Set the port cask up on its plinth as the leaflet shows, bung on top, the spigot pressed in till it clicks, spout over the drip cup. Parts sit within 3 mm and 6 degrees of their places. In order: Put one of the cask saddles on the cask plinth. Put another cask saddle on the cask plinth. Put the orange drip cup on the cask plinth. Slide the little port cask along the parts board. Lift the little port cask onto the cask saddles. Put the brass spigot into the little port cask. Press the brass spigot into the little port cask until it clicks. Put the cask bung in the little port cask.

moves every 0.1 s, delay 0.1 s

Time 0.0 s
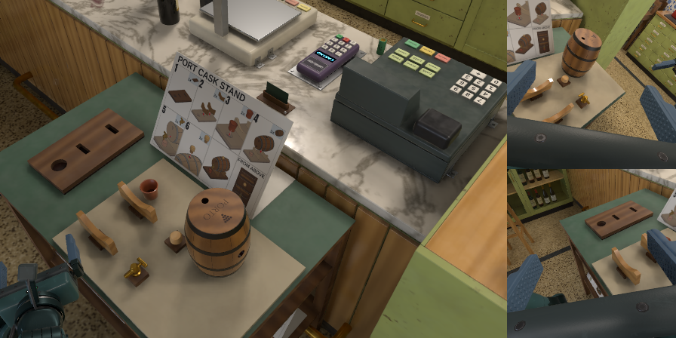C550 R405687357462528588591492541110e406740282 L362664422595530490496479402110e258691461

hold
B501500495
B503501484
B507503469
B510504454
B512505443
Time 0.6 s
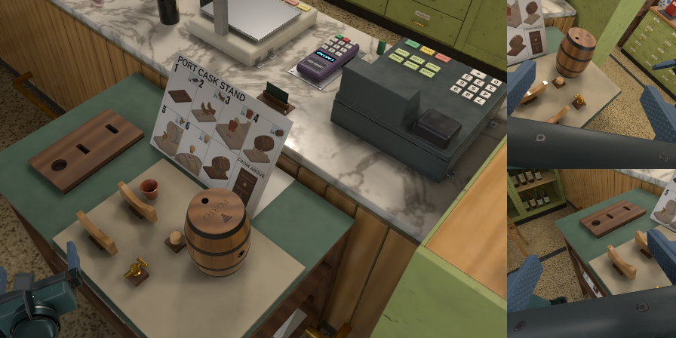C550 R407687352470528591594492533110e401740277 L370664421594530482488479403110e271691468

B514506436
B515506432
B514505432
B513505437
B512504446
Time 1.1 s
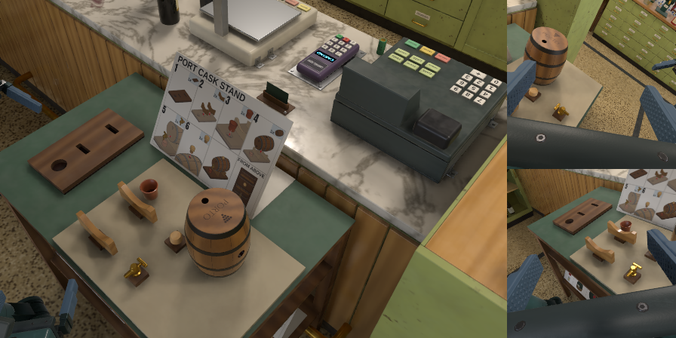C550 R411687336494528596599492508110e386740265 L392664412586530459464479409110e308691483

B509504456
B506503469
B503501486
hold
hold
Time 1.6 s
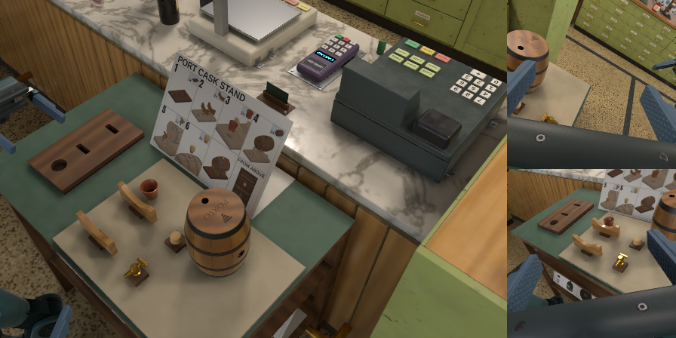C550 R411687330504528596600492499110e380740262 L400664407581530450455479413110e323691486

hold
hold
hold
L504498503498499497460
L507496507495499493460
L511494510493498489460
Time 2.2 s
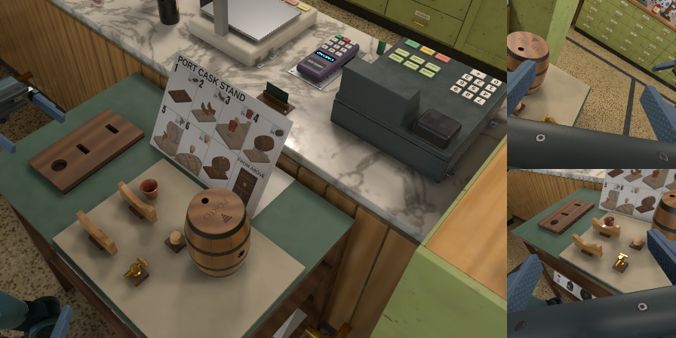C550 R411687330503528596600492499110e380740262 L401663408583526451455478413102e320693486

L514492512491497486460
L515491514490497484460
L514491515490497484465
L514494514491499484500
L514499512493501484500
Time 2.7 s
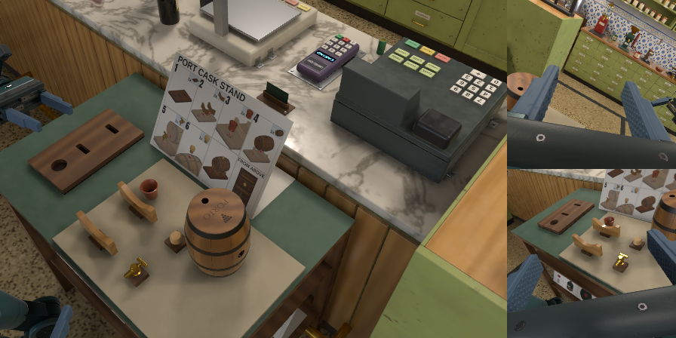C550 R411687330503528596600492499110e380740262 L409659415588494453453476415057e313704483

L511505508497503487500
L507508503501505490500
L505510500503506492500e486469510
L505510501503505493500
L504510502504504495500
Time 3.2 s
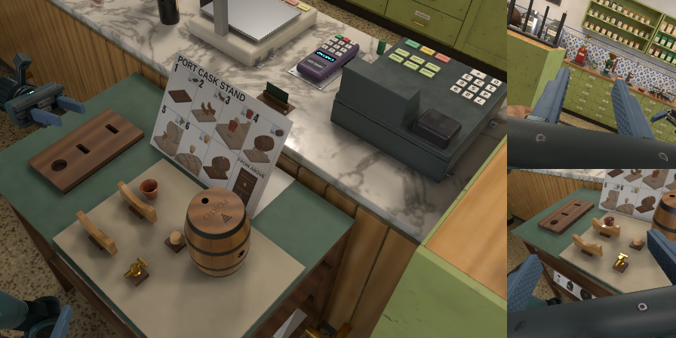C550 R411687330504528596600492499110e380740262 L414663418581476446442486420045e308697485

L503511502504504498500
L502511502504504499500
L503512501504504499500
L503513500504504498500
L504518499506505500500
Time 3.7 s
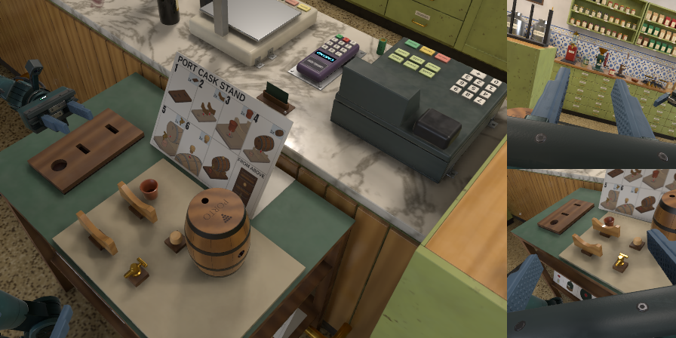C550 R411687330504528596600492499110e380740262 L415669419575476438436496423045e308686487

L507530499510506503500
L508539499514507506500
L508543501515507509500
L508542502515505510500
L507541503515503511500
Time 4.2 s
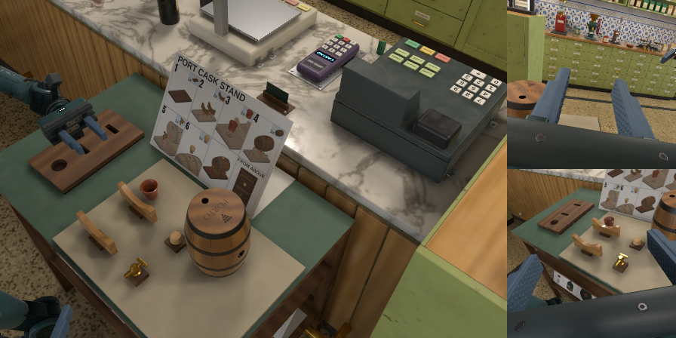C550 R411687330504528596600492499110e380740262 L419688419568498427427505432045e313680487

L507541505515502512500e514480499
L506540507514502512500
L505540509514501513500
L504539511514499513500
L503538512514498513500
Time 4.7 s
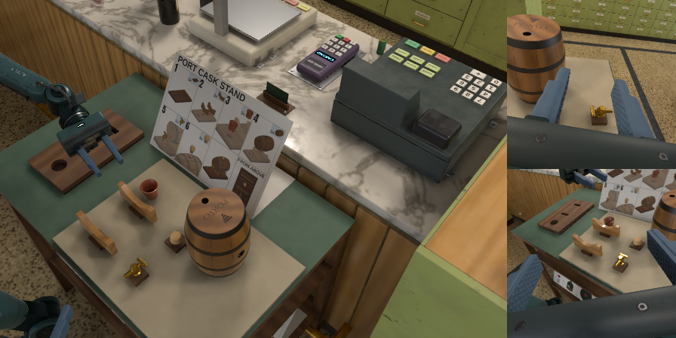C550 R411687330504528596600492499110e380740262 L422710423562533428423505436045e321670487

L503536513513497514500
L502535515512496514500
L501534515512495514500e519481492
L501534515512495514500e520486492
L501533516512495513500e523486490
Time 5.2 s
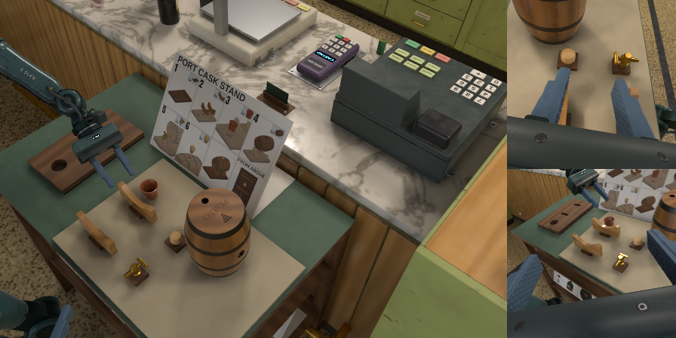C550 R411687330504528596600492499110e380740262 L423730431553563444427501432045e332660483

L500532515512495513500e524486489
L500529514511495512500e526487487
L500525512509496511500e524489487
L500518509507497508500e517494491
L500511505504498505500
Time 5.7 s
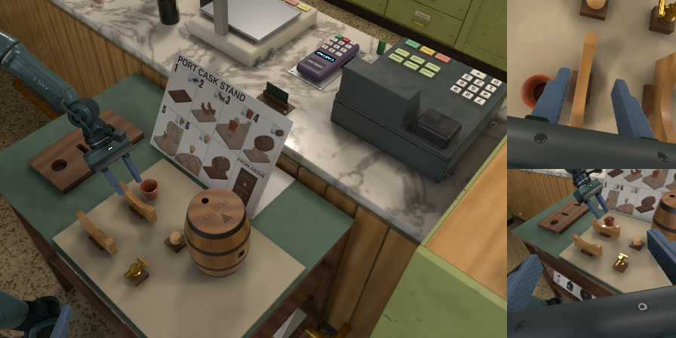C550 R411687330504528596600492499110e380740262 L423745439541583462432500426045e344654477

hold
hold
hold
hold
L500508500501500499488e501507502
L500516499e503513503
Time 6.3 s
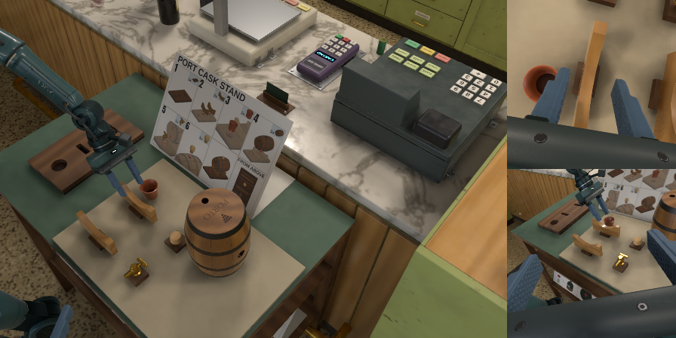C550 R411687330503528596600492499110e380740262 L423748439539585465433500425045e345655476

L501521498e505517503
L504521497501501500500e509519501
L504521496e508518501
L504519496500500499500e506517501
L504516497e506516500
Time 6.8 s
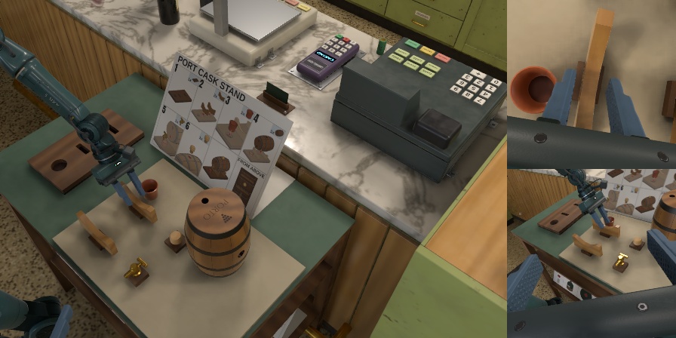C550 R411687330504528596600492499110e380740262 L424759438539586466433501426033e349665477

L503512497e504512500
L502506499
hold
hold
L500500500500500500467
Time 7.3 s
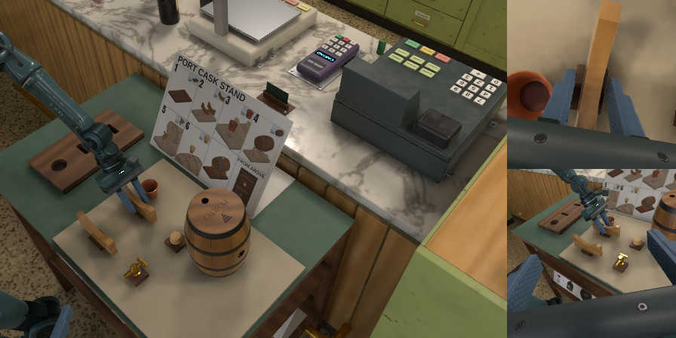C550 R411687330504528596600492499110e380740262 L425764437540585466433502426033e350668477

hold
hold
hold
hold
hold
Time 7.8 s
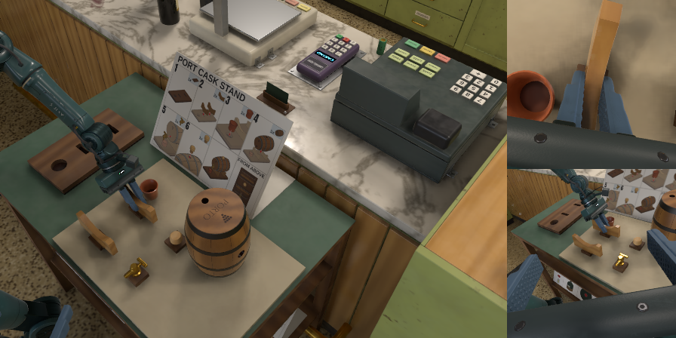C550 R411687330503528596600492499110e380740262 L425764437540585466433502426016e350668477

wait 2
L500490500
L500479500e488493505
L500469501e482495508
L498464504e477498510
L493466518e467506514
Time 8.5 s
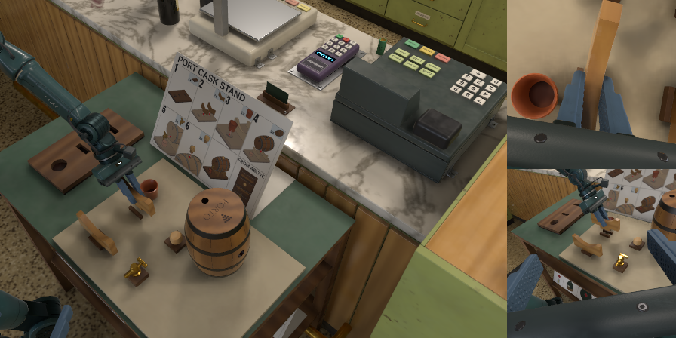C550 R411687330503528596600492499110e380740262 L425751438540585466433502426016e343666480

L486475533e461512515
L482484542500499500500
L481490546
L481494547
L481498547
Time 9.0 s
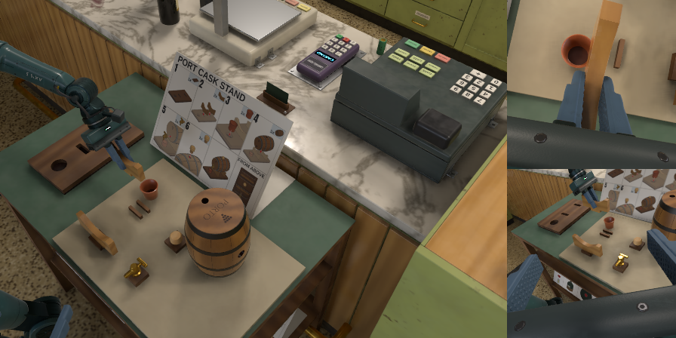C550 R411687330503528596600492499110e380740262 L415742460540585466434501425016e323671486

L481499547500499500500
L481500546
L480502547e485504501
L480504547500499500500e488502500
L481505547
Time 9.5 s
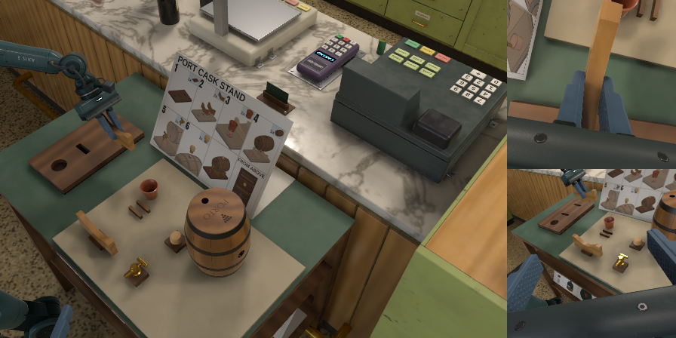C550 R411687330504528596600492499110e380740262 L404743487541585466435501424016e312674487

L481507547
L481509546
L482512543501499500500
L486519535
L491526523500499500500
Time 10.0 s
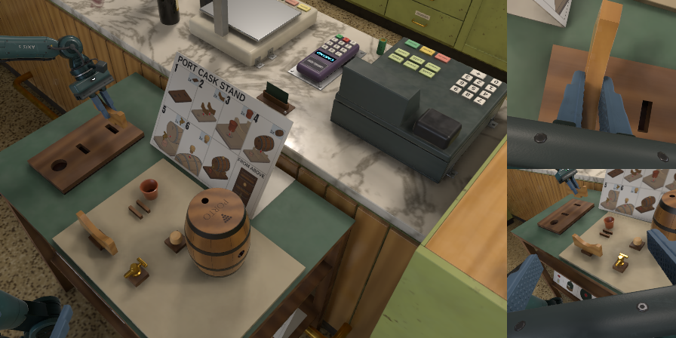C550 R411687330504528596600492499110e380740262 L394749510541585467435502424016e314679487

L496525511
L499520503
L500511500
hold
hold
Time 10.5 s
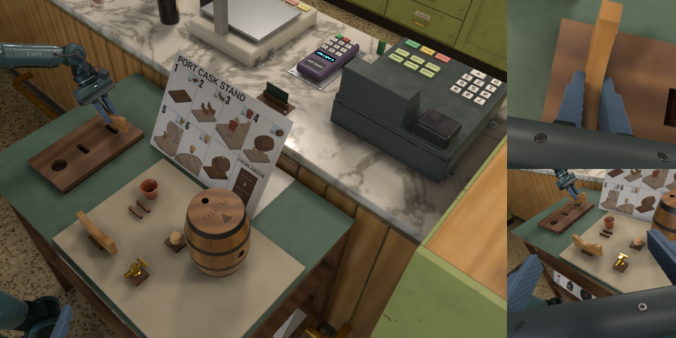C550 R411687330504528596600492499110e380740262 L393758513541585467436502423016e317682487

hold
L497499498
L495499496499500501500
L496502497
L498505499
L500506500
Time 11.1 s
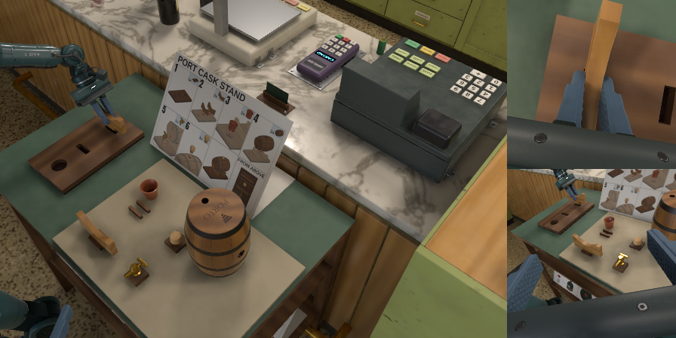C550 R411687330503528596600492499110e380740262 L391759512540585467436500423016e316682487

L501505500
L500506500
L500507500
L500508500
L500508500
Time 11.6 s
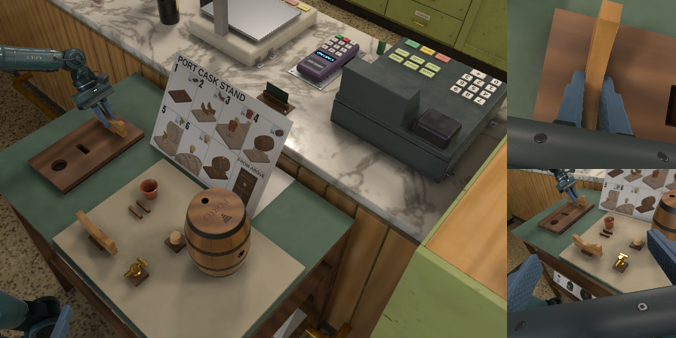C550 R411687330503528596600492499110e380740262 L391762512540585467436500423016e317684487

L500507500
L500505500
L500503500
Le503496500
hold
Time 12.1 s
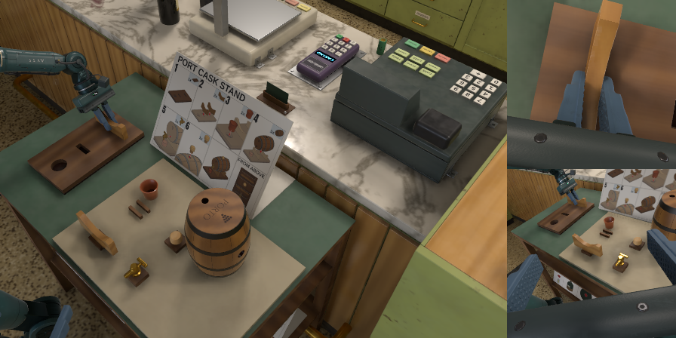C550 R411687330504528596600492499110e380740262 L391764512540585467436501423016e318684487

hold
hold
L500502500500500500521
hold
L500501500
hold
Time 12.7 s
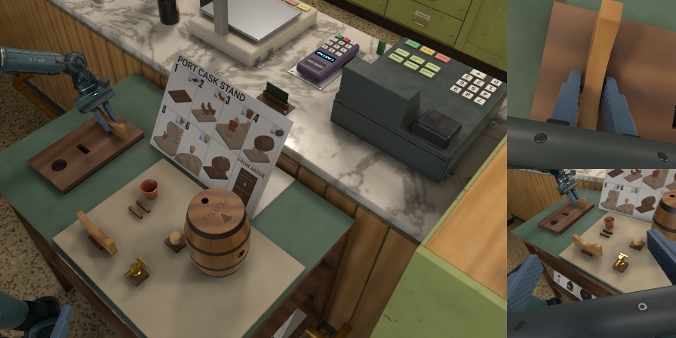C550 R411687330503528596600492499110e380740262 L392765512540585467436500423032e319684487

hold
hold
L500498500
L498489501
L496478503
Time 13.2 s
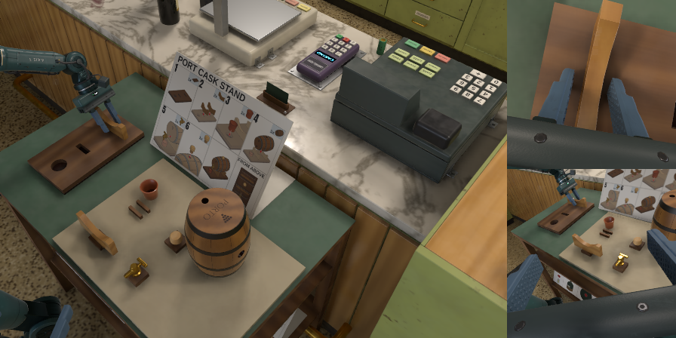C550 R411687330503528596600492499110e380740262 L391763512540585467436501423037e317683487

L494468504
L495463502500500500508
L502464489499501501500
L509467475498501502500
L515471464497500503500
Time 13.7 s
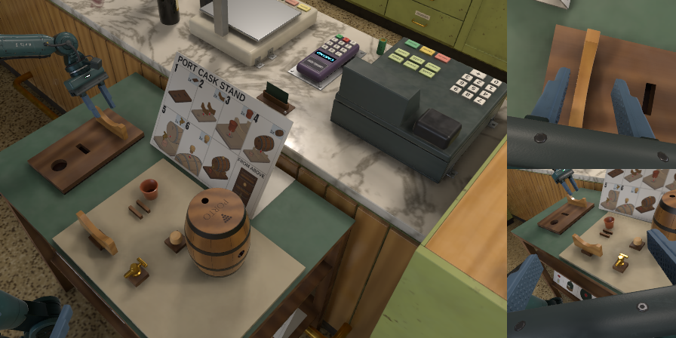C550 R411687330503528596600492499110e380740262 L391746510540585466435499424045e311678487

L517476458496500503500
L516480454
L514483451498499499500
L511487450498498497500
L508492449499498496500e491498499
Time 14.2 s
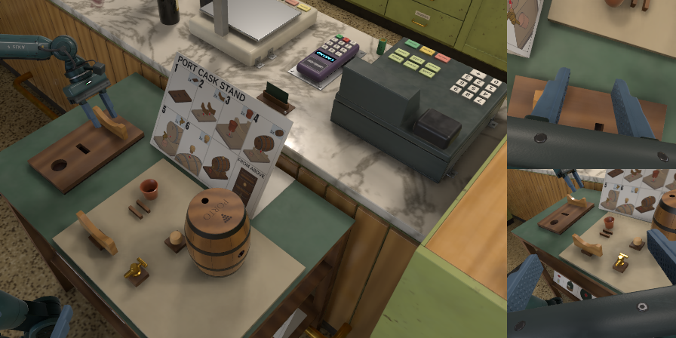C550 R411687330503528596600492499110e380740262 L400734482539584462437495423045e306675487

L505496448500498495500e490496498
L503500448500498494500e491500499
L501504448499499494500
L499507448499499494500
L497511448498500493500
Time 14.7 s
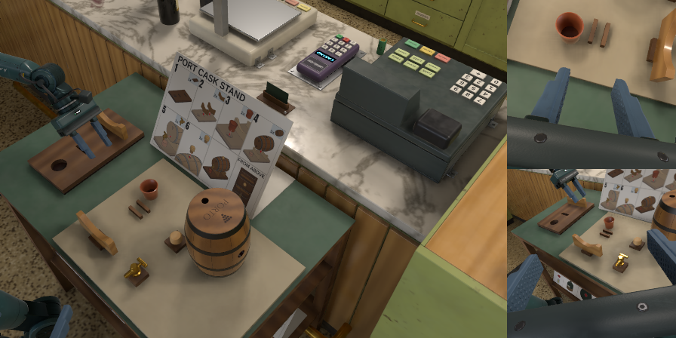C550 R411687330503528596600492499110e380740262 L401735453549579464439501421045e303675487

L496514450497501494500
L494519450496502495500
L494521451495504495500
L493521455495504496500
L493519461495504497500
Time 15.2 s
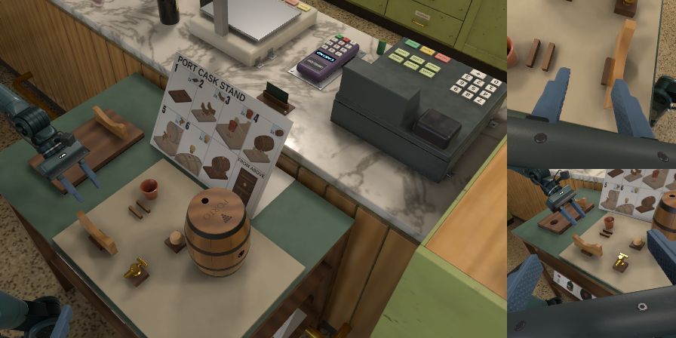C550 R411687330504528596600492499110e380740262 L398745426555571456436502423045e309677487

L495515470496503498500
L497510480497502499500
L498505490
hold
hold
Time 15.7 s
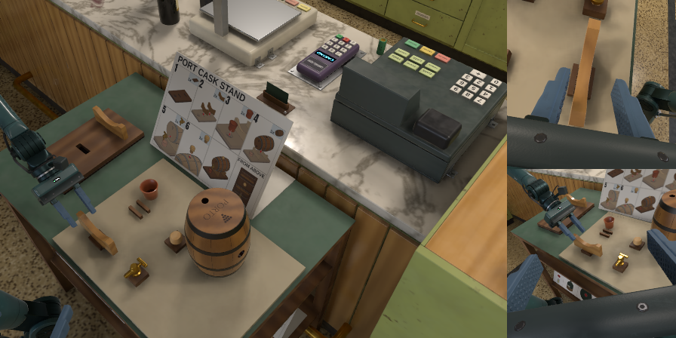C550 R411687330504528596600492499110e380740262 L397749417554568451433500426045e314681487

hold
hold
hold
L500501501
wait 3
L507509498500500499488
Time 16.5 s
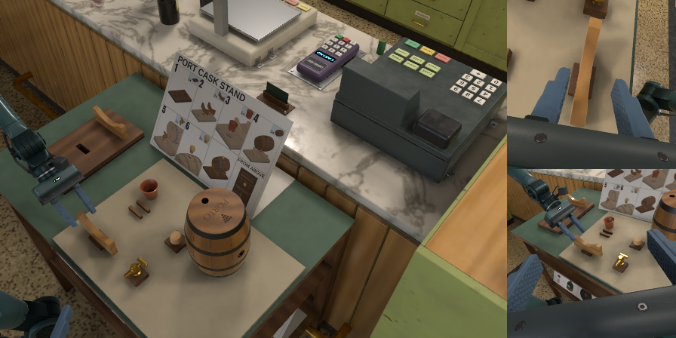C550 R411687330503528596600492499110e380740262 L397750417555568451433500426045e314681487

L513518495
L513523492500500499500
L511524492
L508521493
L506516494
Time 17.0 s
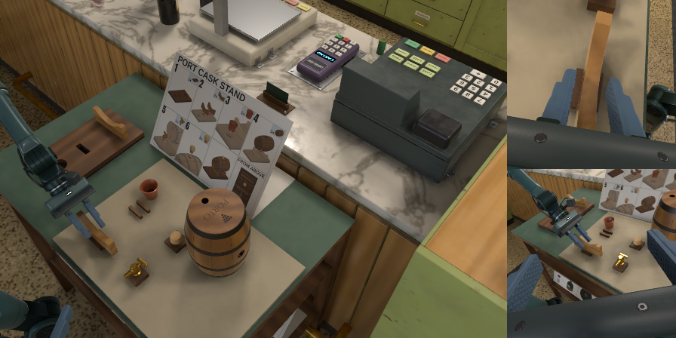C550 R411687330504528596600492499110e380740262 L402761414555568451433501426033e323688486

L503509497
hold
hold
L500500500500500500467
hold
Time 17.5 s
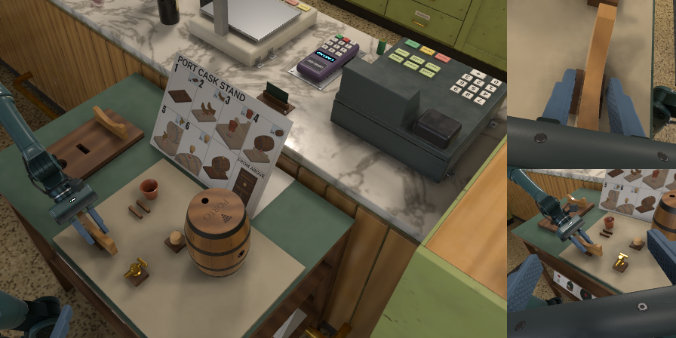C550 R411687330504528596600492499110e380740262 L403764413555568451433501426029e325692485

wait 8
L500499500
hold
hold
hold
L500490500
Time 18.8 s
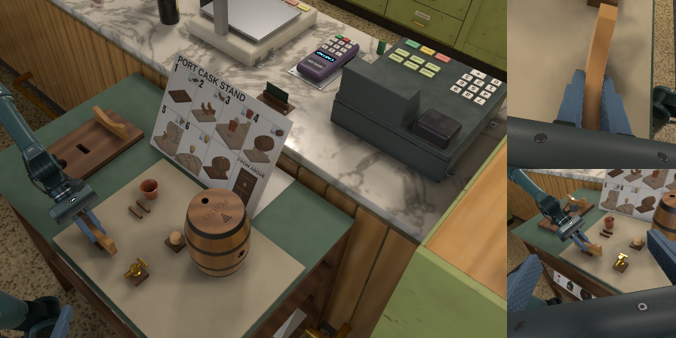C550 R411687330503528596600492499110e380740262 L403764413555568451433501426016e325692485

L500478500
L500467502501500499500e496477503
L501462507502500498500e490474504
L506468524505500494500e482478503
L510478541507499491500e475483503
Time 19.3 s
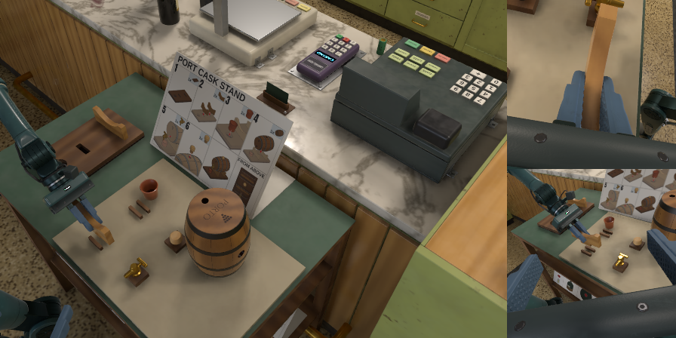C550 R411687330503527596600492499110e380740262 L404749415557567453433505426016e320681487

L510487551507497493500
L507493555505496497500e473496499
L502497556502494503500e473503499
L496499556498493509500
L490500554496494512500
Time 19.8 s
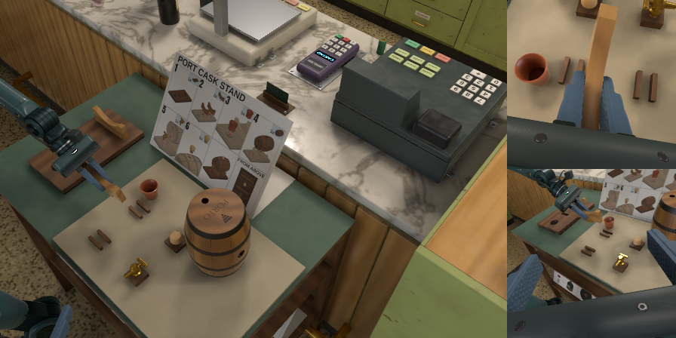C550 R411687330503528596600492499110e380740262 L407743444563568463440514421016e305679487

L485501551495495511500
L480503549495496510500
L475503548495497508500
L471504544497500504500
L466506540498503499500
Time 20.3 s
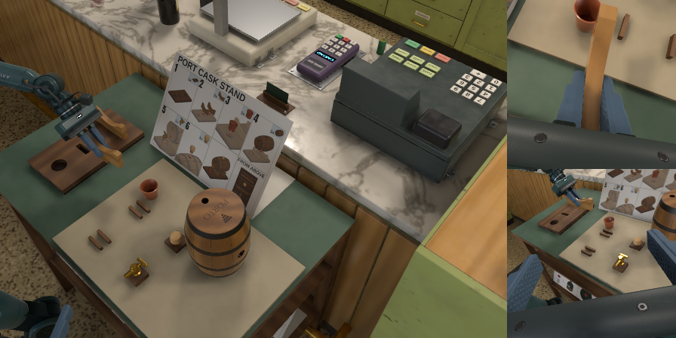C550 R411687330503528596600492499110e380740262 L396744472553575461445495417016e295680485

L463507536499505494500
L463509532499506492500
L468517526500506492500
L478525519500505494500
L488525511
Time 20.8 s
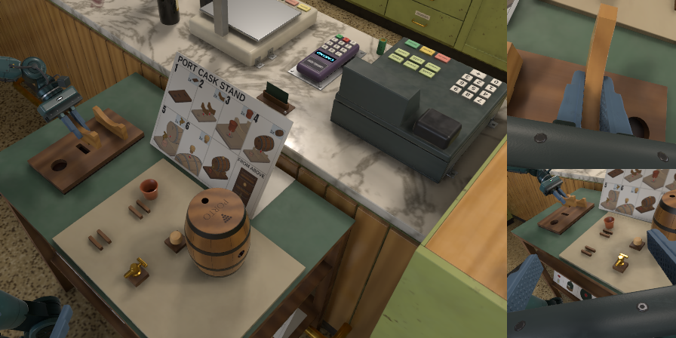C550 R411687330503528596600492499110e380740262 L377751489557568454437500422016e287681483

L496520503
L500511500
L500504500
hold
hold
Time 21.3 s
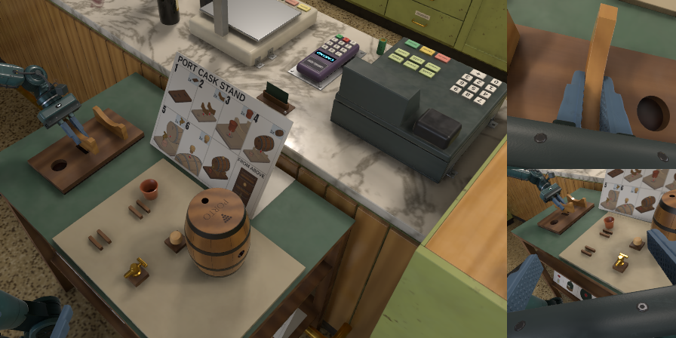C550 R411687330503528596600492499110e380740262 L375758491557567453436501423016e289682484

L498501499
L496503499499500500500
L496505499
L499505499
L500506500
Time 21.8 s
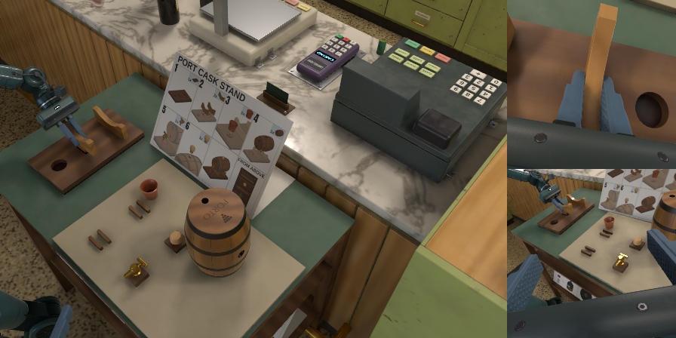C550 R411687330503528596600492499110e380740262 L374760491557567453436501423016e289682484

L500507500
L500508500
L500508500
L500507500
L500505500
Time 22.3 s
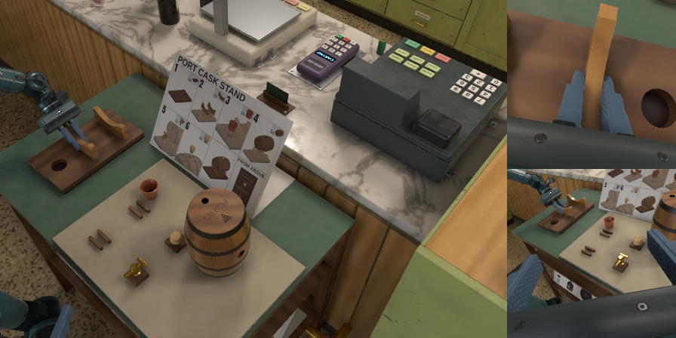C550 R411687330504528596600492499110e380740262 L374764491557567453436501423016e291683484

L500503500
hold
hold
L500502500500500500521
hold
hold
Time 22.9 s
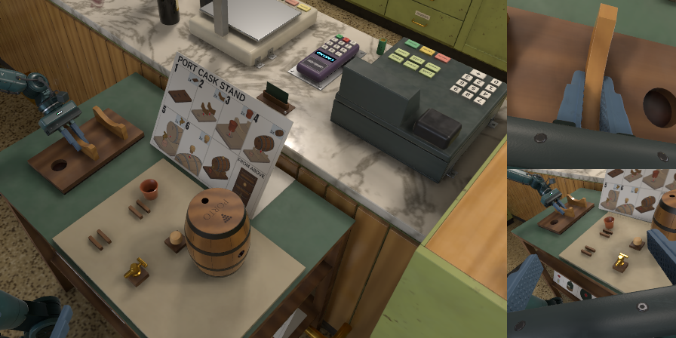C550 R411687330503528596600492499110e380740262 L374765491557567453436501423024e292683484

hold
L500498500
L497489502
L495478504
L493469506
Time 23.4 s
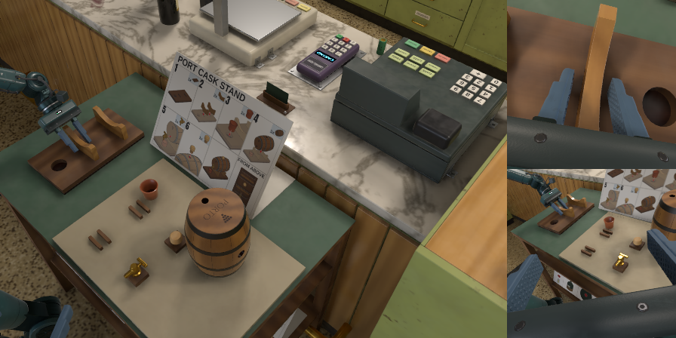C550 R411687330503528596600492499110e380740262 L373761492557567453436501423037e289682484

L497466507499499499539
L516470505497493496500
L538478501496488494500
L551485498495486493500
L552489497494485493500
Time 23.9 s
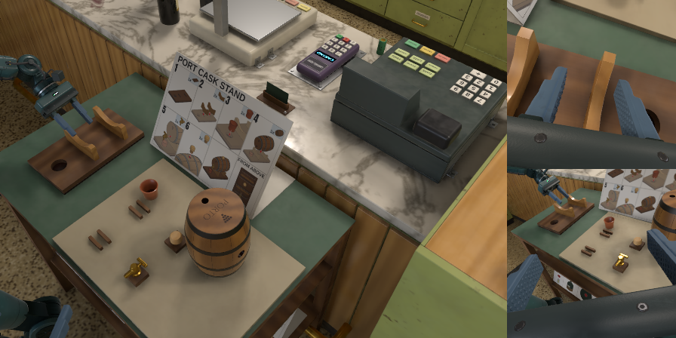C550 R411687330504528596600492499110e380740262 L383746494567561458446501416060e288681484

L551490495494484493500e521500507
L550491493495483493500e521499506
L546493492495482494500e520499506
L542495490494482495500
L539495488493483496500
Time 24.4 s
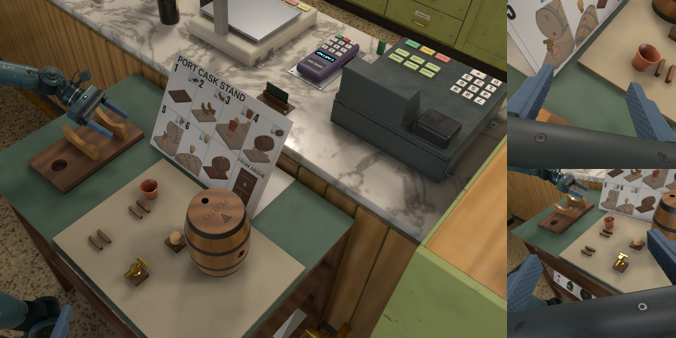C550 R411687330504528596600492499110e380740262 L410742490584549476475496403076e300682486

L535497486493483498500
L531499483494482499500
L527500481495483500500
L522503480494483502500
L518505479494482504500
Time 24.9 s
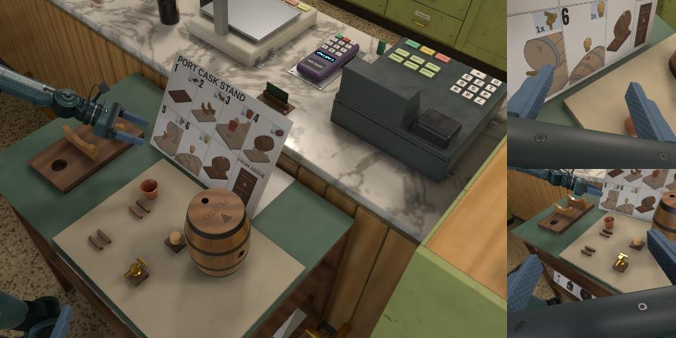C550 R411687330504528596600492499110e380740262 L428741481589545500507485401076e315681487

L513508477495483505500
L510509476496484507500
L505510475497484508500
L501509475498484509500
L497510475499485511500
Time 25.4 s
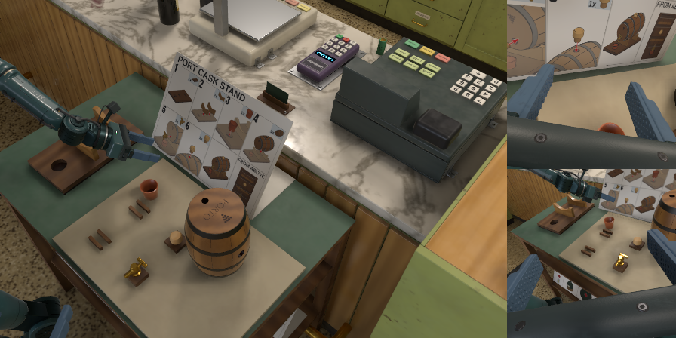C550 R411687330504528596600492499110e380740262 L434745467579556523540480411076e333679485

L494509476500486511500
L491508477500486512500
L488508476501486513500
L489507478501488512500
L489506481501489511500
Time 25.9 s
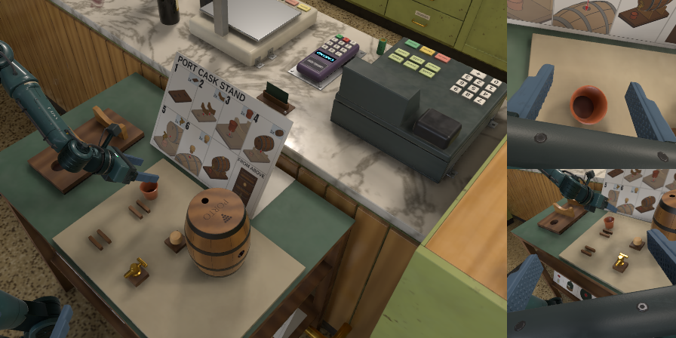C550 R411687330504528596600492499110e380740262 L429750454556571542566492425076e352678477

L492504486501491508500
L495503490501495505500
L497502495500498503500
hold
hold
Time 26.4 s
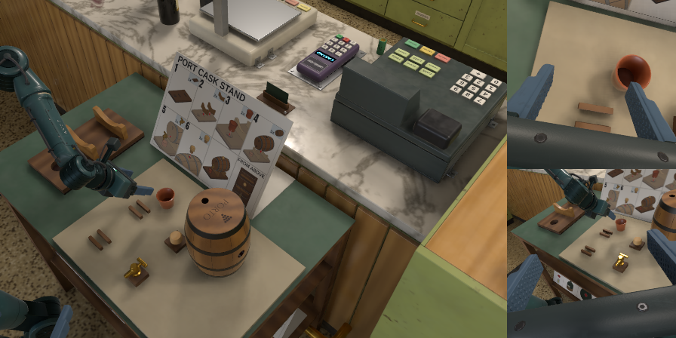C550 R411687330503528596600492499110e380740262 L426752448543576548574501433076e358678473

L511500495
L523501489500499501489
L533504485
L536508486
L526516496
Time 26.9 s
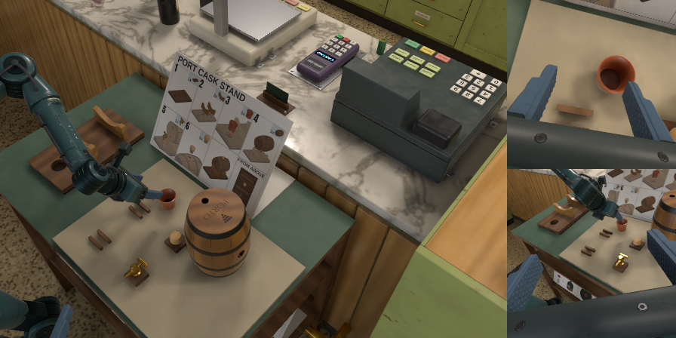C550 R411687330504528596600492499110e380740262 L437753443542577549575502434065e368680464

L515522505499500500500
L509522509
L506517507
L503510503
hold
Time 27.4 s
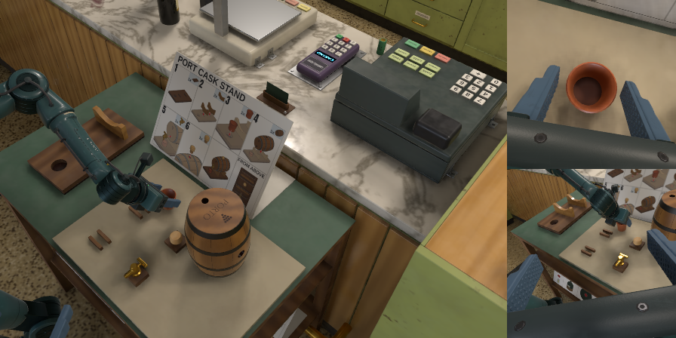C550 R411687330504528596600492499110e380740262 L444763445541577548575502434065e370686462

hold
L500499501500500500481
hold
L500500500
hold
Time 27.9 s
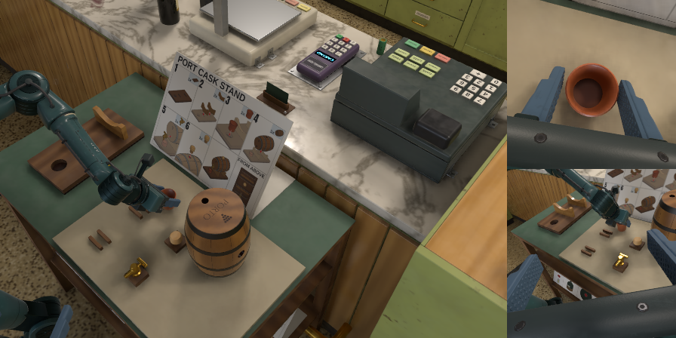C550 R411687330503528596600492499110e380740262 L444763446541577548575501434050e370686462

hold
hold
L500490500500500500496
L500478499
L499469498498502498500
L498469494494504496500
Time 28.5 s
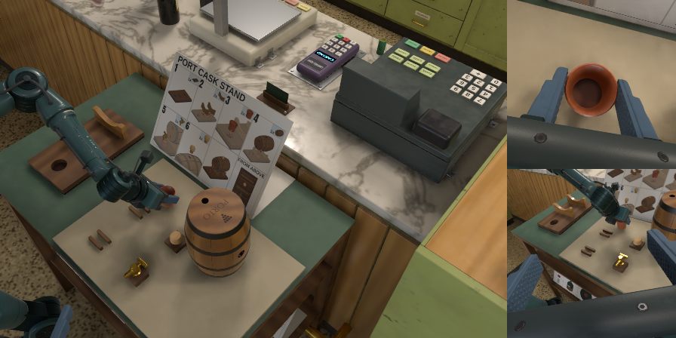C550 R411687330503528596600492499110e380740262 L444757445542577548575501433049e368682464

L498477491490506494500e483488517
L498487488488508492500e479493518
L497491486487509491500
L497491486486509491500
L496492486486510491500
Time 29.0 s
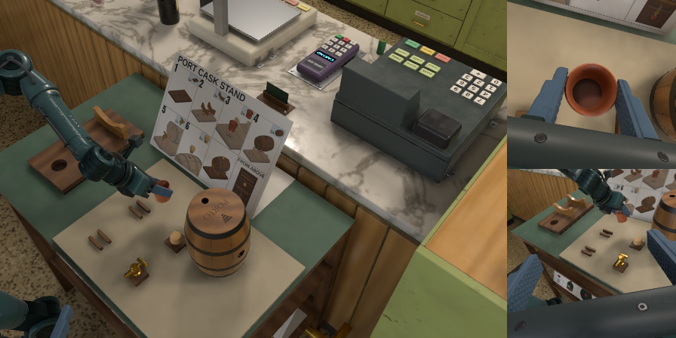C550 R411687330503528596600492499110e380740262 L443747439558578525563476426049e357679474

L496491486486510490500
L496491486486509491500
L496491486487509491500
L496490488487509490500
L494489491487509489500
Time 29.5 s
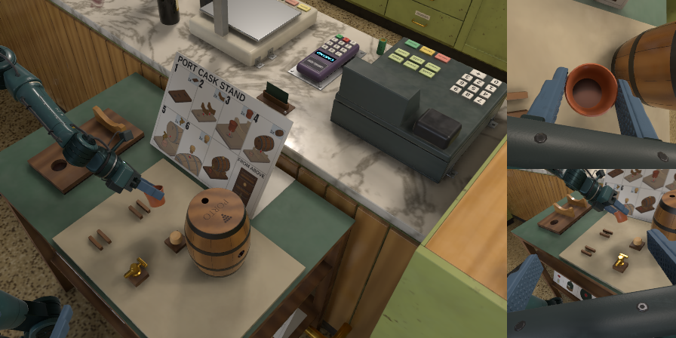C550 R411687330503528596600492499110e380740262 L440742431573568493543447427049e344683481

L491487497489508487500
L487487504492507485500
L484487513495505483500
L483487520498503482500
L482489523501502483500
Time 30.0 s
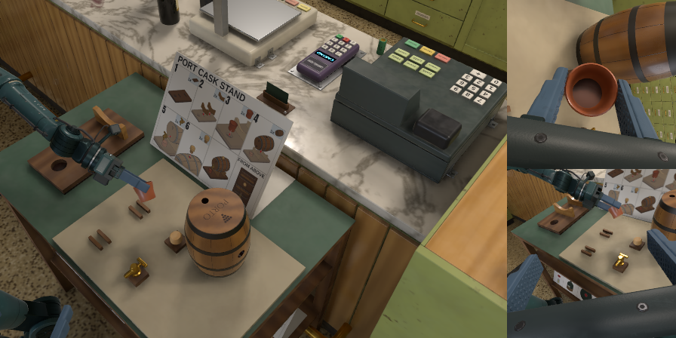C550 R411687330503528596600492499110e380740262 L434735434586544474516428432049e322692486

L481491524502501485500
L483493523503500487500
L485496519505500491500e472510496
L487498515505500493500e478506496
L488497512505500494500
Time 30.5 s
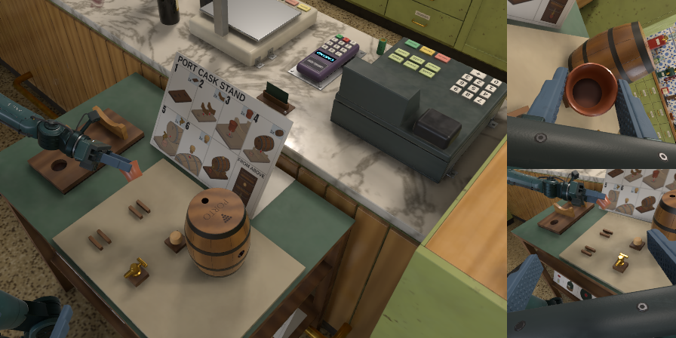C550 R411687330503528596600492499110e380740262 L424731445593524474498431428049e304699484

L488498513505500494500
L487499514506500494500
L485501516507499495500
L483501517509499495500
L482501517510499495500
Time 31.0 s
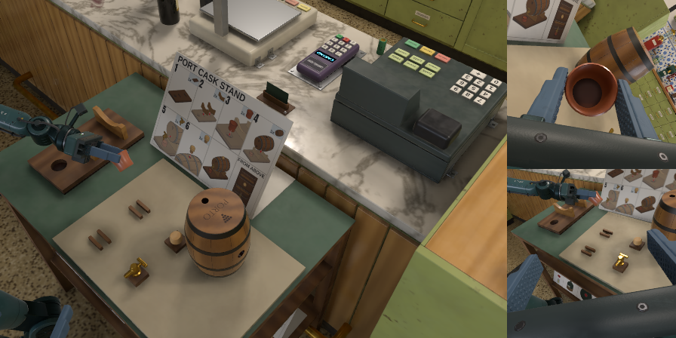C550 R411687330503528596600492499110e380740262 L416731453595518476491440420049e290707479

L476503520512499496500
L469506524516499498500e464514476
L465508524517500502500e465501480
L462510522517502506500e468485487
L464511517515503510500
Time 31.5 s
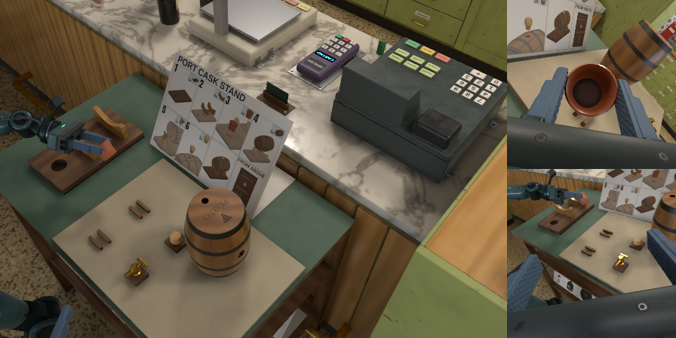C550 R411687330503528596600492499110e380740262 L400734464596522480489464407049e272709469

L467512512512503513500
L470512508510504515500e484474498
L471512507510504515500e485488492
L470511508510503515500e487496489
L469511508510503516500e486503486
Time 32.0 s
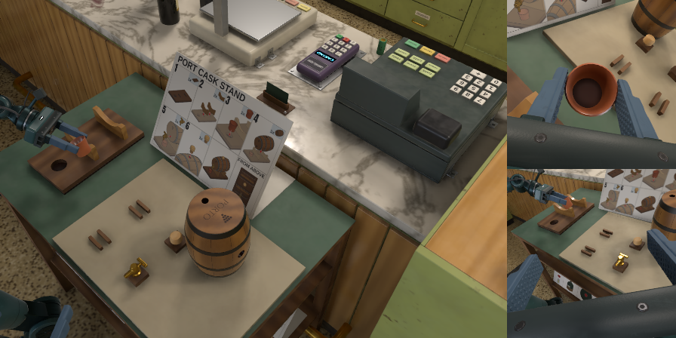C550 R411687330503528596600492499110e380740262 L384740470586547481489482402049e264698467

L469512508510503516500e490508486
L470512508510504516500e491512486
L473518508508503514500e495516487
L477526507507502512500e497518488
L485527504505502508500e500518490
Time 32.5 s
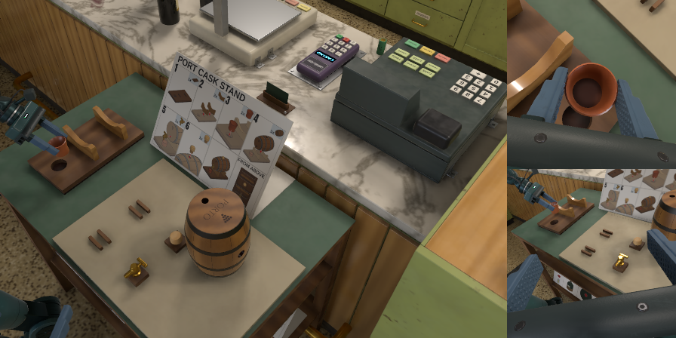C550 R411687330503528596600492499110e380740262 L365749475566574488486498401049e257705458

L494523501e503519491
L500514500e503514494
L501505499
hold
L500500500
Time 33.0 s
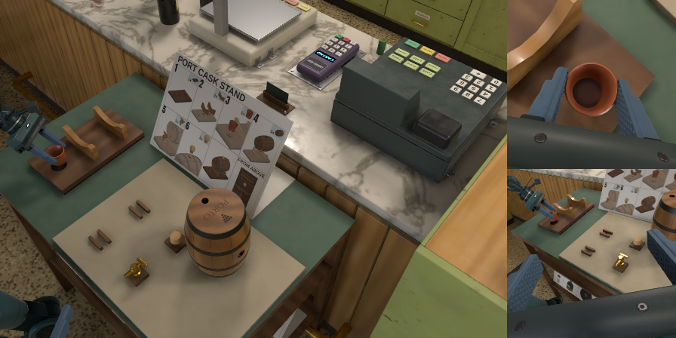C550 R411687330504528596600492499110e380740262 L363757476562577490484500401049e258711455

hold
L499502499
L497506497500501499500e498509491
L497508497500502498500e499514488
L499509498e501512492
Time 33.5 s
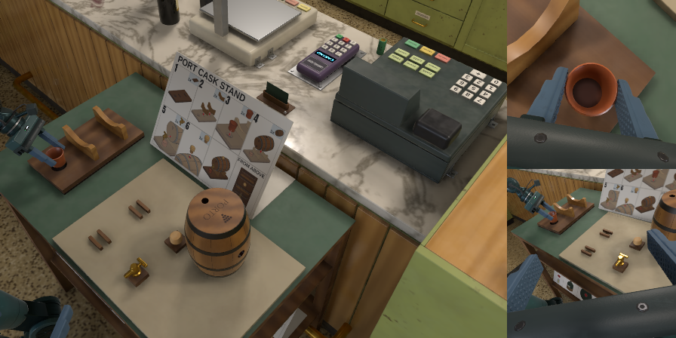C550 R411687330503528596600492499110e380740262 L362760475564576489483500402049e258714452

L500509499e502508496
L500508500
L500508500
L500508500
L500505500
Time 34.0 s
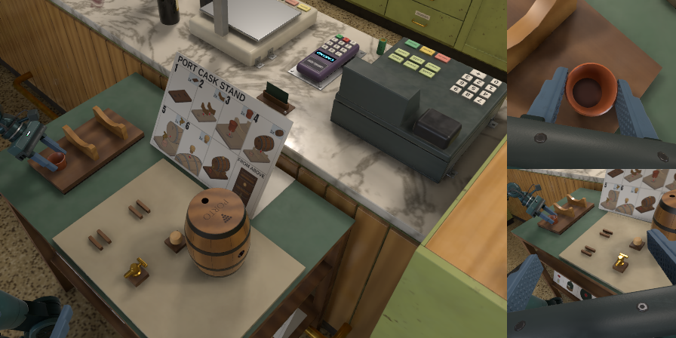C550 R411687330504528596600492499110e380740262 L362764475564576489482500402049e258717451

L500502500
hold
hold
L499501500500500501520
hold
L500501500
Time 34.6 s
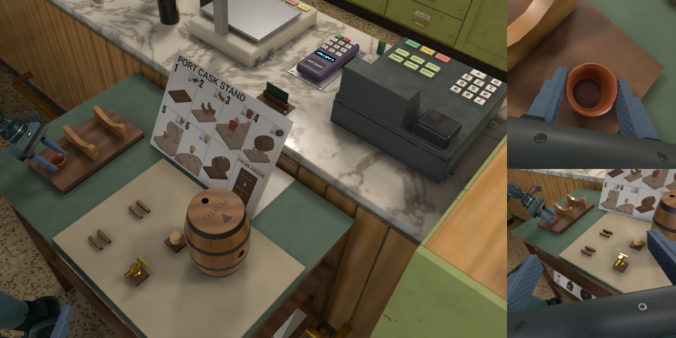C550 R411687330504528596600492499110e380740262 L362764475563576489482500402049e258716451

hold
hold
hold
hold
hold
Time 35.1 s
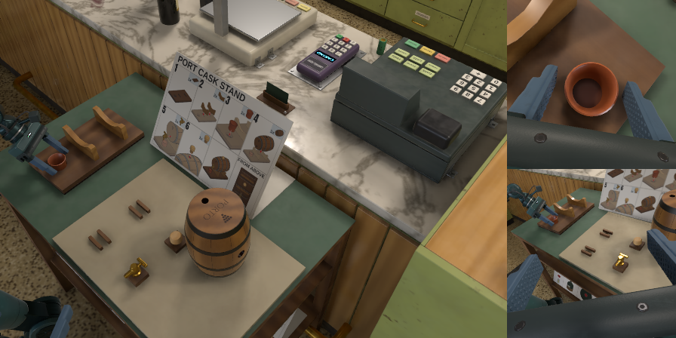C550 R411687330503528596600492499110e380740262 L362765475563577489482500402069e258716451

R502501501 L499497500
R506505504499500499500 L496487501
R512509508497499498500 L493478501
R519514512495499497500 L491470501e495499493
R524518515494499496500 L497467499499501499540e500507494
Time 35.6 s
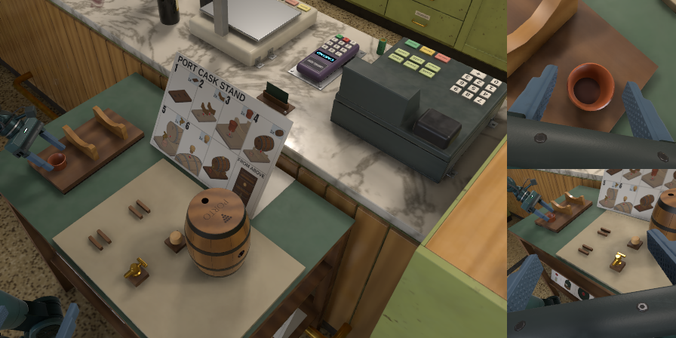C550 R415690333503531595599490500110e382739262 L360758475563577489482500402069e256715449

R527520517494499495500 L514472492498504496540e510507507
R528521518494499495500 L532480486496506494535
R528521518493500496500 L543487482496508493500
R529521518493500496500 L547491481497509492500
R529521518493499495500 L549493480499509491500
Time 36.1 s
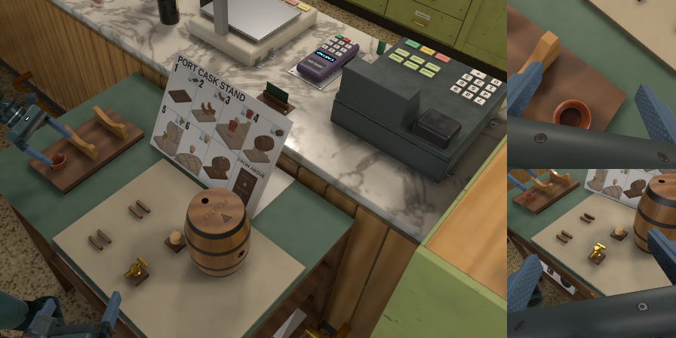C550 R430702342504542591598482504110e390736262 L374746469568570478472497404107e267717460

R529521519493499495500 L549494479501510491500
R529521518494499495500e517496513 L548495479503511491500
R529521518494499495500e516498515 L548495479505512491500e540506520
R529521518493499495500e517497515 L548495479507512491500e545516512
R529521519493500495500 L548496478508512491500e547522505
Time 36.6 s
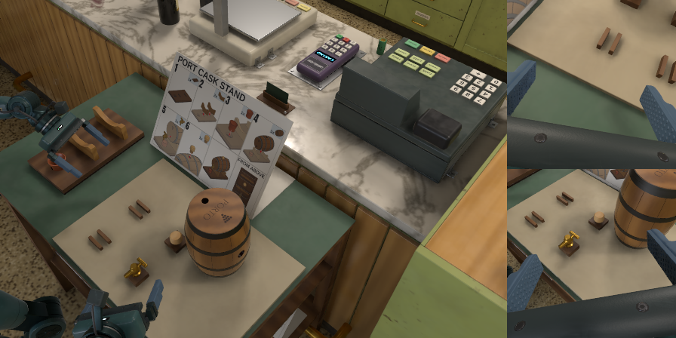C550 R446714352505553584596474510110e400733269 L400743457573560467453507412110e288719472

R529521519494500495500 L548496478509513491500e550523500
R529521518494499495500 L548496478510513492500e553520496
R529521518493499495500 L547496477511512494500e554516494
R529521518493499495500 L546497477512512495500
R529521519494499495500 L547498478512513496500
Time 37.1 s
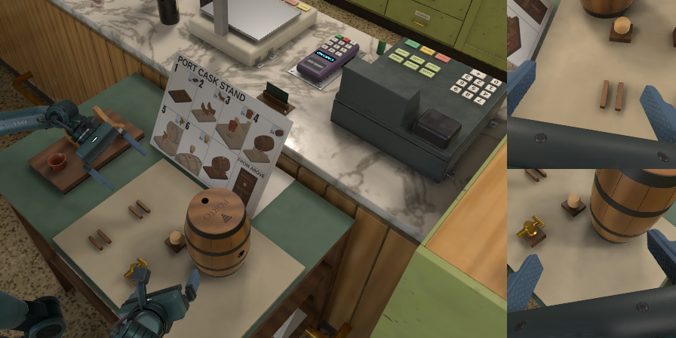C550 R462726362509563577593468516110e409731279 L426741445572557460436529429110e317729470

R529520519494499495500 L547500480512512497500
R530521519493499495500 L547502480512512499500
R529520518493500496500 L546505482511512502500
R528520518494500496500 L547507482511511504500
R527519517494499495500 L547508484511510505500
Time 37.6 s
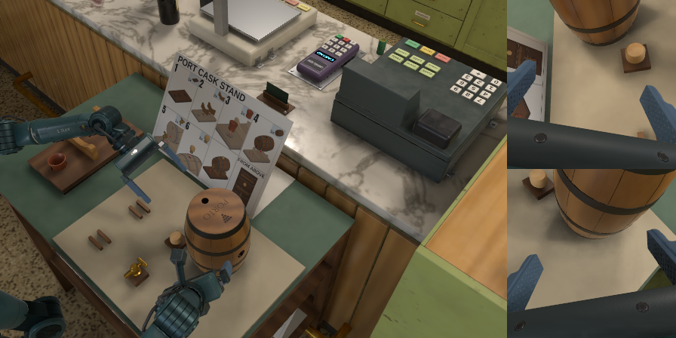C550 R478737372513572568590463523110e417726292 L451742434562565456422542453110e349724462

R523516515495499496500e508493524 L543509486509509506500
R519513512496500497500 L537509488508508506500
R514510509497500497500 L526507491506506504500
R509505506498500498500 L516504494504503502500
R503502503 L507502497502501501500
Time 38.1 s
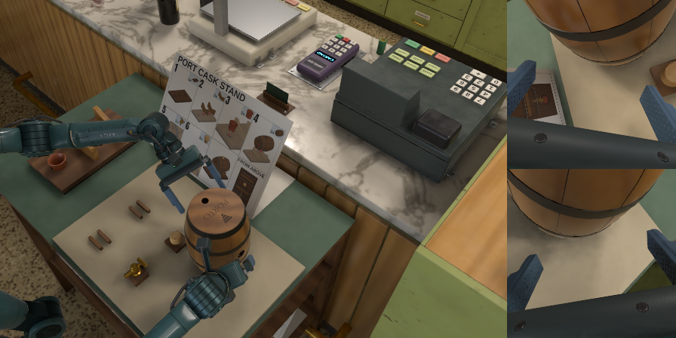C550 R488745378516577562587459528110e421722301 L471746428549576458413540472110e370713450

hold
L500501500
hold
R499501503 L502502498
R497504511500500499500 L506505490
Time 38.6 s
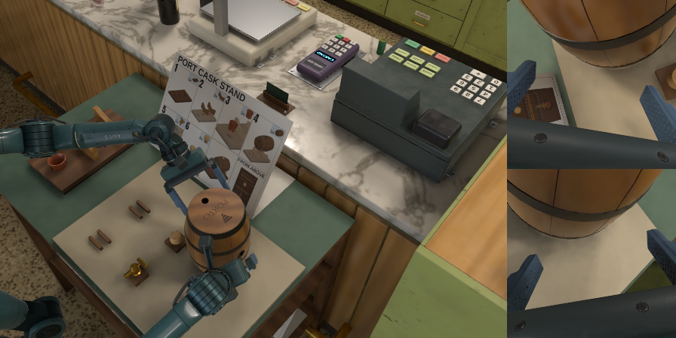C550 R489745379516577562587459528110e421723302 L472747427548577459413540473110e371712449

R494506518 L508507482
R494505518 L507506482
R495502515499500500500 L506503484
R496500513 L505501487
R496497511 L504496489
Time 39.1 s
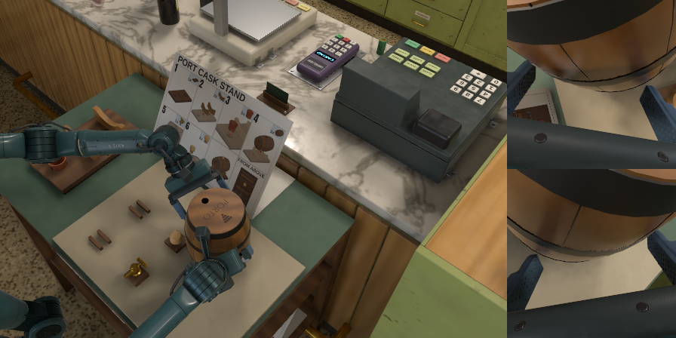C550 R486748386517578560587459528110e421723306 L475749420548578459412540473110e374712444

R495487511502499500500 L503487488499500499500
R494480509502496500500 L500479485498498498500e500503499
R493481504502489500500 L493480478497492498500e492511503
R492489498502482501500 L486487471497486499500e487517505
R491494495502479502500 L482492466496484499500
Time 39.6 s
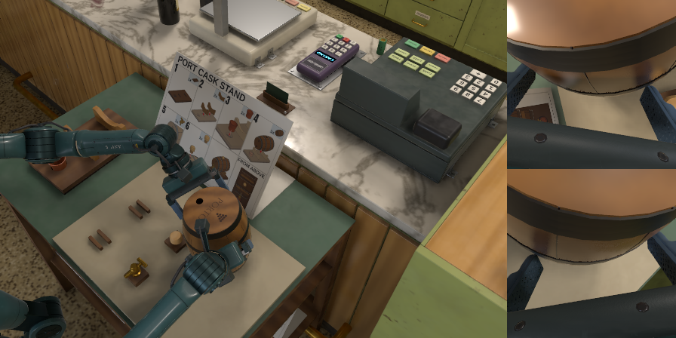C550 R486743385512579560584460536110e424718306 L472745417551579466415539463110e370716447

R489496493502479502500 L481493464496483499500
R486496491501479502500 L480493462496483500500
R484497489501479502500 L480493460495483499500
R483498488501479502500 L480492458495484498500
R481499486501479502500 L480492457496484498500
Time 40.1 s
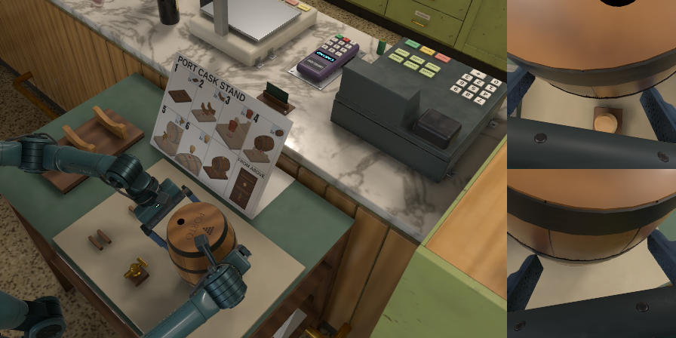C550 R483742376490581558569464562110e426714305 L461745403558580483431537437110e366723445

R478499484501479503500 L479492455496483499500e509502482
R476499482500479503500 L479493453496484499500e515491486
R476499483500480503500 L481492455496485498500e519484487
R477502485501482503500 L484495460497487498500e520482486
R482508492501488503500 L492501472498493497500e514486491
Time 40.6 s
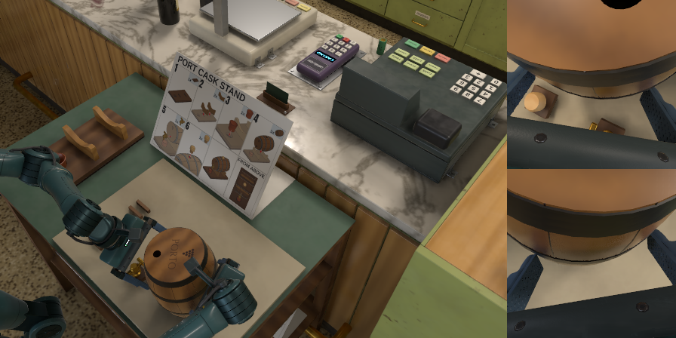C550 R475742363468582548543468584110e428711301 L446745380559581503459534415110e373721435

R486512499501493503500 L499508484498498497500e507491498
R488514503 L503511492e503495502
R490517505 L505515495e500499502
R491516505
hold
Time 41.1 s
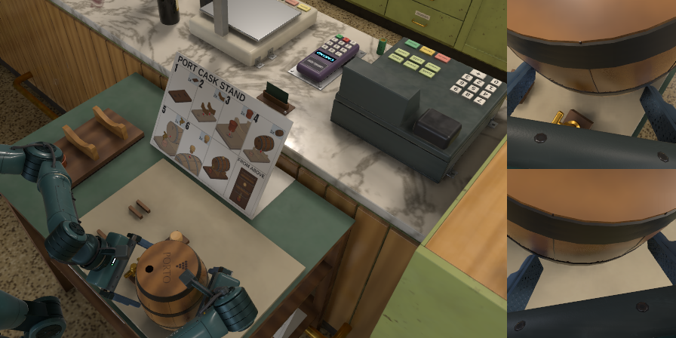C550 R473745360464582545537469587110e427711301 L443748375560580505464532412110e374718436

hold
hold
R496508502 L500505499e501495505
R503509499 L493506502500502499500e499491514
R509506493501504502500 L488505508498507501500e492494523
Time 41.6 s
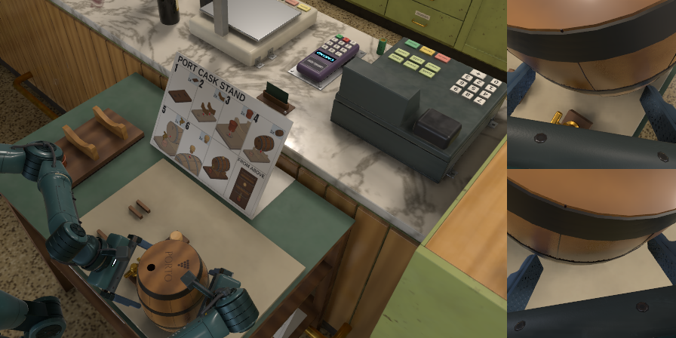C550 R473747360462581545537469588110e428711303 L442749375561579505464533413110e374717439

R511499488499510503500 L489499514497512501500
R505498486497514504500 L496497514496515500500
R498499487497517504500e491516480 L503499512495517501500
R493500488497517505500e488519478 L507500510494518502500
R492500489497517505500 L509500510494519502500
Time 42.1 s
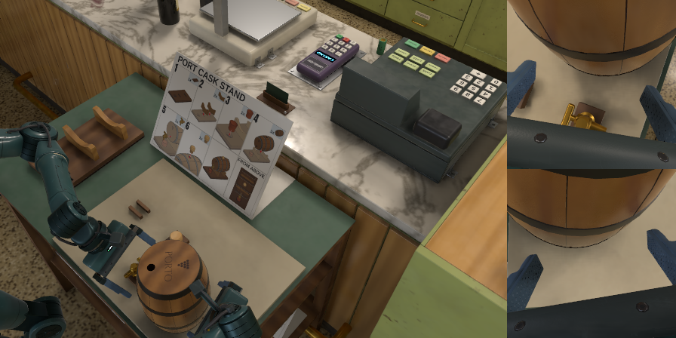C550 R475748354468580550558475578110e425715295 L440749382557580484442526423110e367714454

R492500490498518505500 L509500510495519502500
R491500490498518506500 L509500509495518502500
R490501491498517506500 L510500508495518503500
R489501492499517506500 L511501508496518504500
R489500493500517506500 L511500507496518504500
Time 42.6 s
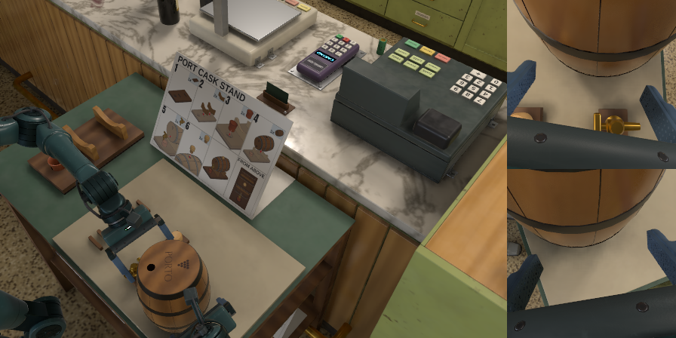C550 R470748349478580556582485554110e417723282 L445749387542580457418515445110e365710458

R488500493500517506500 L511500506496518503500
R488500495500517506500 L511501505496518504500
R488500496500517506500e484511487 L512501505497517504500
R489500496500516506500 L512500504497517504500
R490501496501514505500 L511500503497515504500
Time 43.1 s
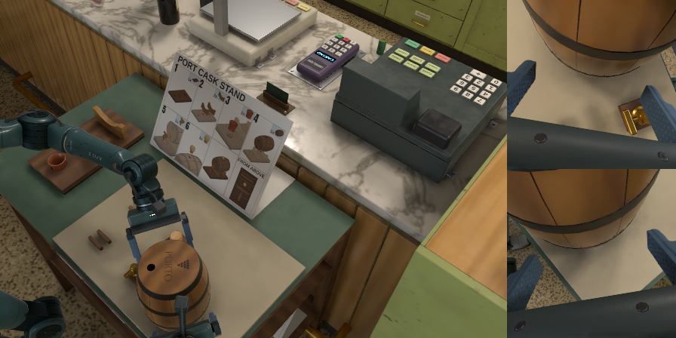C550 R464748346490578561597494524110e408728273 L452750390519578441403504475110e373707449

R492500497501510504500 L508501502498511503500
R494500499500506503500 L505500501499508501500
R498500500500503501500 L502500501
hold
hold
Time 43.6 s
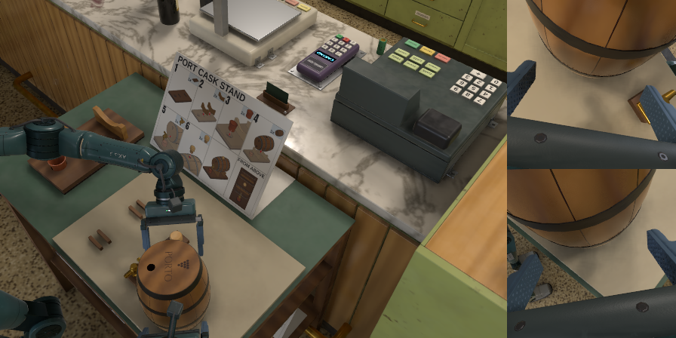C550 R461748345495577563600499510110e405730270 L455749391506577436400500491110e379705442

R497500508500501501500 L502501492501501501500
R495500515500502501500 L503501484501502501500
R496500516500502500500 L503501483
R498499514 L501501487
R498499512 L501500488
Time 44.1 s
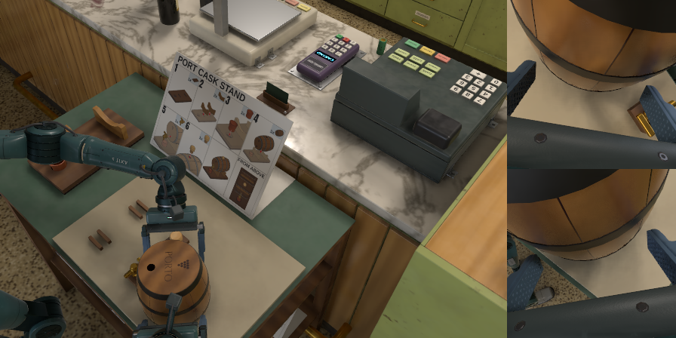C550 R459748351496577563600500507110e406731273 L456750385504577437400499492110e381704438

R498498512 L500497487
R498488512 L500487486
R498474512 L500474486
R497461512e512493510 L499459486
R495456514504499499500e513493512 L496452488497501498500
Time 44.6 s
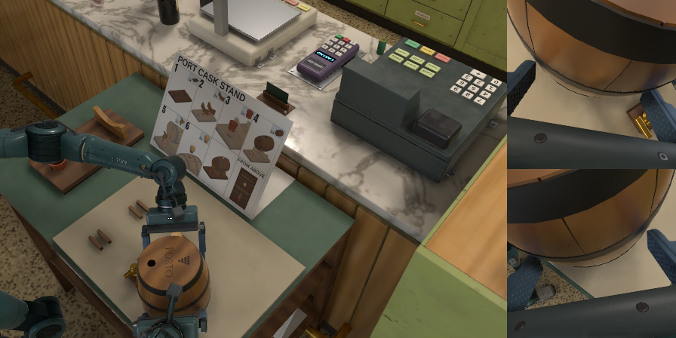C550 R460741352496579561600500507110e410728275 L456744385504579439400499492110e382700439

R490460525506497496500 L490454499498499495500
R484466537508496492500 L483460511500498492500
R479476548510495489500 L477469522501497488500
R476484554511493487500 L474478527502496486500
R475489557511493487500e497514528 L472483530503496485500
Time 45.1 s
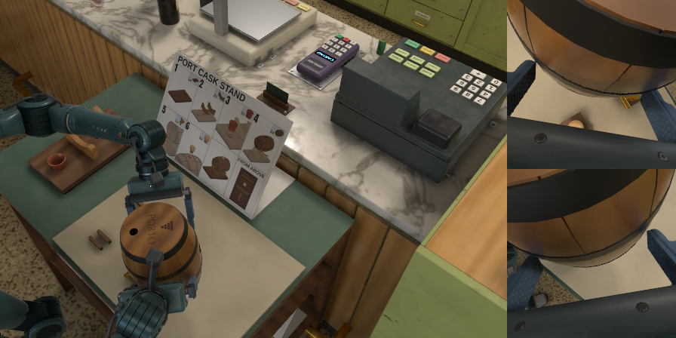C550 R454725365503575566598486512110e413727282 L449726398519582446402513486110e370695460

R474489558511492486500e497515531 L471484531503496485500
R473490558511492486500e496514532 L470487531503497485500
R473491558511492487500 L471489531504497485500
R473492559512492487500 L471492532504497485500
R472493559512491487500 L471494532504497485500
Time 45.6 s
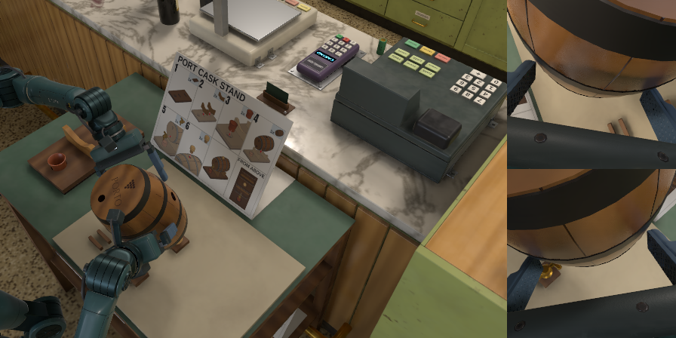C550 R443723391513564576589458520110e412733296 L434720423546580461411541479110e341694480

R471493559512491486500 L471497532505497485500
R471494558511491487500e489510536 L472498531505498485500
R472494555511492488500 L474500528505499486500
R474495551510492489500 L477501524504499487500
R478494541509493491500 L483501515503500490500
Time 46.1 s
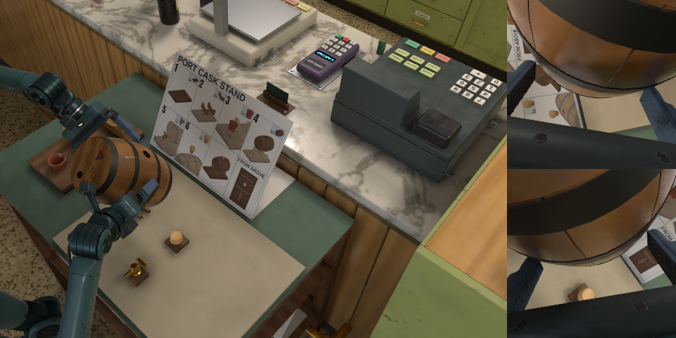C550 R432724418518549585572434522110e407738311 L418719448569569477428565477110e308690487

R481492531507494495500 L490500506502501493500
R486492520505495498500 L496500497500503496500
L501500490499504498500
R491492509504497500500
hold
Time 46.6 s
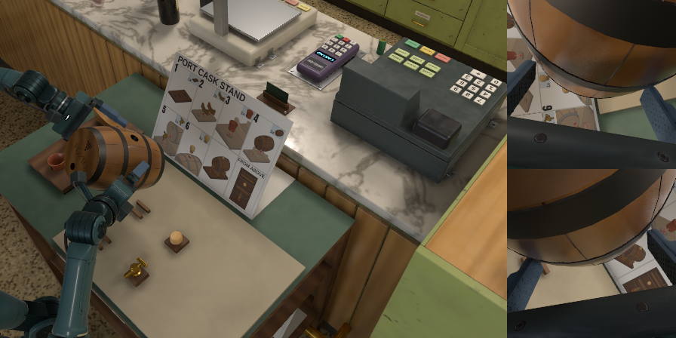C550 R429724426518544588565428523110e406738314 L413719455575564482434572478110e300687486

hold
hold
R492492508 L504500486
R493492507 L505500484 B499501501
R494491505 L506499483 B499503502
R494491504 L507499482 B499504503
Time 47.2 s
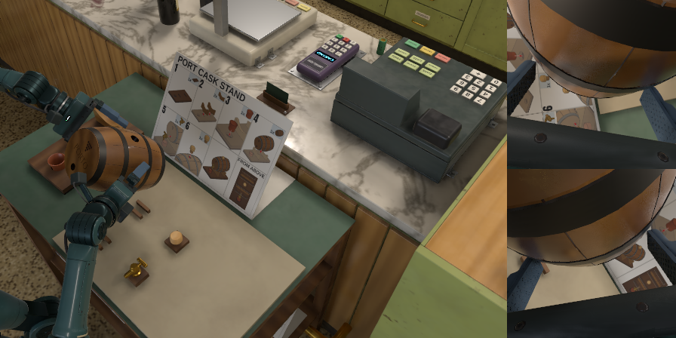C550 R429724426518544588565428522110e406738314 L413719455575564483434572478110e300688487

R496492503503498501500 L508500481498505499500 B499505503
R498492502 L510499479 B498505504
R499492501504498500500 L510499478499505499500 B498506505
R499492499504498500500 L512499477 B497508505
R500492498 L513499476498505499500 B497509505
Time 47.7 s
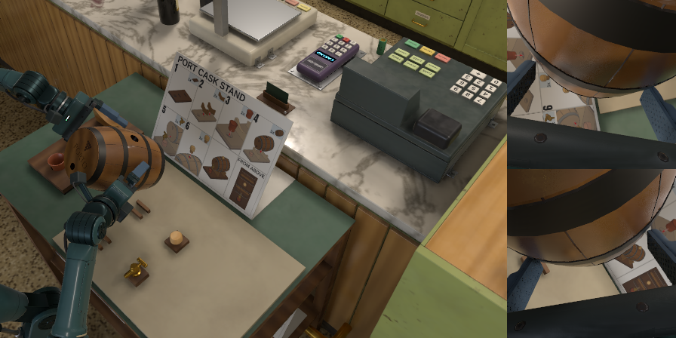C550 R429724426518544588565428523110e405738314 L413719455575564483434572478110e302690489

R501492497504498501500 L513499475498506499500 B497509506
R503493496504499500500 L515499474 B497510507
R504493495503499500500 L516499473498506499500 B497511508
R504492494503499500500 L516499472 B496511508
R504493493e499501493 L516499471498506499500 B496512509
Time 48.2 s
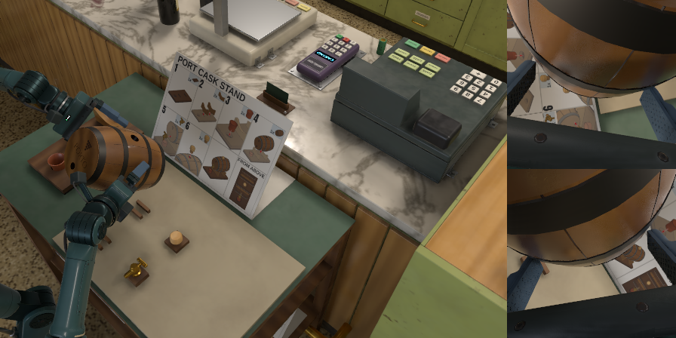C550 R429724426518544588565428523110e404737314 L413719455575564483434572478110e304694493

R505493491504499501500 L517499469 B496513509
R506493492 L518499470498506499500 B496514509
R507493491503499500500 L520499469498506499500 B495514509
R508493490503500500500 L520498468498506498500 B495514510
R508493489504500500500 L519498467498506498500 B495514511
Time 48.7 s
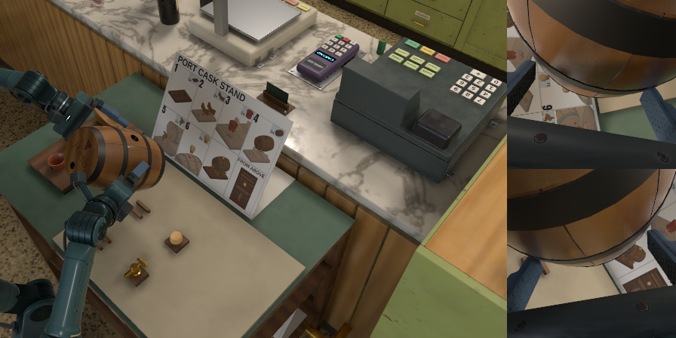C550 R429724426518544588565428523110e400737315 L413720455575564483434572478110e306699496

R508493489 L520498467498506499500 B495515511
R509493489503499501500 L521498467498506499500 B495516511
R509493488503500500500 L521498466498506499500e531503492 B495516511
R509494488503500500500 L521498466498506498500 B495516511
R509494488504500500500 L521498466498506499500 B495516511
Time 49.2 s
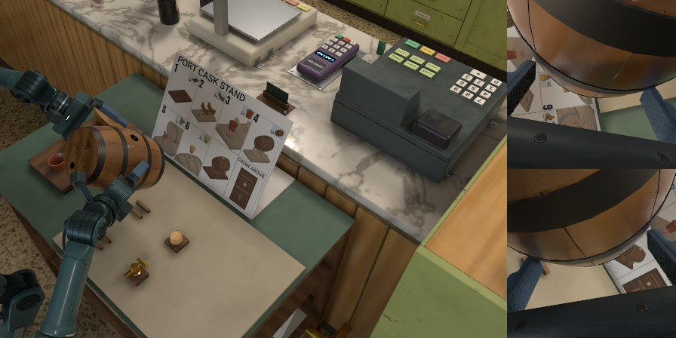C550 R429724426518544588565428523110e397734315 L413720455575564483434572478110e308701499

R509493488 L521497466498507499500 B495516511
R509493488503499500500 L521498466 B494516511
R509494488503500500500 L521498466498506498500 B494516511
R509494489503500500500 L520497466498506498500 B495515510
R509494489503500500500 L520497466498506499500 B495515510
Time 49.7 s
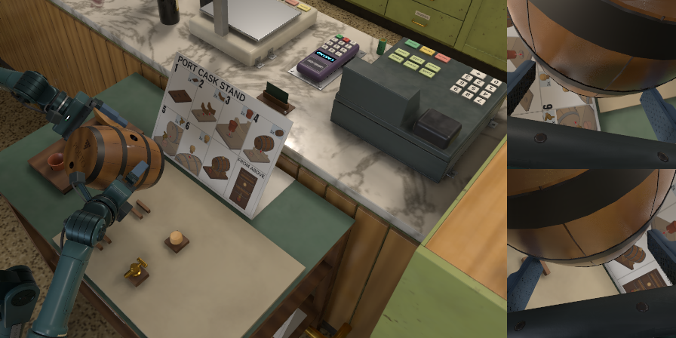C550 R428723426518544588565428523110e392731314 L413720455575564483434572478110e309702500

R509495489503500501500 L520498467498506499500 B495515510
R507494490 L519498468498506498500 B495515510
R507493491503499500500 L519497468498506498500 B496514510
R508494491503500500500 L518497467498506499500 B496514510
R508495491 L518497468498506499500 B496513509
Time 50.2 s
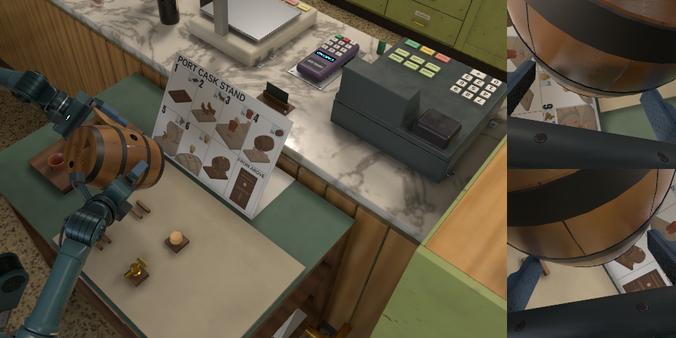C550 R428723426518544588565428523110e388728315 L414720455575564483434571478110e309702500

R506494493503499500500 L516497469497506498500 B496512509
R505494494503499500500 L515497470498506498500 B496512508
R505495494503499500500 L515497471 B496511508
R504494495503499500500 L514497472498505499500 B496510507
R503494496503499501500 L514497473498505499500 B497509506
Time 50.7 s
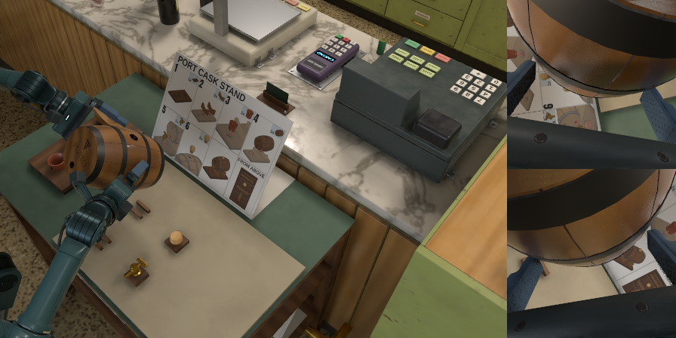C550 R428723426517544588565428523110e383725316 L413720455575564483434572478110e308701499

R502494497503499500500 L513497474498505499500 B497509506
R501494499503499500500 L511497475497505498500 B498508506
R500495500e497504502 L510497476497505498500 B498507505
R500495501 L509497477 B498506504
R498495502503499500500 L508497478498505499500 B498505503
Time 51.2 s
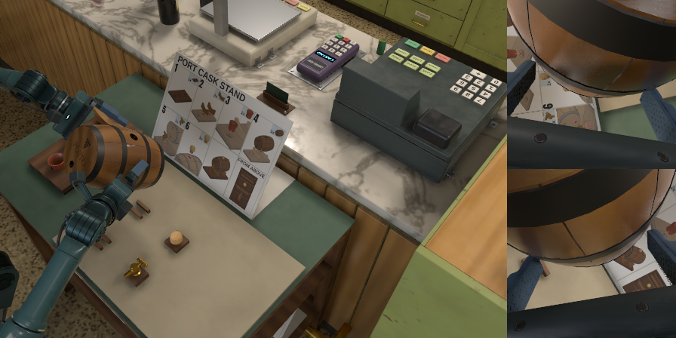C550 R428723426517544588565428523110e380724318 L413720456575564483434572478110e307700498

R496494504 L506497480 B499504502
R496494505 L505497481 B499503502
L505497482
R494495507 L503497483
hold
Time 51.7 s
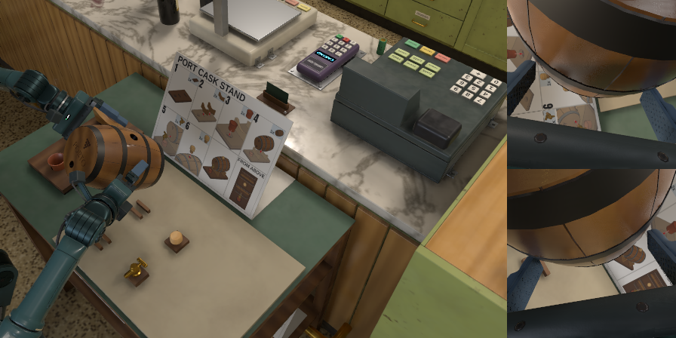C550 R428723426518544588565428523110e379723318 L413720455575564483433571478110e307700498

hold
hold
R492490521505496497500 L499493496499502495500
R490485534507494493500 L496488508502501491500
R488479547509492489500 L494484521504499487500
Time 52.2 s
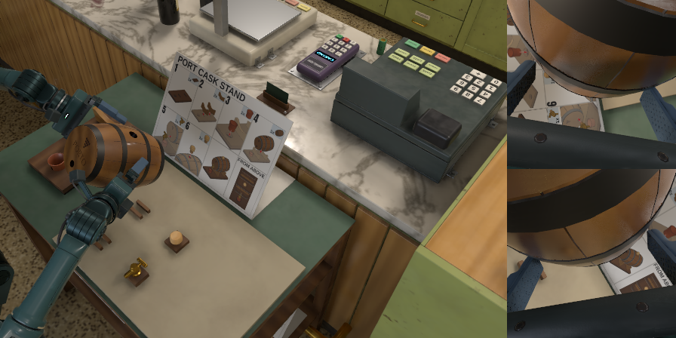C550 R428722431518540590561424522110e380725322 L412718460578561486438576479110e304700501

R487476556510491486500 L492482529505498484500
R485476560511491485500 L489481533506498483500
R482478562511491485500 L487483535507497483500
R477482561510491486500 L484488535506497484500
R472486559510491487500 L480492534506498485500
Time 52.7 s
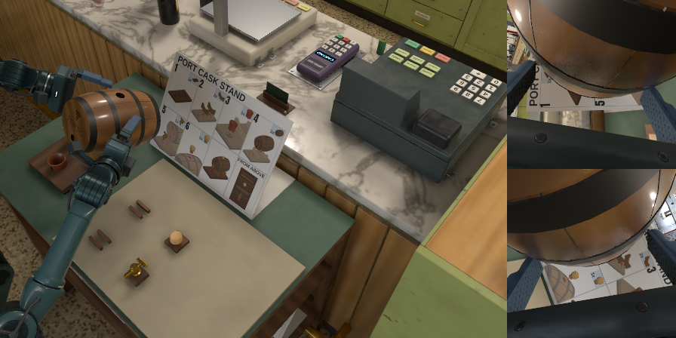C550 R424713459515523596535408517110e384730345 L404711485593537503463592486110e285706510

R467492557509491487500e492510546 L476498533506498485500
R463498554508492488500 L474504530506499486500
R460504548508492490500 L472509526505499488500e460530493
R459507541507493491500 L472511519505499489500e465544479
R457512537507493491500 L471516517505499489500e466549469
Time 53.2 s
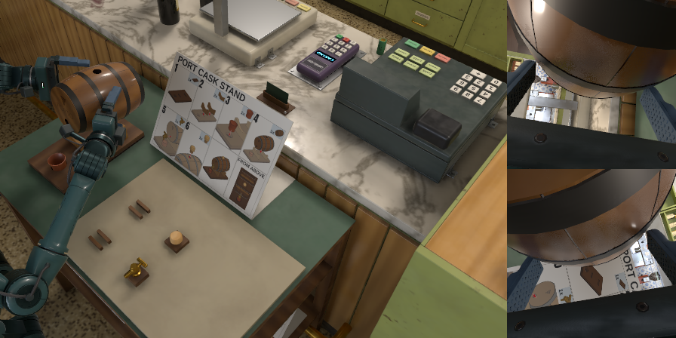C550 R410716483508509599511401508110e379735362 L387715506598515514485599495110e261722508

R455516536507493491500 L469520518505499489500e466543466
R461522530505494494500 L476525513503499491500e474532470
R470526521503495496500 L486528506502500494500e485523475
R480524513503496498500 L496524499501501496500e495516481
R485519508 L502519495e501510488
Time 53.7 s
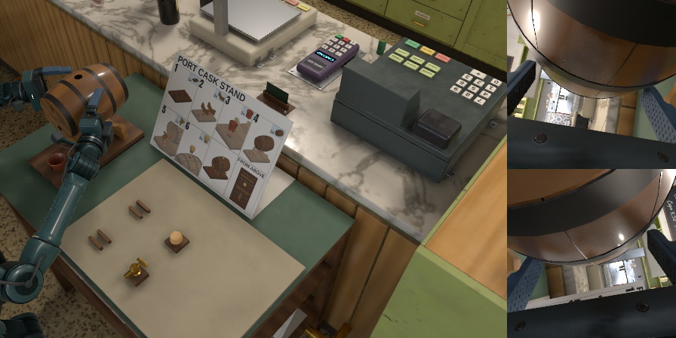C550 R398730494503502600499400502110e372739369 L374731515598503519497600501110e246738493

R488510506 L505510493e504505494
R489501506 Le504502498
hold
L505495492
hold
R489499506 L505498492500503499500
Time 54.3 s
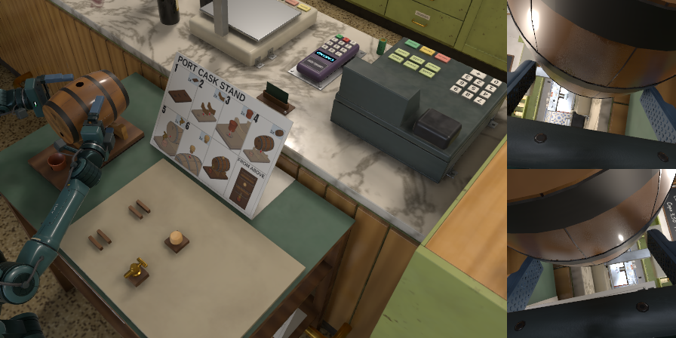C550 R398734494503502600499400502110e370740369 L374735515598503519497600501110e246740491

R488503506502498502500 L505502493501503499500
R487506506503498502500 L504504494501503499500
R488507506503498502500 L504505493501503499500
R489505506 L505504492
R489503505 L505503492500503499500
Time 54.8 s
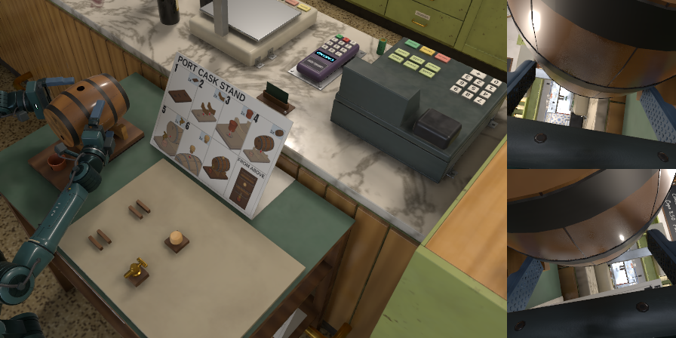C550 R397739494504500600501400500110e365744370 L373739516598504518495600503110e246739492

R489502506 L505502492
R489502506 L505502493
R490500506 L505500492
R490498506
hold
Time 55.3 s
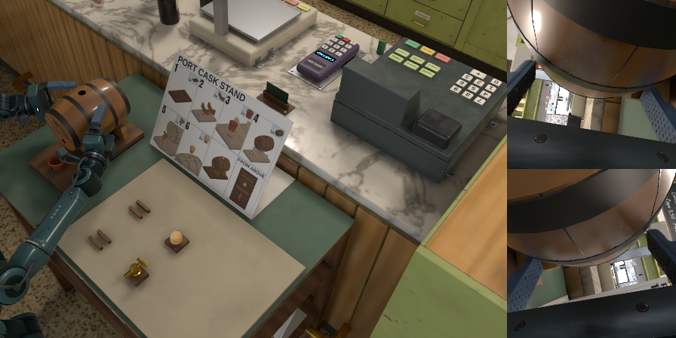C550 R397742494504500600501400500110e363744371 L373742516598504518495600504110e246739492

hold
R496498501 L504498493
R502498496 L503498494
R509498489 L502498496
R516496480 L500498498
R518489471 L498498499
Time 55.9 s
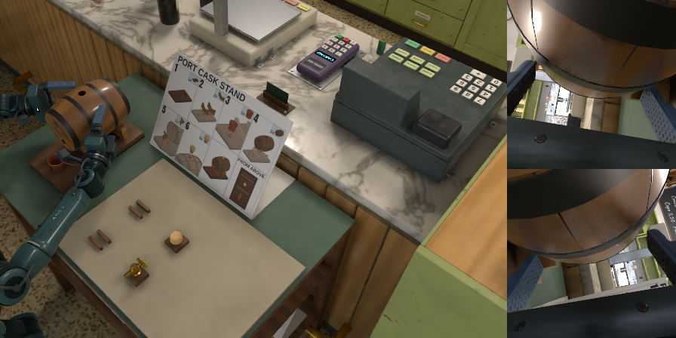C550 R399741491502499600501400499110e364745368 L373742515599504517496600503110e245738492

R517479464501500501460 L497498500
R514475462503503505460 L497498501
R510479465504506509460 L497499502
R508488469506508512460 L497500503
R508497474507508514460 L497500503
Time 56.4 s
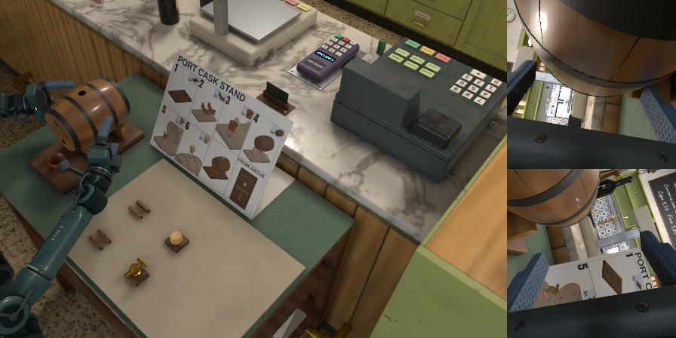C550 R407731472509495599511401494088e368744349 L372741516599503516497600503110e244737494

R509501476507509515462 L496500503
R509502476507509515500 L496500503
R509502475507509515500 L496500503
R509502476505510515500 L496500503
R508503476504510516500 L495500503
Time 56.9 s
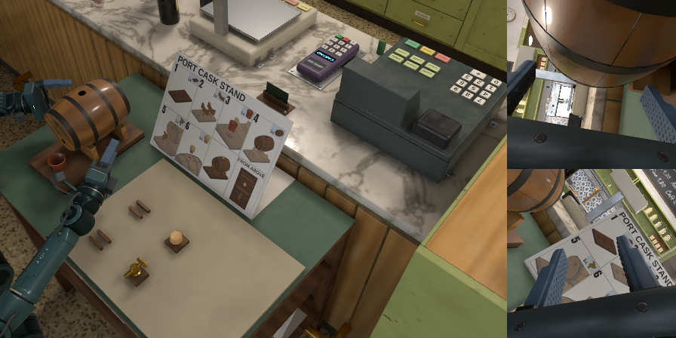C550 R412731458529488595536410477045e362746337 L370741517599503516497600503110e242736495

R508503476504509516500 L494500503
R508504475502510516500 L493500504
R508505475501510515500 L492499504
R508507475499510515500 L491499504
R507507475498510516500 L491499504
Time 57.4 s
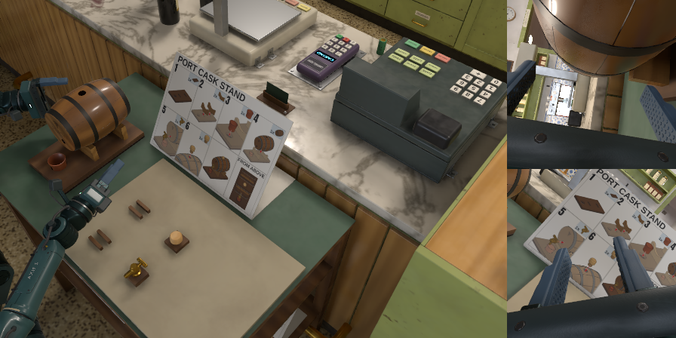C550 R416734444549495587555425464045e374731322 L366741520599503516497600503110e238734496

R507506476497510516500 L490498504
R506507476497509516500 L490496504
R506507476496509515500 L490494503
R506507477495509515500 L491492502
R506507478494508516500 L492491501
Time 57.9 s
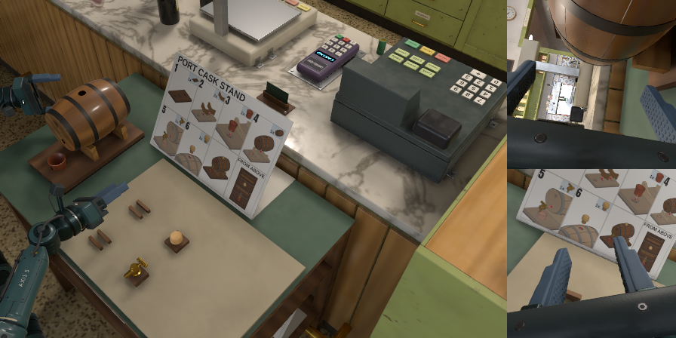C550 R420737430563517576568441456045e378720313 L360739522599503516497600503110e233730497

R506507478493508516500 L492491500
R505506479492508515500 L493491499
R504507479492508515500 L493490499
R505507480491507515500 L493490500
R505507480491507515500 L493490500
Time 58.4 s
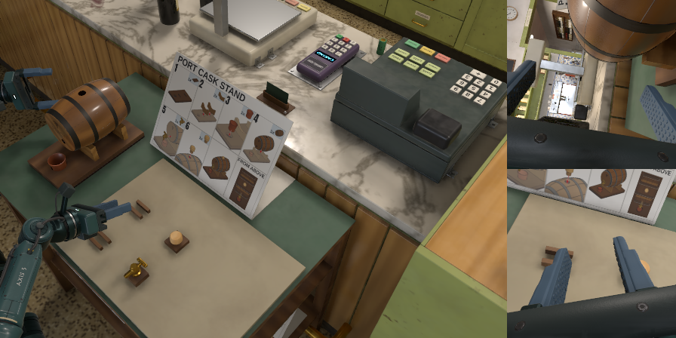C550 R423741417565545561576457451045e383709309 L356733521599503516497600503110e228727498

R504506480491507515500 L493492499
R504506481491507515500 L492493499
R505506482491507515500 L491495499
R505506482490506515500 L491497499
R505505482490506515500 L491500498
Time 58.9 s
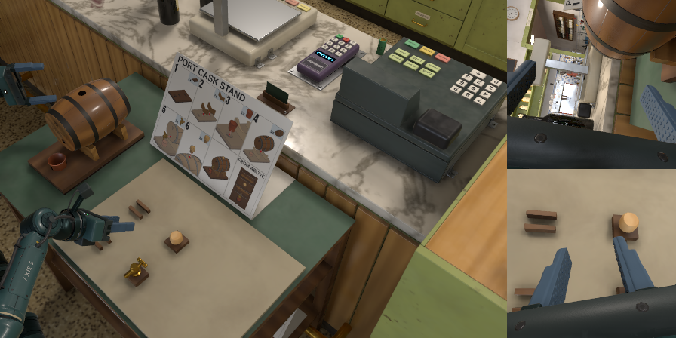C550 R425744407555571543579471447045e385702309 L352729521599503516497600503110e224725497

R504505484491506515500 L491500498
R504505485491506515500 L492500499
R505504484490505515500e506503512 L493500499
R505503485490505516500 L493500499
R504503485490505516500 L494500499
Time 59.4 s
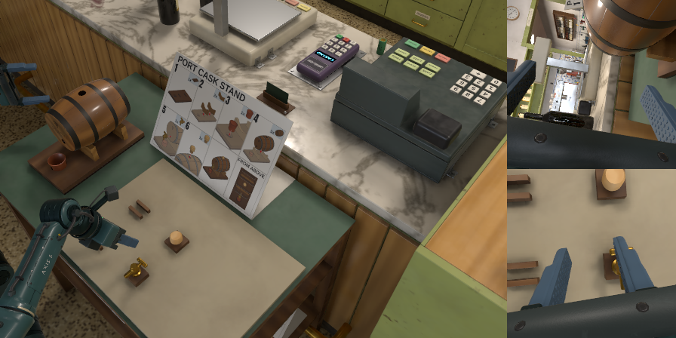C550 R428746397535591523580484442045e388702313 L347729520599503516497600503110e219723496

R504503485490505515500 L495501499
R504503485490505514500 L495500500
R504502486491505514500 L496500500
R504502487492505513500 L497500499
R503501491494504509500 L497500499
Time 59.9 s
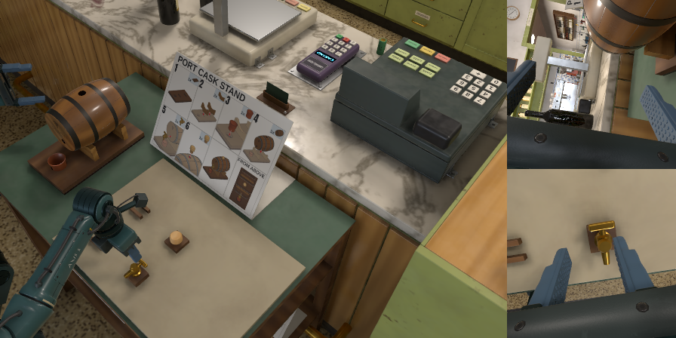C550 R430748389509600504576496436045e392703321 L344730520599503516497600503110e217722495

R501501494496502506500
R501500497497501503500 L499499500
R500500499
hold
hold
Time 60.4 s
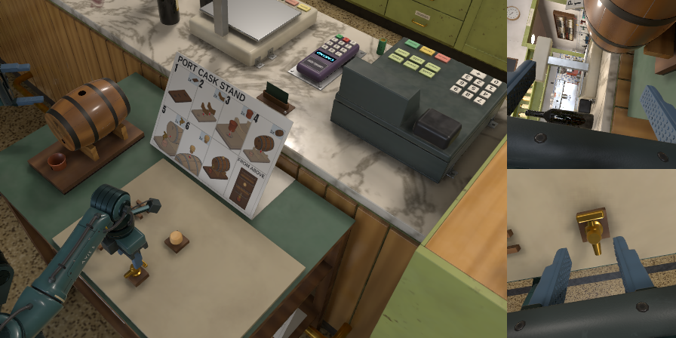C550 R430748387500600498575499433045e393703323 L344729520599503516497600503110e217722495

R501510498501501499489
R501519497501502499500
R501523497
R501523499
R500520500
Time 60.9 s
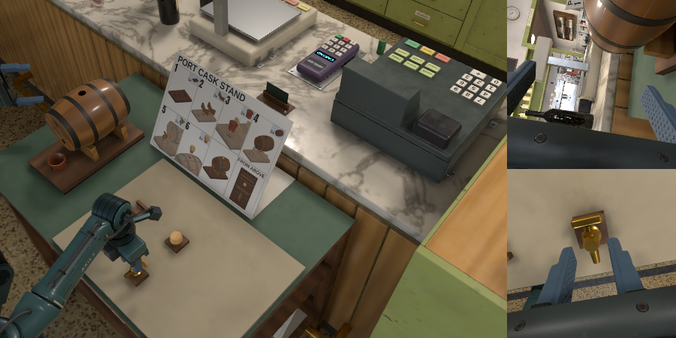C550 R431756386501600499573498432034e392705322 L344729520599503516497600503110e217722495

R500516500501500499500
R500509500
R500503500500500500500
hold
R500499500500500500466
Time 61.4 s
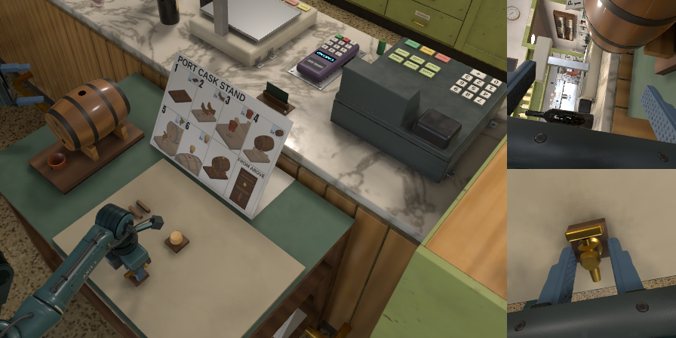C550 R431762386502600500574498432034e391707322 L344729520599503516497600503110e217722495

hold
R500500500
hold
hold
hold
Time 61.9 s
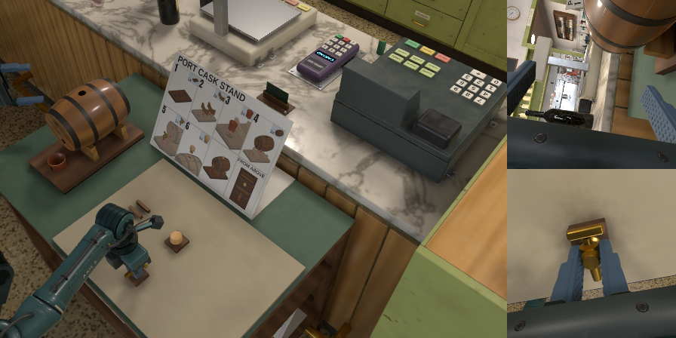C550 R431762386502600500574498432017e391707322 L344729520599503516497600503110e217722495

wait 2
R500490500 L505498501496498501460
R499479501 L511495503492496502460
R497468503502500499500 L517492504488494503460e521524492
R493465508504500497500 L521491505485493504460e531533487
R483477519508500493500 L522491504484493504460e537532488
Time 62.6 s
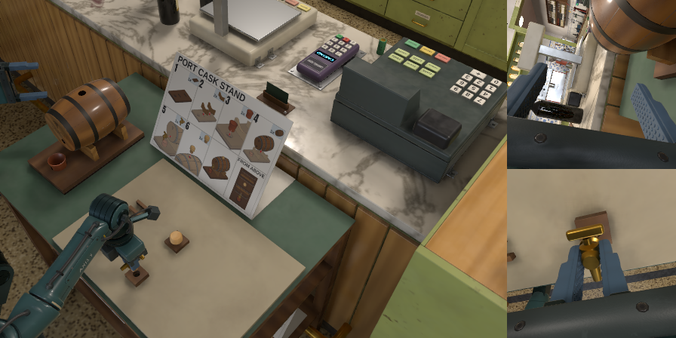C550 R429749388504600503573499432017e392703320 L351726521597511523493599485080e226732492

R474492529511500490500 L522491504484493504460
R470500533513499489500 L522492505483492504460
R470501534515499488500 L523492505483492504460
R469502534515500488500 L523493505483492504460
R469501533514500489500 L523494504484492505460
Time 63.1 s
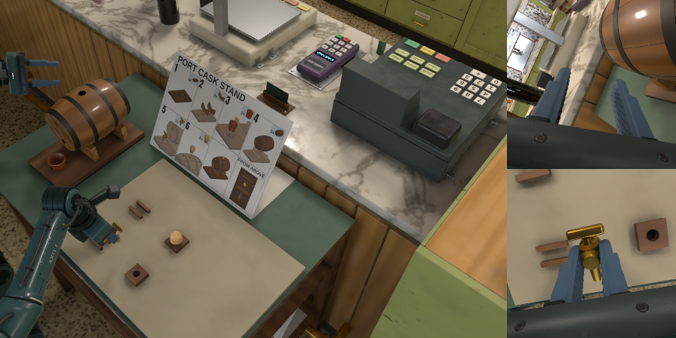C550 R415748404524594524574498433017e389705317 L363722523592525530490589456039e245741489

R470501533514499489500 L523495504484492505465e541497506
R470501533514499488500 L523496504483492504500
R470501533514500488500 L522496504483493504500
R470500533514500488500 L522496503483493504500
R470499532514499488500 L523497503484492504500
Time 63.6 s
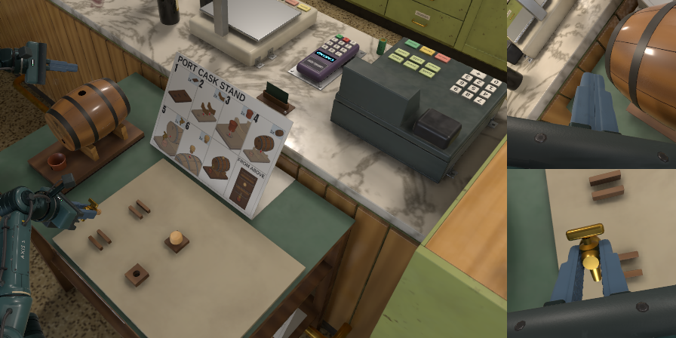C550 R397749425545574549574499433017e385720325 L377719526583545532492567427000e273738490

R470499532515500488500 L523497502484492504500
R470499532515500488500 L523497502483493504500
R470498532514500488500 L523498502483493504500e528476509
R470498532514500488500 L523499502484493505500e521471516
R470498532514500488500 L522499502484493504500e519470515
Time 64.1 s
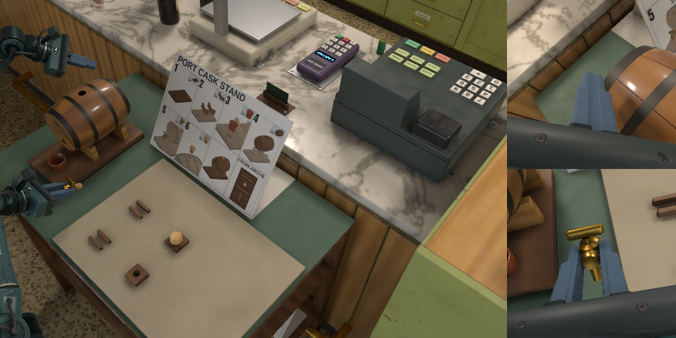C550 R380748443559546566575500434017e375737338 L390718527574561527500541409000e290727494

R469498532514499487500 L523500502483492504500e520470512
R469498531514499487500 L523501501483492504500e520468510
R469498531514500488500 L523501501483493504500e522468506
R470498531514500488500 L522501502484493504500
R476500532513499489500 L518509500487494503500
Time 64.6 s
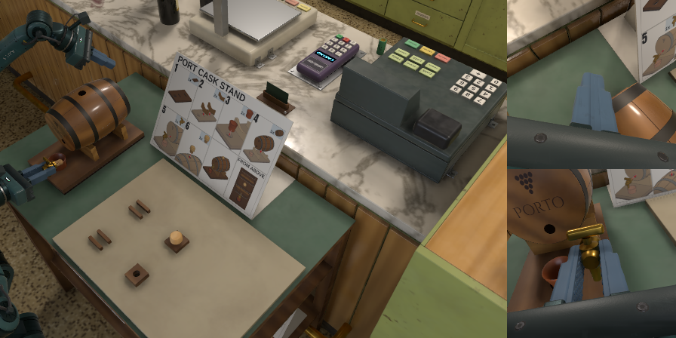C550 R362748461565512575576499435017e360749353 L402719528565575516512510401000e303710497

R485502531510499491500 L514516499490495502500
R497504525505500495500 L507520499494497501500
R506505517502500499500 L501518499
R507503508 L499511499
hold
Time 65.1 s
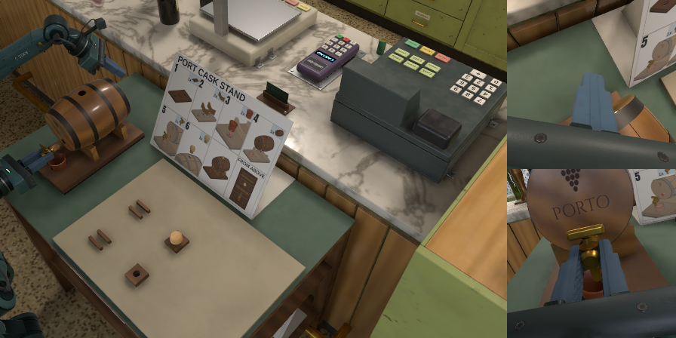C550 R360750473565499576576499435017e356750363 L406727527562577512517501401000e306709494

hold
hold
R500500503500500498500 L497505499499501501500
R500500507500499497500 L495508499499501502500
R500500507 L495506499
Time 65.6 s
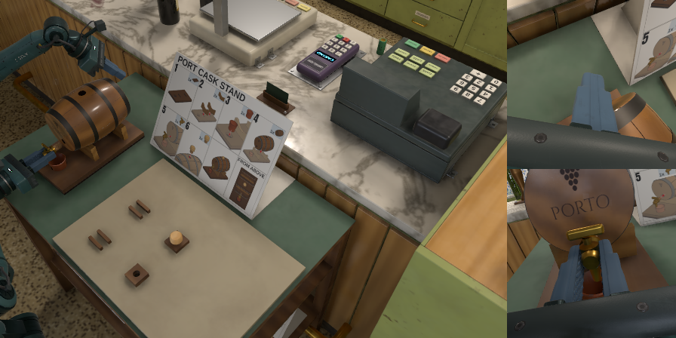C550 R361750474564498576576497436017e356749364 L404729527561578510516500401000e305710495

R501499504 L497501498
R503500503 L498499497
R503500503 L499500498
R503500504 L499501499
R504500504
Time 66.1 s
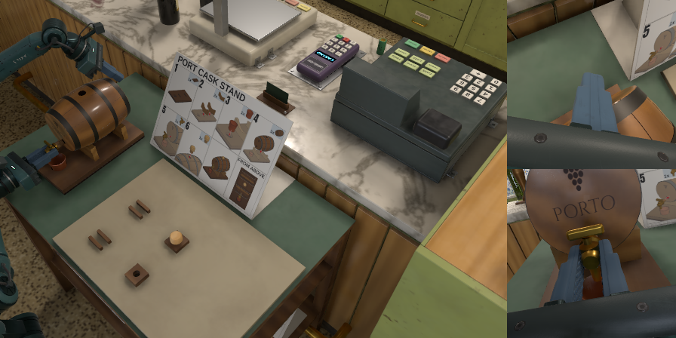C550 R362750476564498577577497436017e357749366 L403730526561578510516500401000e304712495

hold
R501499501
hold
hold
R502499503 L499500499
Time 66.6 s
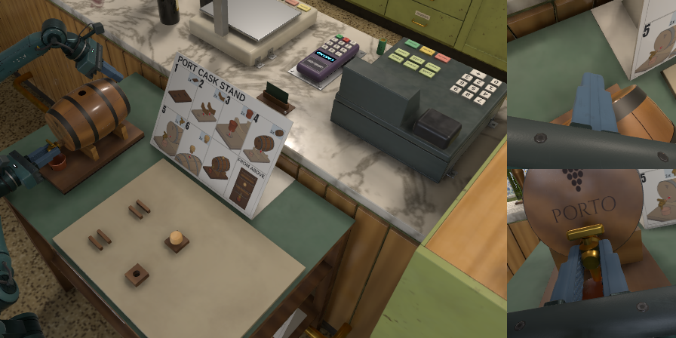C550 R363750477564498577577497436017e357749366 L403730526561578510516500401000e304712495

R505499505 L499500498
R506499507 L498500498
R506499507 L498500498
R505499506 L497501497
R505499506 L497502496
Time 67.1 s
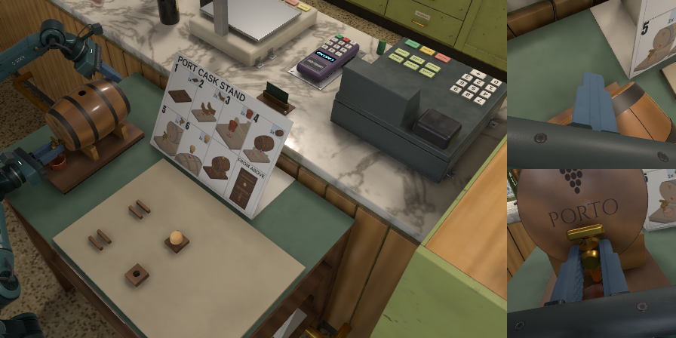C550 R365750480564498577577497436017e358748369 L402730525561578511516501401000e303713495

R505499506 L497504496499500501500
R506499507 L496505494
R507499508
R506498507
R504497504 L498506496
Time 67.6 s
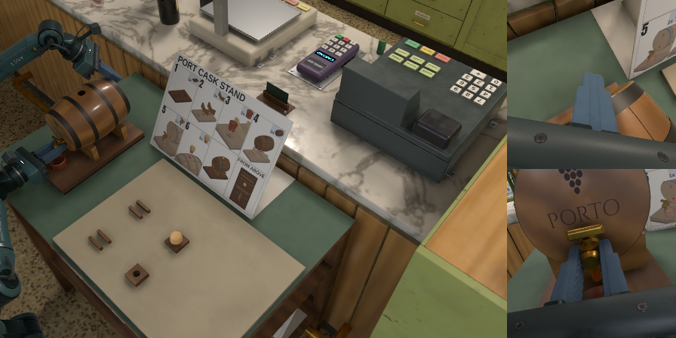C550 R366750481564498577577497436017e357748369 L402729525562578512517501402000e302713495

R502497501 L500505497
R500498499 L502503500
R499498498 L503501502
R498498498
L501498501
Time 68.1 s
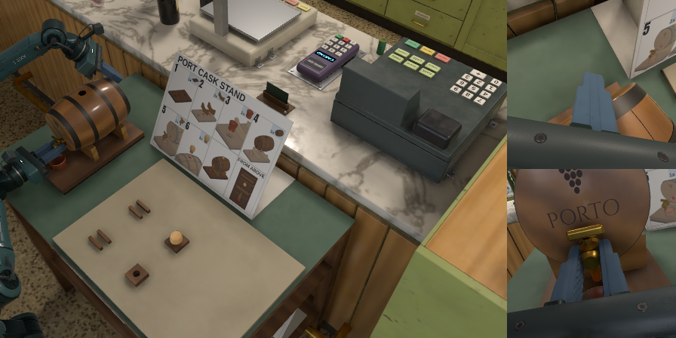C550 R366750481564499577577497436017e358748369 L403730526561579510517500401000e304712495

hold
R499499498
hold
hold
R499499498501501499520
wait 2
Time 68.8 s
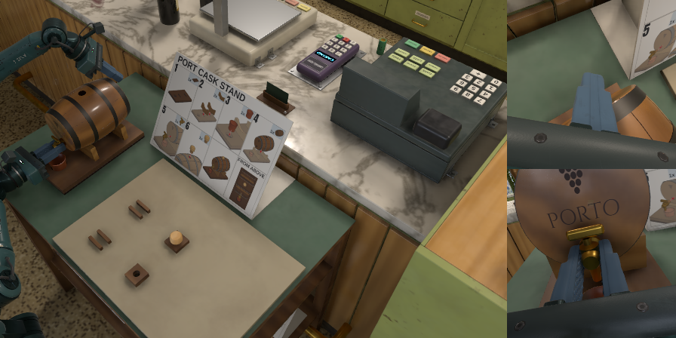C550 R366749480564498576576497436023e357748369 L403729526561579510516500401000e304711495

R499501500500500500500
R500501500
hold
R496500495 L500499500
R490501487 L500496500
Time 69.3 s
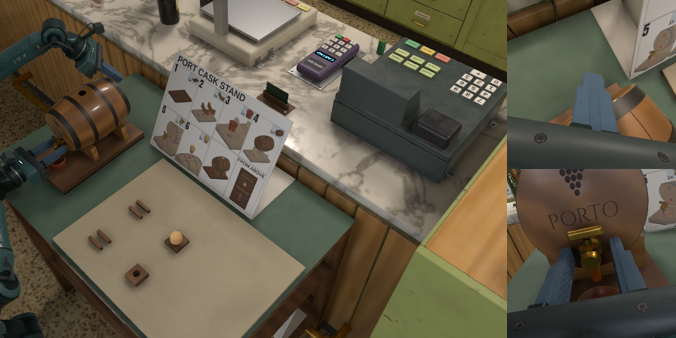C550 R365749480564498576576497435037e357748369 L403730526561579510516500401000e304711495

R486501479 L500492500
R486500473499501501500 L500489500
R499501470497503504522 L500487500
R523502471495505507500e511497476 L500487500
R541501472494507509500e519493476 L500487500
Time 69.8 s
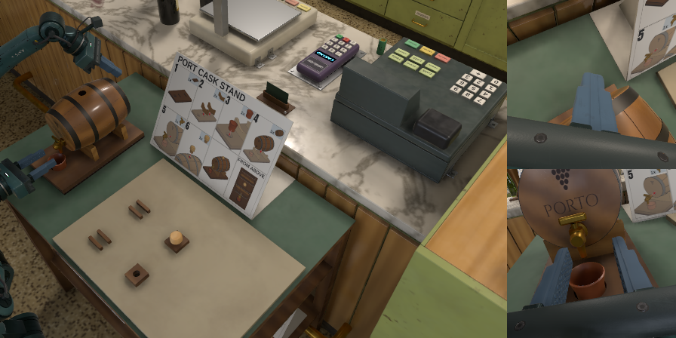C550 R364750465568505574574499432052e358750356 L403724526561579510516500401000e305708496

R545501473494508510500e519491477 L500487500
R546501472493508510500 L498485501500500500540
R545500472493508510500 L496486504500500500540
R544500472493508510500 L492488507500500500540
R545501472493508510500 L488489510500500500537e496499504
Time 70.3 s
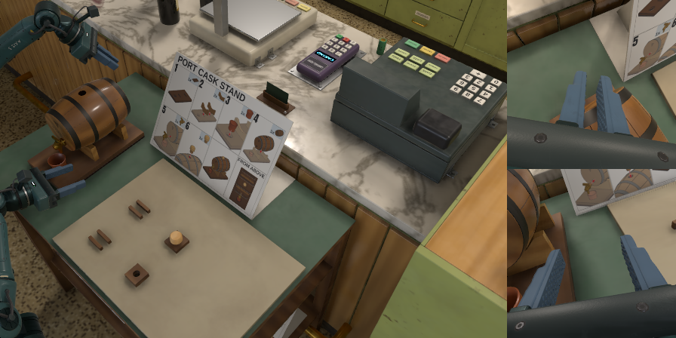C550 R387750451574526562564503423059e366745346 L402717527561579510516500401017e305705497

R545501472493507510500 L487490512
R544501472493507510500 L487492513
R544501472493508510500 L486491513
R544501472493508510500 L486491512
R544501472493508510500 L487492512
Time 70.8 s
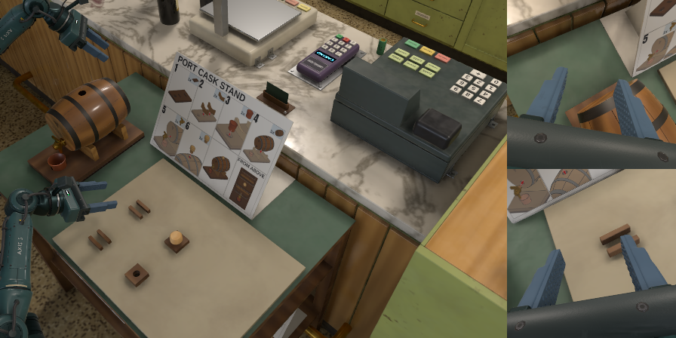C550 R414751433575549545550503413059e378733334 L394711534561579510516500401050e301704501

R543501472493508511500 L488493510
R543500473493507511500 L490494509
R543500472493507510500 L491495508
R541500473493507510500 L492495507
R537500475494507509500 L493496506
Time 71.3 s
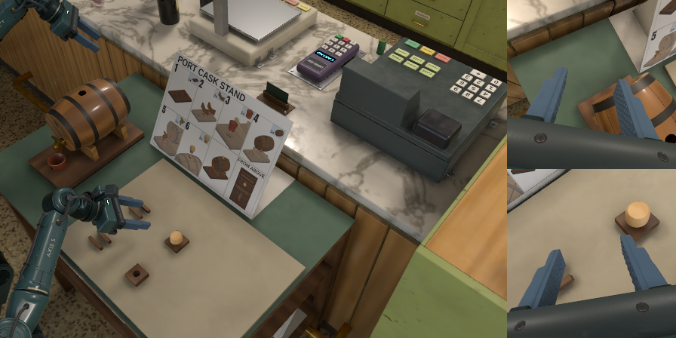C550 R438751417568569526536500407059e385723330 L388708539561579510516500401050e298703504

R531500480495506507500 L495497505
R522501486496504505500 L497498503
R513500491498502503500 L498498502
hold
R501500499
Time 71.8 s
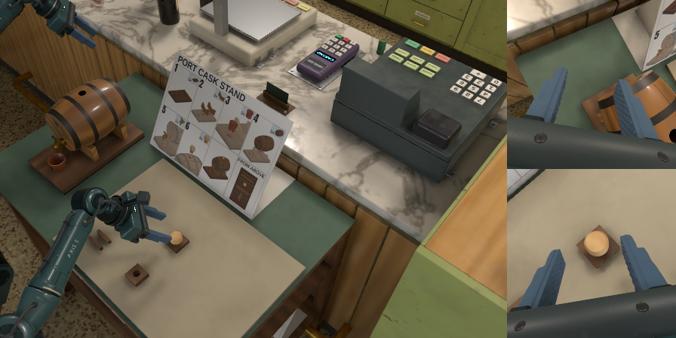C550 R448751410563575518530498405059e388719330 L386706541561579510516500401050e297702505

hold
hold
R504508501499500501489
R508516501
R510519502499500500500
R509519503499500500500
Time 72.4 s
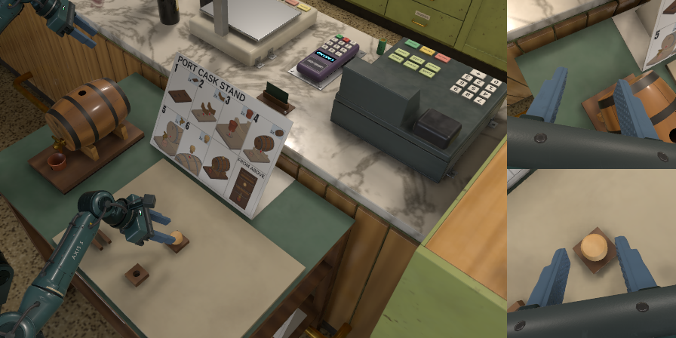C550 R451757410563576517530497405048e388720332 L386706541561579510516500401050e297702505

R508517503
R507513502
R504507501
hold
hold
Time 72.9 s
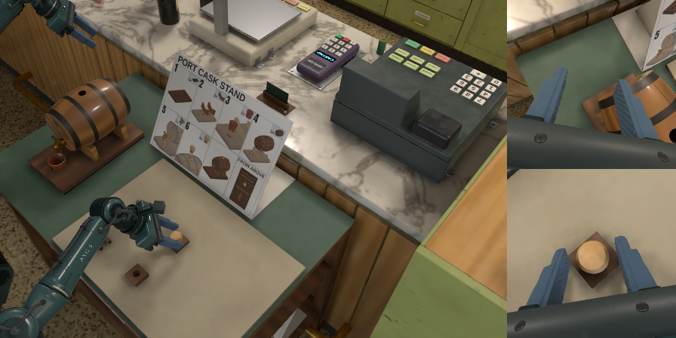C550 R454762411563576517530497405048e388722334 L386706541561579510516500401050e297702505

R500500500500500500460
R500500500500500500460
R500500500500500500460
R500500500500500500462
hold
hold
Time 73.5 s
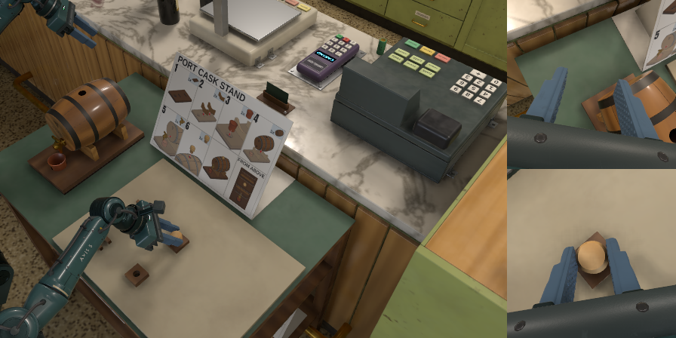C550 R454762411563576517530496405030e388722334 L386706541561579510516500401050e297702505

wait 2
R500490500
R499478500
R497467504500499500500
R493461509500498500500e507493506
R483465522500494500500
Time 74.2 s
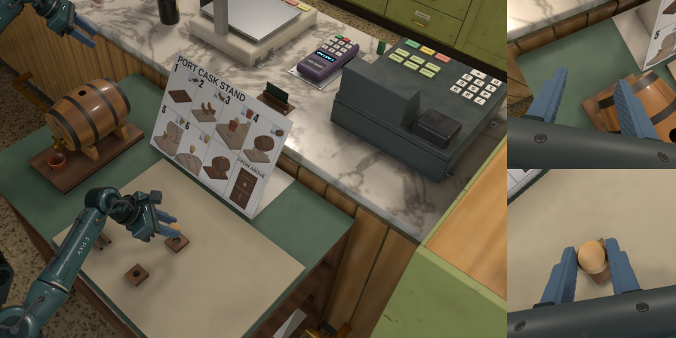C550 R453749413562576518531497405030e390718335 L386706541561579510516500401050e297702505

R474472535500491500500
R470476540499490500500
R468478541499489501500
R468480541500489501500
R468479541500489500500
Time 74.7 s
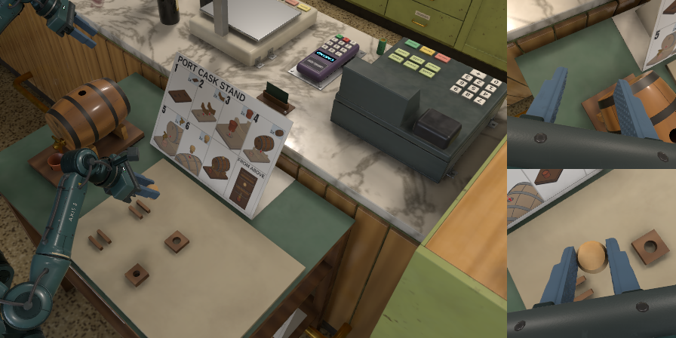C550 R437736435557577529549496413030e393717349 L386706541561579510516500401050e297702505

R468479541500489500500
R468479541500489501500e499496535
R468479541500489501500e498495537
R468479541500489500500e497492537
R467479542500489500500
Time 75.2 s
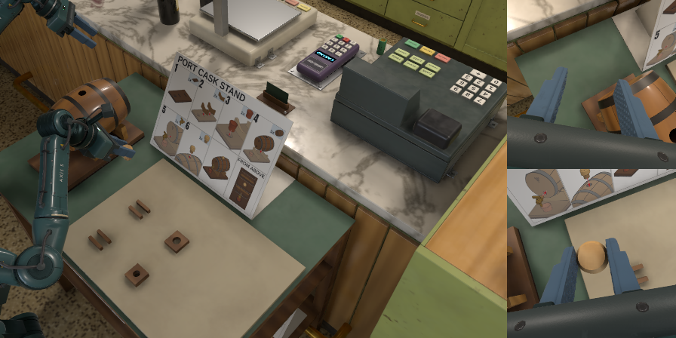C550 R419724458550577539566496425030e393714369 L387706541561579510516500401050e297702505

R468479541500489500500
R468479541500489500500
R467479541501489501500
R467479540501489501500
R467479540500489500500
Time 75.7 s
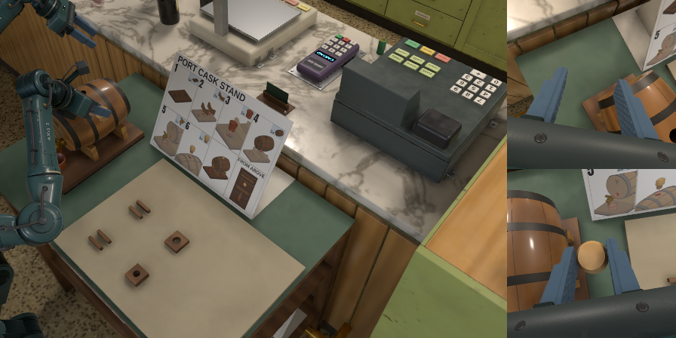C550 R402712481540578549580497440030e389705389 L386706541561579510516500401050e297702505

R468479540500489500500
R468481540500489500500e481483533
R471492536500490500500
R476505528501492501500
R487514516 L500500500
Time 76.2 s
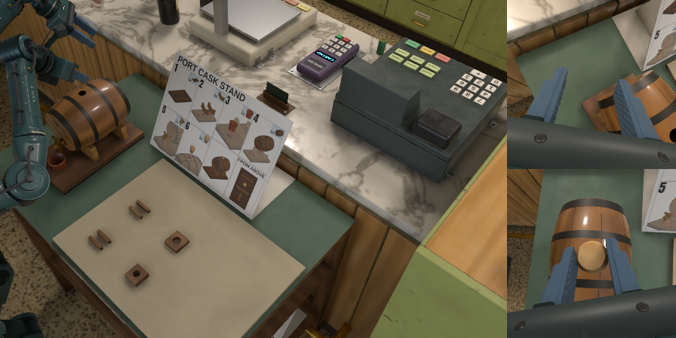C550 R386706502530578555590497456030e380698405 L386706541561579510516500401050e297702505

R496518505500499500500
R500512500
hold
hold
hold
R501502500501500500500
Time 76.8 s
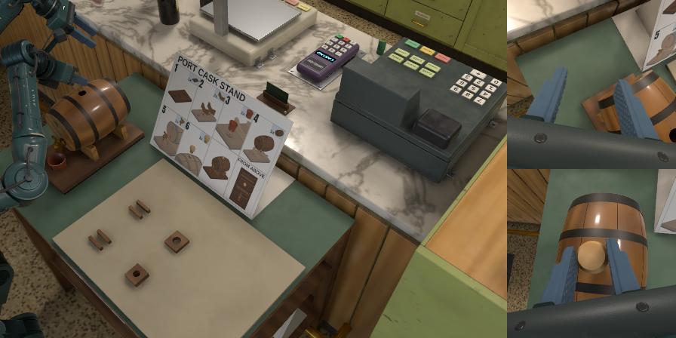C550 R385711503529578555590497457030e379700405 L386706541561579510516500401050e297702505

R502505500503500500500
R502506500
R501506500
R500507500
R499508500
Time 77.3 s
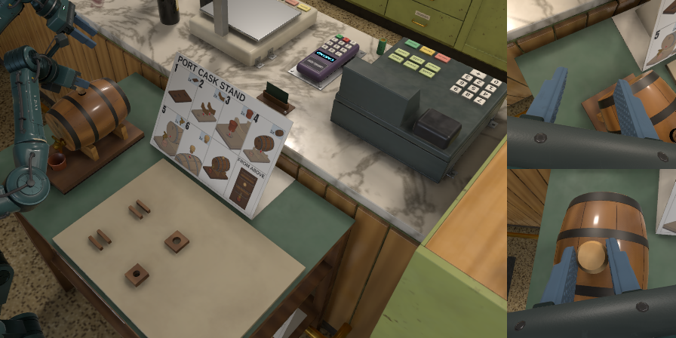C550 R385715503529577557590498457030e380703403 L386706541561579510516500401050e297702505

R499509500
R500509500
R501508500
R500506500
R500503500
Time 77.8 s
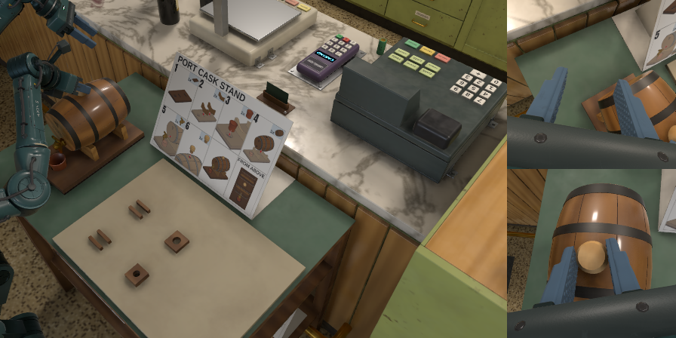C550 R385719503529577557590498457030e379705403 L386706541561579510516500401050e297702505

hold
hold
R500500500500500500522
hold
hold
hold
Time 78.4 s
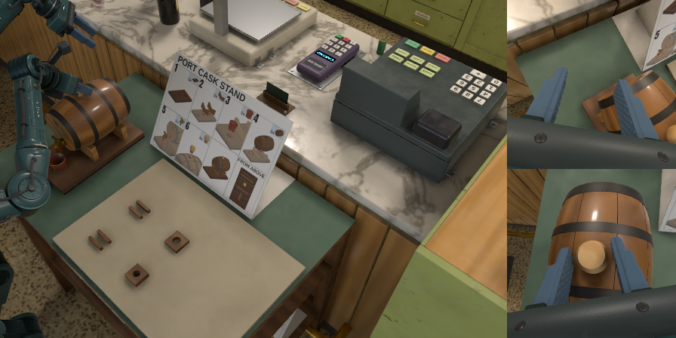C550 R385719503529577557590498457049e379705402 L386706541561579510516500401050e297702505

hold
hold
R500495499 L499498500
R499487496 L497496500
R497478494 L494493499
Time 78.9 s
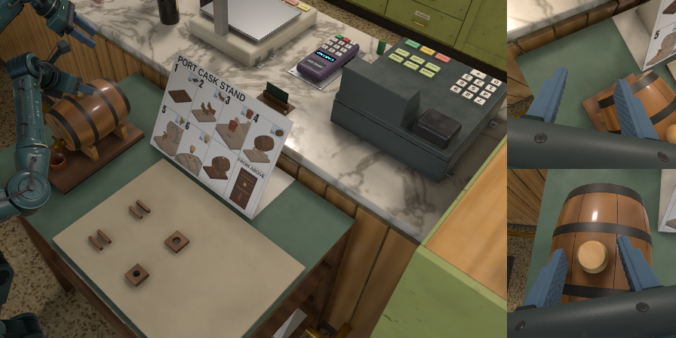C550 R385716502529577557590498457052e380704402 L386706541561579510516500401050e297702505

R496471492 L492491499
R496467490 L491489499
R495466487 L490488498
R493466483 L490488497
R492464479500500499500e504487499 L490489498e498501501
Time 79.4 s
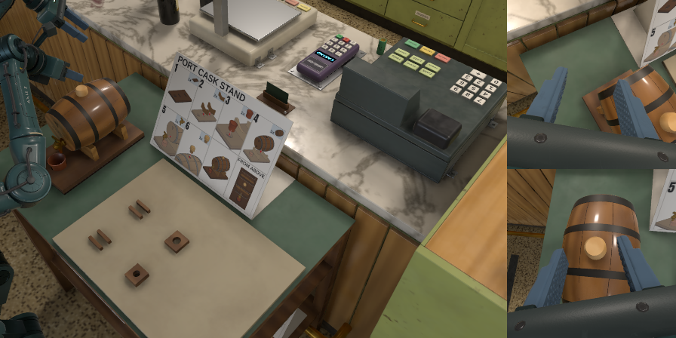C550 R382699496529576557590498457052e383696403 L381700540561579510516500401050e294701507

R491465478e504488499 L491489499
R491470480e505484499 L493492499
R493476484499499500500e508482495 L494493499
R495484489e509481493 L496496499
R497490493e507485494 L498497500
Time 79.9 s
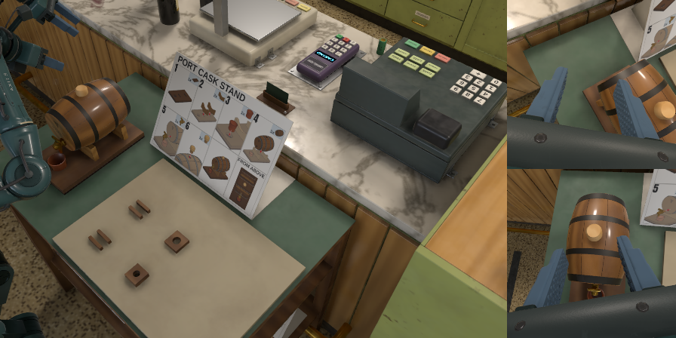C550 R378684486529576558591497458052e385690401 L377695539561579510516500401050e294701508

hold
L500500500
hold
hold
hold
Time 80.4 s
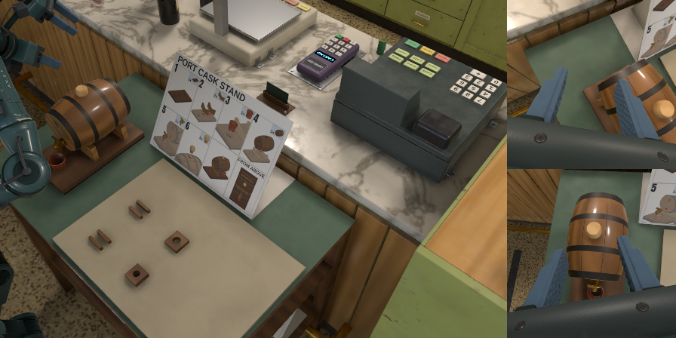C550 R377683485529577557591497458052e387686400 L377695539561579510516500401050e293700508

hold
hold
hold
hold
hold
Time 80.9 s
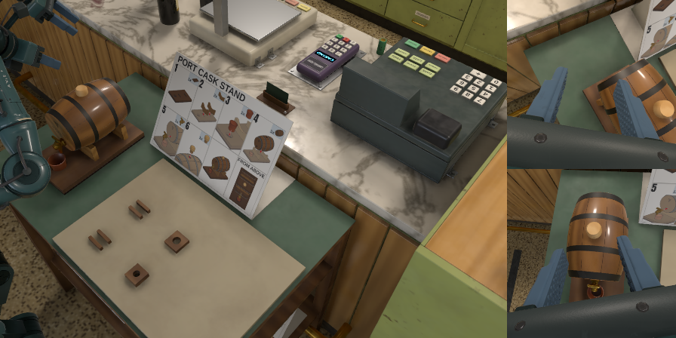C550 R377683485529577557591497458052e387686400 L377695539561579510516500401050e293700508

done
